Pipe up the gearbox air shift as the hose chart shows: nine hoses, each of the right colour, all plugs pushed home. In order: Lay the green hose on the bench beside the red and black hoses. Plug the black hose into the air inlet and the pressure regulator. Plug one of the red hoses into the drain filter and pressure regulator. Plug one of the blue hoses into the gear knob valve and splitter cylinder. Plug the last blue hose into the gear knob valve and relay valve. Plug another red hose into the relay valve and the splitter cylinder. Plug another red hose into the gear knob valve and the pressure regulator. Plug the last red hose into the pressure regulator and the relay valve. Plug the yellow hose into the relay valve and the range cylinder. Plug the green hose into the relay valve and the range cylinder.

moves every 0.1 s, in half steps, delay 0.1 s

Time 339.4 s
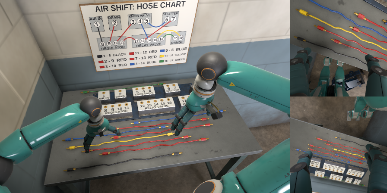C548 R540629337500600500412500453126t500425646i512574647m488574647e603586299 L453677344500600500588500547126t500575645i512426647m488426647e402615289

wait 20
L504500498499498498500
L508502498499498494500
L513504495497496490500e497500499
L519504492495494487500e496498497
L523502492496492484500e496500497
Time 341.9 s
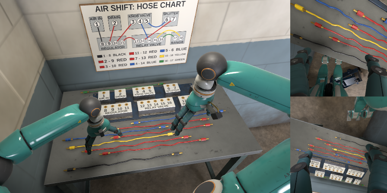C548 R540629337500600500412500453126t500425646i512574647m488574647e603586299 L456678343506600498586496550126t500575645i512426647m488426647e401616289

L529500491494490480500e494502497
L533500490491486475500e492504497
L537498489490484472500e489504497
L541492492490482469500e490502494
L542488494490478467500e489502492
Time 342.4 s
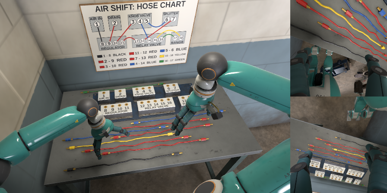C548 R541630337500600500412500453126t500425646i512574647m488574647e603586299 L467677341530595493576481562126t500575645i512426647m488426647e400616288

L542484494486474464500e487504493
L538478496484470461500e486506494
L534470500482464457500e481506490
L526462507480460454500e477506487
L485500492504504503500 B500500500
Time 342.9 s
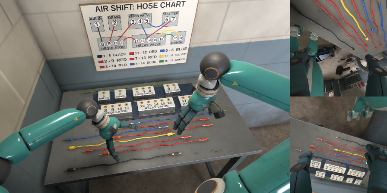C548 R542630338499600500412499453126t500425646i512574647m488574647e603586299 L479673340552585491559472575126t500575645i512426647m488426647e399617288

hold
hold
hold
hold
L498500496500500500500
L504500498
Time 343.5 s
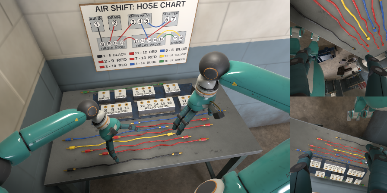C548 R541630338499600500412500453126t500425646i512574647m488574647e603586299 L479674340550586490561472574126t500575645i512426647m488426647e399617288

L512500501
L513502502
hold
L503500501
hold
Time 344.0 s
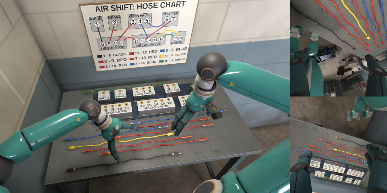C548 R540629337500600500412500453126t500425646i512574647m488574647e603586299 L481674340550586490561472574126t500575645i512426647m488426647e402616289

hold
hold
B500497498
B501492494
B501487491
B502483488
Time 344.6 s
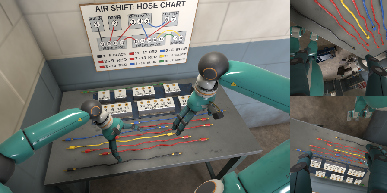C548 R543629337500600500411500454126t500425646i512574647m488574647e606586299 L484674341551586490562472573126t500575645i512426647m488426647e405617293

B502479485
B502475482
B502472480
B503469477
B503467475
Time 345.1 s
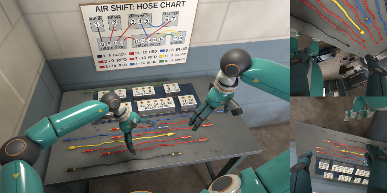C548 R561629341500600500408500460126t500425646i512574647m488574647e622586299 L502674348550586487567472569126t500575645i512426647m488426647e421617306

B503465474
B503464474
B503463473
B503462472
B503462473
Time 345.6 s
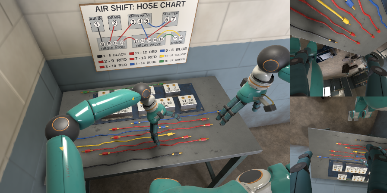C548 R588629345500600500405500469126t500425646i512574647m488574647e645586296 L530674358548586482573472562126t500575645i512426647m488426647e446617324

B503464474
B502466475
B502467476
B502469478
B503473480
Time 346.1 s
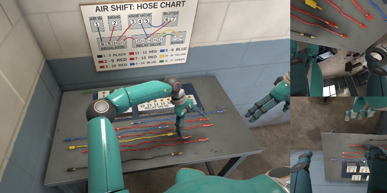C548 R614629345500600500402500479126t500425646i512574647m488574647e666586291 L558674364546586477579472555126t500575645i512426647m488426647e470617338

B503476482
B502480485
B501484489
B501489492
B501493495
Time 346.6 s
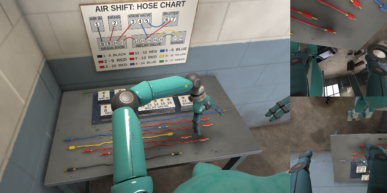C548 R630629345500600500401500484126t500425646i512574647m488574647e677586288 L575674366544586475582472550126t500575645i512426647m488426647e484617345

hold
hold
hold
hold
hold
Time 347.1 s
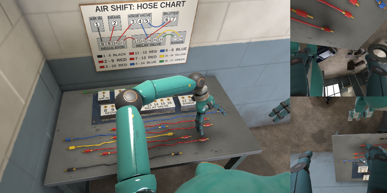C548 R631629345500600500401500485126t500425646i512574647m488574647e678586288 L576674367545586474582472550126t500575645i512426647m488426647e485617346

hold
hold
hold
hold
L505496497498498496500
L513490495495496491500
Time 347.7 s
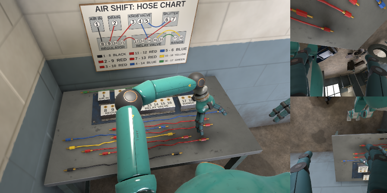C548 R631629345500600500401500485126t500425646i512574647m488574647e678586288 L577674366545585474582472550126t500575645i512426647m488426647e485617346

L520482494493492486500e495496498
L528476492492490481500e492492497
L534466491490486476500e487494498
L538460491485482472500e485498497
L541448497481478467500e482498496
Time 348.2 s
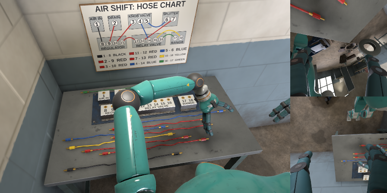C548 R631629345500600500401500485126t500425646i512574647m488574647e678586288 L584667364561574473571464560126t500575645i512426647m488426647e483616345

L540440504479472464500e479498495
L538436512476466463500e477498494
L534426521472462460500e476496492
L525426534471456461500e474498493
L514430549467452463500e473500492
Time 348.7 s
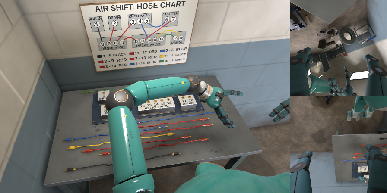C548 R631629345500600500401500485126t500425646i512574647m488574647e678586288 L596646369591540486530463588126t500575645i512426647m488426647e476614343

L502434560464446465500e470498491
L487446570461442469500e469498489
L471466578457440475500e469500489
L455482582456438480500
L438506580451434485500e468498487
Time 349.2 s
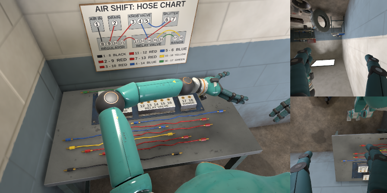C548 R631629345500600500401500485126t500425646i512574647m488574647e678586288 L591634389594517528472499596126t500575645i512426647m488426647e469613340

L424528571451434492500e468496487
L413550559447436498500e470496486
L406566540446438506500e472496485
L393574524446440513500e470492482
L382578508448442516500e469488480
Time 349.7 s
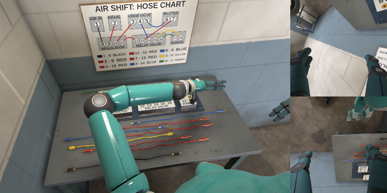C548 R631629345500600500401500485126t500425646i512574647m488574647e678586288 L566648404565541564424536554126t500575645i512426647m488426647e460612336

L377572490449446520500e470484477
L379568471451452523500e473484478
L386560454452458525500e473486478
L394558440452464525500e476490481
L406544432457470525500e481486481
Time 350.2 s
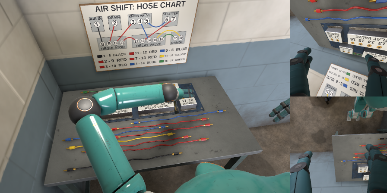C548 R631629345500600500401500485126t500425646i512574647m488574647e678586288 L533667395525579556405530500126t500575645i512426647m488426647e451609330

L417536428458474524500e484488483
L426526428461478520500e484490483
L438518433465484519500e486494487
L451512440470488516500
L462506450475490513500
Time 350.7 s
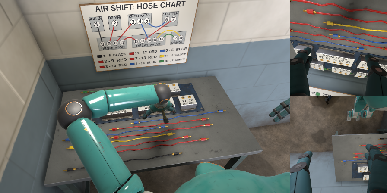C548 R631629345500600500401500485126t500425646i512574647m488574647e678586288 L513674376501596529403508476126t500575645i512426647m488426647e447607326

L471504461482492509500
L482502474488496507500
L491500487493498504500
L496500497
hold
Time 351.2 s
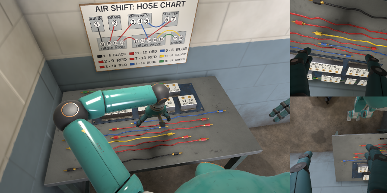C548 R631629345500600500401500485126t500425646i512574647m488574647e678586288 L508675370495598519404500471126t500575645i512426647m488426647e446606324

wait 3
R494502501500500504500
R488506502498498510500e504504503
R480510504498496517500e506508503
R471510506498496522500e510512506
R463510506497496529500e512516510
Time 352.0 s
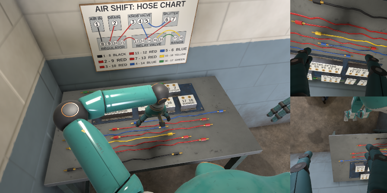C548 R628631345491600499402491483126t500425646i512574647m488574647e679588289 L508675370495598519404500471126t500575645i512426647m488426647e446606324

R455510508495496534500e514520509
R447508510496496540500e515524512
R439504514497496547500e516528514
R434496516497498551500e516528517
R429490519495500555500
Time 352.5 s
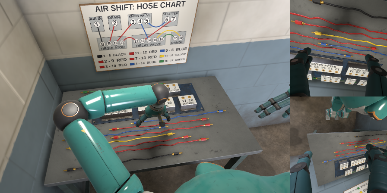C548 R615632348460592496410460480126t500425646i512574647m488574647e682592292 L508675370495598519404500471126t500575645i512426647m488426647e446606324

R427480525494504557500
R426474532491508561500
R428468540490512564500e513538534
R434462550490518562500e512540536
R439462561486524559500
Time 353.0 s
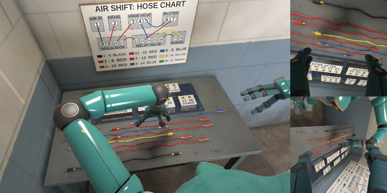C548 R592625357415552495449415490126t500425646i512574647m488574647e687604302 L508675370495598519404500471126t500575645i512426647m488426647e446606324

R448468573481528558500
R454480585476534553500e499536546
R462496595471540544500e494532548
R466518599467542536500e488526551
R470544602463544524500e484528556
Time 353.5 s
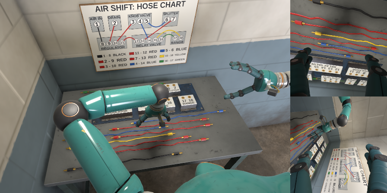C548 R580618377402511515491402515126t500425646i512574647m488574647e687612312 L508675370495598519404500471126t500575645i512426647m488426647e446606324

R473572600461546511500e482524557
R480594592463546499500e475518556
R487606583469544484500e473510552
R499618575476542467500e471508549
R514602565487536455500e470498543 Le500500500
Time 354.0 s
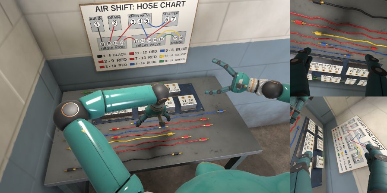C548 R575642406417518553510412547126t500425646i512574647m488574647e679618330 L508675370495598519404500471126t500575645i512426647m488426647e446606324

R526592554497526443500e470494538
R535578545501516438500e471498535
R536544535506506438500e476486524
R537540523504498439500e477486521
R534526518503492442500e479490520
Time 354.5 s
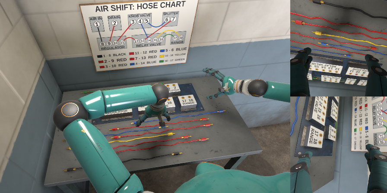C548 R582663418445553564477416549126t500425646i512574647m488574647e673617337 L508675370495598519404500471126t500575645i512426647m488426647e446606324

R535526511500486444500e479494520
R532518506497482447500e482492516
R530506500496478450500
R527510491491476453500
R525508487488474456500
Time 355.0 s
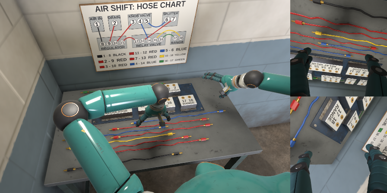C548 R593669420471577556429443541126t500425646i512574647m488574647e667613342 L508675370495598519404500471126t500575645i512426647m488426647e446606324

R521504484489472461500
R519502481488470464500
R516498478485470467500
R513496477483470473500
R511496478485472476500
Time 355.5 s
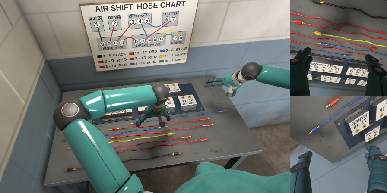C548 R598670415485590542407473525126t500425646i512574647m488574647e664610344 L508675370495598519404500471126t500575645i512426647m488426647e446606324

R510494477484472479500
R509492477485474481500
R507492478487476484500
R506494481486478487500
R505494484488482490500
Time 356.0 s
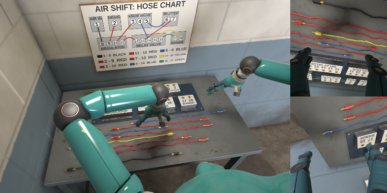C548 R601668408495597525400494500126t500425646i512574647m488574647e661608346 L508675370495598519404500471126t500575645i512426647m488426647e446606324

R502494486492484493500
R501494488493488495500
R503496492495492494500
R502498495496496497500
R501500497497498499500
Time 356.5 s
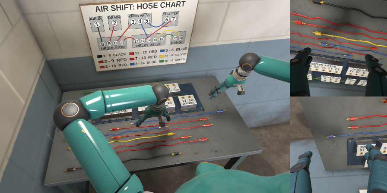C548 R601667404498598517401500489126t500425646i512574647m488574647e660607347 L508675370495598519404500471126t500575645i512426647m488426647e446606324

hold
hold
R498510513500508500500t500506500i500494500m500494500 L490504516495494498500t500494500i500506500m500506500
R493518526500518500500t500512500i500488500m500488500 L479508534487486496500t500488500i500512500m500512500
R489528540498526501500t500511500i500489500m500489500 L466514552483482493500t500489500i500511500m500511500
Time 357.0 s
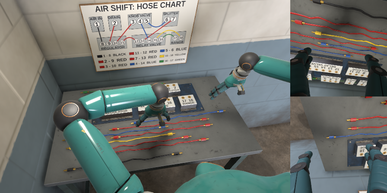C548 R601668406499599516400500492124t500429646i512570647m488570647e658608349 L507675372495599516405500468124t500571646i512430647m488430647e446608325

R482532548496528502500t500509499i500490499m500490499 L456516563481478490500t500491500i500511500m500511500
R475534551499528503500t500507500i500489500m500489500 L450514573484478490500t500493500i500511500m500511500
R466530552499524503500t500506500i500489500m500489500e445516533 L449510579486480491500t500494500i500511500m500511500
R459526551499516503500t500506500i500488500m500488500e438512533 L447506580492482493500t500494500i500511500m500511500
R450524551501510502500t500507500i500489497m500489497 L447502580498486496500t500494499i500511497m500511497
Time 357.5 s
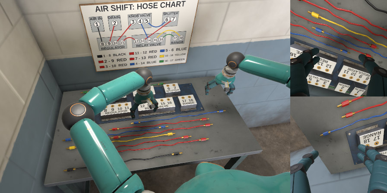C548 R595676419500599514401498516092t500443646i512552647m488552647e644613358 L495679390502600500413502451092t500557646i512448647m488448647e450615331

R443520546501502502500t500507499i500489492m500489492 L446498578505492502500t500493499i500511493m500511493
R435514543501494502500t500508500i500487486m500487486 L447492580509496504500t500492500i500512487m500512487
R429510537503488501500t500509497i500493491m500493491 L451488575515498508500t500491498i500509489m500509489e532500522
R429508533503484501500t500509493i500496493m500496493 L458486570518502509500t500491494i500504493m500504493e528496515
R442502523504482503500t500509490i500498496m500498496 L465482554518504509500t500491490i500502495m500502495
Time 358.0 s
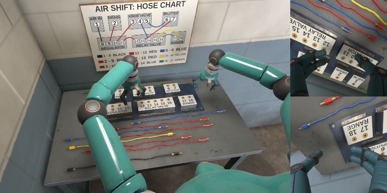C548 R578681431499599514401497513062t500455644i512534634m488534634e623619365 L481677411500600506416504446061t500545644i512466634m488466634e458617337

R456500516503484501500t500508491 L475488538514504509500t500491488
R477500508t500504494 L488494520510502506500t500496494
Rt500503495 Lt500498496
Rt500502496 Lt500498496
R500500500501500502500t500503501i500497499m500497499 L500500500t500496500i500504499m500504499
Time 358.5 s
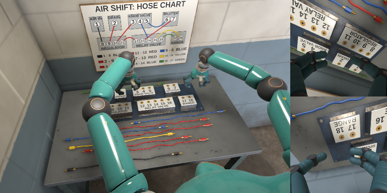C548 R570681434497599515400496504049t500465632i512532631m488532631e617620366 L477675418496599515414504448050t500535632i512468630m488468630e459617337

Rt500499502i500500499m500500499 Lt500501501i500500501m500500501
Rt500501500i500499500m500499500 Lt500499500i500501500m500501500
Rt500500497i500501500m500502500 Lt500500498i500499501m500499501 B502503500
Li500499500m500499500 B504507500
Ri500501500m500501500 B507512499
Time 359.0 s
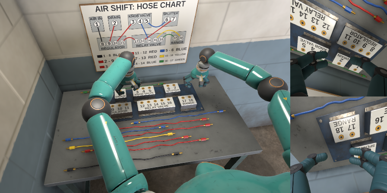C548 R570681434496599515400495504047t500467630i512531630m488531630e616620366 L476674419495599515414504448047t500533630i512469631m488469631e458617338

L496502502 B511517499
B514522499
B516526499
B518530498
B519532498
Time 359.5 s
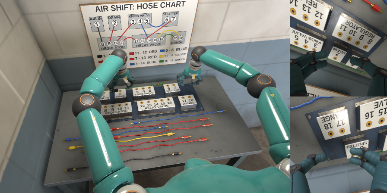C548 R558681439496599515400495504048t500467630i512532630m488532630e603620372 L464675424496599515414504449048t500533630i512468631m488468631e445617344

B521534498
B522536498
B522537498
B522536498
B522535498
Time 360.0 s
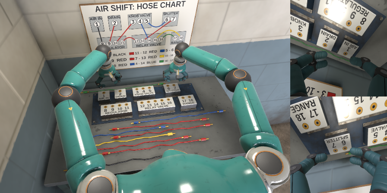C548 R540681447496599515400496505048t500467630i512532630m488532630e586620378 L447675433496599515414504449048t500533630i512468631m488468631e429617351

B521535499
B520533499
B518530498
B516526498
B514522499
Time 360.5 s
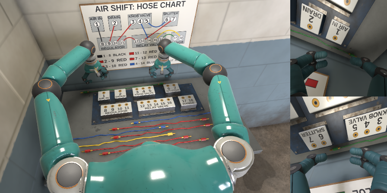C548 R520681456497599515400496506048t500467630i512532630m488532630e564620387 L426675442496599515414504450048t500533630i512468631m488468631e406617362

B511518499
B508513499
R502500499 B505508500
hold
hold
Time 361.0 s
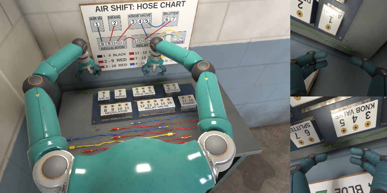C548 R512681460497599515400496506048t500467630i512532630m488532630e558620390 L418675446496599515414504450048t500533630i512468631m488468631e400617365

hold
hold
hold
R515516510 L483522507500504500500
R534532521502502499500 L467546510500510500500
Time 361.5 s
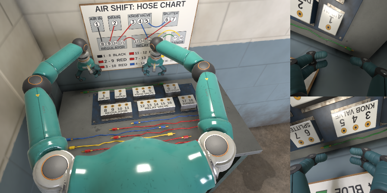C548 R513681460497599515400496506048t500467630i512532630m488532630e558621390 L419675446496599516413504450048t500533630i512468631m488468631e400618365

R547548530502504499500 L456570514503512501500
R551556532503504501500 L451578519503514501500
R547568530 L452586516503514501500
R541572526503502501500 L461590511503512501500
R524560517 L474572507
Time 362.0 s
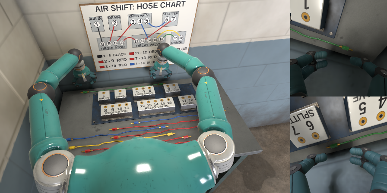C548 R525697467497599517400496509048t500467630i512532630m488532630e560632391 L406695450497598517408504461048t500533630i512468631m488468631e399632366

R511544508 L488550504500504500500
R504524503 L495524503
L500510500
hold
hold
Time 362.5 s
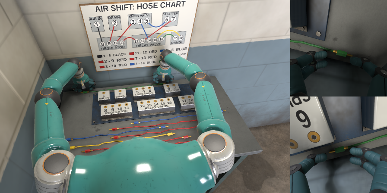C548 R528704469497598518401495509048t500467630i512532630m488532630e559636391 L404705451498598517407505464048t500533630i512468631m488468631e401636367

R496518502t500500501 L492516497500496500500t500498500i500502500m500502500
R492534502t500504499i500497499m500496499 L487528493t500496499i500504499m500504499
R492536502t500502499i500498500m500498500 L491532496500498500500t500498500i500502500m500502500e496508497
R496524502t500506498i500495499m500495499 L496524500t500494498i500505499m500505499e503506501
R502518499t500500501i500500501m500500501 L500516500t500501500i500499500m500499500e505508502
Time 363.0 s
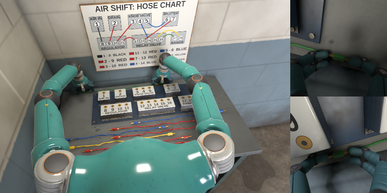C548 R526710469497598517401495509044t500469629i512530630m488530630e556640391 L402710450497598518408504462043t500530629i512471630m488471630e401639367

R502514499t500499501 L500512500
L499510498
Li500498502
hold
Ri500502501
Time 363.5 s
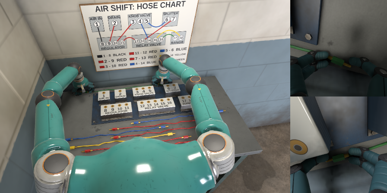C548 R527712469497598518400496509043t500470629i512529630m488530631e555641391 L402711450498598518408505462044t500531629i512471629m488470630e401639367

R501506502t500498501 Li500498503
L502506504
R504506503 L503506505
Li500497503
Ri500502501 L502506504i500496504
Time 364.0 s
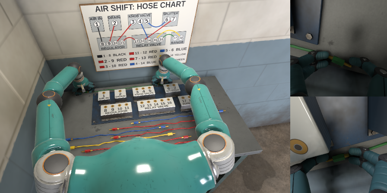C548 R527712469497598518400496509043t500469629i512530630m488530631e554641391 L402711451498598518408505462043t500531629i512472629m488470630e402640367

hold
Ri500502501 Li500495504
Rt500504501i500497501m500496500 Lt500495500i500502502m500504500
Rt500506500i500495500m500495500 Lt500494500i500504501
R501506502m500495500 L501508502i500504501m500504501
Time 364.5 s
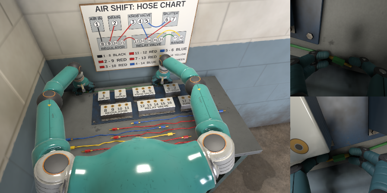C548 R527712469497598518400496509039t500472630i512528631m488527631e555641391 L403711451498598518408505462038t500528629i512474630m488472630e402640367

Ri500495500m500495500 Lt500497500i500504501m500504501
Rt500503500i500495500m500495500 Lt500498500i500504501m500505500
Ri500495500m500495500 Lt500498500i500501501m500505500
Rt500503500i500495501m500495500 Lt500502500i500499501m500505500
Rt500503500i500496501m500501500 Lm500505500
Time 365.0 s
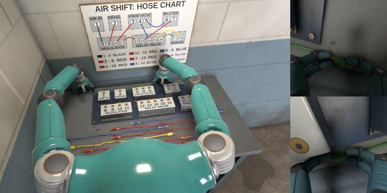C548 R527712469497598518400496509028t500476630i512521630m488521631e555641391 L403711451498598518408505462031t500525630i512475630m488479631e402640367

Rt500504500i500495501 Lm500505500
Rt500504500 Li500499501m500505500
Rt500504500i500495501 Lm500505500
Rt500499500i500495501 Lt500497500i500500501m500501500
Lt500494498i500502500m500502498
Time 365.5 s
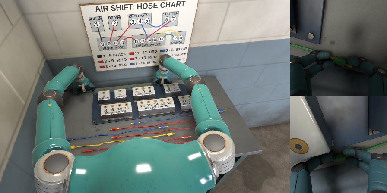C548 R527712469497598518401495509022t500480630i512516630m488523631e555641391 L403711451498598518408505462030t500527630i512475629m488484631e402640367

Rt500501499i500499500m500498499 Lt500492497i500505499m500504497
Rt500505497i500498498m500495498 Lt500491497i500506499m500506497
Rt500508496i500496497m500493497
Li500507499
Rt500506498m500493498 Lm500506498
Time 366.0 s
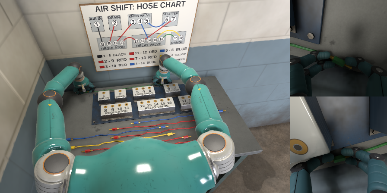C548 R527712469497598518401495509018t500482628i512512628m488522630e555641391 L403711451498598518408505462024t500522629i512475629m488485630e402640367

Rt500506498i500498501m500492498
Ri500498500 Lt500494497
Rt500506498m500491497
R498498501i500498500m500490497 L497502499i500508499
R502474499 L499478498t500494498
R505444497497500499500e514460502 L504448495498498501500
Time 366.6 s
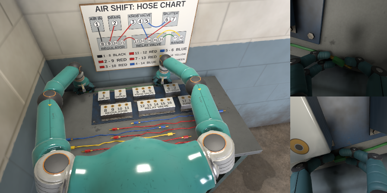C548 R527712469497598517401496509016t500482629i512509628m488522631e556640391 L403711451498598518408505462023t500521628i512476630m488486630e401639367

R515414490493500499500t500508496m500490496e516444501 L517418489495500498500t500493498m500507497
R524406481487500500500 L526408482488500495500t500496499i500506498m500505498
R533408473483500502500t500507497i500499500 L539410475483500493500
R541416470480500501500m500489496 L545418470480502492500t500495498i500507497m500506497
R535436472480500501500 L541438474483502493500t500494498
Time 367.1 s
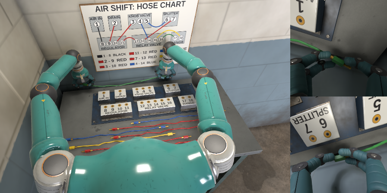C548 R533688465496600508401496509015t500483629i512508628m488522631e562626390 L410688446502600509408505461022t500520628i512476631m488486631e401626367

R525460478485500501500 L528462481487500496500t500493498i500508497m500507497
R512482489 L517484489492500497500t500494498i500507497m500506497
R505494497 Lt500496499i500506498m500505498
R501502497497500499500 L502500499497500499500
R500502500 L500502500
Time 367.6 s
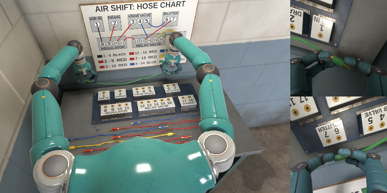C548 R538680460496600499401496510015t500483630i512507628m488522631e563624390 L415681442504600501408504461022t500520629i512476631m488486631e404624368

hold
hold
hold
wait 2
R500504500 L500502500
hold
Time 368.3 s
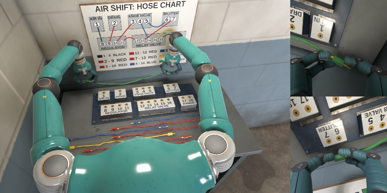C548 R538681461496600499401496510015t500483630i512507628m488522631e562624390 L415681442505600500408504461022t500520629i512476631m488486631e404624368

hold
hold
R502500499 B498498500
B491494502
B482488504
B473482507
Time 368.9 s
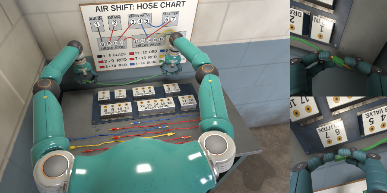C548 R539681459496600498401496509015t500483630i512507628m488522631e565624387 L416682441505600499408504461022t500520629i512476631m488486631e407624364

B466476509
L503498496 B459471510
B454468511
R502500499 B451466512
B449465512
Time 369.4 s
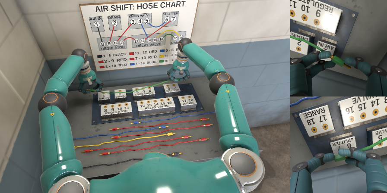C548 R551681441496600498400496506015t500483630i512507628m488522631e580624370 L429681418505600500409504458022t500520629i512476631m488486631e423624341

B450465512
B452466512
B456469511
B461473509
B468478508
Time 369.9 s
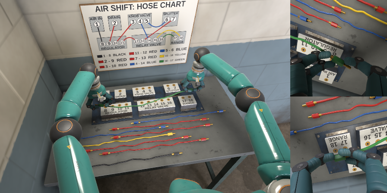C548 R566681420496600498400496501015t500483630i512507628m488522631e597624351 L446681392505600500411504454022t500520629i512476631m488486631e442624315

B476483506
B485489504
B493495502
hold
hold
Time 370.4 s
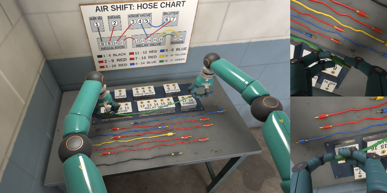C548 R572681413496600498400496500015t500483630i512507628m488522631e603624346 L452681382504600500412504452022t500520629i512476631m488486631e448624308

hold
hold
hold
hold
hold
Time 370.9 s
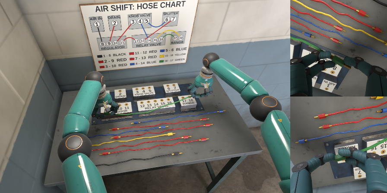C548 R572681413496600498400496500015t500483630i512507628m488522631e603624346 L451681383505600500412504452022t500520629i512476631m488486631e448624308

R509502491503504501500 L518496479494498497500
R518504479507510501500 L539492455487496493500
R529504465509512500500 L556488435484494490500
R532504449507512501500 L564488424483492489500t500495498i500507497m500506497
R533504433505510502500 L565490421489490492500e452482460
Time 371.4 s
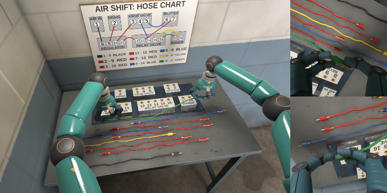C548 R576682408496600504400496506015t500483630i512507628m488522631e621621343 L461679372510599491414504449022t500520629i512476631m488486631e440622302

R531502416 L561496423497490499500t500494498
R525498406496496500500e580478463 L544500438512492510500i500508497m500507497
R520498401493490499500e566480463 L527508457524494515500t500493497m500507496
R523500398496490500500e570482457 L514512461526500516500t500494498i500507497m500506497
R530504398503494501500 L509516457524508515500t500495498
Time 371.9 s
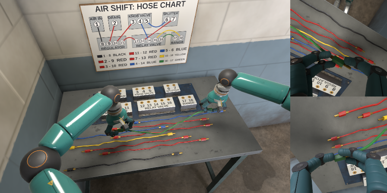C548 R583682384496600504400496506015t500483630i512507628m488522631e643616332 L472680356504600501418504443021t500520628i512476632m488486631e428616291

R542520403509500500500 L506528447519520510500
R548532414516506501500 L503536444514526506500
R542562433515506499500 L500564453509522504500
R529586456511504499500 L499586469506516503500e485530488
R516600474504504500500 L500598482503512501500e494538501
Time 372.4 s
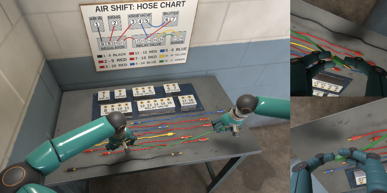C548 R594692362497599516400496508015t500483630i512507628m488522631e659617319 L473692343497599516409504459022t500520628i512476632m488486631e421620283

R507594487503502501500 L500594491e499542507
R502574495 L500576496
R501552497 L501554497
R501530497 L502528499
L502510499500502500500
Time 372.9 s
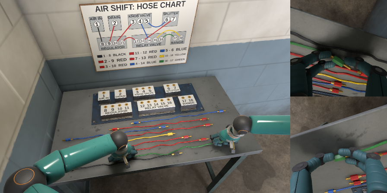C548 R595712359498598518400496509015t500483629i512507628m488522631e659624321 L473711342498598518407505463021t500521629i512477630m488487631e421629284

Lt500494498i500505499m500505498
L496506497t500494498i500505500m500505498
Lm500506498
Li500505500m500506497
Lt500495498i500505500m500507497
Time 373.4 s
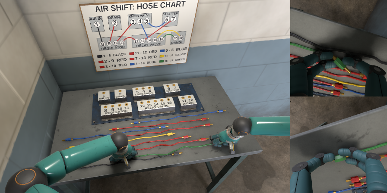C548 R595712359497598518400496509014t500483629i512507628m488522631e659624321 L473712342499598518407506463014t500517628i512481628m488489630e421629284

Lt500494498
Rt500504499m500493497 L496504497499500503500t500495498m500506497
R500504500t500501500m500498500 Lt500501500i500500501m500498499
Rt500499500i500501500m500501500 L495504498t500509502i500493502m500488500
R500502500t500497500i500503500m500502500 L495502498t500513501i500490502m500484500
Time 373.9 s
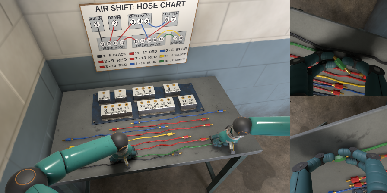C548 R595712359497598518400496509015t500483629i512507628m488523631e659624321 L473712341499598518407506463016t500517629i512482628m488487630e421629284

Rt500496500i500505500m500503500 L497500499t500512501i500490503m500485500
R500500500t500493501i500510501m500506500 Lt500508500i500490503m500491500
R500496500t500488501i500517502m500510501 L502498499t500503500i500491503m500497500
R500494500t500488501i500515502m500507501 L502496499t500500499i500492503
R500492500t500493501m500503499 L500494500t500499500i500494503
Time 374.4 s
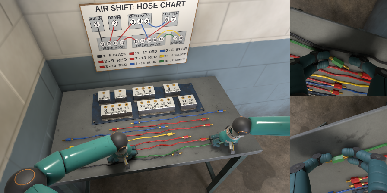C548 R595712359497598518400496509036t500473629i512521630m488531632e659624321 L473711341498598518407505463042t500531629i512472630m488472631e421628284

R500486500t500499500m500497499 L500488500t500499500i500496502
R500478500t500502500m500496499 L500480500
R500470500 L500468500i500501500
R500470500t500502500 L500468500i500504499
R500482500 L498482501
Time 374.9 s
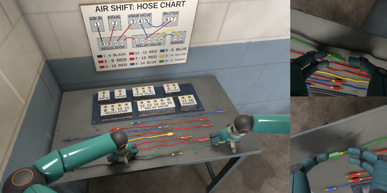C548 R595706359497598518400496509041t500470630i512527630m488529631e660621320 L473705341498598518407505463042t500530629i512468632m488472631e420625283

Ri500501501 L498496501i500503499
Li500502499
Ri500501500
hold
hold
R498500501e496490502
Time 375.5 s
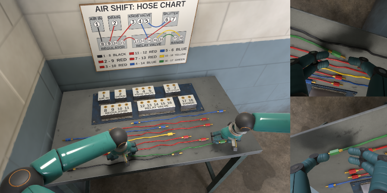C548 R595705359497598518400496509040t500471630i512528631m488529631e660621320 L473704341498598518407505463040t500530629i512472631m488472631e420625283

Re496490502
hold
hold
hold
R496470500500504500500t500502500i500498500m500497500 L497470504500496500500t500498500i500502500m500502500
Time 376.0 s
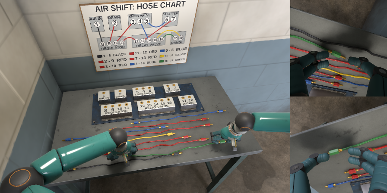C548 R595705359497598518400496509040t500471630i512528630m488529631e659620320 L473704341498598517407504463040t500530629i512472631m488472631e421625283

R490442498498512501500t500505500i500495500m500495500 L493442508500492500500t500495500i500505500m500505500
R478434498496522502500t500501500i500499500m500499500 L488432515497488499500m500505500
R469444496496532500500t500502499i500498499m500498499 L484442522492482497500t500501500i500501500m500501500
R463456499496536500500t500501500i500498500m500498500 L481452528492478497500t500498499i500502499m500502499
R464468496495536503500t500500499m500498499 L479466529494478497500t500501500i500501500m500501500e510482511
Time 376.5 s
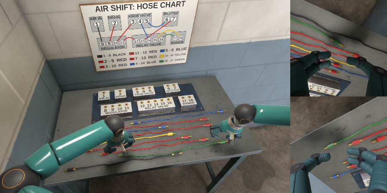C548 R589690359500599515405495531033t500474629i512525630m488525630e656615322 L469689346497599513413504451033t500526629i512476630m488476630e421619283

R464476496495536503500t500503498i500496499m500495498 L481474528494480497500t500498499i500503499m500503499
R466482495495536503500t500501500i500499500m500499500 L480478526495480498500t500499501i500500501m500501501
R464484496496536505500t500503499i500498499m500497499 L479482529495478498500t500497500i500502500m500502500
R464488496497536504500t500500501i500500501m500500501 L478488527494478497500t500499501i500499501m500499501
R464492496496536502500i500501501m500501501e468492521 L480490526495478496500m500499500
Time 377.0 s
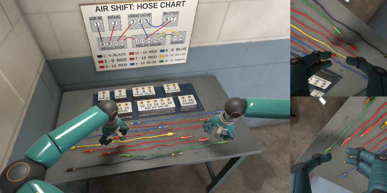C548 R580685357501599511419494559028t500477628i512522630m488522630e650615327 L464684353498600508424503436029t500524629i512478630m488478630e424617285

R464492496496538505500 L480490526495478496500i500499500
R465494494497536506500 L478490527495478496500
R465496494498536505500 L480494526495480496500
R466492491499536503500 L479492525496480497500
R468492485499538503500 L480492522496480497500
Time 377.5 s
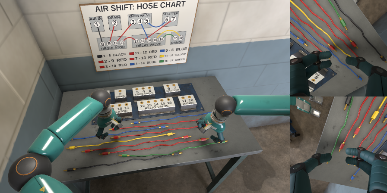C548 R569683356501600508447494585030t500476629i512523631m488523631e640614333 L458681360501600503440503420030t500524630i512477630m488477631e427618290

R470492482499538503500 L482492521498482496500
R472492481499536503500 L482494518498482496500
R474490475501536502500 L483494516497484499500
R475490470503536501500e477486508 L481494515497486499500
R478490466502536499500e472482508 L481494510499486498500
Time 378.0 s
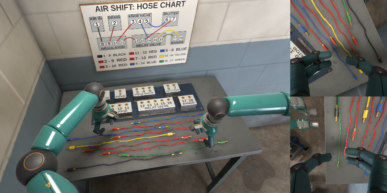C548 R562680350502600508480492598030t500476629i512523631m488523631e634612336 L453679365504600500453502412030t500524630i512477630m488477631e430618293

R480488461501538497500 L483496507499486498500
R483488455503538496500 L484496504500488500500
R485486449502538495500 L486494503499492503500
R488484443501538493500 L485496497499494503500
R492484437500536491500 L487498493499494503500
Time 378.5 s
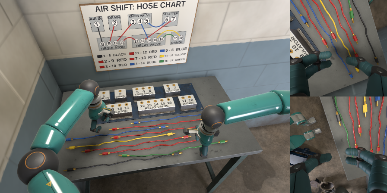C548 R557677337509599508515491598030t500476629i512523631m488523631e625607338 L449677366503600500462501407030t500524630i512477630m488477631e430618293

R498484431499534489500 L489500488500496504500
R502484431499532489500 L490500485501500506500
R504486439499526489500 L493500486e491488487
R504490455498518492500 L496500488500502504500
R501496477498510496500
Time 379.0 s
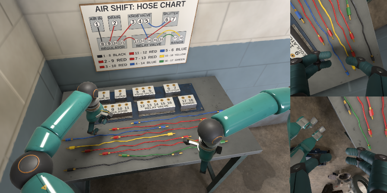C548 R557673320520598504539489592030t500476629i512523631m488523631e616602339 L446677363499600500463500407030t500524630i512477630m488477631e427616290

L499500498
R500500500
hold
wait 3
L501498502
hold
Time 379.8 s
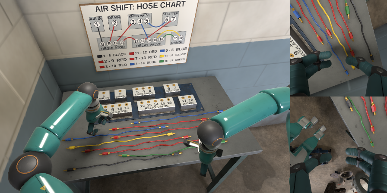C548 R557673319520598503540489591030t500476629i512523631m488523631e615602339 L446677362499600500463500407030t500524630i512477630m488477631e427616290

L500500500
hold
hold
B501499503
B505495513
B510489526
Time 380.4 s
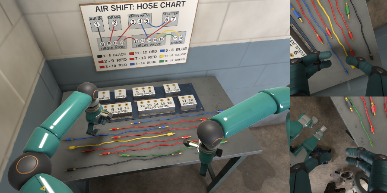C548 R556673320520598503539489592030t500476629i512523631m488523631e615602341 L445677361499600500464500407030t500524630i512477630m488477631e427616289

B514484540
B518479552
B522476561
B525474568
B527472572
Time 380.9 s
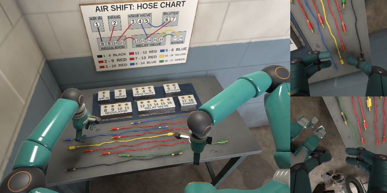C548 R548673333519598507519489598030t500476629i512523631m488523631e600602366 L430677352499600500484500401030t500524630i512477630m488477631e427616277

B528471573
B527472572
B525474569
B522477562
B519480553
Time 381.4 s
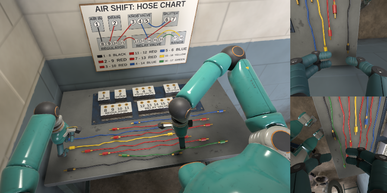C548 R533673349516598512493489599030t500476629i512523631m488523631e575602393 L414677335499600500510500401030t500524630i512477630m488477631e431616262

B515484541
B510489528
B505494514
hold
hold
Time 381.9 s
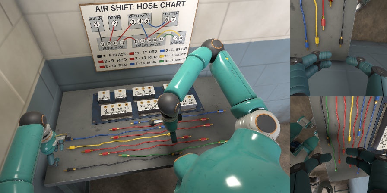C548 R527673353515598513484489598030t500476629i512523631m488523631e565602401 L410677329499600500519500402030t500524630i512477630m488477631e434616257

hold
hold
R500504500 L500504500
R506524490501500497500 L503520496499502507500
R514550479501500493500 L506540490497502515500
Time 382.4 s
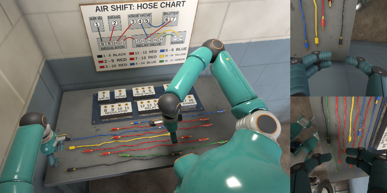C548 R527675352516598513484489598030t500476629i512523631m488523631e563603401 L410679328497600499518500402030t500524630i512477630m488477631e433616257

R520572474501502493500 L507558487495502521500
R521584471501502493500 L507570487497504524500
R519592472501500493500 L508580489496504522500
R515592476499500494500 L508580489496502518500e497522504
R510574485 L505566493499502512500
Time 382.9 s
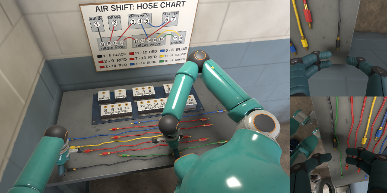C548 R533698345524596514484490598030t500476629i512523631m488523631e551617399 L411698325477597496516499401030t500524630i512477630m488477631e432622256

R505550493500500500500 L503546496501500506500
R503526496500500500500 L502526499499500503500
hold
hold
hold
hold
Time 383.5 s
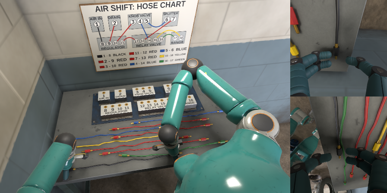C548 R533705344524596514484490598030t500476629i512523631m488523631e549622399 L412705325474597496516500401030t500524630i512477630m488477631e432624256

hold
R504514507t500501500i500499500m500499500 L509514509t500499499
R507530512501500502500t500503499i500497499m500497499 L516526518t500497498i500502499m500502499
R505532509t500501500i500499500m500499500 L515530515t500496500i500503500m500503500
R502526504t500503499i500497499m500497499 L505524506t500499500i500501500m500501500
R500518500t500502501i500497501m500497501 L500518500t500497499i500503499m500503499
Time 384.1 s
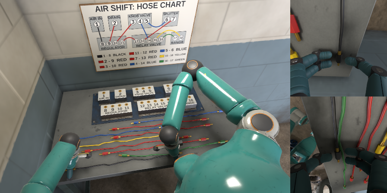C548 R534710346523596514484489598026t500478629i512521630m488521630e550627400 L414710328474597495516500401025t500521629i512479630m488479630e432628260

R501512497t500501500i500499500m500499500 L499512498t500501500i500501500m500501500
Rt500504499i500496499m500496499 Lt500498499i500502500m500503499
R500502500t500499500i500499500m500499500 Lt500496498i500504499m500504498
Rt500502499i500497499m500497499 Lt500494497i500505499m500506498
Rt500504499i500495499m500496499 Lt500495498i500505499
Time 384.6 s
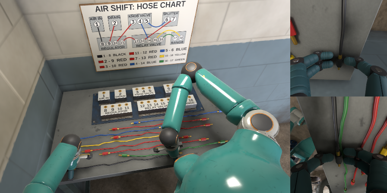C548 R534712345523596514484489598020t500481628i512518630m488518630e550628399 L414712327474597496516500401018t500518627i512482628m488483629e432629260

Rt500507497i500493497m500493497 Lt500494498i500505499m500505499
Rt500514493i500488495m500488495 Lt500489495i500510497m500510496
Rt500516491i500486493m500487493 Lt500486492i500512495m500513494
R501500502t500513494i500488495m500488495 L498500501t500486492i500512495m500514494
Rt500509497i500490496m500490496 Lt500487493i500509497m500512496
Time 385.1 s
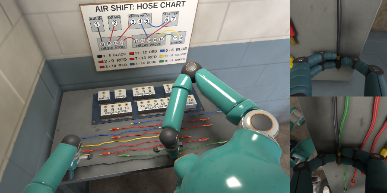C548 R534712345523596514484489598009t500488626i512513629m488513629e550628400 L414712327474597496516500401008t500513627i512489627m488487628e432629260

Li500509497
Rt500512494i500488494m500488494 Lt500485491i500510496m500514494
Rt500513492i500487493m500487493 Lt500484490i500511495
Rt500507496i500493496m500492496 Lt500490493i500506497m500509495
Rt500497501i500503499m500502499 Lt500502500i500495501m500498500
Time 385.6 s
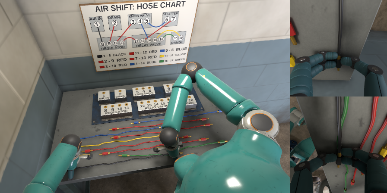C548 R534712345523596514484489598008t500487627i512512630m488513630e550628400 L414712327474597496516500401006t500513628i512490628m488487630e432629260

Rt500489504i500510501m500509501 Lt500510501i500488502m500491501
Rt500488504i500511501m500511501 Lt500512502i500487502m500489501
R500500500t500489503 Lt500511502i500487503m500491501
Rt500491502m500504500 L500502500t500504501i500489503
Rt500492501i500501500 Lt500501500i500491503m500499500
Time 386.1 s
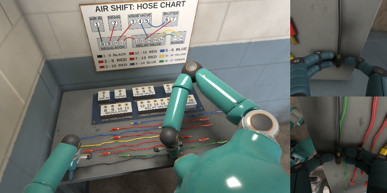C548 R535712346523596514484489598028t500478629i512523630m488522631e550628400 L414711327474597496516500401029t500524630i512479629m488477630e432628260

Li500492503
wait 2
Rt500498502 Li500494504
hold
R500500500t500499502 L500502500
R500498500500500500500t500499502 L500500500i500495504
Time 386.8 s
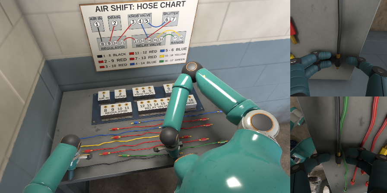C548 R535712345523596514484490598033t500474629i512524630m488523631e550627400 L414711327474597496516500401031t500525630i512476630m488477631e432628259

R500494500t500500502 L499496503i500495504
R500488500 L499490503i500496504
R500476500t500502499e502474499 L501478502
R500468500t500502499 L500468500i500502499
R500476500t500502499 L500476500i500505497
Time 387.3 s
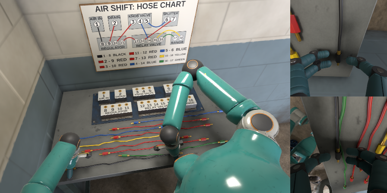C548 R535707345523596514484489598032t500475630i512524630m488523631e551623400 L414706327474597496516500401033t500525630i512472634m488477631e432626259

Li500505497
L500500500
hold
R500502500t500504500i500496500m500496500 L500502500t500497500i500505500m500504500
R503512501499506503500t500505500i500495500 L501512502t500496500m500505500
R504524503499510503500t500502498i500498499m500498499 L502522504
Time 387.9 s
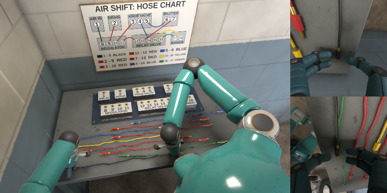C548 R535706345523596514485489598027t500477630i512522630m488521631e551623400 L414706327474597496516500401027t500523630i512479631m488479631e432626259

R504528503499508503500t500509495i500493497m500493497 L502526504t500499499i500502499
R501526502t500500499i500498499m500498499 L501526502t500493496i500507497m500506497e501506506
R500518500t500506497i500493498m500493498 L500520500t500500499i500502499m500501499
R500512500t500512494i500489495m500489495 L500512500t500494497i500505498m500505498
Rt500498502i500502502m500503502 Lt500502502i500497502m500497502
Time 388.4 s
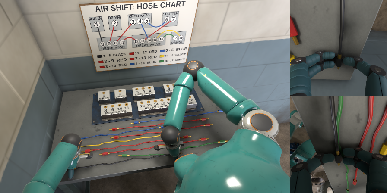C548 R535712346522597512490490599013t500484626i512515628m488514628e552627401 L414711328474597496516500401017t500518628i512485629m488484629e432628261

Rt500494504i500505503
Rt500492505i500506503m500506503 Li500495503
Ri500505503 Li500494504
Ri500504503 Li500494504
Rt500495503 Li500493504
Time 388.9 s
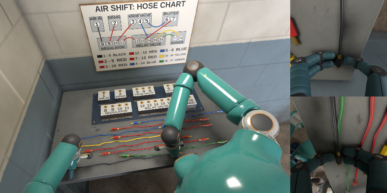C548 R535712346522597512490490599019t500482628i512518630m488518630e552627401 L414711328474597496516500401019t500520629i512484629m488482631e432628261

Rt500503503i500498502m500497501 Lt500495500i500500503m500504500
Rt500504501i500496501m500495500 Lt500494500i500502502m500505500
R501504502t500504501i500495500m500495500 L498504501i500503502m500505500
Rt500504500i500495500m500494500 L499504498499500498500t500496500i500503502m500505500
Rt500498500i500495500m500495500 Lt500502500i500503502m500505500
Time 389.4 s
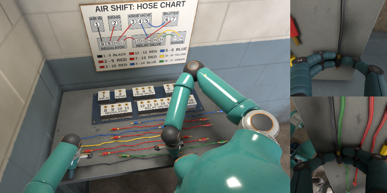C548 R535712346522597512490490599014t500485629i512516630m488515631e552627401 L414711328474597496516500401012t500515630i512486629m488485631e432628261

R502504499i500495500m500494500 Lt500502500i500504502m500500499
Ri500495500m500500499 Li500504501m500499499
Ri500495500 Li500504501
Ri500495500 Li500504501
Lt500495497i500502499m500504498
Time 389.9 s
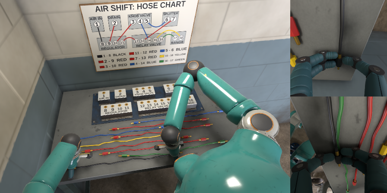C548 R535712346522597513490489599013t500482629i512512630m488513630e552627401 L414711329475597496516500401011t500517630i512491630m488486630e432628260

Ri500495500 Lt500486491i500508495m500511494
Lt500479485i500515490m500517490
Ri500495500 Lt500478485i500517490m500518490
Li500516490
Rt500509496i500494497m500494497 Lt500478484i500516490m500519489
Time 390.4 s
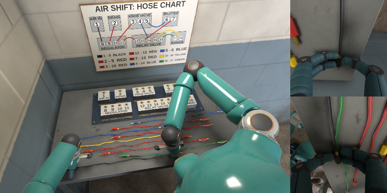C548 R535712346521597513490489599013t500482629i512511631m488514630e552627401 L414711328475597496516500401007t500514629i512492629m488487630e432628260

Rt500518490i500487492m500487493 Li500517490
Rt500523485i500482488m500483490 Li500517489
Ri500481488m500483490
Rm500482489
Rt500519487m500481489
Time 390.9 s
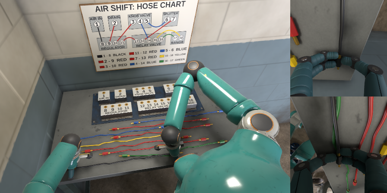C548 R535712346522597513490489599007t500487627i512510630m488513630e552627401 L414711328475597496516500401006t500513629i512492629m488487630e432628260

Rt500519487i500481488
Rt500520486
hold
hold
hold
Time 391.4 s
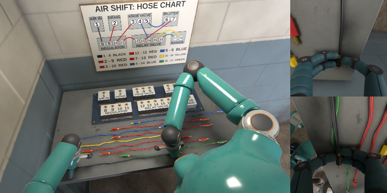C548 R535712346522597513490489599007t500487628i512509630m488513630e552627401 L414711328475597496516500401006t500513629i512492629m488487630e432628260

hold
hold
hold
hold
hold
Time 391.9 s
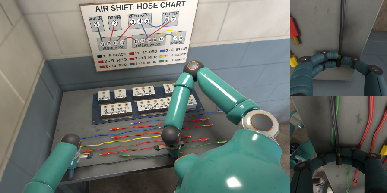C548 R535712346522597513490490599007t500487628i512509630m488513630e552627401 L414711328475597496516500401006t500513629i512492629m488487630e432628260

hold
hold
hold
R500500500
hold
hold
hold
R500500500
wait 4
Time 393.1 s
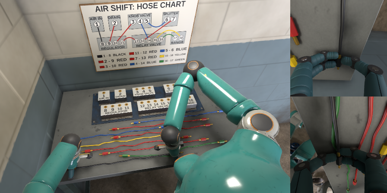C548 R535712346522597512490490599007t500487628i512509630m488513630e552627401 L414711328475597496516500401006t500513629i512492629m488487630e432628260

R500502500t500518487i500483489m500482489
R502504499t500508495i500493495m500492495
Rt500495500i500507499m500505499
Rt500489502i500513500m500510500
Rt500487503i500514501m500512501
Rt500491502m500508501
Ri500504501m500503501
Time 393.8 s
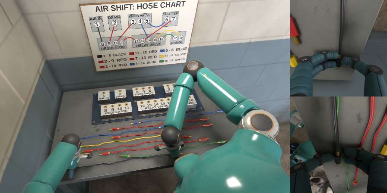C548 R535712346522597512490490599029t500477629i512523630m488523630e552627401 L414711328475597496516500401006t500513629i512492629m488487630e432628260

Rt500496502
Ri500499500m500499500
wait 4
R500500500t500498502
R500498500
R500494500t500498502
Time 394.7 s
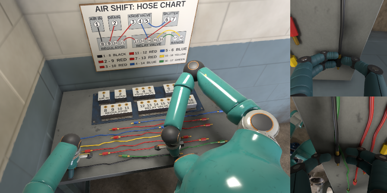C548 R536712346522597512490490599031t500475630i512523631m488523631e552627401 L414711328475597496516500401006t500513629i512492629m488487630e432628260

R498484501
R498470501t500501500
R500468500t500502499
hold
Rt500501499
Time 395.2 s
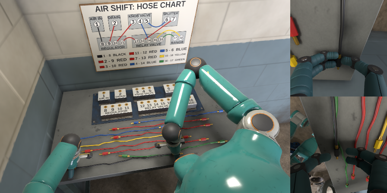C548 R536706346522597512490490599031t500475630i512523631m488523631e553623401 L414711328475597496516500401006t500513629i512492629m488487630e432628260

hold
hold
R500512500495504498500
R501524497490506498500t500506497i500495498m500495498
R502528499493504499500t500503500i500497500m500496500
R500526500t500505498i500495498m500495498
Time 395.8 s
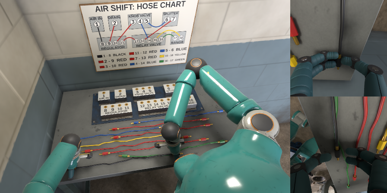C548 R536710345523597508492494600025t500478628i512521630m488521630e555626402 L414711328475597496516500401006t500513629i512492629m488487630e432628260

R497518499t500513494i500489495m500489495
R500512500t500500499i500499500m500499500
R500506500t500506498i500494499m500494499
Rt500494504i500504504m500505503
Rt500494504i500505504m500505503
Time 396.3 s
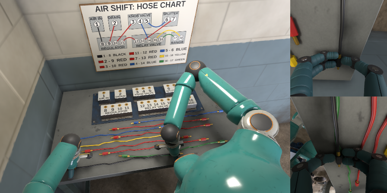C548 R536713346523597507493494600012t500485626i512515628m488514628e554628402 L414711328475597496516500401006t500513629i512492629m488487630e432628260

Rt500493504i500506504m500507503
Ri500506504m500506503
Ri500506504m500506503
hold
Rt500504502i500499503m500499502
Rt500506501i500497502m500496501
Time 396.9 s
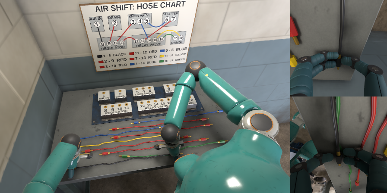C548 R536712345523597507492494600021t500480629i512518630m488518630e554628402 L414711328475597496516500401006t500513629i512492629m488487630e432628261

R502504504i500496501
Rt500504500i500495501m500495500
Rt500498499m500495500
Ri500495500m500499500
Ri500495500m500501500
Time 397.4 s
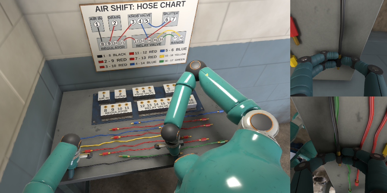C548 R536712346522597508493494600013t500484630i512514630m488513631e555628402 L414711328475597496516500401006t500513629i512492629m488487630e432628260

hold
Ri500495500
Rt500505498i500497499m500497499
Rt500514492i500491495m500490495
Rt500521487i500484491m500484491
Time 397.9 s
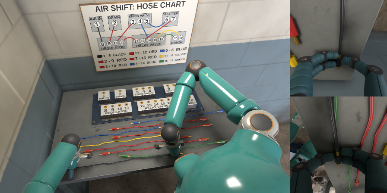C548 R536712346522597507493494600011t500484629i512512630m488512630e555628402 L414711328475597496516500401006t500513629i512492629m488487630e432628260

Rt500520486i500483489m500482489
Rt500518488i500483490
Rt500518488i500483490
hold
Rt500518488i500482490
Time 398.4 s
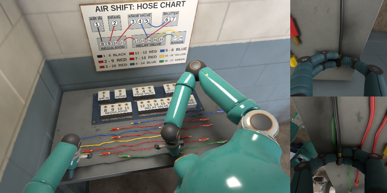C548 R536712346523597507493494600006t500488626i512511629m488512630e555628402 L414711328475597496516500401006t500513629i512492629m488487630e432628260

hold
R501496497
R502490499
R500484504497496499500t500518489i500483490m500482490
R497482511496492497500t500515491i500486492m500484492
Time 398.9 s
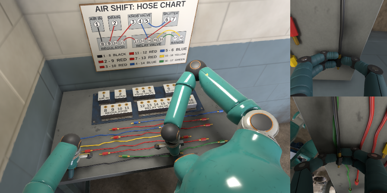C548 R536711346523597507492495600006t500488627i512510630m488512630e555627403 L414711328475597496516500401006t500513629i512492629m488487630e432628260

R494488519496486497500t500513493i500487493m500485493
R492498524495482496500
R492506524495482496500t500514492
R493514522496484497500
R495518512
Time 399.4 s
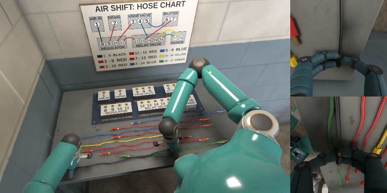C548 R534709350525597506480499598006t500488628i512510630m488512631e558625404 L414711328475597496516500401006t500513629i512492629m488487630e432628260

R497516504
hold
R499504498t500515491i500486492m500484491
Rt500517489i500484490m500483490
Rt500519487i500483489m500481488
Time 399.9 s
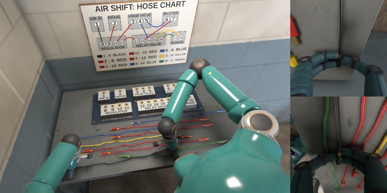C548 R534712352525597507476499597006t500488627i512510630m488512631e559627404 L414711328475597496516500401006t500513629i512492629m488487630e432628260

Rt500520486i500482488
hold
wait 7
R500500500500500500500
hold
hold
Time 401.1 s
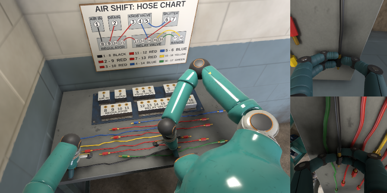C548 R534712352524597507476499597006t500488627i512510630m488512631e559627404 L414711328475597496516500401006t500513629i512492629m488487630e432628260

hold
hold
R500500500500500500500
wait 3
Rt500519487i500483489
Rt500510493i500491494m500489493
Rt500498500i500503499m500501498
Rt500492503i500509501m500507500
Rt500491503i500510501m500508501
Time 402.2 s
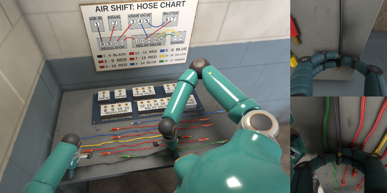C548 R534712352524597507476499597009t500486628i512512630m488513630e559627404 L414711328475597496516500401006t500513629i512492629m488487630e432628260

Rt500492502i500509501m500507501
Ri500506500m500503500
Ri500502500
Ri500499500m500499500
Ri500498500
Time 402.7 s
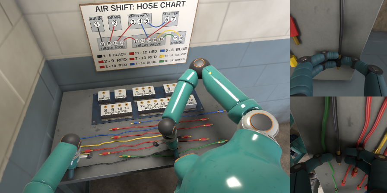C548 R534712352524597507476499597025t500478629i512521631m488520631e559627404 L414711328475597496516500401006t500513629i512492629m488487630e432628260

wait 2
R500506500499500498500t500501500
R500512500496500497500t500505498i500497498m500496498
R502512499496500497500t500503500i500498500m500499500
R503514501496502497500t500505498i500496499m500496498
Rt500510495i500491497m500492496
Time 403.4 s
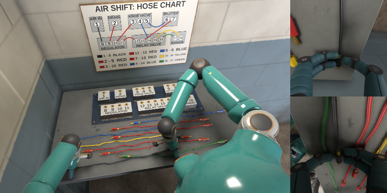C548 R534712352525597505476501597022t500480628i512520629m488518630e560627405 L414711328475597496516500401006t500513629i512492629m488487630e432628260

Rt500515492i500487495m500488494
Rt500511495i500488497m500491496
Rt500494505i500502504m500505503
Rt500492505i500505505m500506503
Rt500491506i500506506m500507504
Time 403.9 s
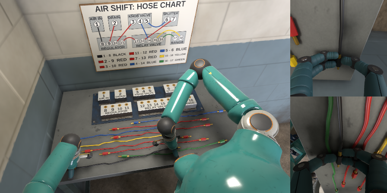C548 R534713352525597505477501597010t500487626i512514627m488514628e560628405 L414711328475597496516500401006t500513629i512492629m488487630e432628260

Rt500491506m500505502
Rt500492505i500506506
Rt500492505i500506506
Ri500507506
Rt500501503i500500504m500496500
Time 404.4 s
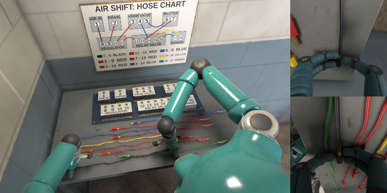C548 R534712352525597505477501597019t500482629i512515629m488519631e560627405 L414711328475597496516500401006t500513629i512492629m488487630e432628261

R504510503t500504501i500497502m500495500
R505508504t500505500i500496501m500494499
Rt500500499m500494499
R505510504i500496501m500494500
Rt500498500i500496501m500495500
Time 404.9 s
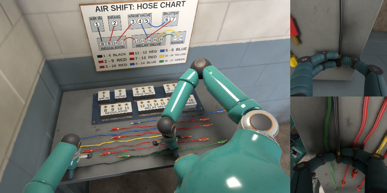C548 R534712353525597505477501597012t500483629i512512630m488512631e560627405 L414711328475597496516500401006t500513629i512492629m488487630e432628260

Ri500496501m500495500
Rt500504499i500498500m500497499
Rt500505498m500498498
Rm500498498
Rt500505499i500497500m500497498
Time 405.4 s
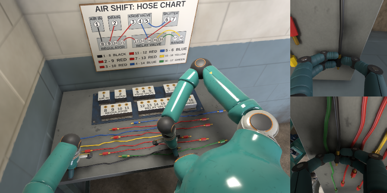C548 R534712353525597505477501597009t500484629i512511629m488510631e560627405 L414711328475597496516500401006t500513629i512492629m488487630e432628260

Rt500505499m500496498
Rt500505498i500496499
Rt500506498m500495498
Rt500506497i500495499m500494497
Rt500507497
hold
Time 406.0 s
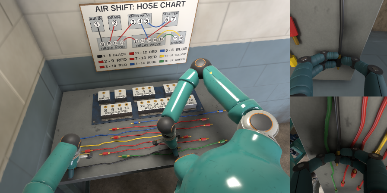C548 R534712353525597505477501597008t500485629i512511629m488510631e560627405 L414711328475597496516500401006t500513629i512492629m488487630e432628260

Rt500508496i500494498m500493496
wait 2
R504506500t500509495i500493497m500491495 L499504498
R504504500 L499500498
R504502500 L499498498
R504500500t500511494i500492497m500490495 L500496500
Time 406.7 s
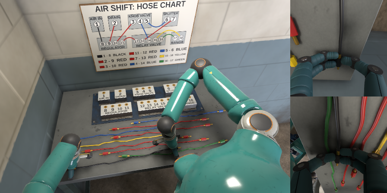C548 R534712353526597505477501597008t500485629i512510629m488510631e560627405 L414711328475597496516500401006t500513629i512492630m488487630e432628260

R504498500 L500494500t500480485i500516490m500518490
R503494501t500512493i500492497m500489494 L500492500t500483489i500513493m500515493
R499478503500500500500 L500478500500498500500m500515492
R495458507499502503500t500513492i500491496m500488494 L503460501501494497500t500483488
R488438520498508510500t500514491i500490495m500487493 L509442500503484492500t500482487i500514492m500517491
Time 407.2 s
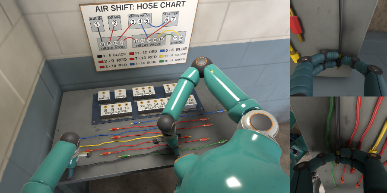C548 R534708353525597505477501597007t500485630i512509630m488510631e561626405 L414707328475597496517500401006t500513630i512492630m488488631e432627260

R481428533498514517500 L514438497502476487500t500483488m500515492
R475436538499516519500t500515490i500490494m500486492 L517448498503470485500
R471450540499516519500t500516490i500489494 L518464500505468484500
R469462541498516522500 L517476498505468484500
R470468543499516523500 L519482497507468483500e501490488
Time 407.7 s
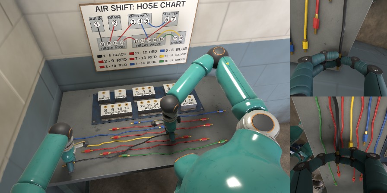C548 R527691364507600500491500600006t500485630i512508630m488509631e578614409 L419693327490599496543500410006t500513630i512492631m488488631e433621257

R472476542500516522500t500517488i500488493m500484491 L519488497508468485500
R471478540502516521500 L519490497509468486500
R471484540501516520500 L518496495510470485500
R470484543502516521500t500518488 L517494498510470485500
R470484543503516523500e534492500 L519494501511470487500
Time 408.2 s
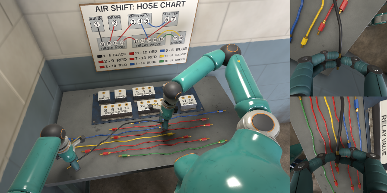C548 R518685375487599502507499600006t500485630i512508630m488509631e590612410 L424690327504600504568500426006t500513630i512492631m488488631e432620251

R470484543503514523500 L520494503513468486500
R470484545505512522500 L521494505514468488500
R467484549506512524500 L521492509515470490500
R467486553506510524500 L523494513517470489500
R466488556506508524500 L524492519519470488500e501494477
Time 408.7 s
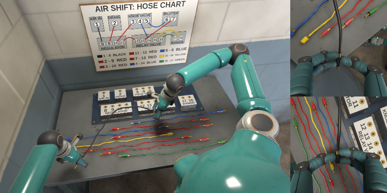C548 R510681387469595508518497598006t500486630i512508630m488509632e596612410 L430688329511598518585500447006t500513630i512492632m488488631e432621245

R464488560507506526500 L524490524519472490500
R463488562507504526500 L525490530520472492500
R461490568509502527500e518508500 L524488537520472492500
R458492574509500527500e513508500 L526488545523474492500
R456494580509496529500t500519486i500486491m500482489 L527486556524474494500
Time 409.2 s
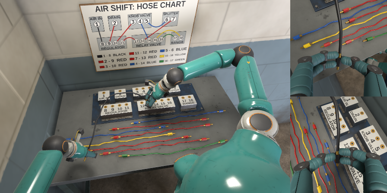C548 R499677407446582517523495597006t500486630i512508630m488509631e602615410 L437685339512590542596500473006t500513630i512492632m488488631e432620240

R453498583509492529500t500521484i500485490m500481488 L529486564524476494500
R451498582509492529500t500523482i500483489m500479486 L527486574527476495500
R443496577509492529500t500524481i500482488m500478486 L522484577529476496500
R440498566509492529500e474524507 L518484577530480498500t500481486i500515490m500517491
R434500555508492528500 L514484578531480499500t500479484i500517488m500519489
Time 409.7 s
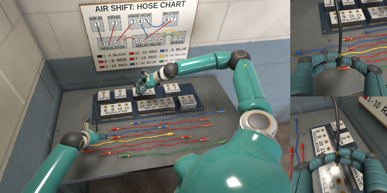C548 R484675428425564518517492598006t500486631i512507630m488509632e600622411 L444680359504576564600499495006t500513630i512492632m488488631e432622248

R431500545508494528500 L509486581531480499500t500481486i500515489m500517490
R428500535507496526500 L505486583532482501500t500479484i500517488m500519489
R423502525507498526500 L501488583532482501500t500477482i500519487m500520488
R419502518506500524500 L496488583533482503500t500476481i500520486m500521487
R417504510507500521500 L493490585534484505500i500520485
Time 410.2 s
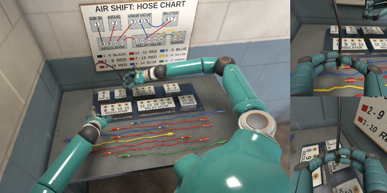C548 R466675437413545519515490598005t500486631i512507630m488509632e590630412 L445676380493557582600499510006t500513631i512492632m488488631e432630258

R414506504507502521500 L491492586534484505500t500476480m500522486
R411512502506502524500 L487502588533484507500
R409522503505502522500 L486514586533486507500e549628560
R416536503506502520500 L486536577531486507500e566642553
R428548501506502515500 L487556561524488508500e581634546
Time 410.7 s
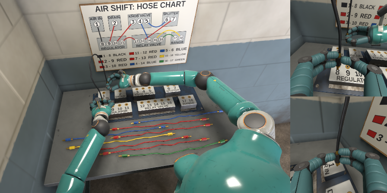C548 R440679439405525521518487597005t500486631i512507630m488509632e566651406 L442677405479527594597498523005t500513631i512492632m488488631e443663276

R453548500503502510500 L493560538514492506500
R475534500 L495550516506494503500
R491522500t500524481i500483489m500479486 L497530504t500477482i500519486m500521488
R496508500t500521485i500486491m500481489 L500512500t500480485i500517488m500518490
Rt500519486i500487492m500483490 Lt500481486i500516489m500517490
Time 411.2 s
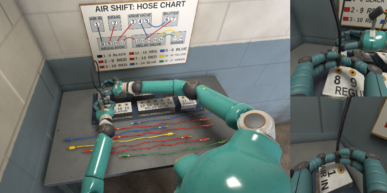C548 R434687439405520522520486597005t500486631i512507630m488509632e556656400 L441687411474520595596499526005t500513631i512492632m488488631e453677280

hold
Lm500517491
hold
R503506505498500501500 L500504504504500500500
R508514516493500504500 L501510511510500502500
R508518520492500502500 L504516512510500502500
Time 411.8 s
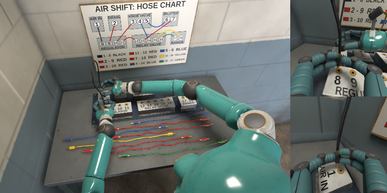C548 R434688440404520522520488597006t500486631i512507630m488509632e556655400 L441688411474518595596498527005t500513631i512492632m488488631e456680281

R504516512 L503516505e527530504
R501516502 L500516500e519522501
R501522497 L499520498
R500522500499500498500 L500524500t500480485m500518490
R498528501498500492500t500521485i500486491m500482489 L500536500t500478483i500518487m500519489
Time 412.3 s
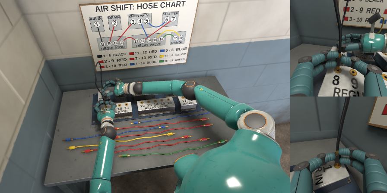C548 R435692442404520521520491598006t500486631i512507630m488509632e554656399 L442691412474514596596498526005t500513631i512492632m488488631e460684281

R498534501t500522483i500484489m500480487 L498538501t500476481i500520485m500521487
R498536501499500498500t500524481i500483488m500478485 L496538502t500476480i500521484m500522486
R500542500t500525480i500482487 L496544502
R500548500499500498500 L496548502
R498542501m500477484 L497544504
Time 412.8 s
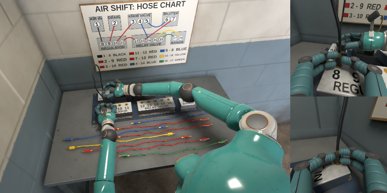C548 R435696442404520521520491598005t500486631i512508630m488510632e550657395 L442695412474513596597498526005t500513631i512492633m488488631e463687282

hold
R498532501 L497534504
R498516501 L497518504
R498508501 L497510504
R500506500 L497508504
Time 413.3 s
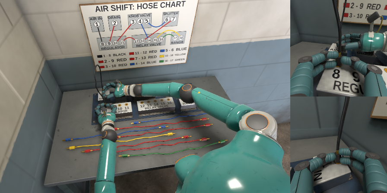C548 R435696442404521521519491598005t500486631i512508630m488510632e551657397 L442695412474514596596498526005t500513631i512492633m488488631e462688281

hold
hold
Rt500525481i500482488m500478485 L497508504i500520485m500521487
R500506500t500518486i500489492m500485489 L497506504t500483487i500513489m500514491
R500504500t500503495i500504498m500501496 Lt500498495i500497495m500500497
Rt500491499i500514500m500512498 L497504504t500510500i500486498m500490500
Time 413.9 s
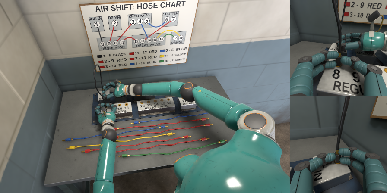C548 R435696441405521521519491598006t500486631i512509630m488510632e552656397 L442695412474514596596498526006t500513630i512491631m488488630e462687281

R501502502t500488500i500515500m500514499 Lt500512499i500485499m500488500
R505500502t500488501i500512501 L501498497497500499500t500513501i500486501
R525492496500502496500t500495500i500505500m500505500 L508486476491500496500t500505500i500494500m500495500
R549484490497502490500t500500499i500501500 L513474455481502494500i500499500m500499500e437456461
R563470487497502486500 L518462443471504493500t500499500e421426460
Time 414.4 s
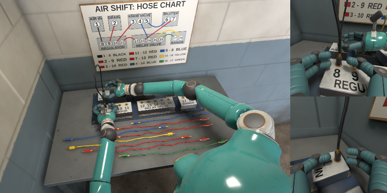C548 R440694441406525522520491597031t500475630i512523630m488523630e561656402 L443692408475521594596498526032t500525629i512476630m488477630e455683277

R567462485498502483500t500501500 L517450442466504491500e422408468
R562462485498502483500 L515446447463504490500e436398482
R555468485495504482500 L512448453463506490500e448398491
R550472478492506477500 L506452456464512492500
R547480473492506472500 L501464454465518494500
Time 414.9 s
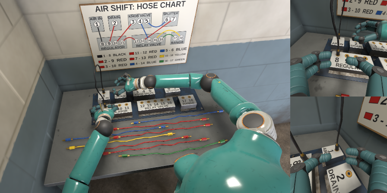C548 R455685437411539524522491597030t500476630i512523630m488523630e578652409 L446679395480548585597498523030t500524629i512477630m488477630e441662272

R542482469491506471500 L496470454469522496500
R540490465490506467500 L496480454470526498500
R539494462490508464500 L495486455472528499500
R537494463490508464500e492454502 L491490457475528500500
R536496461489508465500e487458500 L492496459477530503500
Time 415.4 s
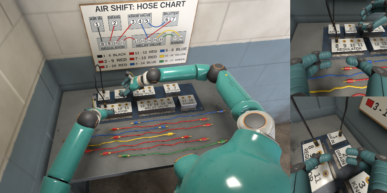C548 R467681428428565525527492596030t500476630i512523630m488523630e583640412 L446673382498570571600501501030t500524629i512477630m488477630e434644267

R534498462489508465500e483464498 L492498459478530505500
R535500459489508465500 L490498460480530506500
R535500459488506468500 L491500462480530506500
R538502460488504468500 L489504463480532506500
R540502461489502470500 L489502465481532508500
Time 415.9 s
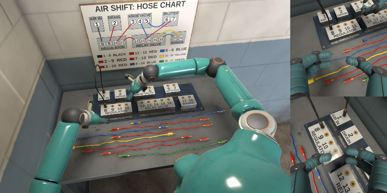C548 R478681416456587520531494595030t500476630i512523630m488523630e578629411 L443673369513584553595504470030t500524629i512477630m488477630e433637264

R545502461491500473500 L489506470483530511500
R547502460491500475500 L490508472483530511500
R549504461490498476500 L490508472483530511500
R551504460491494478500e506484499 L487508475486530512500
R554504460493492479500 L488512477487532514500
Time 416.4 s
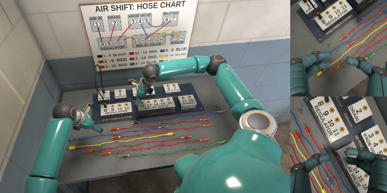C548 R490682405475596512529495596030t500476630i512523630m488523630e578627411 L440674362516591537584507446030t500524629i512477630m488477630e433635266

R558504460494492480500 L489512479487532514500
R560510459492492481500 L488514481487530514500
R562508459493490483500 L487512484490530515500
R564506458494486485500 L485514485490530516500
R566506458495486487500 L485516485490530516500
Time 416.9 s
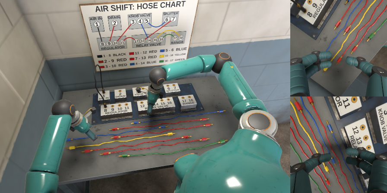C548 R509683393491599505518497598030t500476630i512523630m488523630e585624411 L436678356511597521561510421030t500524629i512477630m488477630e434633269

R567508460495484487500 L486516487492530515500
R569510459498484488500e532490501 L487518489492530515500
R569510459498484488500e532488501 L485520490495530516500
R569512459496482488500 L485520490496530518500e498496496
R569518459497482486500 L486526487497528520500e498498492
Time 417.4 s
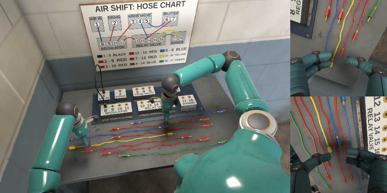C548 R528686381501600502502498600030t500476630i512523630m488523630e594622412 L432683352501599513534512407030t500524629i512477630m488477630e434633269

R566522458499484485500 L487528489497528520500e497502490
R565530459499486485500 L487540489497526520500
R562540463498486483500 L488548490498526522500
R553550468500486482500 L491556491500522522500
R542560473500488479500 L494568492500516522500
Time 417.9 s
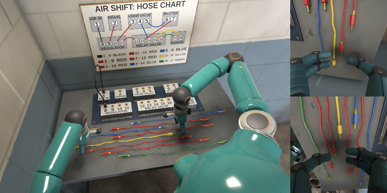C548 R545695371516599502488500599030t500476630i512523630m488523630e595626412 L429694349484598513508515401030t500524629i512477630m488477630e434636267

R526560482501492481500 L495566494501510520500
R511548492502496487500 L499550498501504515500
R505528497 L502528499
hold
L500500500500500500500
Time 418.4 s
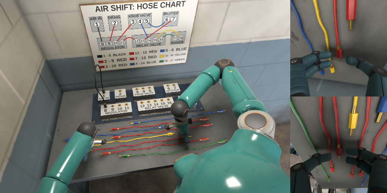C548 R549705368525597504484500599030t500476630i512523630m488523630e590633412 L428705349474595515502516401030t500524629i512477630m488477630e434641266

hold
hold
hold
R501508502500502500500 L502506504497492499500
R504516503t500506497i500495498m500495498 L504512507493486499500t500494497i500505498m500505498
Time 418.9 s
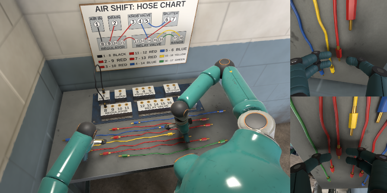C548 R549706368525597504484500599030t500476630i512523630m488523630e590634412 L428706349474596513504515401030t500524629i512477630m488477630e434641267

R505518502t500503500i500497500m500497500 L507514510493484499500t500497500i500503500m500503500
R504518503500502500500t500505498i500496499m500496499 L506514508493484499500t500495498i500504499m500504499
R503520501t500512494i500490496m500490496 L505518504496490500500t500488494i500510496m500510496
R500522500t500499500i500499500m500499500 L501522502t500500501i500501500m500501500
R499518498t500506498i500493498m500493498 L500520500t500494498i500507498m500507498
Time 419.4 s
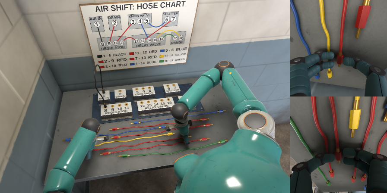C548 R550711369526597504486500599012t500486625i512515628m488515628e591637412 L429711350473596506515510402012t500514625i512485628m488485628e436644273

R500512500t500495504i500504503m500504503 L499512498t500506504i500496503m500496503
R500506500 Lt500504503
Rt500495503 L499504498i500495503
Rt500495503i500505504 Li500496503
Ri500506503 Lt500502501i500496503
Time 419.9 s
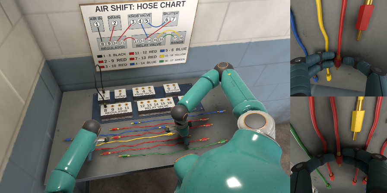C548 R550712368525597504486500599018t500482629i512515628m488518630e590638412 L429711350473596506515510402018t500518629i512483630m488482631e436644273

Rt500496502i500506504 Lt500503501
Ri500507504 Li500496503
Rt500504501i500500503m500496500 Lt500497501i500502502m500504500
R502502504t500506500i500498502m500495500 Lt500495501i500504501m500505500
R504502503i500497502m500495500 L496504500m500505500
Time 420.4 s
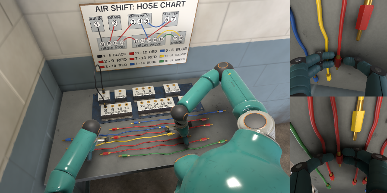C548 R550712368525597504486500599016t500482630i512515629m488516631e591638412 L429711351473596507514511402015t500517629i512484630m488484631e436644273

Rt500505499i500496501m500495500 Lt500496500i500505500m500505500
Rt500504500i500496501m500495500 Lt500497500m500505500
Rt500499500i500496501m500500499 Lt500502500i500505501m500500499
Rt500499500i500501501m500499500 Li500505500m500499499
Rt500508495i500495498m500492496 L498506496i500505500
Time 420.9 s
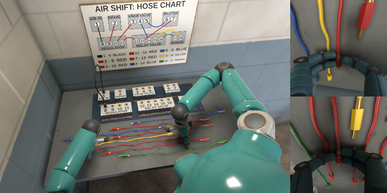C548 R550712369525597504486500599010t500485630i512511630m488513631e591637412 L429711351473596507514511402011t500516630i512488631m488487631e436644273

Rt500517489i500488493m500485492 Li500505500
Rt500517489 Lt500495498i500503499m500504499
Rt500517489i500488493m500485491 Lt500486492i500510494m500511494
Ri500487493 Lt500479486i500516489m500517490
Rt500518488m500484491 Lt500479485i500518488m500519488
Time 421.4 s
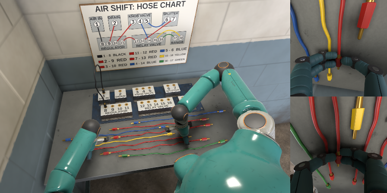C548 R550712368525597504486500599007t500487629i512510629m488511630e591638412 L429711351473596507515511402008t500513628i512490630m488487630e436644273

hold
Rt500519487i500486492m500483490 Li500518489
R501498502500500500500 L498502496t500479484m500520488
R498474505t500520486i500485492m500482489 L499478498499496498500e498480501
R494446510499498503500t500519486m500482490 L498448501500492496500
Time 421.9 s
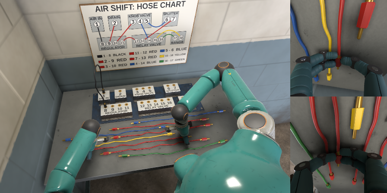C548 R550710369525597504486500599006t500487629i512509629m488511631e592636412 L429710350474596506516510402007t500512629i512491630m488487631e436643273

R484428522498496510500t500517489i500488494m500484492 L497426508502486490500
R476426535498496514500 L499426512502480483500t500481486i500516490m500518489
R470436543498496514500t500517488i500487493 L500438513505476479500t500484489i500513493m500516492
R469452544497494515500m500484491e533462494 L498452514507472478500
R468466542498494517500 L498468514507472478500
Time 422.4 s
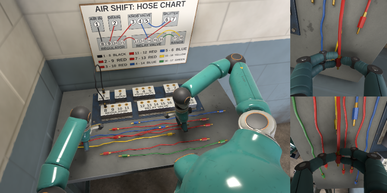C548 R544693378513599503482500598006t500487630i512509630m488511631e600624411 L429692353487599506536510407007t500513629i512491630m488487631e436636274

R467470544498494517500 L498470514508472480500
R467474544498494517500 L500474513510474481500
R469480544496496518500 L500482513511474483500
R469484544496496518500 L498486513511472483500
R469484544498494517500 L500486513513472482500
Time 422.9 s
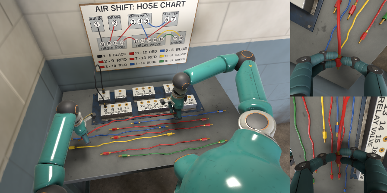C548 R534686390497600500477499597006t500487630i512509630m488511631e608621410 L429686357503599514560509421007t500513629i512491631m488487631e436636275

R467484544498494517500 L499486512514472484500
R468484542496494518500 L500488513514474484500
R468486542495494521500 L501488515517474484500e495502482
R467486540495494521500 L503490514517472484500
R467486540495494521500 L503492514518472486500
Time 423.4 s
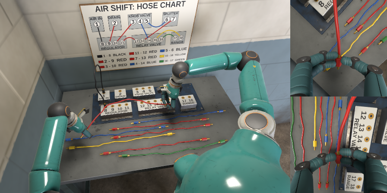C548 R525681402479598496472498596006t500487630i512509630m488511631e611621409 L430682361512595530580509440007t500513629i512491631m488487631e435637270

R466486538493494522500 L504496516519474488500
R466484538494494523500 L505492518519474490500
R466484538492494524500 L506492520519472490500
R465486536492494524500 L507498521519472490500
R464486535492492527500 L508500523520472492500
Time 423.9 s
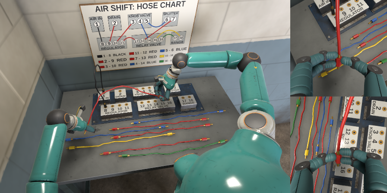C548 R515677412459591488466498594006t500487630i512509630m488511631e613623409 L431680367512586549593508464007t500513629i512491631m488487632e434641264

R463484533491492530500e503510501 L509502525520472492500
R463484533489492531500 L509502527521472493500
R462484531488492533500 L513506529520474496500
R460488528486494534500 L515508533520474496500
R458490527488496533500 L519508535522472495500
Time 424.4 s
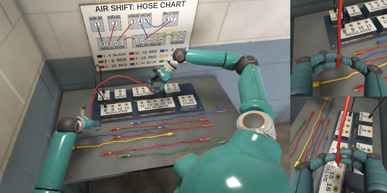C548 R504672420436573475460496592006t500487630i512509630m488511631e612629410 L434681375502575567599506491007t500513629i512491631m488487632e434647261

R456492528489498531500 L520504537523472497500
R454494529489502531500 L521502536522474500500e508522511
R451498528490504528500 L524500537523474501500
R447500528492508527500 L528496540524472503500
R444506527492510524500 L529494541524472503500t500482488i500515491m500517490
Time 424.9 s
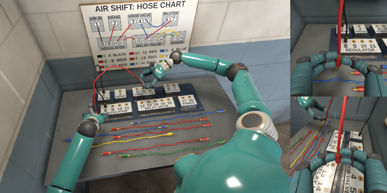C548 R491671428419550471464494593006t500487630i512509630m488511631e605641411 L440681386483559579598505517007t500513629i512491631m488487632e437656265

R444506527493514522500t500519487i500486492m500483490e464536501 L529490541525472505500
R442508528495516521500t500518488i500487493m500484491e463534499 L531488542524474508500t500481487i500516490m500518489
R441510529497518520500i500487492e462538497 L532488544524474508500t500479484i500518488m500520487
R438516528496520518500t500520485i500485490m500482489e458540493 L533490546524472508500t500481487i500516490m500518489e549544560
R435522527496520518500t500522483i500483489m500480487e454544490 L530496550523472510500t500479484i500517488m500520487e560548563
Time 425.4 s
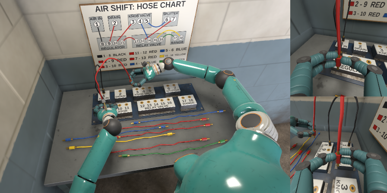C548 R475673436407533482479494597006t500487630i512509630m488511632e594651411 L448678398460539583591503542006t500512630i512491631m488487632e447669279

R435528527498520517500t500523481i500482488m500479486 L528502553523474513500t500478482i500519487m500522486e581560564
R438550524498520514500 L519530558520476512500t500479484i500518488m500520487e596574558
R441552522501518515500i500482488 L508542559517480511500t500478482i500519487m500522486e599564552
R461554511 L499552541511488508500t500478482e578546533
R480536504500504504500 L495542525505494504500i500519486e553528515
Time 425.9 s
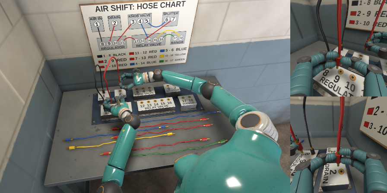C548 R460684442402521495494493600006t500487630i512509630m488511631e581663406 L452683411443522579581502558006t500512630i512491631m488487631e466682292

R492518502t500522482i500483489m500479487 L494526510t500479483i500518487m500520487e528514506
R499512498500502500500t500519485i500485491m500482489 Lt500480486i500517489m500519489
R500500500t500518487i500487492m500483490 L498500501t500483488i500515490m500517490
hold
hold
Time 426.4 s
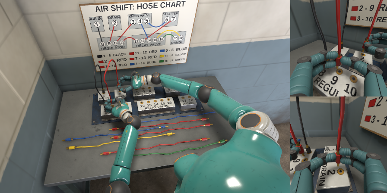C548 R459687443402520497495492600006t500487631i512509630m488511632e577667404 L451688413441520578580503559006t500512630i512491632m488487632e473686294

hold
hold
hold
hold
R504506507499500498500 L504504503499500494500e513508502
R507514514498500496500 L505510506500500487500e523512506
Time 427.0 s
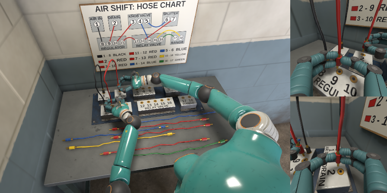C548 R458687443402520497495492600006t500487631i512509630m488511632e577667404 L451688413441521578580502559006t500512630i512491632m488487632e473686294

R506518511 L505514504499500489500e520510503
R503516505 L501516502
R500520500 L500518500
R499522498 L500522500
R500524500 L500524500
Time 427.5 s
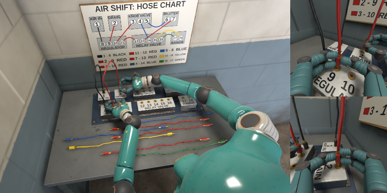C548 R459693445402521497495493600006t500487631i512509630m488511632e575669402 L452692414443524578580498559006t500512630i512491632m488487632e478689294

R500528500 L500530500t500481486i500516489m500519489e516514496
R500536500t500520485i500485491m500482489 L498540501t500479484i500518487m500520488e520520496
R501538502t500522483i500483489m500480487 L498540501t500477482i500520486m500522486e520518496
R501538502t500524481i500482488m500478486 L498544501e520516496
R501542502 L496542502e519514497
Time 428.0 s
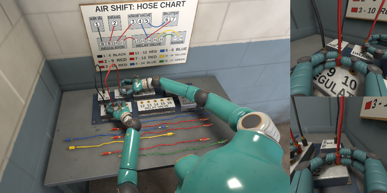C548 R459696445402520497495493600006t500488631i512509630m488511632e573671400 L452695414443523579581498559006t500512630i512491632m488487632e481691294

R499534503 Le512514496
R499532503 L496540502
R499518503 L496526502e509512500
R501504502 L496512502
R501500502 L496508502
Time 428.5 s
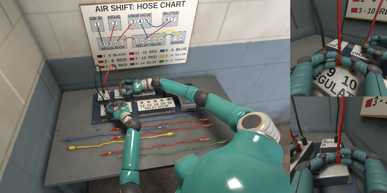C548 R459697445402521497495493600005t500488631i512509630m488511632e573671401 L452695414443524579581498559006t500512630i512491632m488487632e483693294

hold
hold
hold
hold
R501500502t500522482i500483489m500479486 Li500520486
R501498502t500515488i500490493m500486491 L496506502t500484488i500512490m500515490
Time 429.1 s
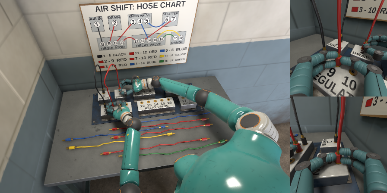C548 R459696445402521496495493600006t500487631i512509630m488511632e574671401 L452695414443524579581498559006t500512630i512491632m488487632e483693294

Rt500501496i500503498m500501496 Lt500499497i500498496m500501496
R501496502t500490499i500513500m500511498 L498504501t500510500i500487499m500491499
R501496502t500488500i500514500m500513499 L498502501t500513500i500486499m500490499
R505498502t500487502 L503500496t500513502i500488501m500490501
R525496500500496496500t500495500i500505501m500505501 L517494480499504498500t500505500i500495500m500496500
R548484502500494491500m500501500 L529484460496510497500t500501500
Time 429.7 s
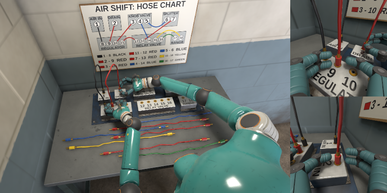C548 R462694445403522496494493600032t500474630i512523630m488523631e577670402 L453694412444525579581497558031t500525630i512477630m488477631e483694292

R560464502502488486500t500501499 L536470447494520497500
R558452503502480483500t500501500i500499500 L536462443493528495500e450510443
R543454500502478483500 L528466449490534494500e434494447
R529464494502480483500 L513474457488534495500e428482452
R518474484504482482500 L498480458486534494500
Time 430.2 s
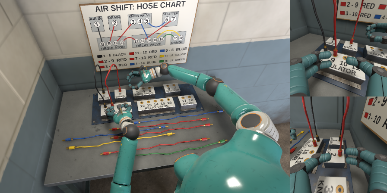C548 R475683445408536482478493597031t500476630i512523631m488523631e586657409 L461686399466533588593498537030t500525630i512477630m488477630e470695278

R513478473504484482500 L487480455481532494500
R508486464505486484500 L478482450479530495500
R506492461505486484500 L473486449478530496500
R506496456505488484500e508468507 L468488447475528495500
R505496454506490486500 L466488448475528495500
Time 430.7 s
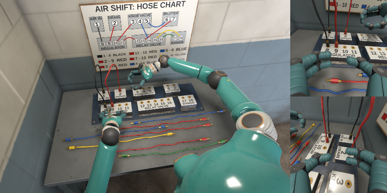C548 R477679435418550472464493593030t500476630i512523631m488523631e588648411 L456682385492551586599498510030t500524630i512477630m488477630e450682267

R504498451506490486500 L463488447474528498500
R501500450508490485500 L460490446475526500500
R501502450508492485500 L460492446473526501500
R501500450508492485500 L460492446474526502500
R501500450510492484500 L462492445475526504500
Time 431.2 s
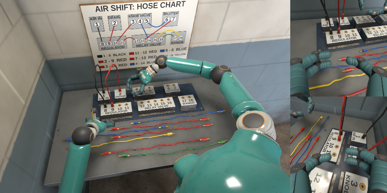C548 R478679423427562470457492590030t500476630i512523631m488523631e589642412 L447679372510568573599499488030t500524630i512477630m488477630e441670260

R501502450511494483500 L461496443473524505500
R503500449510496481500 L460494442473524505500
R504500451510496481500 L463494443474526507500
R503500453512496480500e481464499 L462498441475526509500
R502500452512496480500e476462497 L462500441475524509500
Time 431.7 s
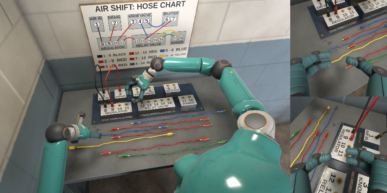C548 R479680408442577475451491587030t500476630i512523631m488523631e586632412 L436678354520585549593499463030t500524630i512477630m488477630e435657256

R504500451513498477500 L461500439474524511500
R504502451513498477500 L461500439475524513500
R503500453515498476500 L464500440477524512500
R503500453516500478500 L463502438478526514500
R503500453516500478500 L463502438479526516500
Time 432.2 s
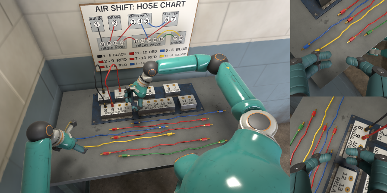C548 R480680395459590485448491585030t500476630i512523631m488523631e578624410 L426678337518595525582499443030t500524630i512477630m488477630e433649253

R503502453517500476500 L462502436479524516500e493468479
R504500455517500476500 L465502437480524517500e491458471
R503500453517502476500 L464502435481524519500e494460467
R504500455517502476500 L467504438482524518500e497474468
R504498460516502478500 L468502442486522516500e498474467
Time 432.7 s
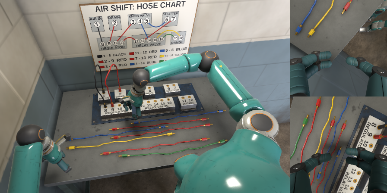C548 R481680384479598498447490584030t500476630i512523631m488523631e566619407 L416679320506600506568500427030t500524630i512477630m488477630e431641247

R502502470511502483500 L476506454489518513500e500474470
R502500478510500488500 L483502468491512509500e500478479
R502500487505500493500 L492502484494506505500
L497502495
hold
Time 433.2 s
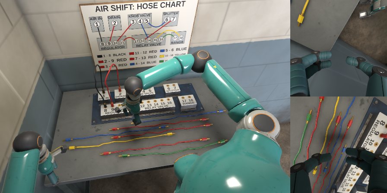C548 R482680378491599507446489584030t500476630i512523631m488523631e556615401 L411680311497600497559499419030t500524630i512477630m488477630e431635241

hold
B500500499
B500502491
B500504477
B500507461
B500510448
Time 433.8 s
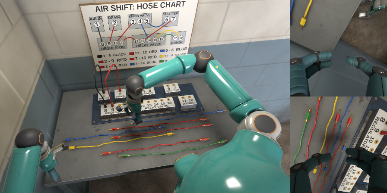C548 R484680380491599507449489585030t500476630i512523631m488523631e559615401 L412680315497600497557499418030t500524630i512477630m488477630e429635244

B500512437
B500513432
B500513431
B500512434
B500510441
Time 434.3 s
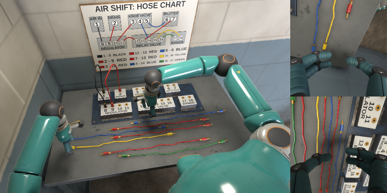C548 R507680391493599509472489595030t500476630i512523631m488523631e588615392 L420680348497600498534499406030t500524630i512477630m488477630e419635278

B500508452
B499506466
B499503483
hold
hold
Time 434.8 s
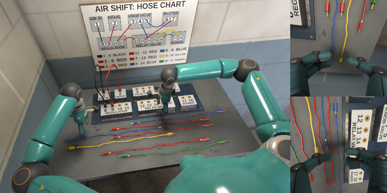C548 R521680395494599510485489598030t500476630i512523631m488523631e598615386 L428680363496600498521499402030t500524630i512477630m488477630e418635291

hold
hold
hold
R500512491500500496500 L479512502500504504500
R502524483501502493500 L457526504498510510500
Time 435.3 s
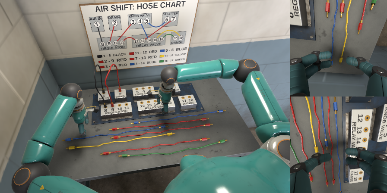C548 R520680395494599510485489598030t500476630i512523631m488523631e597615386 L428680363496600499521500402030t500524630i512477630m488477630e418636291

R503536476503502489500 L440538507497514515500
R501542472502502487500 L429544508498516517500
R501550472502502486500 L429550506499516516500
R502552474502502486500 L431556507499514516500
R503556476501502488500 L440560507499514516500
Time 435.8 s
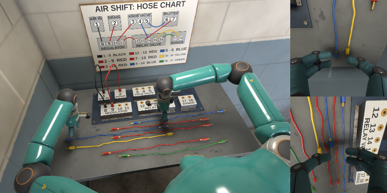C548 R521692388506599511486490598030t500476630i512523631m488523631e589620386 L410692365482598498508500400030t500524630i512477630m488477630e418640291

R503558480503502492500 L451560505500512513500
R502552487502500495500e481522499 L468552503502508508500
R499542494e486516498 L485542501
R499522498 L493522499
hold
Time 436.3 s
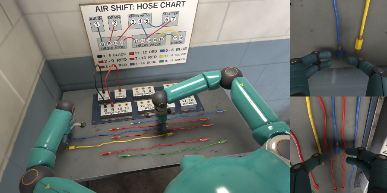C548 R522705384512598512486489598030t500476630i512523631m488523631e585625386 L401705366475597500501500400030t500524630i512477630m488477630e419645291

R500500500500500500500 L501498502501500502500
hold
hold
R500506500498500496500t500504500i500496500m500496500 L502506499500492500500t500495500i500504500m500504500
R499514498495502494500t500503499i500497499m500498499 L501512497500484500500t500496499i500502500m500502500
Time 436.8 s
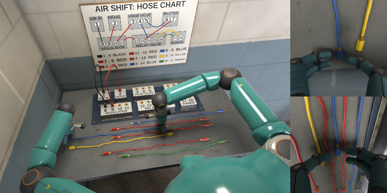C548 R522705384512598512486490598030t500476630i512523631m488523631e584626386 L401705366474597500501500400030t500524630i512477630m488477630e419645291

R498518496494502492500t500510495i500492496m500492496 L501516497500480500500t500489495i500508497m500508497
R499518498494502492500t500500499i500499499m500499499 L502516499500482500500t500499499i500502499m500502499
R499522498t500507497i500493498m500493498 L502518499500488500500t500493496i500508497m500508497
R500524500t500498502i500501502m500501502 L499522498t500503503i500499502m500499502
R500518500t500503500i500497500m500497500 L499518498t500497500i500503500m500503500
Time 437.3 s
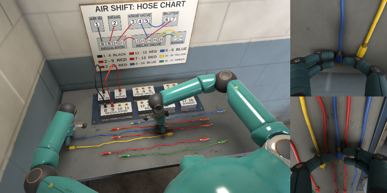C548 R522711384518598507487495599016t500483627i512515628m488516628e581630385 L401710366474597496515500401014t500515626i512484628m488485628e420648293

R500510500t500497502i500503502m500502502 L500512500t500504503i500497502m500497502
R500506500t500497502i500503502
Ri500504502 Li500496502
Rt500496502i500504502 Li500496503
Rt500496503i500505503 Li500496503
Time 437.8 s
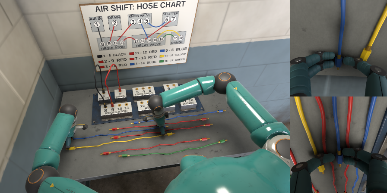C548 R522712384518598508487495599017t500483628i512516629m488518630e581630385 L401712365474597497515501401019t500519629i512484628m488482630e420648293

Rt500496503 Li500495504
Rt500496503i500505503
Rt500496503i500505503 Li500494504
Rt500502502i500499502m500496500 Lt500495500i500500503m500504500
R502506499t500504501i500496501m500495500 Li500502502m500505500
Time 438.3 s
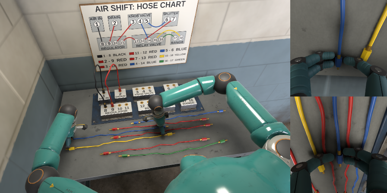C548 R522712384518598508487495599019t500481629i512517630m488518630e581630385 L401712365474597497515501401019t500519629i512484629m488482630e420648293

R503506501t500504500 Lt500495500i500503502
Rt500504500i500497500m500501500 L500504500t500496500i500503501m500505500
Rt500504500i500500499m500502500 Lt500501500i500503501m500502500
Rt500504500 Lt500502500i500503501m500499500
Rt500504500 Li500503502m500499500
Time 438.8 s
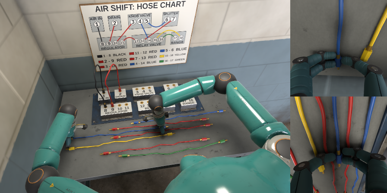C548 R522712384518598507487495599013t500486630i512516630m488515630e581630385 L401712366474597497515501401010t500515630i512487629m488487631e420648293

R503506501t500499500 Li500503501
Rt500504497i500495498m500495498 Li500504501
Rt500512491i500488494m500488494 Li500504501
Rt500519486i500483491m500483490 Lt500494497i500502499m500504498
Rt500519486i500484491m500482489 Lt500485491i500508495m500511494
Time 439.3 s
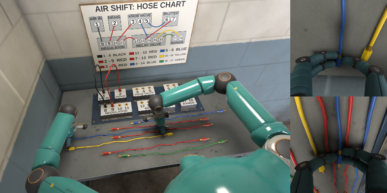C548 R522712384518598507487495599008t500489628i512513628m488514630e581630385 L401711366474597497515501401010t500516630i512491630m488486631e420648293

Ri500485492 Lt500479486i500514491m500517490
Rt500519485 Lt500479485i500516490m500519489
Rt500520485i500484492m500481490 Lt500479484i500516490
R502500499 L500500500t500479484i500516490
R501476502 L503476501499500498500i500517490m500520488
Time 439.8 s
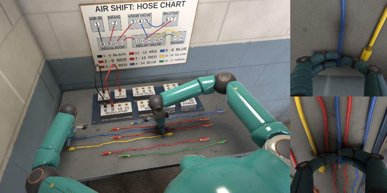C548 R522712384518598508487495599007t500489628i512512628m488514630e581630385 L401712366474597497515501401007t500513629i512491629m488487630e420648293

R502448508499500503500t500521484i500483491m500480489 L507446501500498496500t500478484
R502420521499500512500 L519418506502494487500t500480486i500515492m500518490e496458502
R506414533497500520500 L531414508503488480500t500483489i500513493m500516492
R506424546496500527500t500522482i500483489m500479487 L540424513505484475500t500482487i500514492m500517491
R507444553495502530500 L549444515506482472500t500483488i500513492m500516491
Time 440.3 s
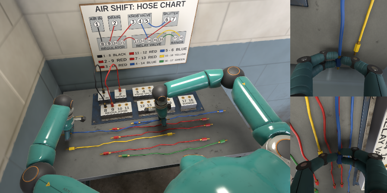C548 R522697388510599507487494599006t500489630i512511630m488514631e589622386 L405696367483598497520501402006t500513630i512492630m488487631e419641293

R506458554496502531500e570490504 L551458516507482471500
R506466554496500531500e566496501 L551466516509482470500
R507474553496500531500 L554474517509480470500
R510478553494502532500 L555478519510480472500
R514482552495502534500 L559480521513480473500
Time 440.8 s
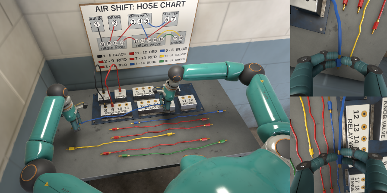C548 R524684404478597503490495599006t500489630i512511630m488514631e611622387 L421684371512599505539500408006t500513630i512492630m488487631e420640295

R517482550497502533500 L562480524513480473500
R522484547496502531500 L568482526514480475500
R525486548496502531500 L571486528515478476500
R529490546499502532500 L576488533515476476500e499516494
R532490544499502532500 L580488537515476476500e500516496
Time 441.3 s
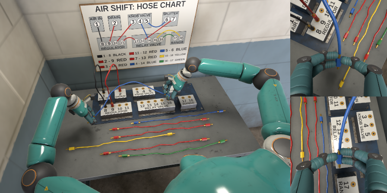C548 R529679417449586501493495600006t500489630i512511630m488514631e627628384 L440679379532592522556500417006t500513630i512492630m488487631e420644293

R537492541499502532500 L584488540517478480500
R540494542497502533500 L588492542518476479500
R539494540498502530500 L586492543519476481500
R537496537498504530500e538526482 L583492547519476481500t500481486i500514491m500517490
R535494536500508530500 L581494550522476482500t500482488i500513492m500516491
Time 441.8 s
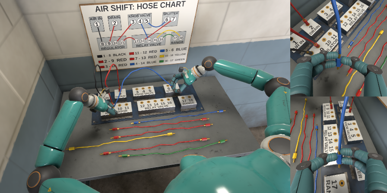C548 R539677428427568501497495600006t500489630i512511630m488514631e640636379 L463675391541580544573500432006t500513630i512492630m488487631e422651295

R533496537500510530500 L577494552523476483500t500481486i500514491m500517490
R528496533500510530500 L572494555523478483500
R524498533501512529500 L566496558525478483500t500480485i500516490m500519489
R518498529502514526500 L561496561526480484500t500481486i500514491m500517490
R514498527502516526500 L556494563527480486500t500480484i500516490m500519488
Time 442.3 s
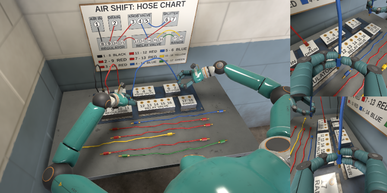C548 R546675438412546510508494599006t500489630i512511630m488514631e646645375 L483673406541561568586500449006t500513630i512492630m488487632e429661302

R511498526504518525500 L551496568528480485500t500481486i500514491m500517490
R507500526504520525500 L548500570529482487500t500479484i500516490m500519488
R498504526506520524500e501556484 L545508578530482489500t500478482i500518488m500521487
R493512529505520522500e488564486 L545514585528482490500t500477481m500522486
R482524530505518518500e475568491 L543526586525484491500
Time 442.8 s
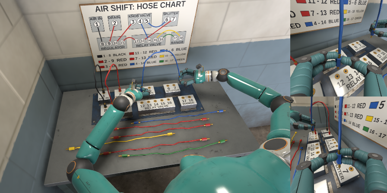C548 R548674445407524527527494596006t500489630i512511630m488514631e648658371 L497672426534535587593499464006t500513630i512492630m488487632e445674313

R471532531506514515500e460570496 L538538586521486493500i500518488
R460540528504510512500 L532552583516490496500
R457540525504508507500 L526552572511494499500
R460536519502504504500 L517548554504496500500
R470530511 L509536538
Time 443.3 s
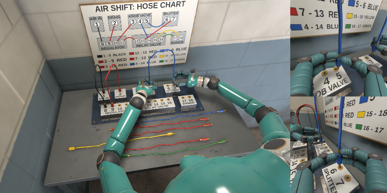C548 R540683453408513537537494593006t500489630i512511630m488513631e637671371 L506682446528521594596499472006t500513630i512492630m488487632e464680321

R485516506 L504520520
Lt500478482i500517489m500521487
R500500500 L498502501500498500500t500481486i500515491m500518490
Lt500482487i500513492m500517491
hold
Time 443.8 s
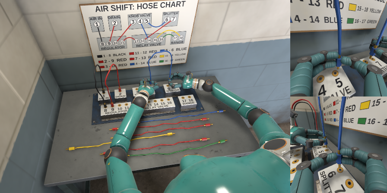C548 R536687454408513538537494593006t500489630i512511630m488513631e632674371 L508686451527520594596500473006t500513630i512492630m488487632e469678325

Li500514492
L499500498
R497504504502500504500 L497502499498500501500
R495512507504500512500 L491508500492500502500
R495520507503500514500 L489514501492500502500
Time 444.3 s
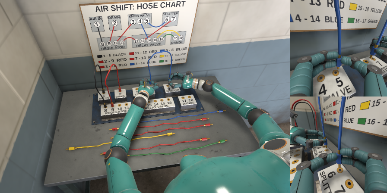C548 R536687455408511538537494593006t500489630i512511630m488513631e629677371 L507687451526521594596500473006t500513631i512492631m488488632e468678325

R497520504 L494514501
R500518500500502500500 L498516501498500501500
R500516500498502496500 L500518500
R500520500495500487500 L502522499
R497522499490500476500 L502526499
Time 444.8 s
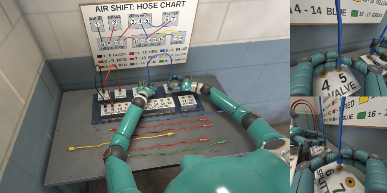C548 R535693456408508538538495592006t500489630i512511630m488513631e627680370 L506691451526524593596500473006t500513631i512492631m488488632e469678325

R500528500492502480500 L499532498t500481486i500515491m500518489
R504538500499500498500 L497540499t500479484i500517489m500519488
R506542499502500508500 L497538499t500477482i500518488m500521486
R504544500 L497542499496500500500t500476480i500519487m500522485
R503542501 L498544501
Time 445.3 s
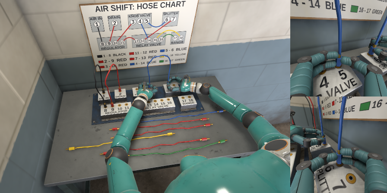C548 R535696456409513539538495592006t500490630i512511630m488514631e625680370 L506694451527522594596500473006t500512631i512492631m488487632e470678325

L498536501
R503524501 L497526499
R503508501 L497510499
R503500501 L497502499
Le493498499
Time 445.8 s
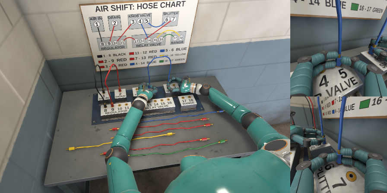C548 R535697456409514538538495592006t500490630i512511630m488514631e626680370 L506695451527524593596499472006t500512631i512492631m488487632e470678325

hold
hold
R502500499500500500500 L497502499
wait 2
R502498499t500520483i500485490m500481488 Lt500479483i500517489m500520487
Rt500508493i500495496m500492494 L498500501t500491493i500505495m500508493
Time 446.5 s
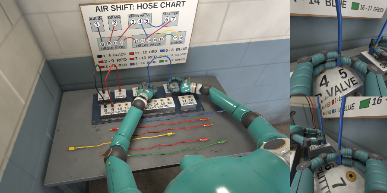C548 R535696456409514538538495592006t500489630i512511630m488513631e627679370 L506695451527525593596499473006t500512631i512492631m488487632e469678325

R502496499t500493499i500507500m500505498 Lt500505498i500490499m500495497
R502496499t500486501i500512501m500510499 L499498498t500511499i500485500m500489498
R502496499t500485502i500513502m500511500 L499498498t500513500i500485501m500488500
R505500497t500491500i500507501m500507501 L500500496t500509501i500492501m500492501
R525492491496498493500t500498499m500502500 L494490476492502502500t500503500m500498500
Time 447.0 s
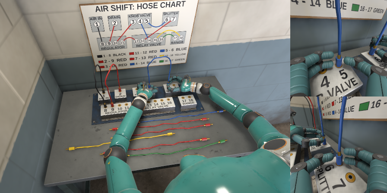C548 R535695456409514538538495592029t500476631i512522631m488522630e628679370 L506694451526525593596499473028t500524630i512478631m488478630e468678324

R547480482494496485500e565448504 L487476450484502504500
R565462473492492477500e584416506 L481458429474504507500t500499500
R574452468491490473500e581400505 L478448419469506510500
R570448470489488470500 L479444421465508511500
R562454472490486467500 L483452430464510512500
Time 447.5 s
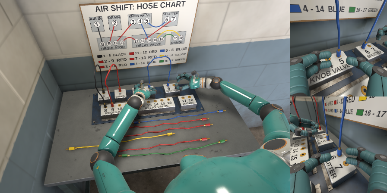C548 R550686449411532532532495595030t500476630i512523631m488523630e648657371 L501685435527544586596499470030t500525630i512477631m488477630e450672318

R555462471490484467500 L487462441466514513500
R549470468490484467500 L490472451469518514500
R542476464491486466500 L494480458470520516500
R537482463493486465500 L495488464473522517500
R536490461493486465500 L497496468475522517500
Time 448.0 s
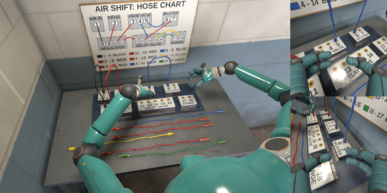C548 R564677440422561517518496598030t500476630i512523631m488523630e654638370 L498677420529570565590502457030t500524630i512477631m488477630e443658321

R536494461493488465500 L498502470476522519500
R538498460495488464500 L496502471477522521500
R541502463495488464500 L494504471477522521500
R544506463497488463500 L491508471477520521500
R547508464497488463500 L490510469478518523500
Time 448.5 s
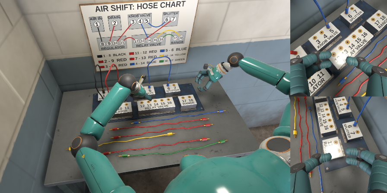C548 R575677429445583506506497600030t500476630i512523631m488523630e655629369 L496678411526587542578507438030t500524630i512477631m488477630e445649325

R552512466498490465500 L490512467479516525500
R555514467499490464500 L490514467479516525500
R558518468498490462500 L487516466480516526500
R558520468499490464500 L485516467483516527500e507476510
R557524470501490463500 L485520467483514527500
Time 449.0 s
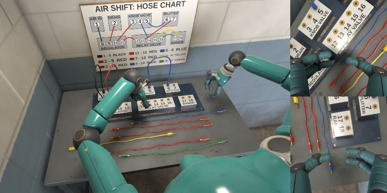C548 R591681419476597500495499600030t500476630i512523631m488523630e658624366 L493682402509597523565512425030t500524630i512477631m488477630e447643328

R557530470501492463500 L485526467481512528500
R553542472501492463500 L487538471482512530500
R548552475504492464500e500500500 L488546473484510529500
R538564478504494464500 L492562477484508529500
R529572482504496469500 L493570483484504526500
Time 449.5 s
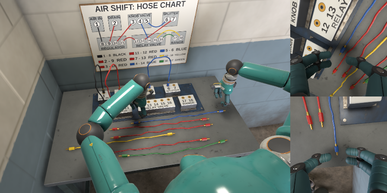C548 R606692412509600502487499599030t500476630i512523631m488523630e658624366 L488691393484598507553515417030t500524630i512477631m488477630e452643331

R517570489503496476500 L496568488488502520500
R507552496502498483500 L500552496494500514500
R501528497 L499528498497500508500
R500510500
L500500500
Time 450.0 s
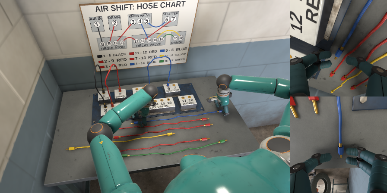C548 R609705410526597504485500599030t500476630i512523631m488523630e655630369 L487705391470595500550516415030t500524630i512477631m488477630e457647333

hold
hold
hold
L487502489491510496500
L473502478484520490500
L466502475481524490500
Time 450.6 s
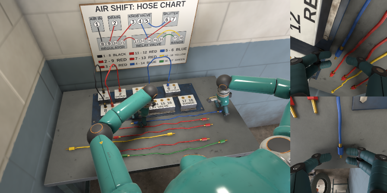C548 R609705410525597504485500599030t500476630i512523631m488523630e655630369 L485705389472596498546511412030t500524630i512477631m488477630e454648331

L466502475479524491500
L469502476479524491500
R500500500 L469504476478524493500e481492490
L469506476478526493500e484484495
L470508477479524495500e487480496
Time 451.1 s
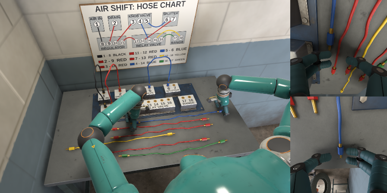C548 R609705410525597504485500599030t500476630i512523631m488523630e655630369 L477706382477596485524490403030t500524630i512477631m488477630e449646328

L482518487487514498500e496492497
L494528497
L500524500
L501512497
L502506487
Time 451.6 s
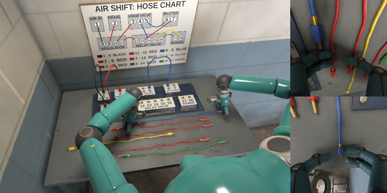C548 R609705410525597504485500599030t500476630i512523631m488523630e655630369 L473710380477595480515483403030t500524630i512477630m488477630e448646328

L503506476
L503504471
L504502473
L502486486
L501472502500498500500
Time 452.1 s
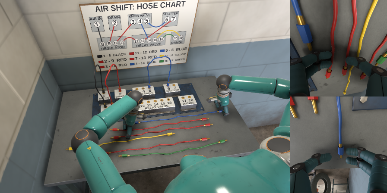C548 R609705410525597504485500599030t500476630i512523631m488523630e655630369 L474710374477595480515483403030t500524630i512477630m488477630e444646325

L513472520510488502500
L525484530519480506500
L531492533524476508500
L531494533524474508500
L530496536524474508500
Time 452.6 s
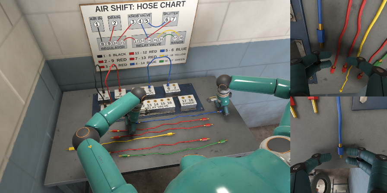C548 R609705410525597504485500599030t500476630i512523631m488523630e655630369 L479705381476597490531498405030t500524630i512477631m488477630e448645328

L529500539523476510500
L529502539523476510500
L528502535522476511500e534496521
L517500520513486507500
L506500508
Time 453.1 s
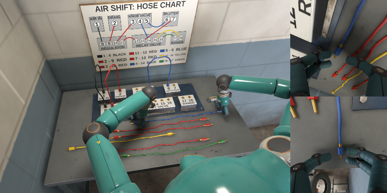C548 R609705410525597504485500599030t500476630i512523631m488523630e655630369 L487705391468595503550520416030t500524630i512477631m488477630e456644333

hold
hold
R500514504t500504500i500496500m500496500 L499514498500500500500t500497500i500503500m500503500
R498528510t500504499i500498499m500498500 L499526498t500494498i500505498m500504499
R499532507t500511495i500492497m500493497 L500530500t500497500i500503500m500502500
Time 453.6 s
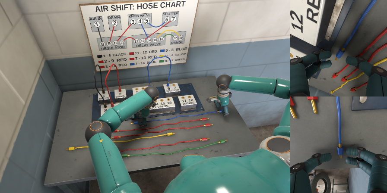C548 R609707410525597504486500599027t500478630i512522631m488522630e654632370 L487707391468595504550521416027t500523630i512478631m488478630e456646333

R499526503t500501499i500498499m500498499 L501524502t500494497i500505498m500505498
R500518500t500507496i500492497m500492497 L500518500t500501501i500500501m500500501
R499512498t500497503i500501502m500500502 L499512498
Rt500503500i500496500m500497500 Li500498501
Rt500496503i500504503m500503502 Lt500504502
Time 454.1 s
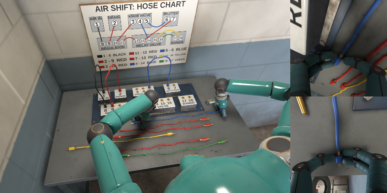C548 R609712411526597504485500599014t500485627i512515628m488516628e654634370 L487711391468595504550521416020t500518628i512482630m488481630e457648333

Li500498501
Ri500505503 Lt500505503i500497501
Rt500505501i500499503m500496501 Lt500499502i500503501m500504500
Rt500506500i500498502 Lt500497502i500504501m500505500
R498502501m500495500 L497504499m500505500
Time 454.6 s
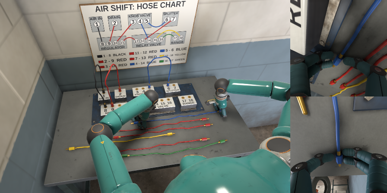C548 R609712411525597504486500599015t500484630i512515629m488516631e654634370 L487711391468595504550520416018t500517628i512482630m488482631e457648333

R500504500499500498500t500504500i500497502m500495500 Lt500497501i500505500m500501500
Rt500498500i500497502m500500499 Lt500503501i500505500
Ri500497502 Li500505500
Rt500503498i500499500m500496498 Lt500502501i500500499m500501500
Lt500492497i500506496m500508496
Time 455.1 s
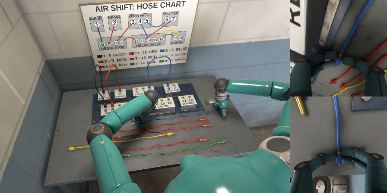C548 R609712411526597504486500599011t500485630i512512629m488514630e654634370 L487711391468595504550520416013t500516628i512489631m488484631e457648333

Rt500504498 Lt500484491i500512492m500515492
Rt500504498i500499500 Lt500480487i500516490m500518489
Rm500496498 Lt500484490i500515491m500515492
Rt500504498i500498500 Lt500482488i500517490m500516491
Rt500505498i500497500m500495498
Lt500481488m500517491
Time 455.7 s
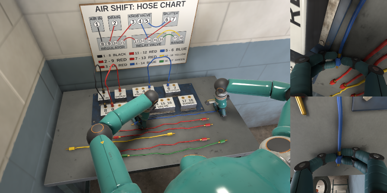C548 R609712411526597504486500599009t500487629i512513629m488513630e654634370 L487711391468595504550521416008t500513628i512489630m488487630e457648332

Rt500506497i500496499m500494497
Lt500481486i500518489m500518490
L499504494497504499500
Rt500507496i500495498m500493496 L500502487496512497500
L500502482494520497500
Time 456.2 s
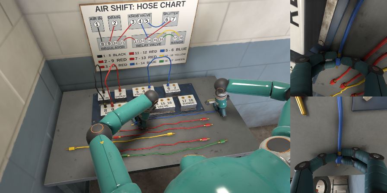C548 R609712411526597504486500599008t500488629i512512629m488513631e654634370 L487711390469595504547519414008t500513628i512489630m488487630e456648332

L500502482488528495500
Rt500508495i500494498m500492496 L500502487484532495500t500479485i500520488m500520488
L500502491484530495500
Rt500509495i500493498m500491496 L499502494488518495500
hold
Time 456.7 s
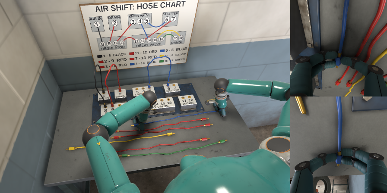C548 R609712411526597504486500599008t500488629i512512629m488513631e654634370 L488711387474596501525508404008t500513629i512489631m488487630e453647331

Rt500510494i500492497m500490495 L499504498
hold
Rt500511493m500489494 L500500500500500500500
hold
Rt500512492i500491496m500488494
hold
Rt500513491i500490495m500487493 Lt500481486i500517489m500516491
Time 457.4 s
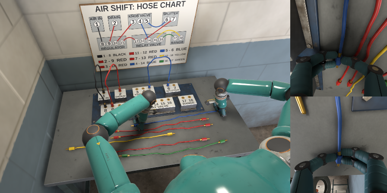C548 R609712411526597504486500599007t500488629i512512629m488512631e654634370 L488711387474597501525507403007t500513629i512490631m488487630e453647331

L499502498t500491495i500508496m500507497
L499504498t500501500i500499500m500499500
Rt500515490i500489495m500486492 L499504498t500502500i500498500m500498500
Lt500503500i500497500m500496500
Lt500504500i500496500m500495500
Rt500516489i500488494m500485491 Lt500509500i500489500m500492500
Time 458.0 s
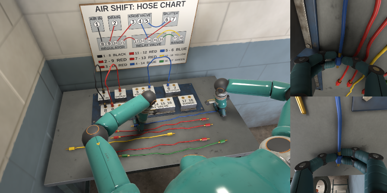C548 R609712411526597504486500599007t500488629i512512629m488513631e654634370 L487711387474597500525507403014t500516629i512487631m488484630e453647331

Li500488499m500494500
Li500492499
Rt500517488i500487493m500484490 Lt500501500i500498499
Li500501500
hold
Rt500518487i500486493m500482490
L500500500i500501500
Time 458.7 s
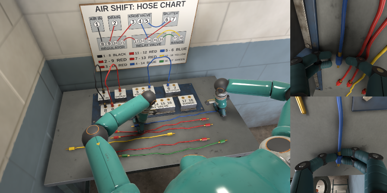C548 R609712411526597504486500599007t500488629i512511629m488513631e654634370 L487711387474597500525507404028t500523629i512478630m488478630e453647331

Rt500519486i500485492m500482489 L500498500t500499500
L500494500
Rt500520485i500484491m500481488 L500490500
L501478502
Rt500521484m500480488 L499466503
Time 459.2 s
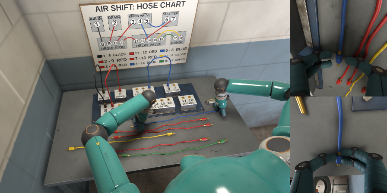C548 R609712411526597504486500599007t500488629i512511629m488512631e654634370 L488708387474597500525507403027t500522629i512478630m488478630e453646331

L498472501
L500490500
hold
hold
L504516500491506500500t500498500i500502500m500502500
L509530500486508498500t500498499m500502499
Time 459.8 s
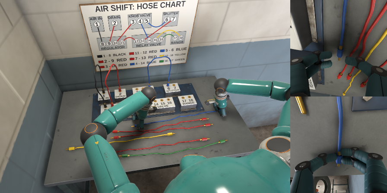C548 R609712411526597504486500599006t500488629i512511629m488512631e654634370 L487705387474597500525507403027t500522629i512478630m488478630e454645331

L506532499489506497500t500491496i500508497m500508497
L503526501t500498499i500502499m500502499
L500518500500500500500t500492496i500507497m500507497
L500512500t500501501i500500501m500500501
Lt500503503i500498502m500498502
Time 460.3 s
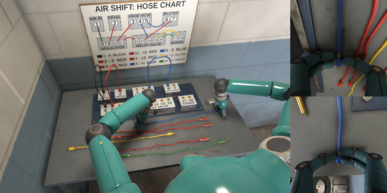C548 R609712411526597504486500599006t500488629i512511629m488512631e654634370 L488712387475597495521500402013t500515626i512485628m488485628e456648332

Li500495504
Lt500503502
Li500494504
Lt500495500i500500503m500504500
Lt500494500i500502502
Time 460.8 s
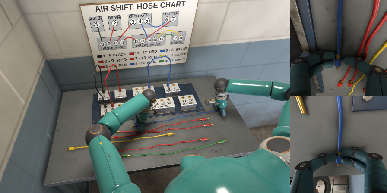C548 R609712411526597504486500599006t500488629i512511629m488512631e654634370 L489712387475597495521501402017t500518629i512485628m488483630e456648332

Lm500505500
Lt500496500i500503502m500505500
Lt500501500i500503502m500500501
Lt500502500i500503502m500499500
Li500504501
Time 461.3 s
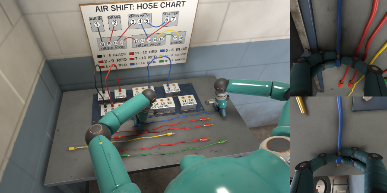C548 R609712411526597504486500599006t500488629i512511629m488512631e654634370 L488711387475597495521501402011t500515630i512488629m488486631e456648332

L501506497
Li500504501
Lt500495498i500501500m500503499
Lt500486492i500508496m500511495
Lt500479485i500514491m500517490
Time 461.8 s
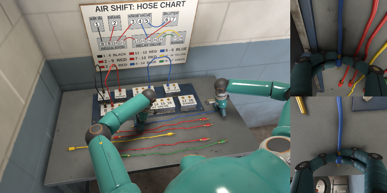C548 R609712411526597504486500599006t500488629i512511629m488512631e654634370 L489711387475597495521501402008t500513629i512490629m488487630e456648332

Lt500480486i500516491m500517490
Lm500518489
Lt500480485i500516491
Lt500479484i500517490m500519488
hold
R499498498 L500500500
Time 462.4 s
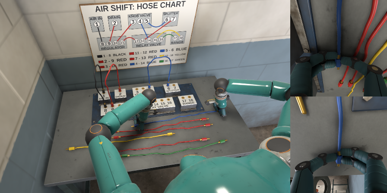C548 R609712411526597504486500599006t500488629i512511629m488512631e654634370 L489712387475597495521500402006t500512629i512490629m488487630e456648332

R497474499499502503500 L498476501499500498500
R496444500500504504500 L498444505502498495500
R489420501499510512500t500518487i500487493m500483490 L494418514505494484500t500481486i500515491m500517490
R479416500498518522500t500516488i500488494m500484491 L489416522505492475500t500484489i500513494m500514493e474460489
R475426500500522525500 L487426527507490469500e472468485
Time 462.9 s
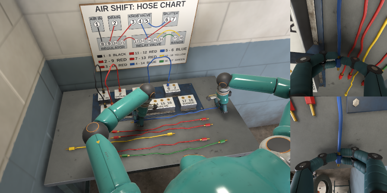C548 R608702411521598503489499599006t500488630i512511629m488512631e655629369 L488701388481598496523501403006t500512629i512491629m488488630e453643331

R472444499501522527500 L489442531510490468500i500513493
R470458500499522528500 L489458531512490467500
R470468500501524529500 L487466532512488467500
R472474499503524528500 L486472530512488467500
R471476497506524529500 L488474529512490467500
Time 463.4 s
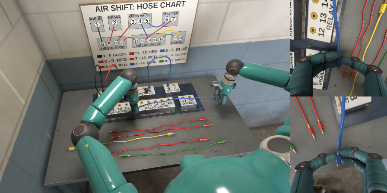C548 R599686411496600502511499599006t500488630i512511630m488512631e660623364 L486686397511599504532501405006t500512629i512491630m488488631e446639327

R468476499506522529500 L490480528513490468500
R465478498508522528500 L489480531515490468500
R462480500509522527500 L492482531515488468500
R457482500510522528500 L492484531516488469500
R451484501512522527500 L494488532517488468500
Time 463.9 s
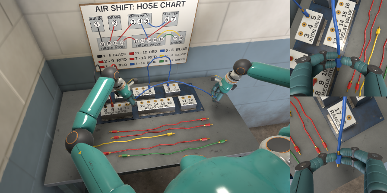C548 R588679411470594514535497594006t500488630i512511630m488512631e665619357 L484678406542589520543500410006t500512629i512491630m488488631e441644323

R444484505514520527500 L497490533517488468500
R429488508517518527500 L502496533518486470500
R418492511517518527500 L505502536519486472500
R407496513518516526500t500518487i500487492e474528536 L509508538518484475500
R401496514520512526500i500487493e464534544 L513510543519482476500e504536491
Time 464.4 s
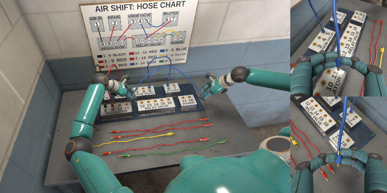C548 R569676414453581534552495585006t500488630i512511630m488512631e662622361 L484677416560569540554501416006t500512629i512491630m488488631e440654320

R400496512521508527500m500483491 L516510544519480476500
R406496511522504529500t500520485i500485491m500482489 L515502546520478478500m500515492
R416502508522502529500t500521483i500483489m500480487 L518506547519476481500t500482488i500514492m500516491
R421498505524500528500t500522482m500479487 L519498549519474481500t500480486i500516490m500517490
R428496504524498528500i500483489 L517494550520474483500t500478484i500518489m500519488
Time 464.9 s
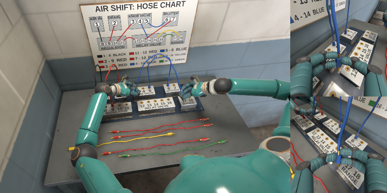C548 R544675417437559551558492581006t500488630i512510630m488512631e652637372 L489677429562548562570503429006t500512630i512491630m488488631e444663319

R429500503523496531500 L518498552521474484500t500478482i500519488m500520487
R427508507523494531500 L520504555521472484500
R424520510524494528500e449608502 L521514557520472487500
R425536517519496524500e441610495 L522530554518478491500
R432550520515498519500e439604487 L519544549514484493500
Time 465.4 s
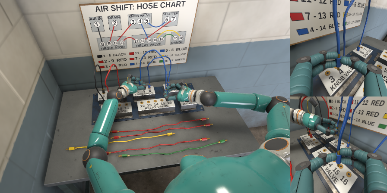C548 R523677419423529556556490582006t500488630i512510630m488512631e639664373 L494678444549526583586503448005t500512630i512491630m488488631e455672322

R449550520510498511500 L513548534509490495500
R469542514505498504500 L508538520504494498500
R486522507t500522483i500484490m500480488 L505520509t500479483i500518489m500519488
Rt500519486i500486492m500483490 L503508501t500482486i500515491m500517490
R500500500t500517488i500488493m500484491 Lt500483488i500514492m500515491
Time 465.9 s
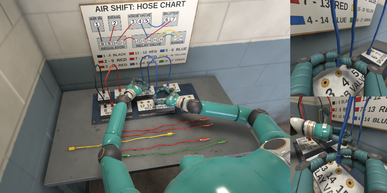C548 R513687423420520556556489582006t500488630i512510630m488512631e632675371 L497687451545520587589503454005t500512630i512491631m488488631e464675325

hold
hold
R503510501500500504500 L502504499508500498500
R505520502499502507500 L501508497513500495500
R505524502 L498516496t500482487i500515491m500516491
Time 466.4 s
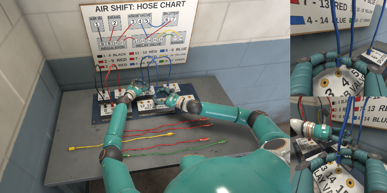C548 R513688423420519557556491582006t500488630i512510630m488512631e632677370 L496688450545516588589503454006t500512630i512491631m488488631e464676324

R503516501 L499514498504500498500t500483488i500514491m500515491
R500518500 L500518500
R500520500 L502522499498500501500
R500522500 L500520500486500507500
R500528500 L500524500477498512500
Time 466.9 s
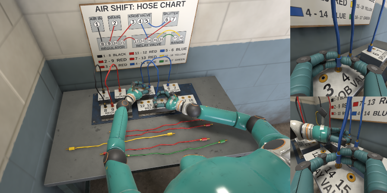C548 R513694423420518557556491582006t500488630i512510630m488512631e631683366 L496692450545518588589504454006t500512630i512491631m488488631e467679324

R502534499t500519485i500486491m500482489 L498532501488498507500t500481486i500516490m500517489
R501538502t500521483i500484490m500481487 L497542499504500498500t500479484i500517489m500519488
R503538501497500499500t500523481i500483489m500479486 L496540497t500477482i500519488m500521487
R503542501 L497542499
R503542501 L498534501m500521486
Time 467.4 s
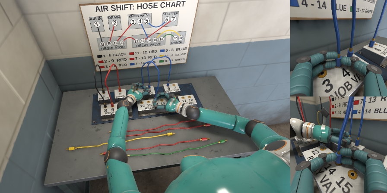C548 R513697423419516557556491582006t500489630i512510630m488512631e630686364 L497695450544519588589504454005t500512630i512491630m488488632e469678324

R503530501i500482489m500478486e504502500 L497532499
R503514501e506492508 L497518499
R503500501 L498504501
R503498501 L497500499
L497500499500500500500
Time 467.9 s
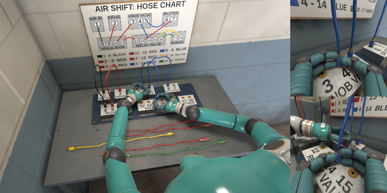C548 R513697423420518557556492582006t500489630i512510630m488512632e631684366 L497695450544520587589504454005t500512630i512491630m488488632e467679324

hold
hold
R503496501
Rt500516487i500489493m500485490 L500498500t500484488i500512492m500514490
Rt500501496i500502498m500500496 Lt500499496i500498498m500500496
R502494499t500489500i500512501m500510499 L499496498t500510500i500488500m500490498
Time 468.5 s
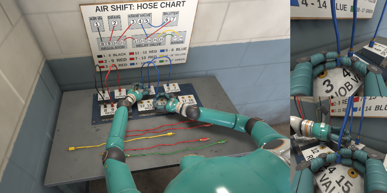C548 R513697424420518557556492582006t500488631i512510630m488512632e631684366 L496695450544520587589504454006t500512630i512491630m488488632e467679324

R502494499t500487500i500513501m500512499 L499496498t500513499i500486500m500488499
R505496497499500498500t500488501i500511501m500511501 L497498495498500501500t500513501i500488501e486492498
R519492485494502492500t500495500i500505501m500505501 L488492477493504504500t500505500i500495501m500496501
R538478473490504485500i500501500m500501500 L477476456488506507500
R550462462484506479500 L469464437481512510500
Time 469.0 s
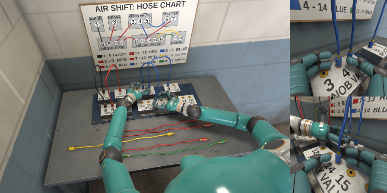C548 R517694422421522557557492582031t500475630i512523631m488524631e636678368 L494692447545523586588504453031t500525629i512477631m488477630e457676321

R556448460482506474500t500501500 L466450432475518513500t500499500
R549446465480506470500e530384536 L469444437474522516500
R541452474478506471500e517392532 L475452443474524516500
R537462480479502473500e511404521 L482460444474524516500
R535474484479496473500 L490468442475522517500
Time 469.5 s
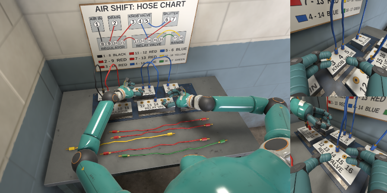C548 R530681413433549555560492580030t500476630i512523631m488523630e644651375 L486680430553547571579504438030t500524629i512477631m488477631e440662315

R534480487479492473500 L495476439474520520500
R534488487479488473500 L499486437473518521500
R533494490480484474500 L501492436473518521500
R534498491480482474500 L502496436475518522500
R534502491482482474500 L501500438476516524500
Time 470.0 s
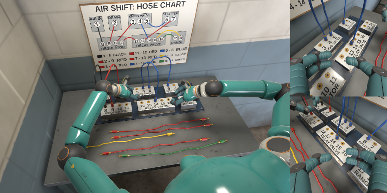C548 R538677409442571540551493586030t500476630i512523631m488523630e646636376 L485676414552569550567502426030t500524629i512477631m488477631e435652314

R534502491482480474500 L500502439476516524500
R536506490484480474500 L494504445477518525500
R539508489486480473500 L486508448477520525500
R542510489486478473500 L482508453479520525500
R544510488486478473500 L477510456482520525500
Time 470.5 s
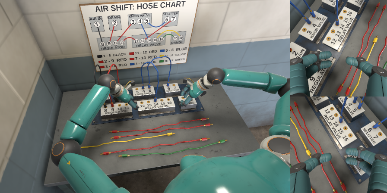C548 R550679405458589516532498595030t500476630i512523631m488523630e646629376 L483678396538589524553500415030t500524629i512477631m488477631e433642315

R545510487489478474500 L470514459482522525500
R547512487491476475500 L466514466483522524500e503474505
R550516487493476474500 L461516469484522526500
R552518486495478473500 L458518472487524527500
R551522485495478473500 L455524474487524527500
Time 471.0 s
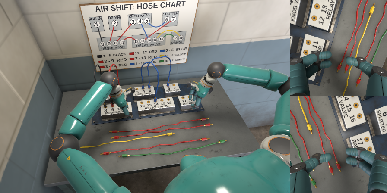C548 R563682401478598501510501599030t500476630i512523631m488523630e646628375 L473681386518598504535497406030t500524629i512477631m488477631e433637316

R547526487495478473500 L455528474490522528500
R545536487496478471500 L457538475491522530500
R541548488499480471500 L464550478491520530500
R535562489500482470500e481516512 L470564482491518530500
R527572491501486472500e474522516 L478574484493514529500
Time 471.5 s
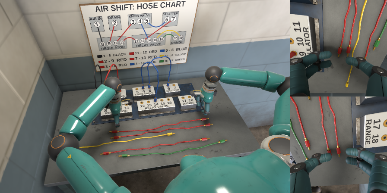C548 R575691398502600496493504600030t500476630i512523631m488523630e645629376 L462690380493600494518496402030t500524629i512477631m488477631e433637316

R513564495502492478500 L486566491496508522500
R505550497502496486500 L496550497499504516500
R502528499503498492500 L500528500
hold
L500500500
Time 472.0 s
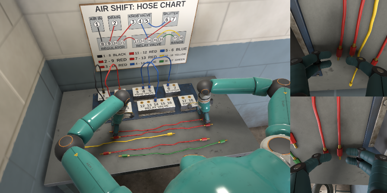C548 R580705396520598498486505599030t500476630i512523631m488523630e639635380 L458705378475596492512495401030t500524629i512477631m488477631e435643317

hold
R500502500t500504500i500496500m500496500 L502502499499502498500t500496500i500505500m500504500
R501508502500502500500t500503498i500498499m500498499 L504506498495504496500t500497499i500503499m500502499
R503514501498504501500t500510495i500492497m500492497 L505510497489506492500t500490495i500508496m500508496
R503516501498504501500t500501499i500498499m500498499 L505514497487508489500t500500499i500502500m500501500
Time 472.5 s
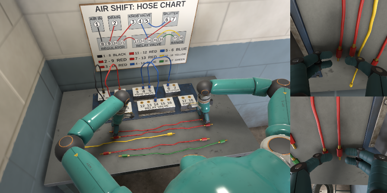C548 R580706396520598498487505599025t500479629i512521630m488521630e639635380 L459706377476597491510493401025t500522629i512480631m488479631e435643317

R504516503501504502500t500507496i500492497m500492497 L505514497487508489500t500494498i500507498m500507498
R501520502t500497503i500501502m500501502 L504518498492506493500t500502503i500499502m500499502
R500522500t500503500i500496500m500496500 L502522499t500497500i500503499m500503499
R500518500t500496503i500503502m500503502 L500520500t500503502i500497501m500497501
R500512500 L500512500i500497501m500498501
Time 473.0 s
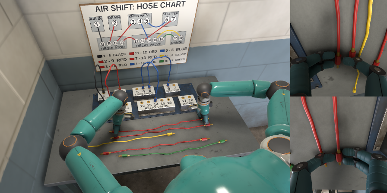C548 R580712397519598497489505599015t500484628i512515629m488515629e639638379 L460711377482597484504484401015t500517628i512485629m488484629e438646319

Lt500503502
Rt500497502 Lt500503502i500496502
Rm500501501
Ri500501501 Li500495502
Rt500504501i500497501m500496500 Lt500497502i500501502m500504500
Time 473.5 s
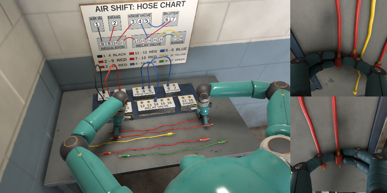C548 R580712397519598497489505599020t500481629i512518630m488518630e639638379 L460711377482597484504484401018t500518628i512484629m488482630e438646319

R504504500t500505501i500496501m500495500 L499506498t500496501i500503501
R506504499t500505500i500496500m500495500 Lt500495501m500505501
Rt500504500i500495500m500495500 Lt500496500i500504501m500505500
Rt500503500i500495500m500495500 Lt500497500i500504501m500505500
Rt500498500i500495500m500500499 Lt500502500i500504501m500500499
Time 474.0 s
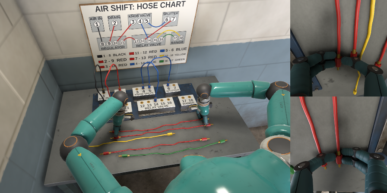C548 R580712396519598497489505599011t500486630i512513630m488513631e639638379 L460711377482597484504484401010t500514629i512487629m488486631e438646319

Rt500498500i500495500m500501500 Li500504501
Rt500503498i500498499m500497499 Lt500496498i500502499m500504498
Rm500496499 Lt500487493i500507496m500511495
Lt500480486i500513491m500517490
Lt500478484i500516490m500519489
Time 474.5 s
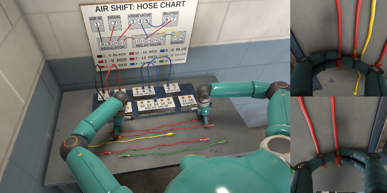C548 R580712397519598497489505599008t500486629i512509630m488512631e639638379 L460711377482597484504484401007t500514629i512491629m488488630e438646319

Lt500478483
Lt500477483i500516490m500520489
hold
Lt500477482i500517489
hold
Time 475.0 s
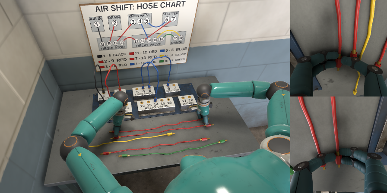C548 R580712397519598497489505599008t500486629i512510630m488512631e639638379 L460711377482597484504484401006t500513630i512492630m488488630e438646319

hold
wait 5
R503500501 L498502501
R503498501 L498500501
R503496501 L498498501
R500494500 L497496499
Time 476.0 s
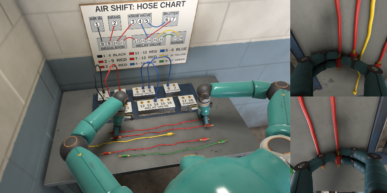C548 R581712397519598497489505599008t500486629i512510630m488512631e640638379 L460711377482597484504484401006t500513630i512492630m488488631e438646319

R500494500t500504498i500497498m500496498 L499494498t500479484i500515490m500519489
R500496500 L500494500t500482487i500513492m500516491
R500496500t500505498m500495498 L500496500
R500492500 L500494500
R499478503t500506497i500496498m500494497 L500478500499498498500
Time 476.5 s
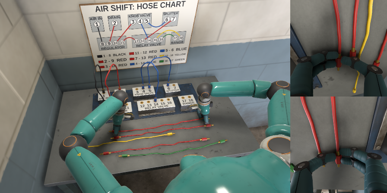C548 R581710397519598497489505599008t500486629i512510630m488512631e640637379 L460709377482597484504484401006t500513630i512492630m488488631e437646319

R498460505500502504500 L502460504500496496500e496474500
R495436516498506513500t500507496i500495498m500493497 L506436508502494487500
R492422527497510520500 L513420511504490478500
R486428534498512526500t500508495i500494497m500492496 L515426515505484470500
R486448537500514530500 L516446518504484469500
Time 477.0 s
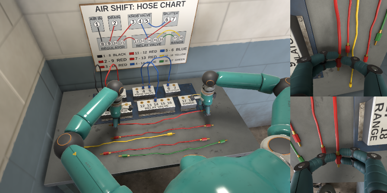C548 R578693402505600496495505600007t500486629i512509630m488512631e644630377 L463692379499599486510486401006t500513630i512492630m488488631e435638318

R486462539500514530500t500510495i500493496m500491496 L516462518506484468500
R486472539500514530500 L516470518506484468500
R484476538501514531500e519492485 L518476518507482467500
R483478541502514533500t500511493i500492495m500490494e518494486 L521478518508482469500
R482480543503512532500 L519480519511484469500
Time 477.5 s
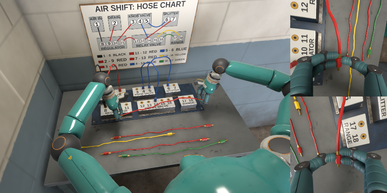C548 R573684413475597498507504600007t500487630i512509630m488512631e650628373 L468683384530595494521488403006t500513630i512492630m488488631e433639315

R482484543502512530500t500512492i500491495m500489494 L521486523511484469500
R479476547505512531500 L523484526511484469500
R476476549505510531500 L526486527513484468500
R473478552506508533500t500514491i500490494m500488493 L528490533514484470500
R467478558508506532500 L531492538516482471500
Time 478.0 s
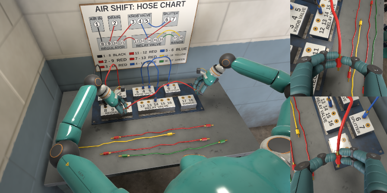C548 R567678426448585505516503599006t500487630i512509630m488512631e651631372 L476679392555583511532490406006t500513630i512492630m488488631e432645313

R463476562508504532500 L537494544516482471500
R460476566509502534500t500515490i500489494m500486493 L538498548517482473500t500481486m500517491
R463482562509502534500e474530516 L538498548517482473500t500482487m500516492e506534499
R467490553508502532500t500516489i500488493m500486492 L539498545520484474500e505536497
R471494544508504532500 L537500540520484474500
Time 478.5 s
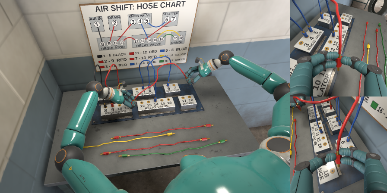C548 R558673442427568512517501599006t500487630i512508630m488511631e646637376 L485678404570565530544494410006t500513630i512492630m488488631e433653312

R475498538509506534500t500517488i500487492m500485491 L536498535520482474500
R481504533509508534500 L535498532518482475500
R484508526509510534500t500518487m500484491 L532498531521484475500
R483514524509510534500 L533502532521484475500
R481524524509510534500t500519486i500486491m500483490 L535510532521484475500t500481486i500514491m500517490
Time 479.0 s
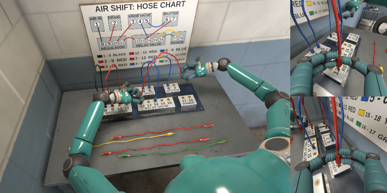C548 R551673452410538523524500597006t500487630i512508630m488511631e642653376 L496677414576537553558498418006t500513631i512492630m488488631e438668310

R478542523509510529500 L537526532521486480500t500482487i500513492m500516491
R475556522509508525500 L537544532518488482500t500481486i500514491m500517490
R477556517507506517500t500520485i500485490m500482489 L529548525511492487500t500482487i500513492m500516491
R482546509 L518542518506496495500
R490524503501502502500t500521484i500484490m500481489 L508524507
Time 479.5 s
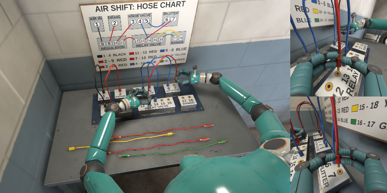C548 R545686457406519530530499595006t500487630i512508630m488511631e633671373 L504686422575518564565500424005t500513631i512492631m488488631e449682310

hold
L500502500500498500500
Rt500523483i500483489m500480488
hold
R500502500t500523481i500482488m500479487
R501510502502500504500 L499504498504500495500
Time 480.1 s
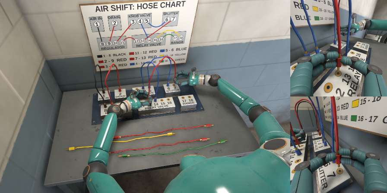C548 R545687457407519530531499595005t500487631i512508631m488512631e633671373 L505687422574518564565500424005t500513631i512492631m488488631e450683310

R502518504503500505500 L498510496509500491500
R501522502502500504500 L499516498508500494500
R500516500 L500514500
R500518500 L500518500
R500520500e493502499 L502520499
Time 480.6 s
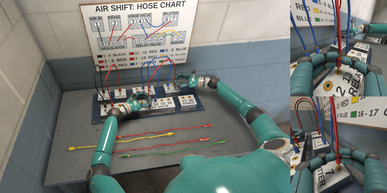C548 R545691458406516530531498595005t500487631i512508631m488512631e630675372 L504690422575512565565502424005t500513631i512492631m488488631e453687309

R500518500e496502500 L500516500494500505500
R500516500 L500514500489500513500
R500520500 L500518500486500516500t500480485i500515491m500518490
R500524500 L497522499485500515500t500478483i500516489m500520488
R500526500 L497524499496500505500t500476480i500518487m500522485
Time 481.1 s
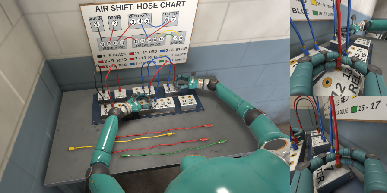C548 R545694458406515531531498595005t500487631i512508631m488511631e628676372 L505694422574523564565502424005t500513631i512492631m488488632e451683311

R500534500 L496536497505500493500
R500540500 L496544497
R501542502 L497544499m500522486
R501538502 L497536499
R501534502 L498534501e495504496
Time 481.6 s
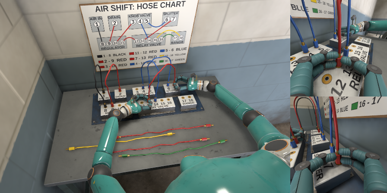C548 R545696458406514531531497595005t500487630i512508631m488511631e626677372 L505695422574518565565502424005t500512631i512492631m488488632e454686310

R500520500 L498520501e489498497
R500506500 L497504499e487496496
R500502500 L497502499e491498496
Le496498497
hold
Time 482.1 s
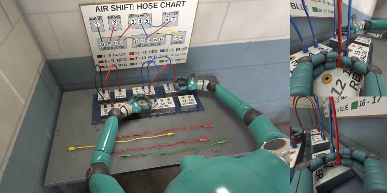C548 R545696458406516531531498595005t500487630i512508631m488511631e628677372 L505695422574520564565501424005t500512631i512492630m488488632e452685310

hold
Rt500521483i500484489m500481488 L500500500t500479483i500516489m500520487
R500500500t500510492i500496495m500493494 Lt500490491i500504495m500508493
Rt500495498i500510499m500506498 Lt500505497i500490499m500494498
R500500500t500488500i500515500m500511499 L499498498t500512500i500486501m500489499
R501498502t500487501i500515501m500512500 L497498499t500513501i500485502m500488500
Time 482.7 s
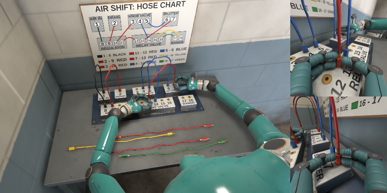C548 R545696458406516530531498595011t500485629i512512629m488514630e628677372 L505695422574520564565501424010t500514629i512487629m488486630e452685310

R504498500t500491501i500509501m500508501 L496498497t500509501i500491501m500492500
R523492492497500495500t500498499i500503500 L483490484497500504500t500502499i500497500m500497500
R548480484495502487500 L465480468493500508500
R568460478493504479500t500501500i500499500 L454462459489502513500t500499500m500501500
R572448474491506473500e596410490 L452450455484504517500
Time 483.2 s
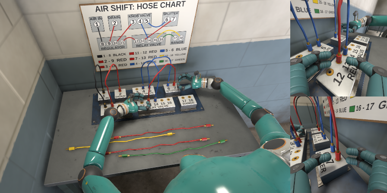C548 R552692456408523531532498595031t500476629i512524630m488523631e635673371 L499691417573525563565502424031t500524629i512476631m488476630e446682307

R563446474489506470500 L454448456482506521500
R550452471488502468500 L463454459480508522500
R535464468490496467500 L473466458479512525500e459426499
R523478466490492467500 L479478455480514526500
R513490464488488468500 L480486454480514526500
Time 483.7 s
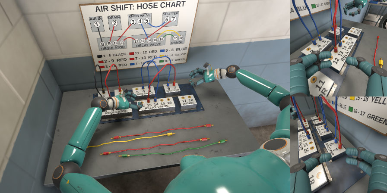C548 R567679447420553528532497595030t500476630i512523631m488523631e655644369 L488679404568553550558502419030t500524630i512477631m488477630e429661303

R508492464489486470500 L483490455482516525500
R506496463491486471500 L485494454482516525500
R503500462493484470500 L487498453483516527500
R500502462494482471500 L487500453484516529500
R500502462494484471500 L487500453485518528500
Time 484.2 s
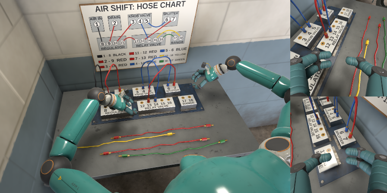C548 R568679436435575513518498598030t500476630i512523631m488523631e653635371 L484678391558576531546502411030t500524630i512477631m488477630e425649303

R500504457496484471500 L487502453485518528500
R501504454497484468500 L486502456485516528500
R504506453497484468500 L485504458486514530500
R507506449498484470500 L481506460487514532500
R511508444499486469500e493478504 L479508464489514531500
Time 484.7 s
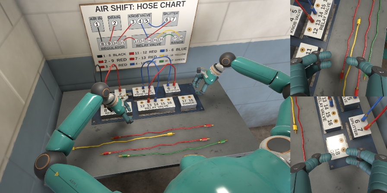C548 R570680423458591503503499600030t500476630i512523631m488523631e650631373 L479679378537592514532501405030t500524630i512477631m488477630e425641304

R516508440498486467500e493478504 L478510466489514531500
R521512433498488467500e499480498 L473512471489512531500
R525516428500488466500e501486497 L470516477490510532500
R530516423502490465500 L469518484492510531500
R531526421502492465500 L468528487492508531500
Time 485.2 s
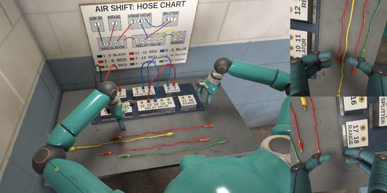C548 R576684404488599500491499600030t500476630i512523631m488523631e650626372 L471683371510599502522500402030t500524630i512477631m488477630e426636306

R529536426503492467500 L470538491494506532500
R526548434503492467500 L473552492494506532500
R520564449503494467500 L478568493493504531500
R514574463502496470500 L487576496494504528500e517522523
R507566478502498478500 L493568499495502521500
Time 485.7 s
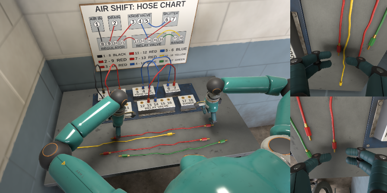C548 R583696389516599503486499599030t500476630i512523631m488523631e647629375 L464696369483599497517500401030t500524630i512477631m488477630e428638309

R502550490502500486500 L497550499498500514500
R501526497 L499526498499500507500
L502510499
hold
hold
R501514497500506500500t500504500i500496500m500496500 L501512502t500496500i500504500m500504500
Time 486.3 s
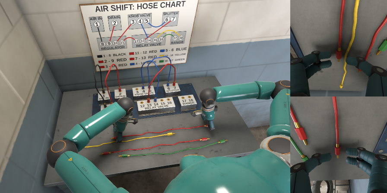C548 R584705387525597504485500599030t500476630i512523631m488523631e642636378 L463705369474597496517500401030t500524630i512477631m488477630e431642312

R500528496500512500500t500503499i500498499m500498499 L499524503t500497499i500502499m500502499
R501532497500510500500t500510496i500492497m500492497 L498528501t500490496i500508497m500508497
R502526499t500501499i500498499m500498499 L500526500501500497500t500499499i500502499m500502500
R500518500t500508496i500492497m500492497 L502520499t500492496i500508497m500508497
R500512500t500498502i500501502m500501502 L500512500500500500500t500502502i500499502m500499502
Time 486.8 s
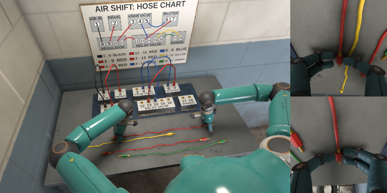C548 R584711386526597502492500600018t500483627i512517629m488518629e642639378 L463711369475597496517500401017t500517627i512482629m488483629e431645312

R500506500t500503499i500496500m500496500 Lt500497499i500504499m500504499
Rt500496502i500503502m500503502 Lt500505503i500496503m500496502
Rt500497502i500504503 L500504500t500505503
Ri500505503 Lt500506504i500495504
Ri500506503 Li500494504
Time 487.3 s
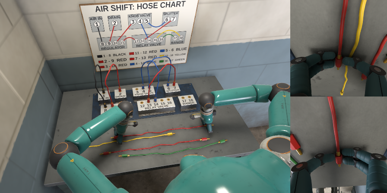C548 R584712386525597502492500600018t500481629i512515629m488518630e642640378 L463712369475597496517500401017t500518628i512485629m488482630e432646312

Lt500504503
Rt500505500i500500503m500496500 Lt500496502i500501503m500504501
Rt500506500i500498502 Lt500494500i500503501
R501502502i500497502m500495500 Li500504501m500505500
Rt500504500i500497502m500495501 Lt500500499i500505501m500506500
Rt500498500i500497502m500500501 Li500504501m500506500
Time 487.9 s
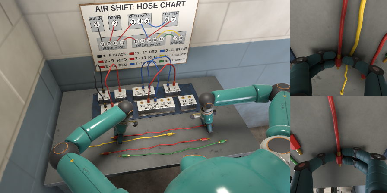C548 R584712386525597503492499600011t500486630i512514629m488514630e642640378 L463711369475597496517500401012t500516630i512487630m488486631e432646312

Ri500496502m500501500 Li500504501m500505500
Ri500496501 Li500504501m500500499
Ri500496501 Li500504501
Rt500501500i500501501m500499500 Li500504501
Rt500510495i500495498m500492496 Lt500495498i500501499m500504498
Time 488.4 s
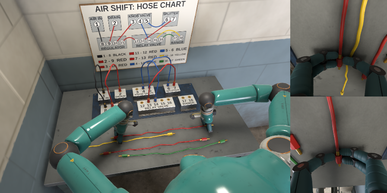C548 R584712386525597503492499600011t500484630i512509630m488515631e642640378 L463711369475597496517500401010t500517629i512492630m488489630e432645313

Rt500518489i500489494m500485492 Li500501499
Rt500522484i500483490m500481489 Lt500494498i500502499m500505499
L499504498
Ri500483490 Lt500494498i500504499m500505498
Rt500521484m500481488 Lt500494497m500506497
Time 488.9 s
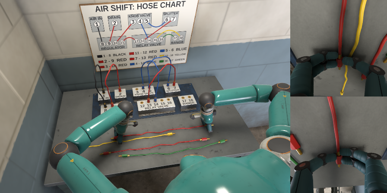C548 R584712386525597503492500600006t500488629i512509629m488513630e642640378 L463711369475597496517500401008t500516629i512491630m488490631e431646312

R502502499i500482490 Lt500493497i500505498
R502500499 L500502500
R502498499 L500500500t500492496i500506497m500507496
R500496500 L500498500
R500492500t500519487i500484491m500482490e498488501 L500492500t500491496i500507497m500508496
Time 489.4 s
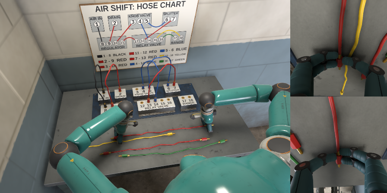C548 R584712386525597502491500600006t500488629i512509630m488513630e642640378 L463711369475597496517500401007t500515629i512492630m488490631e431646313

R500480500t500516489i500487492m500485492 L501472502501498497500t500490495m500509495
R501464502499502503500 L503448505502494495500i500508496
R499448503499504507500i500486492 L508430511502488487500t500489494m500510495
R497438504498506510500 L513418520505482479500i500509496
R497442504499506512500 L516426526507478474500
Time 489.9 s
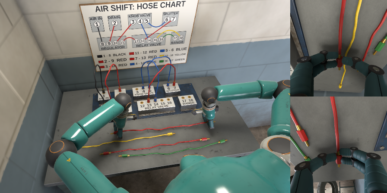C548 R584700387521598502494500600006t500488629i512509630m488512631e645632376 L465696372485599497525501403007t500515629i512492630m488490631e430639312

R496456502498506514500 L518444526508478473500t500488493i500510495m500512494e495480496
R495466503498506514500 L520458526510478472500
R496470505498508514500 L520464526513478473500t500486492i500511494m500512493
R497476504500508513500 L518472526513476473500
R497478504500506513500 L518472526514476475500t500485491i500512493m500513492
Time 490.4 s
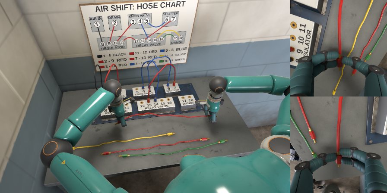C548 R583691387509600500500500600006t500488629i512509630m488512631e649628373 L470685378508600505543501410006t500515630i512492631m488490631e429637311

R495480503498506514500 L520476526515478476500
R496480505499508516500 L519478524517478476500t500484490i500512492m500514492
R496480505500510518500 L517480525517478476500
R495480503501510520500 L517480527519478476500t500483489i500513492m500515491
R493480504502510521500 L517482527520478478500
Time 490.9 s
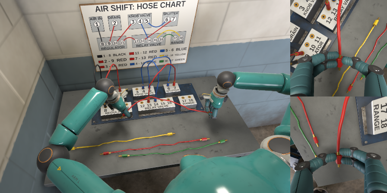C548 R581685388494600501508500600006t500488629i512509631m488512631e655624368 L476678386528593523561501421006t500515630i512492631m488490631e427639307

R491478505504512525500 L515482528520478478500t500482488i500514491m500516490
R488478507503512528500 L513484529523478479500
R483478507503512528500 L511488530524478481500
R474476507504512529500 L508492532525480483500
R463474508507510530500 L503498537525480483500
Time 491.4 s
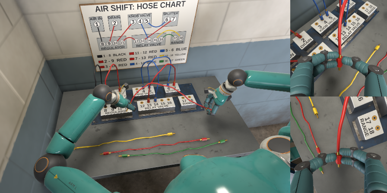C548 R576679390468594507520499598006t500488629i512509631m488512631e663618359 L480673395538578550578503437006t500514630i512493631m488490631e424645301

R453476509507508530500 L498502544526480482500t500481487i500515490m500517490e497526486
R441476508507508530500 L497506551527480483500
R432478508508504528500 L499506555528482485500t500479485i500517489m500519488
R428482509506500524500 L502506560529482487500
R427484507507498521500e470516534 L503504566529480487500t500478484i500517488
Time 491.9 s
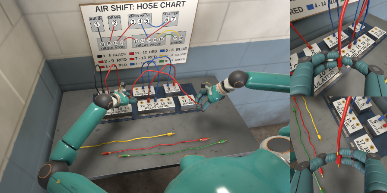C548 R559672393446583515525499597006t500488629i512509631m488512631e662621361 L480674410537556574588504453005t500514630i512493631m488490632e426655300

R426484505506498520500e465518536 L508504571530480489500i500518488m500520487
R424484501505498518500 L509506574528480490500t500478483
R422482498506496520500 L510510580529480491500
R414478495506494524500 L512518587529480491500t500477482i500519487m500521486
R405474491507494526500 L514532587526482493500
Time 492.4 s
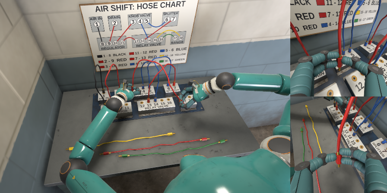C548 R537667394431570517522498598006t500488629i512509631m488512631e651628372 L482675431527531591595505470005t500514630i512493631m488490632e439670309

R405472487507494526500 L514544583520486496500
R413472485506494524500t500518488i500485491m500484491 L513550572512490498500t500476481m500522485
R432478486504496520500t500519486i500483490m500482490 L512546553506494499500
R451484488504496516500t500517489i500486492m500485492 L510536536504498500500
R476492492m500485491e484506508 L503520519
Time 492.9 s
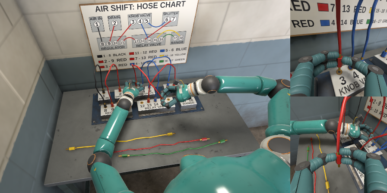C548 R516660390418554516518497598006t500488630i512509631m488512631e638636380 L486686448521520596597505477005t500514630i512493631m488491632e456676319

Lt500478484i500517489m500520488
Lt500481487i500515491m500517490
Rt500517488
hold
hold
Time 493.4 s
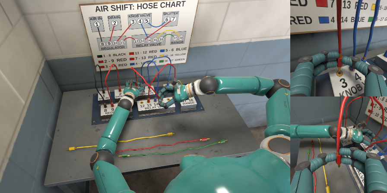C548 R515660390417554516517497598006t500488630i512509631m488512631e637636380 L486687449521520596597505478005t500514631i512493631m488491632e456677320

hold
L500506500511500499500
L501510497519500497500
L500516496514500497500t500480485i500516489m500518488
L499514498t500481486i500515490m500517489
L500518500496498502500
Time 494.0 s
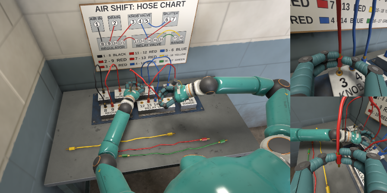C548 R515660390417554516517497598006t500488630i512509631m488512631e637636380 L486689449521511597597505478005t500514631i512493631m488491632e459681318

L501520502492498502500
L500516500488500502500
L500516500481500503500
L499518498478498505500t500479485i500517489m500519488e486472512
L499522498480498504500t500477483i500518488m500521486
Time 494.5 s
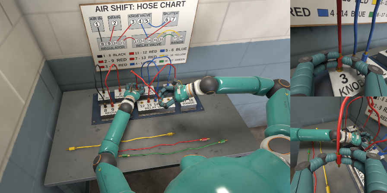C548 R515660390417554516517497598006t500488630i512509631m488512631e637636380 L486692449520520596597506478005t500514631i512493631m488490633e458677320

L497528499496500500500t500475480i500520486m500523483
L496538497508500498500
L498544496
L496550497
hold
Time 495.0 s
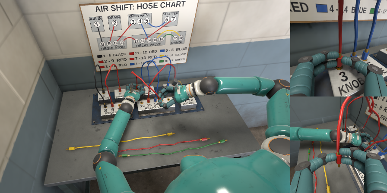C548 R515660389417554516517497598006t500488630i512509631m488512631e637636380 L486694449520519596597506478005t500514631i512493631m488490633e459678320

L496544497494498501500
L497526499
L497504499
R499496503 L497502499
hold
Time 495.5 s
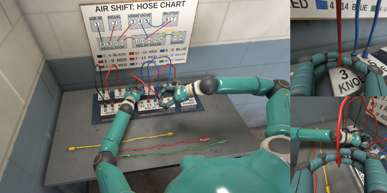C548 R515660390417554516517497598006t500488630i512509631m488512631e637636380 L486695449520521596598505478005t500514631i512493631m488490633e458679319

hold
hold
hold
L498500501t500476481m500523484
R498500501 Lt500483486i500512491m500515488
Lt500497495i500497497m500499494
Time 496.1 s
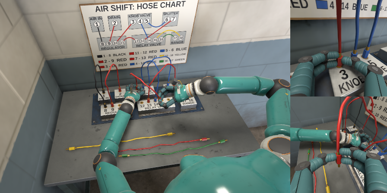C548 R515660390417554516517497598006t500488630i512509631m488512631e637636380 L486695449520521596598505479005t500514631i512493631m488491633e459679319

R500498500 L500498500t500508498i500485499m500488497
R500498500 Lt500511499i500484500m500486498
L499496494t500512501i500486501m500487500
R495504503 L495492473t500505501i500494501m500494501
R488506507499502503500 L488486447i500499500m500499500
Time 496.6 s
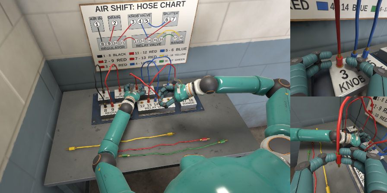C548 R514659390417554516517497598006t500488630i512509631m488512631e637636380 L485694446520521596598506479032t500526629i512476630m488476630e457681317

R471506513500506504500 L481480422t500499500i500501500
R457504521501508506500 L480476406t500499500m500501500e444532419
R444502527501508506500 L478478398e444524414
R438502533502510508500 L478480398502502499500e449520412
R432502534503512510500 L478482398
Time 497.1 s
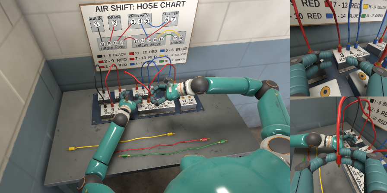C548 R502660396416549522524497597006t500488630i512509631m488512631e625642384 L480688422520521596598506479030t500524630i512477630m488477630e444689295

R428506535503512510500t500518487i500485490m500484490 L477486397
R425506537504512512500t500520485i500483489m500482489 L476482398497500499500
R421510539505512513500t500518487i500485490m500484490e425538503 L474482399494500501500
R417520539506512515500t500520485i500483489m500482489e423548495 L470480403489496501500
R416530537508510519500t500522483i500482488m500481487e422564485 L466478409483494502500
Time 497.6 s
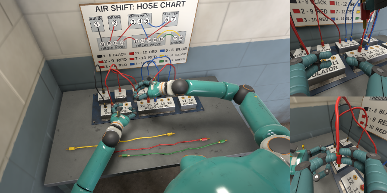C548 R481663407414539533534497594006t500488630i512509631m488512631e605652386 L472683394518525595598505480030t500524630i512477630m488477630e432688272

R418546534508508523500t500523482i500481487m500480487e429580472 L464476426477492503500
R426564532509506525500e435590462 L464478444475490504500
R442578523508504519500e445584456 L472482465480490504500
R456584516506502511500e455570458 L483488480486494503500
R473570512504502507500e468550465 L490492489491498500500
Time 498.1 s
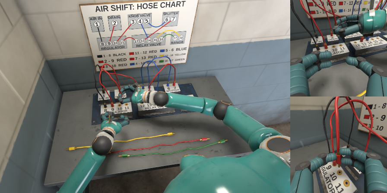C548 R463679415410522539539497592005t500488630i512509631m488512631e588672377 L464678380509542590599506487030t500524630i512477630m488477630e423676265

R484554508e481534476
R493526504t500521483i500482488
Rt500518487i500484491m500483490
Rt500517488i500486491m500484491
hold
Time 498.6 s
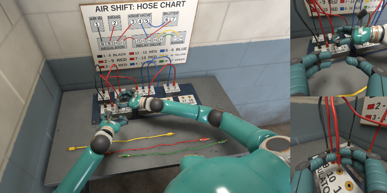C548 R461686416410520539539497592006t500488630i512509631m488512631e586676374 L463678380510544589599505487030t500524630i512477630m488477630e423675265

R500502500
hold
hold
hold
R503510501501500506500
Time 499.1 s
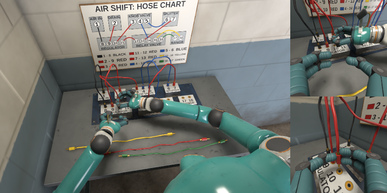C548 R461687416410520539540497592006t500488630i512509631m488512631e585677374 L463678380510544589599505487030t500524630i512477630m488477630e423675265

R505520502502500512500
R504524500503500510500t500518487i500484490m500484490
R500518500t500517488i500485491m500484491
R500518500
R499520498499500498500
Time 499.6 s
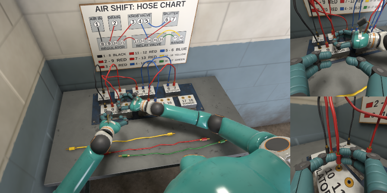C548 R462692416409514540540498592006t500488630i512509631m488512631e585683369 L463678380510544589599505487030t500524630i512477630m488477630e423675265

R497522499493500488500
R498526501491500478500
R500532500493500488500t500518487m500483490
R503538501499500503500t500520485i500483489m500481488
R504540500t500522483i500481488m500480487
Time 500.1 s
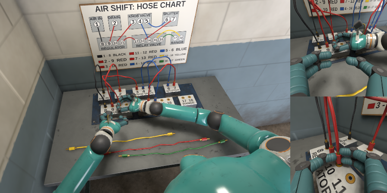C548 R461696416410520539539498592006t500488630i512509631m488512632e584680371 L463678379510544589599505487030t500524630i512477630m488477630e423675265

R504542500500502500500t500523482i500480487m500479486
R503532501
R503530501
R503516501
R503502501
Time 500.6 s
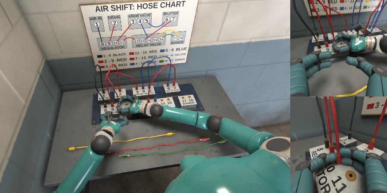C548 R461697416410519539539498592006t500488630i512509631m488513632e584682369 L464679379510544589599505487030t500524630i512477630m488477630e423675265

R503498501
hold
hold
hold
hold
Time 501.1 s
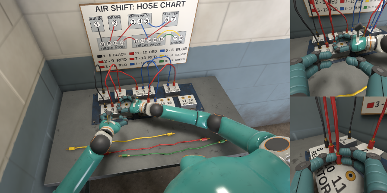C548 R461697416410520539540498592005t500488630i512509631m488512632e585682370 L463678380510544589599505487030t500524630i512477630m488477630e422675265

hold
hold
Ri500481487
R502498499t500516488i500488492m500486490e502488508 L500500500
R502496499t500501496i500503498m500500496e502488508 L500498500
Rt500490500i500513500m500510498e502494504 L502498499
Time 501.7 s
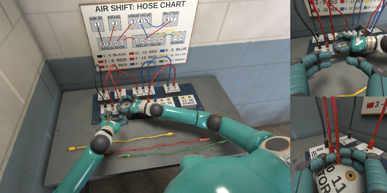C548 R462697416410520539540498592006t500488630i512509631m488512632e585681370 L463678380510544589599505487030t500524630i512477630m488477630e422675265

R502494499t500487500i500514500m500511499 L502498499
R504496500499500498500t500488501i500512501m500510501 L502498499498500501500
R519494492496500493500t500495500i500505500m500504500 L505504497489502501500
R536484486495500487500m500501500 L511508494480506501500
R544470481492502481500 L513504495474512502500
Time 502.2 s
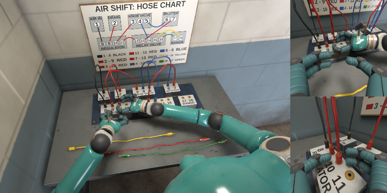C548 R464694415411524539540498592031t500475630i512523631m488523630e590678374 L464678379511548587599505485030t500524630i512477630m488477630e421672267

R546462480490502476500 L512502493471516504500
R540458481489502474500 L507500492471520506500
R535458484489502474500 L503500492471522506500
R532460483489502474500 L500500491471522506500
R536462483489500474500 L498498492474524507500
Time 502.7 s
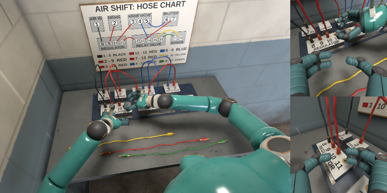C548 R476684410419545538542498591031t500475630i512523630m488523630e597661383 L467679377521569569595504468030t500524630i512477630m488477630e418659276

R546466476489498474500 L495500494475526509500
R558470469489496474500 L492498493478526509500
R568476462489494474500e539442514 L492498493479526511500
R577480457489492474500e546444510 L490498494479526511500
R584486454489490474500 L489498492481528510500
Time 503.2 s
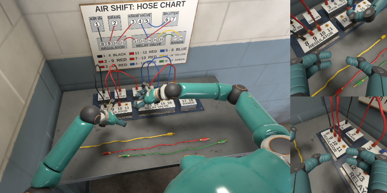C548 R491676401431566530539498592031t500475630i512523630m488523630e606645387 L465679374527584546584503445030t500524630i512477630m488477630e418652284

R589490451489490474500 L489498492483528511500
R590492453491488475500 L487500493484526513500
R592494456491486475500 L487498496484526513500
R594498464491486473500 L486498494487528514500
R598500471491484471500 L486500494487528514500
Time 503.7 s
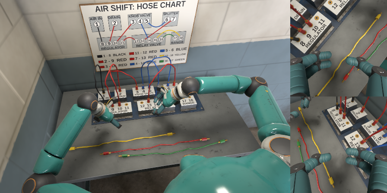C548 R513674389445581519529498596031t500475630i512523630m488523630e619637386 L462678372527592527569501427030t500524630i512477630m488477630e419649290

R597500478491482471500e555462485 L485500492488528515500
R596504486493482470500 L483498493488530515500
R596506493494482467500 L483498493490530515500
R592506499495480469500 L483500493492528515500
R589508505496480471500 L483500493494526514500
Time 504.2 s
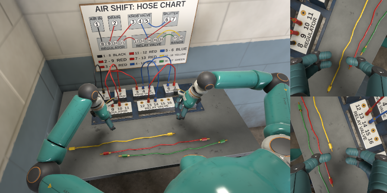C548 R543675382470595505512499599031t500475630i512523630m488523630e636628381 L457678369518598509543500410030t500524630i512477630m488477630e421644297

R581510507497482472500 L486498494493524513500
R563508508498486479500 L488498495495520512500e502480508
R542506507499490485500 L492500497497514508500e499478503
R522504504500494491500 L495500498
R507502501500498496500 L497500499500502500500
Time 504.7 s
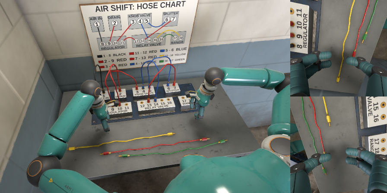C548 R561677384488599500498500600031t500475630i512523630m488523630e641625378 L454678368509600503526500403030t500524630i512477630m488477630e422640299

L500500500
hold
hold
hold
B496502499
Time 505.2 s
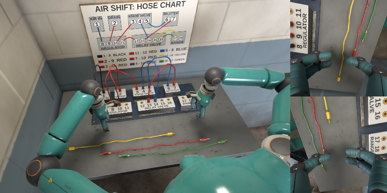C548 R561677384490599500497500600031t500475630i512523630m488523630e641625378 L454678368509600503526500403030t500524630i512477630m488477630e422640299

B485507495
B471513491
B459518488
B455520487
B458518488
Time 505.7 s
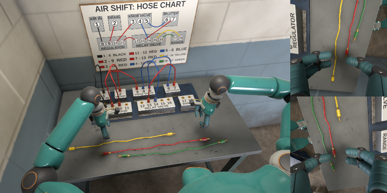C548 R564677365489599500501500600031t500475630i512523630m488523630e644625357 L456678353509600502523500403030t500524630i512477630m488477630e422640286

B469514491
B484507495
hold
L500504509498500501500
hold
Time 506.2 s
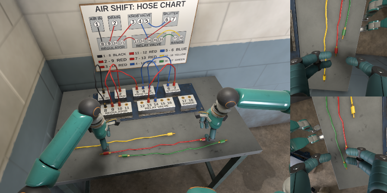C548 R566677356490599500503500600031t500475630i512523630m488523630e645625346 L457678346509600502521500402030t500524630i512477630m488477630e422640279

hold
hold
hold
hold
hold
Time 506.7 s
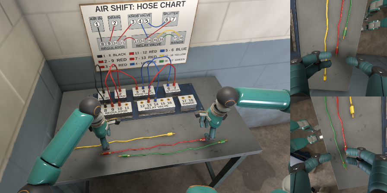C548 R566677356490599500503500600031t500475630i512523630m488523630e645625346 L457678346509600502521500402030t500524630i512477630m488477630e422640279

hold
R503512505501496493500 L496512500499502507500
R507528512501492484500 L490526503497502515500e504494507
R508540519500490478500 L487538505495504521500e505488509
R511546521500488475500 L484544504496504522500e507494512
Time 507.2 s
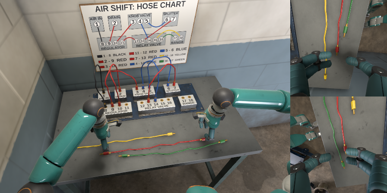C548 R567682359500600500498500600031t500475630i512523630m488523630e641628349 L455683347499600500519500402030t500524630i512477630m488477630e423639280

R512554523502488474500 L483554502495504525500
R511560521504488473500 L483558502496506527500
R510566519505488475500 L485564501497506524500
R508570516505490479500 L487568500497504520500
R506560511502494487500 L491558500498502513500
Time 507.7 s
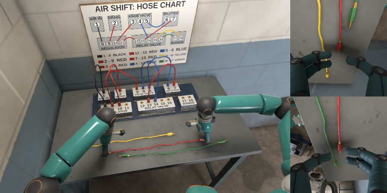C548 R571700364523597503487500599031t500475630i512523630m488523630e631636354 L451700347477597496515500401030t500524630i512477630m488477630e426644284

R503542505501498493500 L496542502499500507500
R501522502 L498522501
R502508499 L500508500
hold
hold
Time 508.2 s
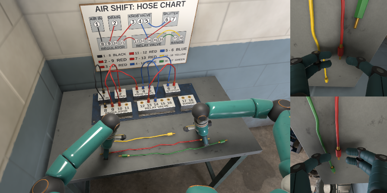C548 R572705365526597503486500599031t500475630i512523630m488523630e629639354 L450705347474597496515500401030t500524630i512477630m488477630e427647285

R509514500501502502500t500505500i500496500m500496500 L512512496t500496500i500504500m500504500
R516528501501506502500t500504498i500498499m500498499 L520524494501498497500t500497499i500502500m500502500
R513530500t500511495i500492497m500492497 L516528496t500490495i500508497m500508497
R505524502t500501499i500498499m500498499 L506524499t500500499i500501500m500501500
R498518501t500507497i500492497m500492497 L500518500t500493497i500507497m500507497
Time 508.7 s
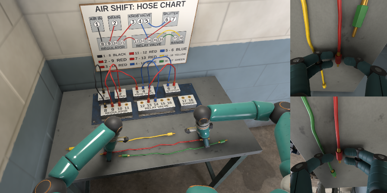C548 R574710365525597503489500599018t500483627i512518629m488518629e632641353 L453710346475597496516500401018t500518627i512482629m488482629e428649285

R500512500t500497503i500501502m500501502 L500512500t500502503i500499502m500499502
R500506500t500503500i500496500m500496500 L500506500t500497500i500503500m500504500
Rt500496503i500503502m500503502 Lt500503503i500497503m500497502
Rt500496502i500504502 Lt500502501i500496503
Rt500495502i500505503 Li500495504
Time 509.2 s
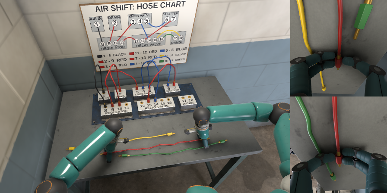C548 R574712365525597503489500599017t500482629i512515628m488517630e631642353 L453712347475597497516501401017t500518629i512484628m488483630e428651285

Rm500502501 Li500495504
Rt500498501i500505504 L500504500t500501500i500494504
Rt500505500i500500503m500496500 L500504500498500501500t500495500i500500503m500504500
R501502502t500506500i500498502m500495500 Li500502502m500505500
R503502501t500506500i500497502m500495500 Lt500495500i500503502m500505500
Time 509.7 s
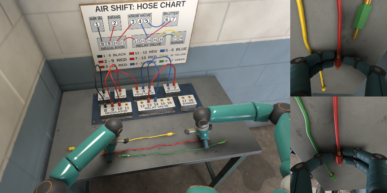C548 R574712365525597503489499599015t500483630i512515629m488515630e632642353 L453712347475597497516501401014t500516629i512485629m488484631e428651285

Rt500504499i500497501m500495500 L500504500t500497500i500503502m500505500
Rt500504500i500497501m500495500 Lt500502500i500503502m500505500
Rt500499500i500496501m500501500 Li500504501m500500499
Rm500501499 Li500504501m500499499
Rt500503498i500499500m500496498 Li500504501
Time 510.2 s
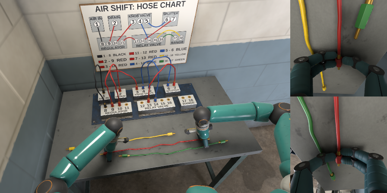C548 R574712365525597503489499599010t500485630i512511630m488513631e632642353 L453712347475597497516501401011t500516629i512489629m488488631e428651285

Li500504501
Rt500505498i500499500m500495499 Lt500499500i500499501
Rm500495498 Lt500490495i500504498m500507497
Rt500505497i500498499 Lt500482489i500511494m500514493
Rt500506497i500497499m500494497 Lt500478484i500517490m500518489
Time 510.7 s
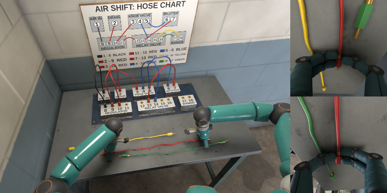C548 R574712365525597503489499599008t500486629i512511629m488512631e632642353 L453712347475597496516500401007t500514628i512491629m488487630e428651285

Lt500479485
Lm500519488
Rt500507497i500496499m500493497 Lt500479484i500517490
hold
Rt500508496i500495498m500492496
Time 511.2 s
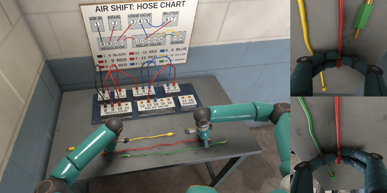C548 R574712365525597503489499599008t500487629i512511629m488512631e632642353 L453712347475597496516500401006t500513629i512492629m488487630e428651285

hold
Rt500509495i500494498m500491496
hold
R503500501t500510494i500493497m500490495 L499502498
R503498501 L499500498
R500496500 L499496498
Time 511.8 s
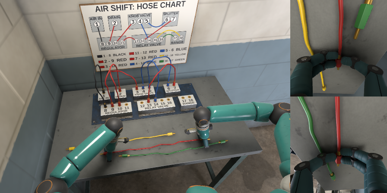C548 R574712365525597503489500599007t500487629i512511629m488512631e632642353 L453712347475597496516500401006t500513629i512492629m488487630e428651285

R500492500t500511493i500492496m500489494 L499492498
R500480500498502501500t500512493i500491496m500488494 L498472501502498499500t500480486i500515491m500518490
R499464503499502503500t500512492m500488493 L500450504500496496500t500483489i500512494m500515493
R495448507499504507500t500513492i500491495e510466497 L503428514502488490500e498462505
R489440510499508512500 L505418522504480482500i500513493m500516492
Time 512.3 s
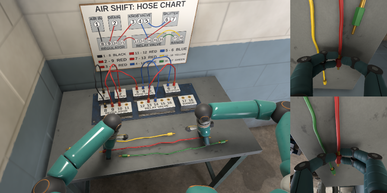C548 R574704366523597502490500600007t500487629i512510630m488511631e633638353 L453701348479598496520500402006t500513630i512492630m488488631e427646285

R487444514498510514500t500514491i500490495m500487493 L506424529507474478500
R487458514499510516500 L506444529506474477500
R485468515499510516500t500515490i500489494m500486492 L506456529509474477500
R485472515499512516500 L506464529510472477500
R485478515499512516500t500516489i500488493m500485491 L508470528511474478500
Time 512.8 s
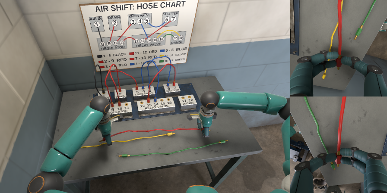C548 R569693369508600501500499600007t500487629i512510630m488511631e637633351 L455686356501600501544500410006t500513630i512492631m488488632e427641286

R485480515502510517500 L509474529511474478500
R485484515502512517500 L509478529514474479500
R486484516501512520500 L510480528516474478500
R484486517502514521500 L511480526518476479500
R481486519504514520500 L514480527518476479500
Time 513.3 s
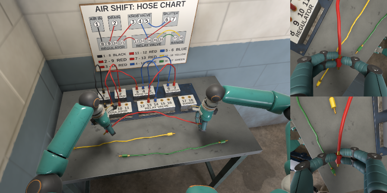C548 R565688373493600502511499599007t500487630i512510630m488511631e640632350 L458680363518597514562500422006t500513630i512492631m488488632e427642285

R481486519505514522500 L517482527518478479500
R482486521506516524500 L517484527521480480500
R483486520505518522500 L520488526524480481500
R485486519505518522500 L522488525526480480500
R486484521508518523500 L523490526526482480500e490520476
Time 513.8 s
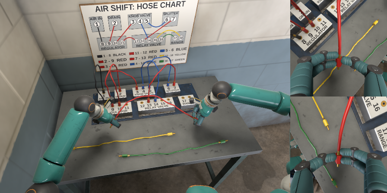C548 R560684379472595510528498596007t500487630i512510630m488511631e645633347 L464674371532586540578501437006t500513630i512492631m488488632e424647280

R486484521509520522500 L526492527526484480500
R491484521508520520500 L529494525526486482500
R491484523510520519500 L531496524528486481500
R491482523510522519500 L529496525529486482500
R493482522510524519500e517492489 L527500526529486482500
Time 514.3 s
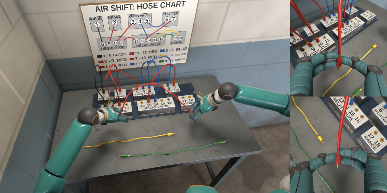C548 R557679386458587526546496588006t500487630i512510630m488511631e650633344 L472672379538567564586500449006t500513630i512492631m488488632e423655275

R496480522513526520500 L526500527528482485500
R497480524514526518500 L523500526527478488500t500481487i500515491m500517490
R500480525516526517500 L520498530526476489500
R501480524516526517500 L516502530522474491500t500482487i500514491m500516490
R501480524515526515500 L514502531520470494500
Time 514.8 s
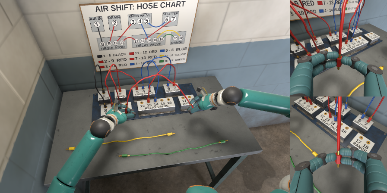C548 R556673393453574548567495574006t500487630i512510630m488511631e654632341 L477671387529545585595500467006t500513630i512492631m488488632e427668274

R503480523514526513500 L511502530519468497500t500481486i500515491m500517490
R500480522515526510500 L507504530517466498500
R500482522515526510500 L502504530515466499500t500479484i500517489m500519488
R497484520515522510500 L501504531512464501500t500477482i500518488m500520487e560544529
R494486519515520508500 L498504530509464500500t500476481i500519487m500521486e562534533
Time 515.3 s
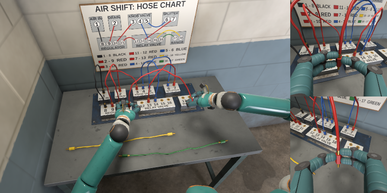C548 R556668400459562567583494555006t500487630i512510630m488511631e652635342 L479672396502532595600500498006t500513631i512492630m488488632e442682280

R489486517514520506500 L498504530509464500500e566530535
R486488516514520506500 L494508532508462503500e569524536
R482490516514518506500 L494510532506462503500e567516537
R475490517516520505500 L494512535506462503500t500478483i500517489m500520488e568508539
R466492520518520504500e435552527 L490522541506464503500t500476480i500519487m500522486e568502539
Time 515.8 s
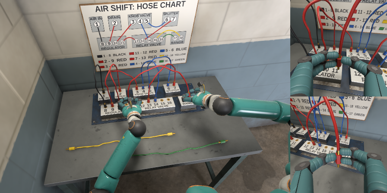C548 R552664405470550581592493538006t500487630i512510630m488511631e643642348 L477674405469525592595500532005t500513631i512492630m488488632e460688290

R452490521521520505500e421568526 L487528545506466503500e568494539
R436494520521520505500t500518487i500487492m500483490e398582522 L484540547506470503500e561486538
R423496518522520504500t500520485i500486491m500481489e383586514 L481548546505474502500e552480534
R430500512517514502500t500522483i500484490m500480487e395572503 L481546537503484501500e535484524
R447500507512508501500t500523482i500483489m500479486e426548496 L485534524e524494512
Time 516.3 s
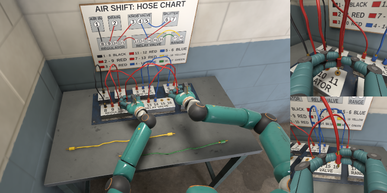C548 R535663410483534593597490521006t500487630i512509630m488511631e617662352 L472685416447520582584500554005t500513631i512492630m488488632e475684299

R474500502507504501500t500522483i500484490m500480487e461524495 L492518511t500477482i500518488m500521487e514500502
Rt500519486i500486492m500482490 L499506503500500500500t500480485i500515490m500518489e507500501
R500502500t500517488i500488493m500483491 Lt500482486i500514491m500517490
hold
hold
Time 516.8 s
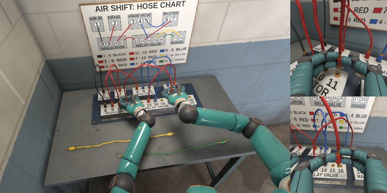C548 R532663411485531594598490519006t500487630i512509630m488511632e612665352 L471687418447520582584500554006t500513631i512492631m488488632e477684299

hold
hold
L500506496498500501500
L503512492496500500500
L502516495496500500500
L502516499
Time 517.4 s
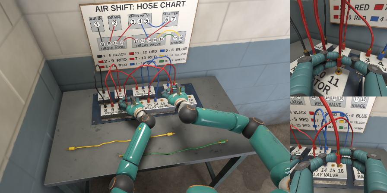C548 R532663411485531594598490519006t500487630i512509630m488511632e613665352 L471689417447522582584501554006t500513631i512492631m488488632e477685299

L500518500
L500520500
L500524500
L499530498t500481486i500515491
L499538498t500479484i500517489m500519488e514514493
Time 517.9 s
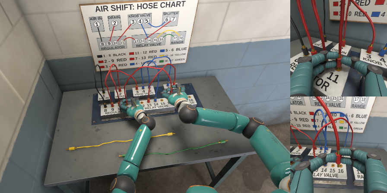C548 R532663410485531594598490519006t500487630i512509630m488511632e613665352 L472694417447521582584501554005t500513631i512492631m488488632e478686298

L499538498t500477482i500518488m500521486e519516492
L499542498t500476481i500519487
L497540499
hold
L496536497
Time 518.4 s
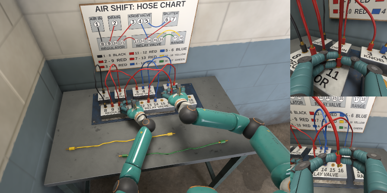C548 R532663410485531594598490519006t500487630i512509630m488511632e613665351 L472695417447519583584501554005t500513630i512492630m488488632e480687297

L496522497
L496508497
L497504499
hold
L499504498
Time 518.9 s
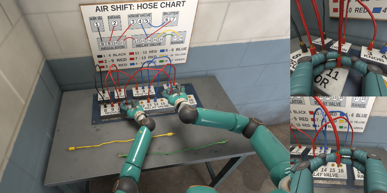C548 R532663411485531594598490519006t500487630i512509630m488511632e613665352 L472695417447521582584501554005t500513631i512492630m488488632e480688297

hold
hold
Lt500484487i500512492m500514490
L499502498t500498496i500497498m500500496
Lt500510499i500486500m500490498
L499500498t500512500i500485501m500488499
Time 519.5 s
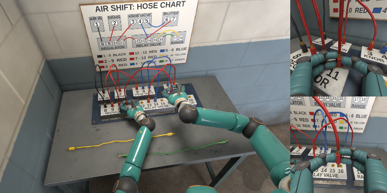C548 R532663411485531594598490519006t500487630i512509630m488511632e613665352 L472695417447522582584501554010t500515629i512488630m488487630e480688297

Lt500513501i500487501
L501496497t500505500i500495500
L512488480m500499500
L527476461t500499500
L535454450t500499500
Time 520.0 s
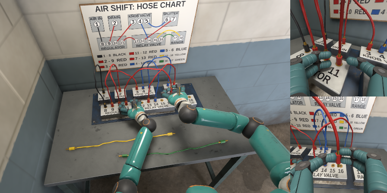C548 R532663411485531594598490519006t500487630i512509630m488511632e612665352 L474692412447522582584501554031t500525629i512477630m488477631e480691294

L531434448502500499500e495518482
L508424451498502496500e480508488
L479424452492504493500e469498493
L451438454483506489500e458494493
L437458456479508486500e449490493
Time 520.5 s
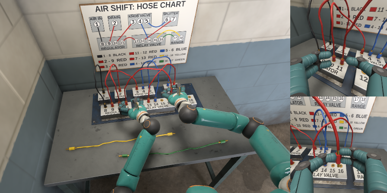C548 R532662411485530594598490519006t500487630i512509630m488511632e613665352 L473674399451529582586500552030t500524629i512477630m488477631e473693291

R500504500499500498500 L442474467481508490500
L456480476486506494500
R500500500 L477490487
hold
L498502501499498498500
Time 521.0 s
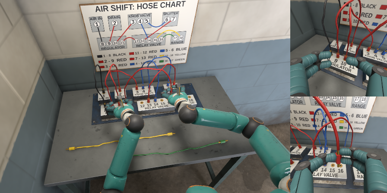C548 R532663410485531594598489519006t500487630i512509630m488511632e612665352 L464670393456540580588501547030t500524629i512477630m488477631e466691290

hold
L500500500500500500500
hold
B501503499
B501508498
B502514496
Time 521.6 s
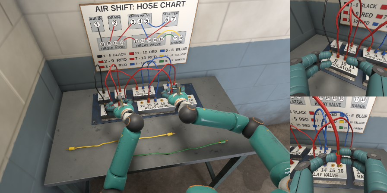C548 R532663410485531594598490519006t500487630i512509630m488511632e611665351 L463670393456541580588500548030t500524629i512477630m488477631e465691290

B503519495
B504524494
B504528493
B505532492
B505534491
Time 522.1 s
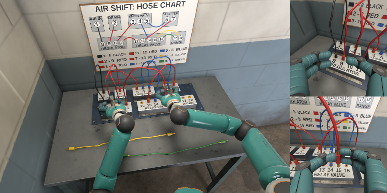C548 R522663408488531594598490516006t500487630i512509630m488511632e600665348 L453670393458541581589500545030t500524629i512477630m488477631e452691290

B505535490
B506535490
B506535491
B505534491
B505532492
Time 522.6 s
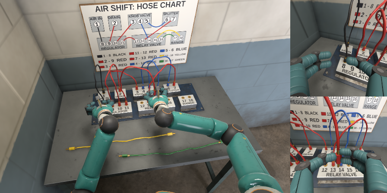C548 R508663406491531595599489513006t500487630i512509630m488511632e585665342 L439670393461541583591500542030t500524629i512477630m488477631e435691290

B504529492
B504524493
B503519495
B502515496
B501510498
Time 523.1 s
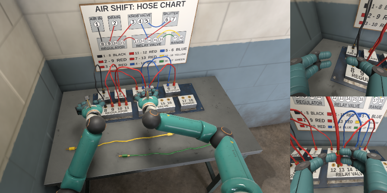C548 R500663405493531595599489510006t500487630i512509630m488511632e575665339 L430670393463541584592500540030t500524629i512477630m488477631e424691290

hold
hold
hold
hold
hold
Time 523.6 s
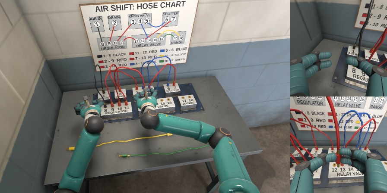C548 R499663404493531595599489510006t500487630i512509630m488511632e574665339 L429670393463541584592500540030t500524629i512477630m488477631e423691290

hold
hold
hold
hold
R493518508504508500500e478526493
R489540517510518502500e455550483
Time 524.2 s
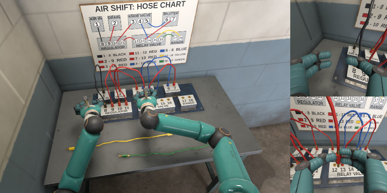C548 R499663405494530595599489510006t500487630i512509630m488511632e572667338 L429670393463541584592500540030t500524629i512477630m488477631e423691290

R483556523513526502500t500519486i500487492m500483489e435566475
R481556528516530501500t500518487m500483490e421564469
R482552530512532498500t500519486e411550472
R485538532509534500500t500521484i500485490m500481488e408526476
R492536540503532501500t500523482i500483489m500479486e414514478
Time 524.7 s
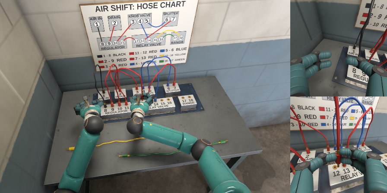C548 R495676412519520596598490483006t500487630i512509630m488511632e551680332 L429670393463541584592500540030t500524629i512477630m488477631e423691290

R499540546500526500500t500523481m500478486e424506479
R505544540497514499500e451504485
R506538529i500482488e481500494
R506524515500502500500t500522482i500483489m500479487
Rt500520485i500486491m500482489
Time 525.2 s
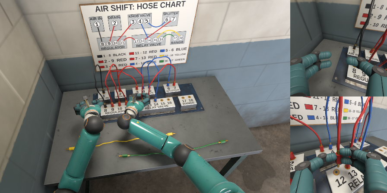C548 R496686421534520592594489468006t500488630i512509630m488511632e540681329 L429670393463541584592500540030t500524629i512477630m488477631e423691290

Rt500518487i500487492m500483490
hold
hold
hold
hold
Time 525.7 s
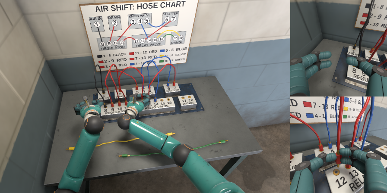C548 R496687422535520592594489467006t500487631i512509630m488511632e539681329 L429670393463541584592500540030t500524629i512477630m488477631e423691290

hold
hold
R494510497509500500500e493514488
R490520494518500500500e488524477
R492524493513500500500t500519486i500486492m500482490e490520481
R496514497t500518487i500487492m500483490
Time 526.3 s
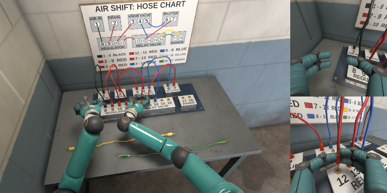C548 R495690421535514593594491466006t500487631i512509630m488511632e538684326 L429670393463541584592500540030t500524629i512477630m488477631e423691290

R500518500
R500522500
R500524500
R500528500
R500536500t500520485i500485491m500481489e490514485
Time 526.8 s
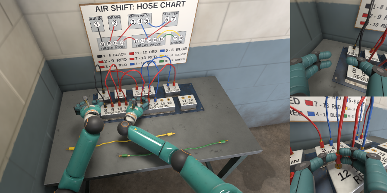C548 R495694421534511593594492466006t500487631i512509630m488511632e536685324 L429670393463541584592500540030t500524629i512477630m488477631e423691290

R500534500t500522483i500484489m500480487e483520477
R500540500t500524481i500482488m500478486e484520474
R501540502m500478485e487518480
R501536502e493512486
R501534502m500477485
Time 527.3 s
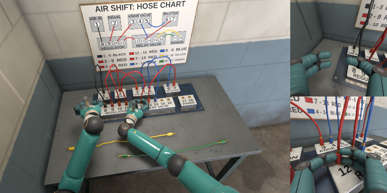C548 R495697420534510593594493466005t500488631i512510631m488512632e533688320 L429670392463541584592500540030t500524629i512477630m488477631e423691290

R503520501
R503504501
R503502501
hold
hold
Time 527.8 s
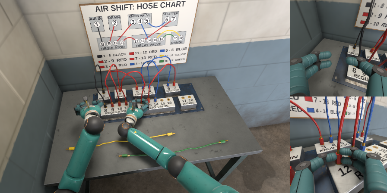C548 R495697420534512593594492467005t500488631i512510631m488511632e534689320 L429670393463541584592500540030t500524629i512477630m488477631e423691290

hold
R501502502
R501500502t500516487i500488492m500485490 L500500500
Rt500502496i500502497m500500496 L500498500
R501498502t500490499i500512499m500510498
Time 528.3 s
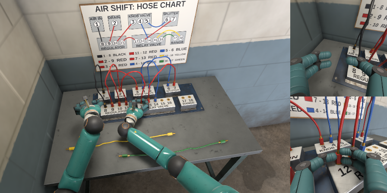C548 R495697420534512593594492467006t500488631i512510631m488511632e533689320 L429669393463541584592500540030t500524629i512477630m488477631e423691290

R500498500t500487500i500514500m500512499
R500496496t500487501i500512501m500512500 L502500499
R496494484500498500500t500495500i500505501m500505500 L507502496491504496500
R492492472498496501500m500501500 L514506493483510493500
R489486463498492501500 L518504491477514490500
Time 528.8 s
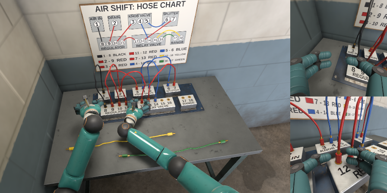C548 R494695417533513594594492468031t500475630i512523630m488523630e535691318 L431669392467547582593500537030t500524629i512477630m488477631e423689292

R487480457498490501500 L519504490472518490500
R489478461498488501500 L519502490470522491500
R490478467498486501500 L515504490471524493500
R491480471497484499500 L513502491474526493500
R492482472497482499500 L511504492475526495500
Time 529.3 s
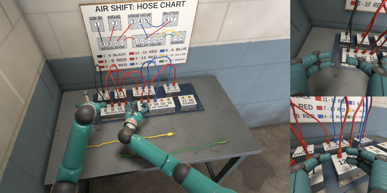C548 R490689408521515597598492480031t500475630i512523630m488523630e541697314 L436671389488568572599500517030t500524629i512477630m488477631e423683297

R497484477498480501500e537514497 L510502493476528497500
R499486480498478501500e542510498 L506504495477530499500
R502486483496474500500e546510498 L506504495478530500500
R508486485491470500500e554510499 L506504495479530500500
R514488488488468499500e563506503 L504506495480530501500
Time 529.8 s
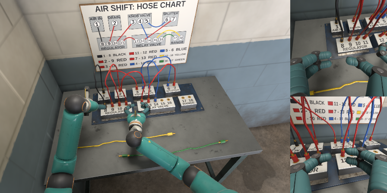C548 R490685402498520598600492503031t500476630i512523630m488523630e553700313 L438672387506582556599500489030t500524629i512477630m488477631e420676301

R515488490490466498500e567498508 L503502496483528502500
R514488493490466498500e569490511 L503502496484526504500
R517492493488466499500e570484513 L503506496486526503500
R517492493487466498500e572476517 L501504497487524505500
R518494495488466495500 L501504497488524504500
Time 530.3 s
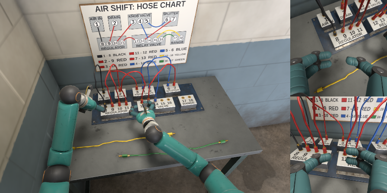C548 R493682400469530590593493535031t500476630i512523630m488523630e571697316 L439673385515590541594500465030t500524629i512477630m488477631e419669305

R519492497488466495500 L502502499488522504500e484470508
R519494497488466495500 L502506499489522506500e476468506
R517494498488464495500 L499504498491522505500e478466505
R517494498487464493500 L501504497491520505500e481468503
R520494499489466492500 L502502499491520505500e484468504
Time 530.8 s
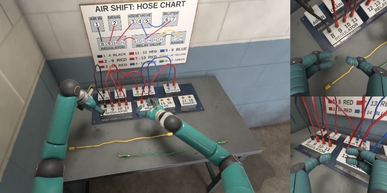C548 R498680398444541572577493563031t500476630i512523630m488523630e590684322 L440674385518594529584500446030t500524629i512477630m488477631e414660306

R521498498488466490500 L499504498491522505500e485468506
R522496495487466489500 L499502498493522504500e487468505
R523494492489466488500 L499502498494522505500e491468505
R526496489489468488500 L501506497492522506500
R531496486487468484500 L499504498492524506500
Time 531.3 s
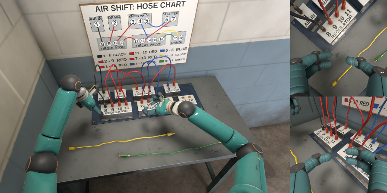C548 R503680397431552550556494583031t500476630i512523630m488523630e601670325 L440675384518596519573500431030t500524629i512477630m488477631e411653307

R533496481488470481500 L502504499493524508500
R534496478488470481500 L500504500493526508500
R536498474489472479500 L499504498493526508500
R541494470490472476500 L499504498495528507500
R542496464491474473500 L499504498496528509500
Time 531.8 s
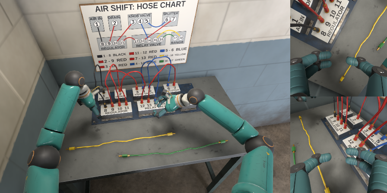C548 R514678389433570523528496596031t500476630i512523630m488523630e606657327 L439676383514599508552500415030t500524629i512477630m488477631e415647311

R545496461492476472500 L499504498494528510500
R547498457492478472500 L499506498496528509500
R549498456493480470500 L499506498497530511500
R552498452494482467500 L498506496497530511500
R554498447497482468500 L498504496497528511500
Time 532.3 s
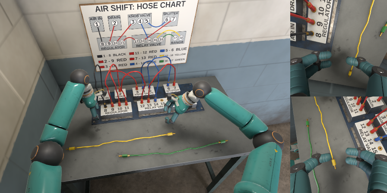C548 R527678377451587506508497600031t500476630i512523630m488523630e610648327 L439678382505600502527500404030t500524629i512477630m488477631e419643312

R556500443496484466500 L499504498498530510500
R557498441496486466500 L499504498498530510500
R555498442498488467500 L497506499498528510500
R552500444499490469500 L497506499499526507500
R543502453499492473500 L499504498501522506500
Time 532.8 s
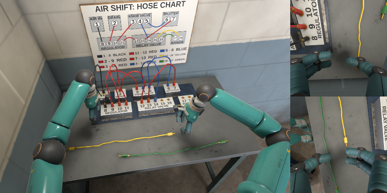C548 R542678362477597500496499600031t500476630i512523630m488523630e615640323 L438679382497600500503500400030t500524629i512477630m488477631e420642313

R532502465499494480500 L499502498500516504500
R516500483499498489500
hold
R500500500
hold
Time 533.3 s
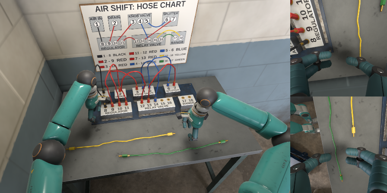C548 R547678356489599499493500600031t500476630i512523630m488523630e617637321 L438679382495600500493500400030t500524629i512477630m488477631e420642313

B500499501
B500496507
L500500500 B501490517
B502483530
B503477541
B503472550
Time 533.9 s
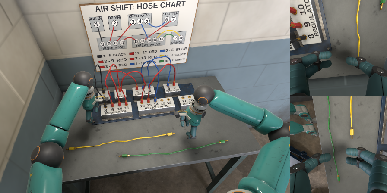C548 R544678360489599499486500599031t500476630i512523630m488523630e616637333 L433679379495600500500500400030t500524629i512477630m488477631e420643308

B504468556
B504467559
B504467558
B504470554
B504473547
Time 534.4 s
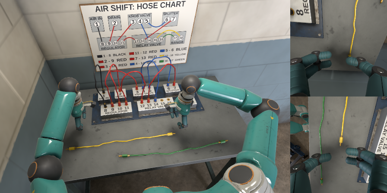C548 R534678373489599496465500594031t500476630i512523630m488523630e610637362 L421679368495600499521500402030t500524629i512477630m488477631e423643296

B503478538
B502485528
B501492516
hold
hold
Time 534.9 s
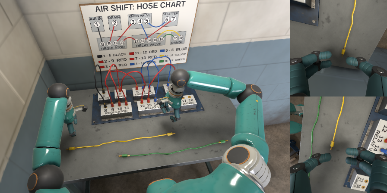C548 R527678380490599495455500589031t500476630i512523630m488523630e605637374 L416679362495600498532500405030t500524629i512477630m488477631e425643291

hold
hold
hold
R500512496503506494500 L495512496499504503500
R502524490506512486500 L490524489497506508500
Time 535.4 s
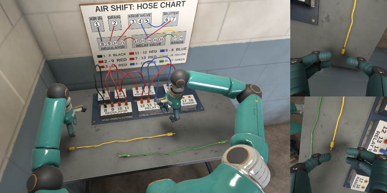C548 R527678379490599495456500590031t500476630i512523630m488523630e604637374 L416679362495600498531500405030t500524629i512477630m488477631e425643291

R502536486508518480500 L484536483497510511500
R502544483510522477500 L482540482496512513500
R501550481509522475500e457510513 L481548481497512515500
R501554484508522476500e457496513 L484552482497512515500
R501564484508520476500e456502512 L484560482496510513500
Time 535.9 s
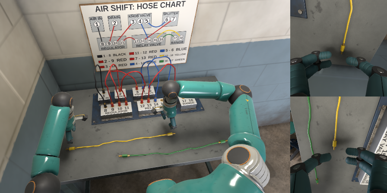C548 R528690375511599503473500596031t500476630i512523630m488523630e594640377 L411690357483598496521500402030t500524629i512477630m488477631e421651285

R502570486504518478500e455512510 L484568483498510513500
R502560490503512485500e470510507 L490558489499508507500
R500548496503506492500e484512504 L495548494499504503500
R501526497 L497524499
hold
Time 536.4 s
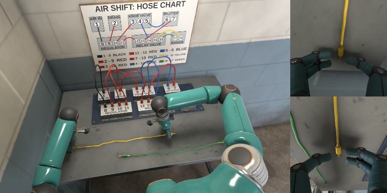C548 R529704373526597504485500599031t500476630i512523630m488523630e587642379 L408704354475597496515500401030t500524629i512477630m488477631e420658282

hold
hold
R505514502498502501500t500505500i500496500m500496500 L507512496t500496500i500504500m500504500
R511528503499504503500t500504499i500498500m500498500 L511522492t500497499i500502499m500502499
R510530502t500511495i500492497m500492497 L510526493t500490496i500508497m500508497
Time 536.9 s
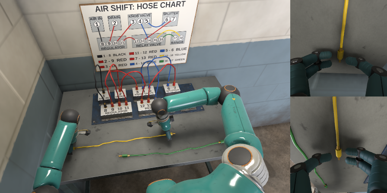C548 R530708373525597503486500599025t500479629i512521630m488521630e589644378 L409708353475597496515500401026t500522629i512479630m488479631e420660281

R503524501t500501499i500498499m500498499 L503522496t500500499i500501500m500501500
R499518498t500507496i500492497m500492497 L500518500t500493497i500507498m500508498
R500512500t500497503i500501502m500501502 L500514500t500502503i500499502m500499502
Rt500502500i500497500m500497500 Lt500497499i500504499m500504499
R500502500t500496503i500504503m500503502 Lt500503502i500497502m500497501
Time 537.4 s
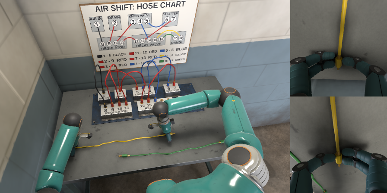C548 R530712373525597504486500599015t500483628i512515628m488516629e589646378 L409712353475597496515500401016t500517628i512484629m488484630e421662280

Li500497502
Ri500505503 Li500496503m500497501
Rt500505501i500499503m500496501 Lt500496501i500501503m500504501
Rt500506500i500498502 L498502501t500494501i500503502
Rt500506500i500497502m500495500 Lm500505500
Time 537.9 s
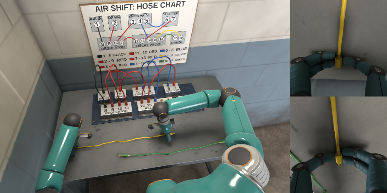C548 R530712373525597504486500599013t500485630i512514629m488515631e589646378 L409711353475597496515500401013t500516630i512485630m488485631e421662280

Rt500504500i500497502m500495500 L497504499t500496500i500504501m500505500
Rt500498500i500497502m500500499 Lt500502500i500504501m500501500
Ri500499501m500500499 Li500504501
Rt500503497i500499500m500496498 Lt500496497i500502499m500505497
Lt500496498m500504498
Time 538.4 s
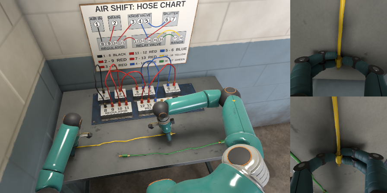C548 R530712373524597504487500599010t500485629i512512629m488513630e589646378 L409711353475597496515500401009t500515630i512489629m488488631e421662281

Lt500495498
hold
Rt500503499i500498500 Lt500495498i500502500m500504498
Rt500504498m500496498 Lm500505498
Lt500495497i500503499
Rt500505498i500497500m500495498
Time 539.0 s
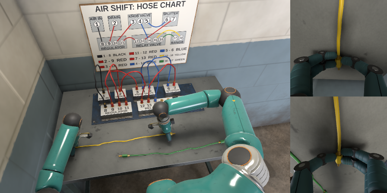C548 R530712373524597504487500599009t500487629i512512629m488513631e589646378 L409711353475597496515500401008t500513629i512489629m488488631e421662280

Ri500497499 Lt500494497i500504499m500506497
Rt500506497i500496499m500494497
Lt500493496m500507496
R501500497 L499500498t500492496i500505498
R501498497t500507496i500495498m500493496 L499498498
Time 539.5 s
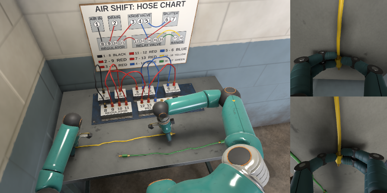C548 R530712373525597504486500599008t500487629i512512629m488513631e589646378 L409711353475597496515500401008t500513629i512489629m488488631e421662280

R500496500 L499496498t500491495i500506498m500509496
R501492502t500508496i500494498m500492496 L498492501
R501478502t500509495i500494497m500491496 L498476501t500490494i500507497m500510495
R498460501499500503500i500493497 L501460502501500497500i500508496
R493438504499500507500t500510494m500490495 L501438506501500493500t500489493m500511494
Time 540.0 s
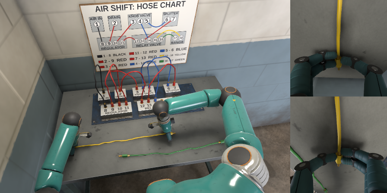C548 R530709373525597503486500599008t500487629i512512630m488512631e590643378 L409708353475597496515500401007t500513629i512489630m488488631e420660281

R489422506498500513500i500492497 L504424507502500487500
R484416508496500518500 L506418511504500482500e493448513
R481418510496500522500t500512493i500491495m500489494 L507420514503500476500t500488492i500509495m500512494e494438514
R478424509497500524500 L507426517502500474500e500442518
R478438509495500525500 L508440516502500474500t500487492i500510495e507456517
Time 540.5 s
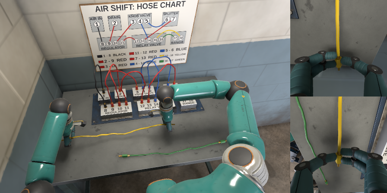C548 R526687375509600501486500599007t500488629i512511630m488512631e595633377 L411687356491600499515500401007t500513629i512489630m488488631e419646284

R481454510497500520500t500513492i500490495m500487494 L507456514505500479500t500486491m500513493
R486468507498500514500 L506470511503500485500
R492486502497500508500t500514491i500489494m500486493 L502488504t500485490i500511494m500514492
R498496501t500515490m500486492 L501494502501500497500
Lt500484489i500512493m500515492
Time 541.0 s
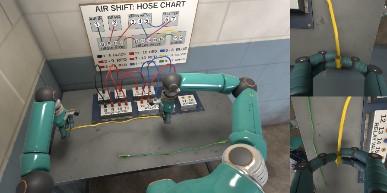C548 R522678376495600499486500599007t500488630i512511630m488512631e598630376 L413678359505600501515500401006t500512629i512489630m488488631e420641287

Rt500516489i500488493m500485491
hold
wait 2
L497502499
hold
hold
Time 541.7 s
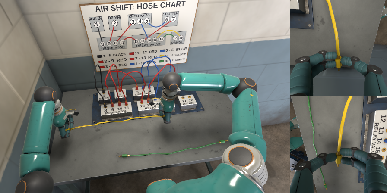C548 R522678376495600499486500599006t500488630i512511630m488512631e598630376 L412678358505600501515500401006t500512629i512489630m488488631e420641287

hold
B500499499
B498495497
B496490494
B495484491
B493478488
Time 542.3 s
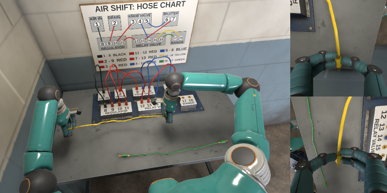C548 R526678377495600499488500599006t500488630i512511630m488512631e601630376 L416678361506600501514500401006t500512629i512490630m488488631e422641288

B491474486
B490470484
B489467483
B488466481
B488465481
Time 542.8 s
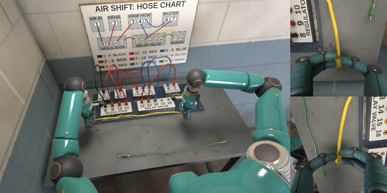C548 R552678383495600499494500600006t500488630i512511630m488512631e628630377 L442678374505600501507500400006t500512629i512490630m488488631e443641301

B488464480
B488465481
B488468482
B489470483
B491473485
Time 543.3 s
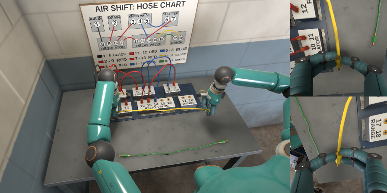C548 R580678387495600500501500600006t500488630i512511630m488512631e656630375 L469678385505600500500500400006t500512629i512490630m488488631e466641313

B493477488
B494482490
B496487493
B498493496
hold
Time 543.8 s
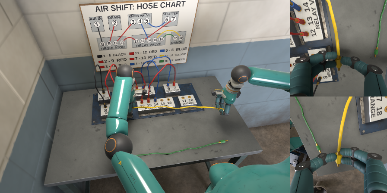C548 R593678388494600500505500600006t500488630i512511630m488512631e668630374 L483678390505600500497500400006t500512629i512490630m488488631e477641318

hold
hold
hold
hold
R497498504501498506500 L500498500501492493500
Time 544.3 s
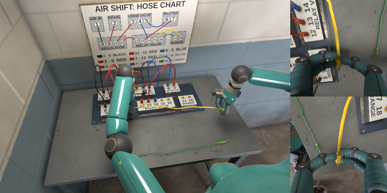C548 R593678388495600500505500600006t500488630i512511630m488512631e668630374 L482678390505600500497500400006t500512629i512490630m488488631e476641318

R492496506501496511500 L496498502500484487500
R489496506501494515500 L497496504501478481500
R489496508501492520500 L500494504503474480500
R489496510500492521500 L497496504504472478500
R489496510500492521500 L499496503504472478500
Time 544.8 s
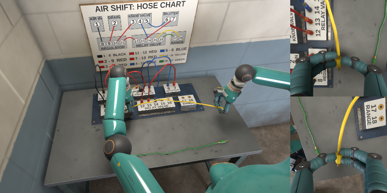C548 R590677390480598500499500600006t500488630i512511630m488512631e673630371 L482677391522597505517501402006t500512629i512490630m488488631e475642317

R487494509500492521500 L499498503507472478500
R487494509500494521500 L502496504508472480500
R488494511500494521500 L501496502509472479500
R489496510500492521500 L504496503509472479500
R489496510500492521500 L502498504510472481500
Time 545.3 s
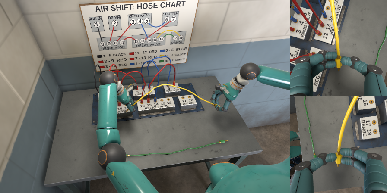C548 R586675393462592498492499600006t500488630i512511630m488512631e678631368 L483676392537591519543501410006t500512629i512490630m488488631e470650311

R489496510500494521500 L505498504512472480500
R489494513500494521500 L506500503513472482500
R489494513499494519500 L508500503514472484500
R490494512499494519500 L509498504514472484500
R490496512499494519500 L510500506514472484500
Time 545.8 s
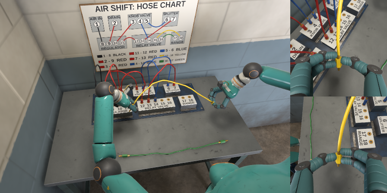C548 R583674396446584494486498599006t500488630i512511630m488512631e681633365 L485675394544580541566502425006t500512629i512490630m488488631e466662303

R490494512499494519500 L512500505515472485500
R490494512497496520500 L516500505516472487500
R490494512499496519500 L518500504517470489500
R491494514499496519500 L519502506517470489500
R492494515498496517500 L523504509516470492500
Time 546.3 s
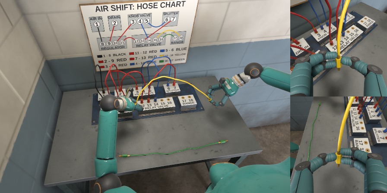C548 R580672399432573491482496598006t500488630i512511630m488512631e682637364 L489675396538567563584503446006t500512629i512490630m488488631e466675294

R492494515498498517500 L528504510516470492500e513540477
R492494515498498517500 L532504510517470493500
R496492518499500516500 L537506510516468496500
R498492522498504514500 L548510513514468497500
R500492521498506514500e503504496 L555510519512468498500
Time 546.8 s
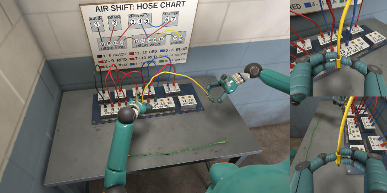C548 R578670404422562489483495598006t500488630i512510630m488512631e682642364 L498676399520555581596504473006t500512629i512490630m488488631e473686291

R500492522500506513500 L556510520511466499500
R500492525500506513500 L553508520512466501500
R495498525500506513500 L551508520513466502500t500482487i500513492m500516490
R493498526501508515500 L548502522513466502500t500483489i500513493m500516491
R494502528499510516500 L543500522513466502500t500482487i500513492
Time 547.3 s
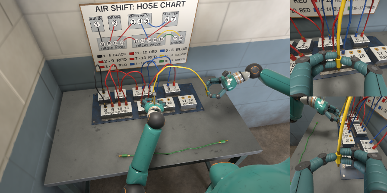C548 R577668411414551494489493599006t500488630i512510630m488512631e682645363 L512678405494546589600505504006t500512630i512490630m488488631e491694296

R493506531499510516500 L540498524513466504500t500483488i500513493
R492508531502508517500 L536496526513466504500e566504531
R489510531502508517500 L534494525514466506500t500481486i500514491m500518489e562496533
R486514534500510518500 L527492526513468507500m500517490
R483518536501510520500t500517488i500488493 L525488530514468509500t500482487i500514492
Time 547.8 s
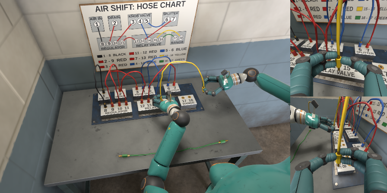C548 R575670420407537502499492600006t500488630i512510630m488512631e679655364 L521676412465534587593506535006t500512630i512490630m488488631e509695304

R478528536501510520500 L521498532514468509500t500483488i500513493m500516491
R474536536503512519500 L519508535514468509500
R468550533504510516500 L507528539511472508500
R460564528502508512500 L499546541508478507500t500482487i500514491m500517490
R464558517502506508500 L491550534505486504500
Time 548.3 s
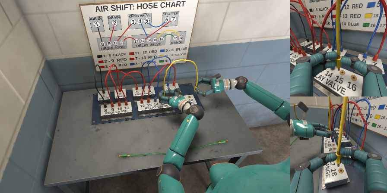C548 R568680428403522510508490599006t500488630i512510630m488512631e672668364 L524680421442522578581508558006t500512630i512490630m488488631e522689311

R474542507e473524501 L490542523t500480485i500515490m500519489
R488522502m500484491 L492524511m500518489
R496506502500500500500 L496510502500500500500t500483488i500513493m500516491
hold
hold
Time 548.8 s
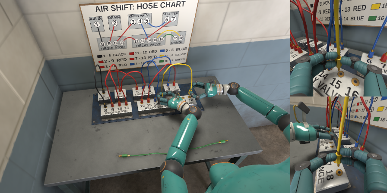C548 R563688430403520512510490599006t500488630i512510630m488512631e665675364 L522687425438520576578508562006t500512630i512490630m488488631e525685314

hold
L500500500
hold
hold
R506510503496500502500 L505502502502500504500
R512518505495500503500 L510506502505500504500
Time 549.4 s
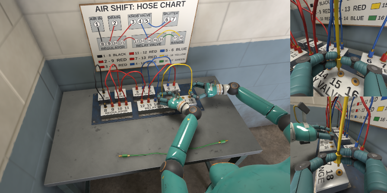C548 R564688430403520512510490599006t500488630i512510630m488512631e665676363 L522687425438520576578508562006t500512630i512490631m488488631e525685314

R509520504 L510512502
R504516503 L503516501
R500518500 L500518500
R499520498 L500520500
R500522500 L500524500
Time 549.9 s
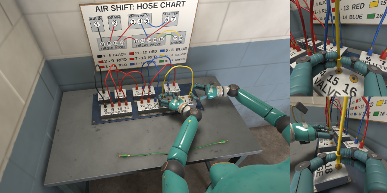C548 R565693431402519512510492599006t500488630i512510630m488512631e664679362 L524691425437517576578508562006t500512630i512490631m488488631e527685313

R500528500t500519486i500486492m500482490 L500528500
R500538500t500521484i500484490m500481488 L500534500t500481486i500515491m500518490
R500536500t500523482i500483489m500479487 L500534500t500479484i500516490m500520488
R500542500 L500540500t500477482i500518488m500521486
R500540500 L498542501m500522486
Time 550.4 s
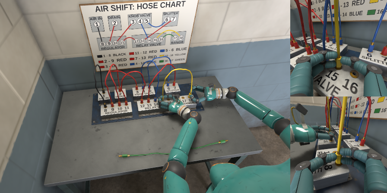C548 R565697431402518512511491599006t500488630i512510630m488512631e661681361 L524694425438515577578508562006t500512630i512490630m488488632e528685313

R500538500 L498532501t500477481
R500536500 L498530501
R500522500 L498516501e491508500
R500508500 L498502501
R500504500 L498498501
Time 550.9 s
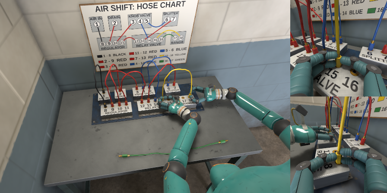C548 R565697431402518512511492599006t500488630i512510630m488512631e662681362 L524695425438516577578508562005t500511630i512490630m488488632e527686313

hold
hold
hold
hold
hold
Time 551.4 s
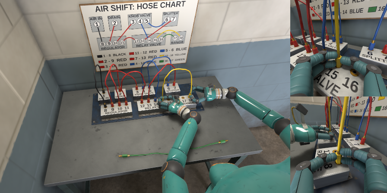C548 R565697431402519512510492599006t500488630i512510630m488512631e662681362 L524695425438517576578508562005t500512631i512490630m488488632e526686313

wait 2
R500504500t500522482 L500498500
R500502500t500514489i500490494m500487492 Lt500485488i500510493m500514491
Rt500499497i500504499m500501497 L500496500t500500496i500497498m500499496
R500500500t500489500i500512501m500510500 Lt500511499i500488500m500490498
Rt500487501i500513501m500512500 L500496500t500513500i500486500m500488499
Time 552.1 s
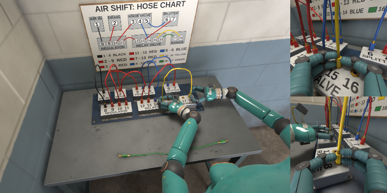C548 R565697431402519512510492599009t500487629i512512629m488513630e662681362 L523695425437517576578508562008t500513629i512488629m488487630e526686313

R504498500t500488501 L502502495t500512502m500489501
R526492498499496498500t500495500i500504500m500504500 L514496479497504499500t500505500i500495501m500495501
R552478495499494498500t500499500 L528484463496508497500i500499501m500499501
R571460494501488497500t500501500e545462499 L535466455496516497500m500501500
R579446492500482496500 L534454453495524498500t500499500i500501500m500501500
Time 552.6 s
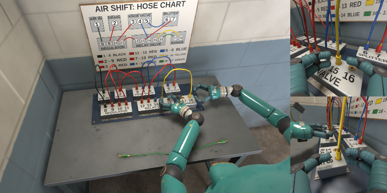C548 R575691430402520507505492600031t500475630i512523630m488523631e669676361 L529689419443519580582508556031t500525629i512476631m488477631e524692308

R576440494499480494500 L526452459494530497500e463530468
R563444492500480491500 L515454468494534497500e455520474
R544458488501482488500 L503462471494534497500e449516477
R527472483500486487500 L496474471493534495500e444514475
R515482481501490484500 L491482471491534496500
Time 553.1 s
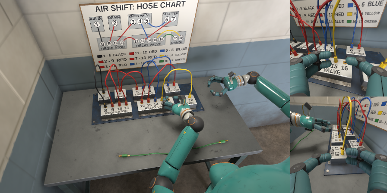C548 R590678427405529491489492599030t500476630i512523630m488523631e676663363 L533679409471526592596508528030t500524629i512477631m488477631e512698301

R507486478501492481500 L487482471492536497500
R503494476502494478500 L484488470490536498500
R499496476502496478500 L482490471490536498500
R497498477502496478500 L483492473490534498500e424484479
R494500476504496478500 L481494472490534498500
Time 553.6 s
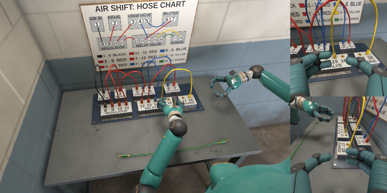C548 R591676420413547487482493598030t500476630i512523630m488523631e679654364 L529675401502535594600507495030t500524629i512477631m488477631e493697294

R491500475504496478500 L481494472488536499500
R491502473503496476500 L480496470488536499500
R489504474503498476500 L480496470489536501500
R488504473504498478500 L478498471488536502500
R490504472504498478500 L478498471488536502500
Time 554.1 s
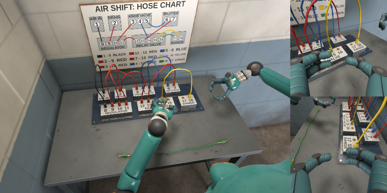C548 R588677414424564487479494598030t500476630i512523630m488523631e680648364 L525674394528543586594507466030t500524629i512477631m488477631e478691290

R491506471505498475500 L477500469487534505500
R492506468505498475500 L475500470485532506500
R492504468504498478500 L473500469483532507500
R494506467504500478500 L472502467484532508500
R496506466504500478500 L470502468485532510500
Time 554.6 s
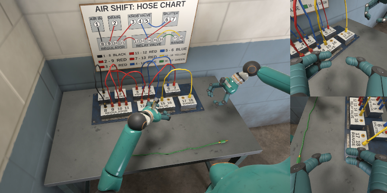C548 R586679405442581489476495597030t500476630i512523630m488523631e679640366 L518674384551557565577505436030t500524629i512477631m488477631e462677285

R498506465504500478500 L469504467484530513500
R498506465504500478500 L469504467483530516500
R499506464504500478500 L467506468482528518500
R500506462505500479500 L464506467482526518500
R502508461505500479500 L464508465483526520500
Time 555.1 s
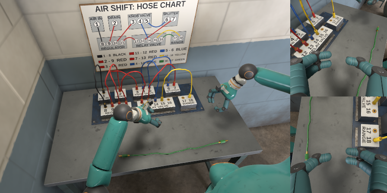C548 R586681395460591493476497597030t500476630i512523630m488523631e677637368 L509676374555573541556504417030t500524629i512477631m488477631e456667286

R505508461505500479500 L464510465484524522500
R505506461503502480500 L464510467485522524500
R506506461503502480500 L462510466484522526500
R505506459503502480500 L459512465485522528500
R507508458503502480500 L459514465486520530500
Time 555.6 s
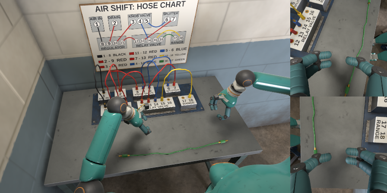C548 R588683384477597497476498597030t500476630i512523630m488523631e673635371 L498679364543588519536502407030t500524629i512477631m488477631e453658287

R508510460503504480500 L462514466489518531500
R511510460502504483500 L462516466489518531500e488470495
R511512460502502483500 L462518466489518531500e483458489
R509514461503502480500 L464522467492518531500e484458486
R507518462503502480500 L464526467493516531500e484460483
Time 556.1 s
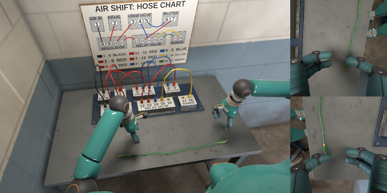C548 R591686374493600500479498598030t500476630i512523630m488523631e670636373 L488683356521598506521501402030t500524629i512477631m488477631e451651286

R507524462503502480500 L464530467494516532500e487468484
R508532464502502478500 L467536468494516532500e492486489
R507538467502502478500 L468544469494516532500e495500491
R505548470504502478500e453520518 L473554474496514531500e498510492
R502556474504502478500e450510517 L480560479498510530500
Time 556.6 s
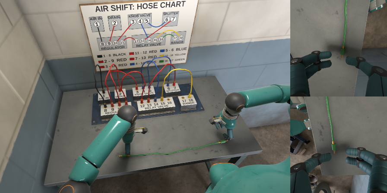C548 R593696364515599503481500598030t500476630i512523630m488523631e657642379 L477695346488599500505500400030t500524629i512477631m488477631e447646281

R502554483503502480500e456514512 L488558486500506525500
R501546493502500487500e470514507 L495548494499504516500
R501528497501500493500e484506504 L498528496
L500510500499500503500
L500500500
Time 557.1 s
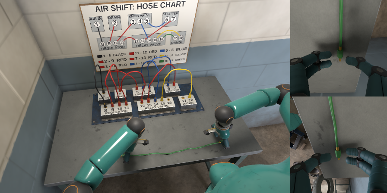C548 R594705362526597505482500598030t500476630i512523630m488523631e650644381 L475705344474597500501500400030t500524629i512477631m488477631e448649282

hold
hold
hold
R512516501499498503500 L505512497500496500500m500501500
R522528500499496503500t500506497i500495498m500495498 L509524495500490500500t500494498i500505498m500505498
R517532498t500503500i500497500m500497500 L507528496t500497500i500503500m500503500
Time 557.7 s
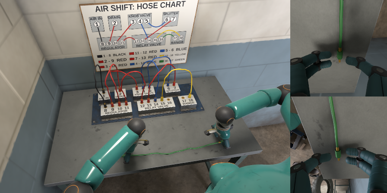C548 R596708361525597505480500598028t500477629i512522630m488522630e653645380 L476708344474597499505500400027t500523629i512478630m488478630e449651282

R504526500500498500500t500505498i500496499m500496499 L502524499t500495498i500505498m500505498
R498518501t500512494i500490496m500490496 L499520498t500488493i500511495m500511495
R498510501t500500499i500499500m500499500 L499512498t500501500i500501500m500501500
R500506500t500506498i500493498m500493498 L500506500t500495499i500506499m500506499
Rt500494505i500504503m500504503 Lt500506504i500495503m500496503
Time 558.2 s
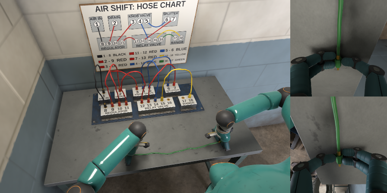C548 R597713361524597505479500598014t500484626i512515628m488515628e653647379 L476712344474597499506500400013t500516627i512486627m488485628e449653282

Rt500496503m500503502 Lt500504503i500495504
Rt500495503i500506504 L502502499499500498500i500493504
Ri500506504 Li500492505
R501502502i500507504
Rt500506500i500500503m500496500 Lt500494500i500500504m500504500
Ri500498502m500495500 L498504501t500493500i500502502m500505500
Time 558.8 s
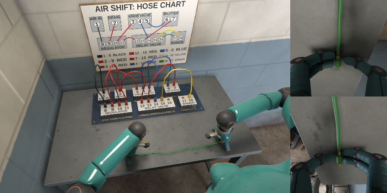C548 R597712361524597505479500598019t500481630i512516628m488518630e653647379 L476712343475597499506500400019t500520630i512484629m488482631e449653282

R501502502 L496504500i500503502m500505500
Rt500504500i500497502m500495500 Lt500496500i500503502m500505500
Rt500498500i500497502m500501500 Lt500502500i500503502m500501500
Ri500497502m500501500 Lt500501499i500499501
Rt500503498i500499500m500497498 Lt500497498i500501500m500504498
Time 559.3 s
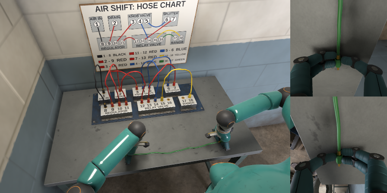C548 R597712362524597505479500598011t500485630i512512629m488514631e653647379 L476712344475597499506500400010t500515630i512488630m488487631e449653281

Li500501500
Rm500496499
Lt500497498
Rt500503498i500499500 Lt500496498i500502500
Rt500504498i500498500m500496498 Lm500504498
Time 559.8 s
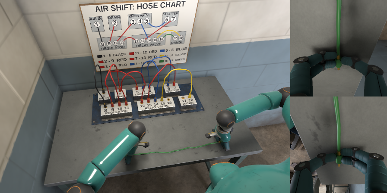C548 R597712361524597505479500598009t500486629i512512629m488513631e653647379 L476712344475597499506500400009t500514629i512488629m488487631e449653281

Lt500496498i500503500
Rt500505498i500497500m500495498
Rt500505497i500497499 Lt500495497i500504499m500505497
Rt500506497i500496499m500494497
Lt500494497i500504499m500506497
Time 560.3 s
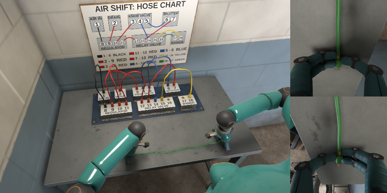C548 R597712361524597505479500598008t500487629i512512629m488513631e653647379 L476712344475597499506500400008t500513629i512488629m488487630e449653281

Lt500493497i500505499m500507497
Rt500507496i500495498m500493496
R500500500 L499502498t500492496i500506498m500508496
R500498500 L499500498
R500496500t500508495i500494498m500492496 L499496498t500491495i500507498m500509496
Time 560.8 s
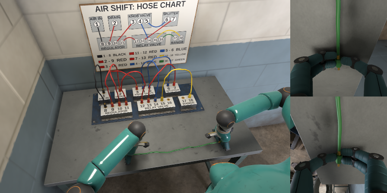C548 R597712361524597505479500598008t500488629i512512629m488513630e653647379 L476712344475597499506500400007t500513629i512489629m488487631e449653281

R500492500t500509495m500491496 L497492499
R500476500i500493497 L498476501t500490494i500508496m500510495
R497458504499500503500t500510494m500490495 L499460503501500497500t500489494
R490438507499500507500t500511494i500492497 L497438508501500493500t500488493i500509495m500511494
R484424508497500511500 L498424513501500488500e490452503
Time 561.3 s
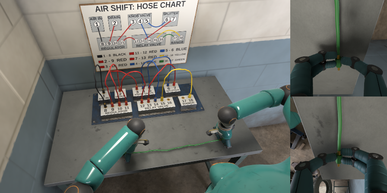C548 R596703362522597505479500598007t500488629i512512630m488513631e654642380 L476703344477597499506500400007t500512629i512489630m488488631e448649281

R477420512495500516500t500512492i500491495m500488494 L498420517501500484500e492440502
R471422518495500521500 L495424521500500479500t500487492i500510495m500512494e494450501
R466428520496500522500t500513492i500490495 L495428525500500475500
R465440519494500523500t500513491i500490494m500487493 L495442525499500473500t500486491i500511495m500513493
R469452518495500521500t500514491i500489494 L493452522502500478500
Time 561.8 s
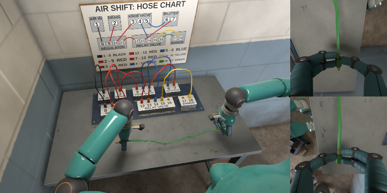C548 R587683366503600501479500598007t500488629i512511630m488512631e659631379 L475683350497600500505500400006t500512630i512490630m488488631e447638282

R480468513497500515500m500486493 L496470513502500486500t500485490i500512494m500514493
R489484506t500515490i500488494m500486492 L499486507501500493500
R496496502499500503500 Lt500484489i500513493m500515492
Rt500516489i500488493m500485492
L500500500
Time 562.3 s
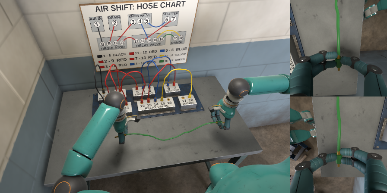C548 R584679368495600499479500598006t500488629i512511630m488512631e660630378 L475679352504600500505500400006t500512630i512490631m488488631e447637283

Lt500483488i500513492m500516491
B500501499
B497504490
B493510474
L499500498 B489517456
B486522444
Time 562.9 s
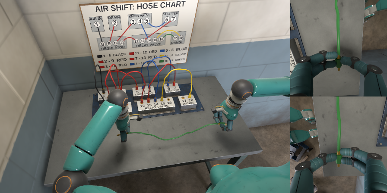C548 R589679364495600499486500599006t500488629i512511630m488512631e665630368 L479678356504600500498500400006t500512630i512490630m488488631e446637288

B485524437
B485523439
B487520448
B490514462
B495507480
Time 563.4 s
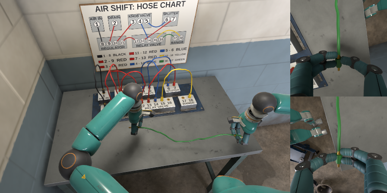C548 R601678348495600500507500600006t500488629i512511630m488512631e677630337 L491678363504600499478500402006t500512630i512490630m488488631e446637304

hold
hold
hold
hold
hold
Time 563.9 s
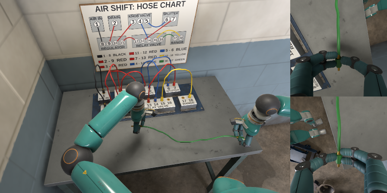C548 R602679348495600500508500600006t500488629i512511630m488512631e677630336 L492679363504600499477500403006t500512630i512490630m488488631e446637305

hold
hold
hold
R501498506500502504500 L502496504500490496500
R501496515501504511500 L504492507500480491500
R501494524503506514500 L506488511499474489500
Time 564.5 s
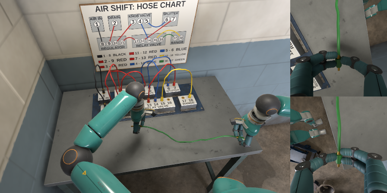C548 R602678349493600501509500600006t500488629i512511630m488512631e679630335 L492678364506600499482500402006t500512630i512490630m488488631e446637305

R502494526501506515500 L507488512500470487500
R501494529502506517500 L507488514501468484500
R501492529502508517500 L507488514501466484500
R501492529504508516500 L507488514502468483500
R501492529505508518500 L509488513504468482500
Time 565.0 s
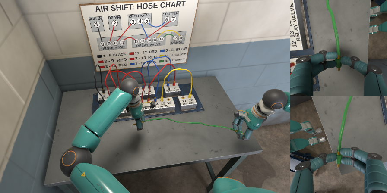C548 R602676356479598503515500599006t500488629i512511630m488512631e684630329 L495675368519598503511501401006t500512630i512490630m488488631e445637304

R500494530503508519500 L510488515506468481500
R500492530505508518500 L513490516507470483500
R500492530506508520500 L515492515509470482500
R500492530506508520500 L515492515510470481500
R498492530506508520500 L515492515510472481500
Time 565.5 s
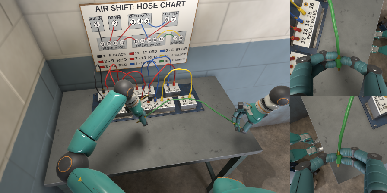C548 R602674365462592510523498597006t500488629i512511630m488512631e689630324 L498672372533593517540502408006t500512630i512490630m488488631e442640299

R498492530506508520500 L517494516512474480500
R498490530506510520500 L521496518514474479500
R497490533506510520500 L523496517516474478500
R497490533508510520500 L524498519517476477500
R496492531508510520500 L526500520520480478500e490518476
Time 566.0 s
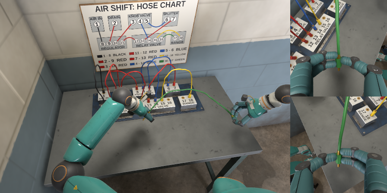C548 R601671374448583519531498595006t500488629i512511630m488512631e692631320 L504670377544582537562503421006t500512630i512490630m488488631e439645294

R493490531508510520500 L529502521523484479500
R493490531508510520500 L532504522525486475500
R493492531508510519500 L536510522525488475500
R491490530509512518500 L536508522526490477500t500482487i500514491m500517490
R488488529510512519500 L539510523526492477500t500483488i500513492m500516491
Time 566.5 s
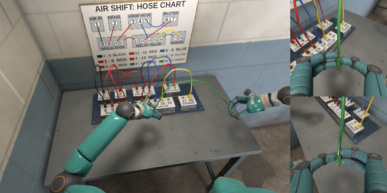C548 R599668383436570531541497591006t500488629i512511630m488512631e694633317 L513670384553560560573504431006t500512630i512490630m488488631e439654289

R489488526510510519500 L540512524527490479500
R487488527512512519500e500504500 L541510526528486481500t500481486i500514491m500517490
R485488528511512517500 L541510526526482482500t500482487i500514492
R483488524511512517500 L539510527523478483500t500480485i500515490m500518489
R484486522510512515500 L535504529523474488500
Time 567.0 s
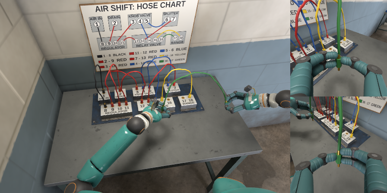C548 R595666390430557543550496586006t500488629i512511630m488512631e694635317 L523673390554536576580505441006t500512630i512490630m488488631e444669289

R483490520509512513500 L534506530519470492500t500482487i500514492m500517490
R483490520509512513500 L529502530515466494500t500480485i500515491m500518489
R486492521508512511500 L526502527512464496500t500478482i500517489m500520487
R489492522509512509500 L523502526509464500500t500477482m500521487e604558513
R489492522509510509500 L520500526505462502500e602542519
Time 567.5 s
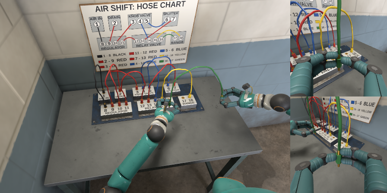C548 R591662397430543557561495579006t500488629i512511630m488512631e692641320 L532673399530518594595505469005t500512630i512491630m488488631e473697293

R491494521508510507500 L519500524503462501500t500477481i500518488e601530521
R493498522505512506500 L519502524501462502500e599522525
R493492522506512508500e486528512 L517498525499462503500e595508527
R493496526505512506500 L513502525498462501500e589498528
R494494528507514505500 L512500527498462501500
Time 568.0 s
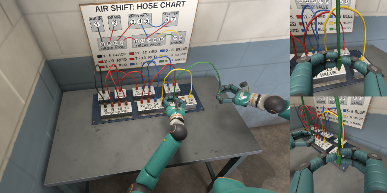C548 R589660403433534566569494572006t500488629i512511630m488512631e688649323 L536673406496517598600507503005t500512630i512491630m488488631e499701299

R494496532507516505500 L510508531498462501500
R494494537509518504500 L509510534498462501500t500478483i500516490m500520488
R495496546509522504500 L504520543498462501500t500477481i500518489m500521487
R495498555509526504500 L499528550497464499500e557454545
R499500564509530504500t500518488i500486492m500484491 L492538554497470499500i500518488
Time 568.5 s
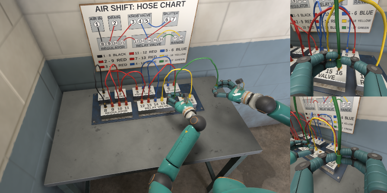C548 R587659412443527577579493561006t500488629i512511630m488512631e682660327 L537676414465519592594507534005t500512630i512491630m488489631e516696306

R500500565506530503500e441540529 L483544554498478501500
R502500555505526502500t500520485i500485490m500482489 L483544545500488500500
R503500539504520500500t500521483i500483489m500480488 L484534531500496500500
R501502520 L490520516
R501498506500504500500t500518486i500486492m500483490 Lt500477482i500517489m500520487
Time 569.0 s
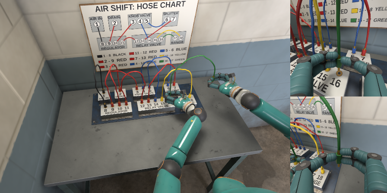C548 R588659428463521590591491539006t500488630i512510630m488512631e667670334 L533687427449519584586508550005t500512630i512491630m488489631e523685315

Rt500517488i500488493m500484491 Lt500480485i500514491m500518489
Lt500482487i500513492m500516491
hold
L499502498
L503506496504500500500
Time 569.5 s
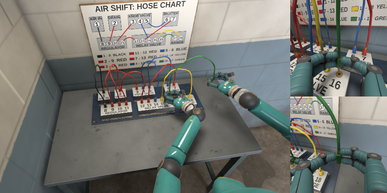C548 R589659428464521591592492539006t500488630i512510630m488512631e667670334 L533687427450520584586508550005t500512630i512491630m488489631e523685315

L503508494510500502500
L504512495
L502514499
L500518500
L500522500
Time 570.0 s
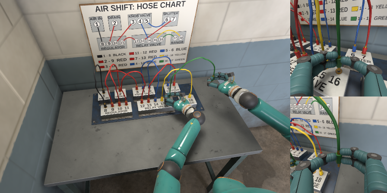C548 R589659428464521591592492539006t500488630i512510630m488512631e667670334 L534690426450516585586506550005t500512630i512491630m488489631e523687313

L500524500
L502526499
L501534497t500480485i500515491m500518489
L500536500t500478482i500516489m500520487
L499542498t500476481i500518488m500522486
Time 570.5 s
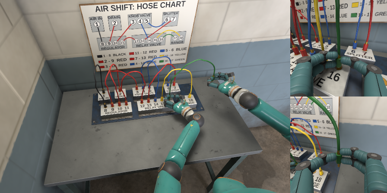C548 R588659428464521591592491539006t500488630i512510630m488512631e667670334 L534694426450514585586506550005t500512630i512491630m488488632e523687313

L499544498
L499534498
L499532498
L499518498
L499504498
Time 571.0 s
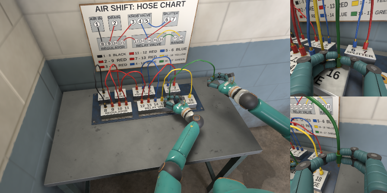C548 R588659428464522591592491539006t500488630i512510630m488512631e667670334 L534695426450514585586506550005t500512631i512491631m488488632e524687313

L499500498
hold
hold
hold
hold
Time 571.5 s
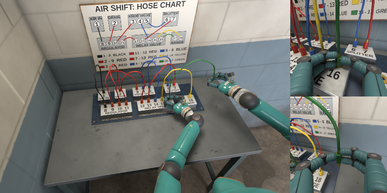C548 R589659428464521591592491539006t500488630i512510630m488512631e667670334 L534695426450516585586506550005t500512631i512491631m488488632e523688313

L499500498
R500500500 L499498498t500484486i500511492m500515490
Lt500498496i500497498m500500496
R500498500 L499496498t500510499i500487500m500490498
R500498500 Lt500513500i500486500m500488499
R500498500 L503496494t500513501m500489501
R497502499 L515490476t500505500m500495501
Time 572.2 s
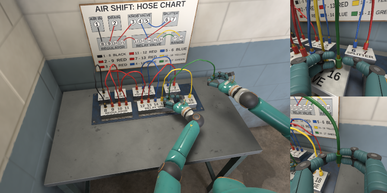C548 R589658428464521591592491539006t500488630i512510630m488512631e667670334 L534694426450516585586506550025t500522630i512479630m488480630e523688312

R494500501503500501500 L527478457i500499500
R482486500513500504500 L532460440497500499500e504528473
R468474499520502508500 L526448432493500499500e499526473
R449488497517514507500 L488450430493504499500
R438512494509526504500e402556511 L443464430496506500500
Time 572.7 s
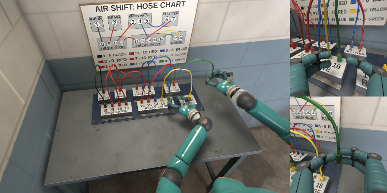C548 R584654429465511593593491536006t500488630i512510630m488512631e659676335 L540685412451519585587507549031t500525630i512477630m488477631e522696304

R434530490501534502500t500519486i500486492m500482490e390548510 L413476433497508499500
R437536488496536500500t500521483i500484490m500481488e387536508 L408480437498508501500
R442542488493536499500t500523482i500482489m500479487e386526503 L408486440498508501500
R444550489491536500500t500522483i500484490m500480488e389518499 L407490443500508500500
R443554491491536500500t500519486i500486492m500483490e387508496 L405488444500508500500
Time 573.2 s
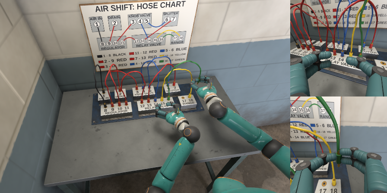C548 R568664426495513599599491506006t500488630i512510630m488512631e629685337 L517679395458521588591508541030t500525630i512477630m488477631e502708290

R444562497491536500500t500518486i500487492e393498493 L408490445500508500500
R453572509491532500500t500517487m500484491 L418490451500508500500
R465578519493526499500t500519486m500483490 L431492459500506500500e436502452
R483568523496516500500 L457494473500504500500
R495550521498506501500t500520484i500485491m500481489 L481498490
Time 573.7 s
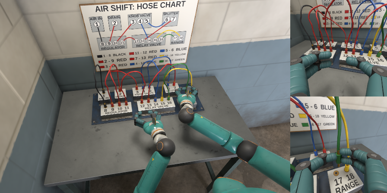C548 R556682428523519595597491478006t500488630i512510630m488512631e605683334 L495676382464521591593508535030t500525630i512477630m488477631e484709277

R502530512498502501500 L496500497
Rt500518487i500487493m500484491
hold
hold
R501514502503500501500
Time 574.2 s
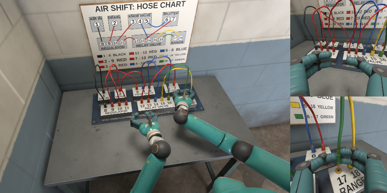C548 R556687430525520595597491476006t500488631i512510630m488512631e604683334 L494676381465521591594508534030t500525630i512477630m488477631e484710276

R502526504505500502500
R501526502
R500518500503500501500
R497518499
R497522499
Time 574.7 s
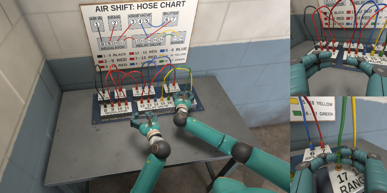C548 R557692431525517595597493476006t500488631i512510630m488512631e603685333 L494676381465521591594508534030t500525630i512477630m488477631e484710276

R500524500
R500530500t500520485i500485491m500482489
R500538500t500521483i500484489m500480488e493514488
R500538500t500523481i500482488m500478486e491514487
R500542500e494512489
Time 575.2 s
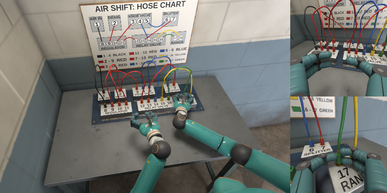C548 R556696431525516596597493476005t500489630i512510630m488513631e602686331 L494676381465521591594508534030t500525630i512477630m488477631e484709276

R501538502e496508493
R501540502
R501536502
R501522502
R501508502
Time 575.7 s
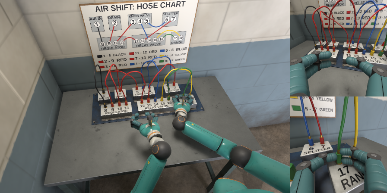C548 R556697430525515596597493476005t500489630i512510630m488513631e601686330 L494676380465521591594508534030t500525630i512477630m488477631e484710276

R501506502
hold
hold
hold
R498504501m500478486
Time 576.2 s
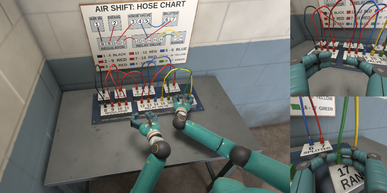C548 R556697430525517595597493476005t500489630i512510630m488512632e602687331 L494676381465521591594508534030t500525630i512477630m488477631e484710277

Rt500514489i500490493m500486491
R500502500t500497496i500506498m500502497
Rt500484499i500517500m500514499
R500500500t500481500i500518501m500516499
R499496498m500514501
R496490480497498499500t500494501m500506501
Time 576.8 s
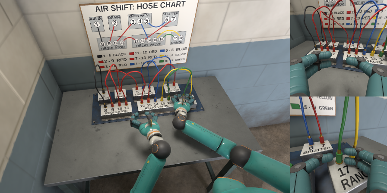C548 R556697430525517595597493476034t500473629i512525630m488525630e602687330 L494676381465521591594508535030t500525630i512477630m488477631e484710277

R492484459494496501500t500499500i500502500m500502500
R489474440490492503500
R486464430486490503500e521524484
R488458430483484502500
R488456434485480501500
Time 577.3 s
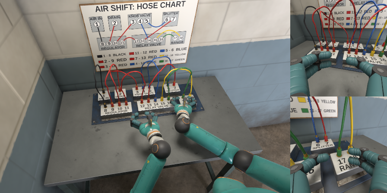C548 R553691418519524595598493482041t500470629i512528630m488528630e606692327 L494676381465521591594508534030t500525630i512477630m488477631e484710277

R493454438491480500500 L500502500
R496452446496482500500
R498458465497488499500e509498504
R497464481e499488512
R499480494
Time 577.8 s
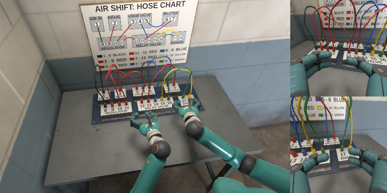C548 R551677403502532595600493500041t500470630i512528630m488528630e610695326 L494676381465521591594508534030t500525630i512477630m488477631e484710276

R499494498498500501500
hold
hold
hold
hold
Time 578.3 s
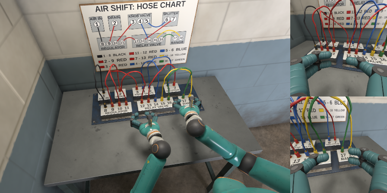C548 R551676402502533594600493500041t500470630i512528630m488528630e610694326 L494676381465521591594508534030t500525630i512477630m488477631e484710276

hold
hold
hold
hold
hold
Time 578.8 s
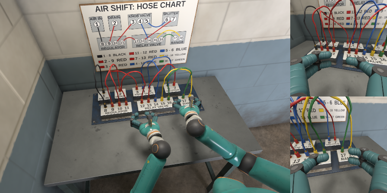C548 R550676402502533594600493500041t500470630i512528630m488528630e610694326 L494676381465521591594508534030t500525630i512477630m488477631e484710276

hold
hold
hold
hold
hold
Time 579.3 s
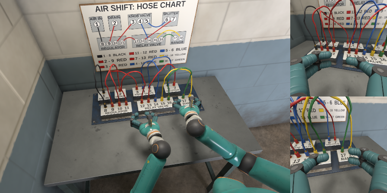C548 R550676402502533594600493500041t500470630i512528630m488528630e610694326 L494676381465521591594508534030t500525630i512477630m488477631e484710276

done
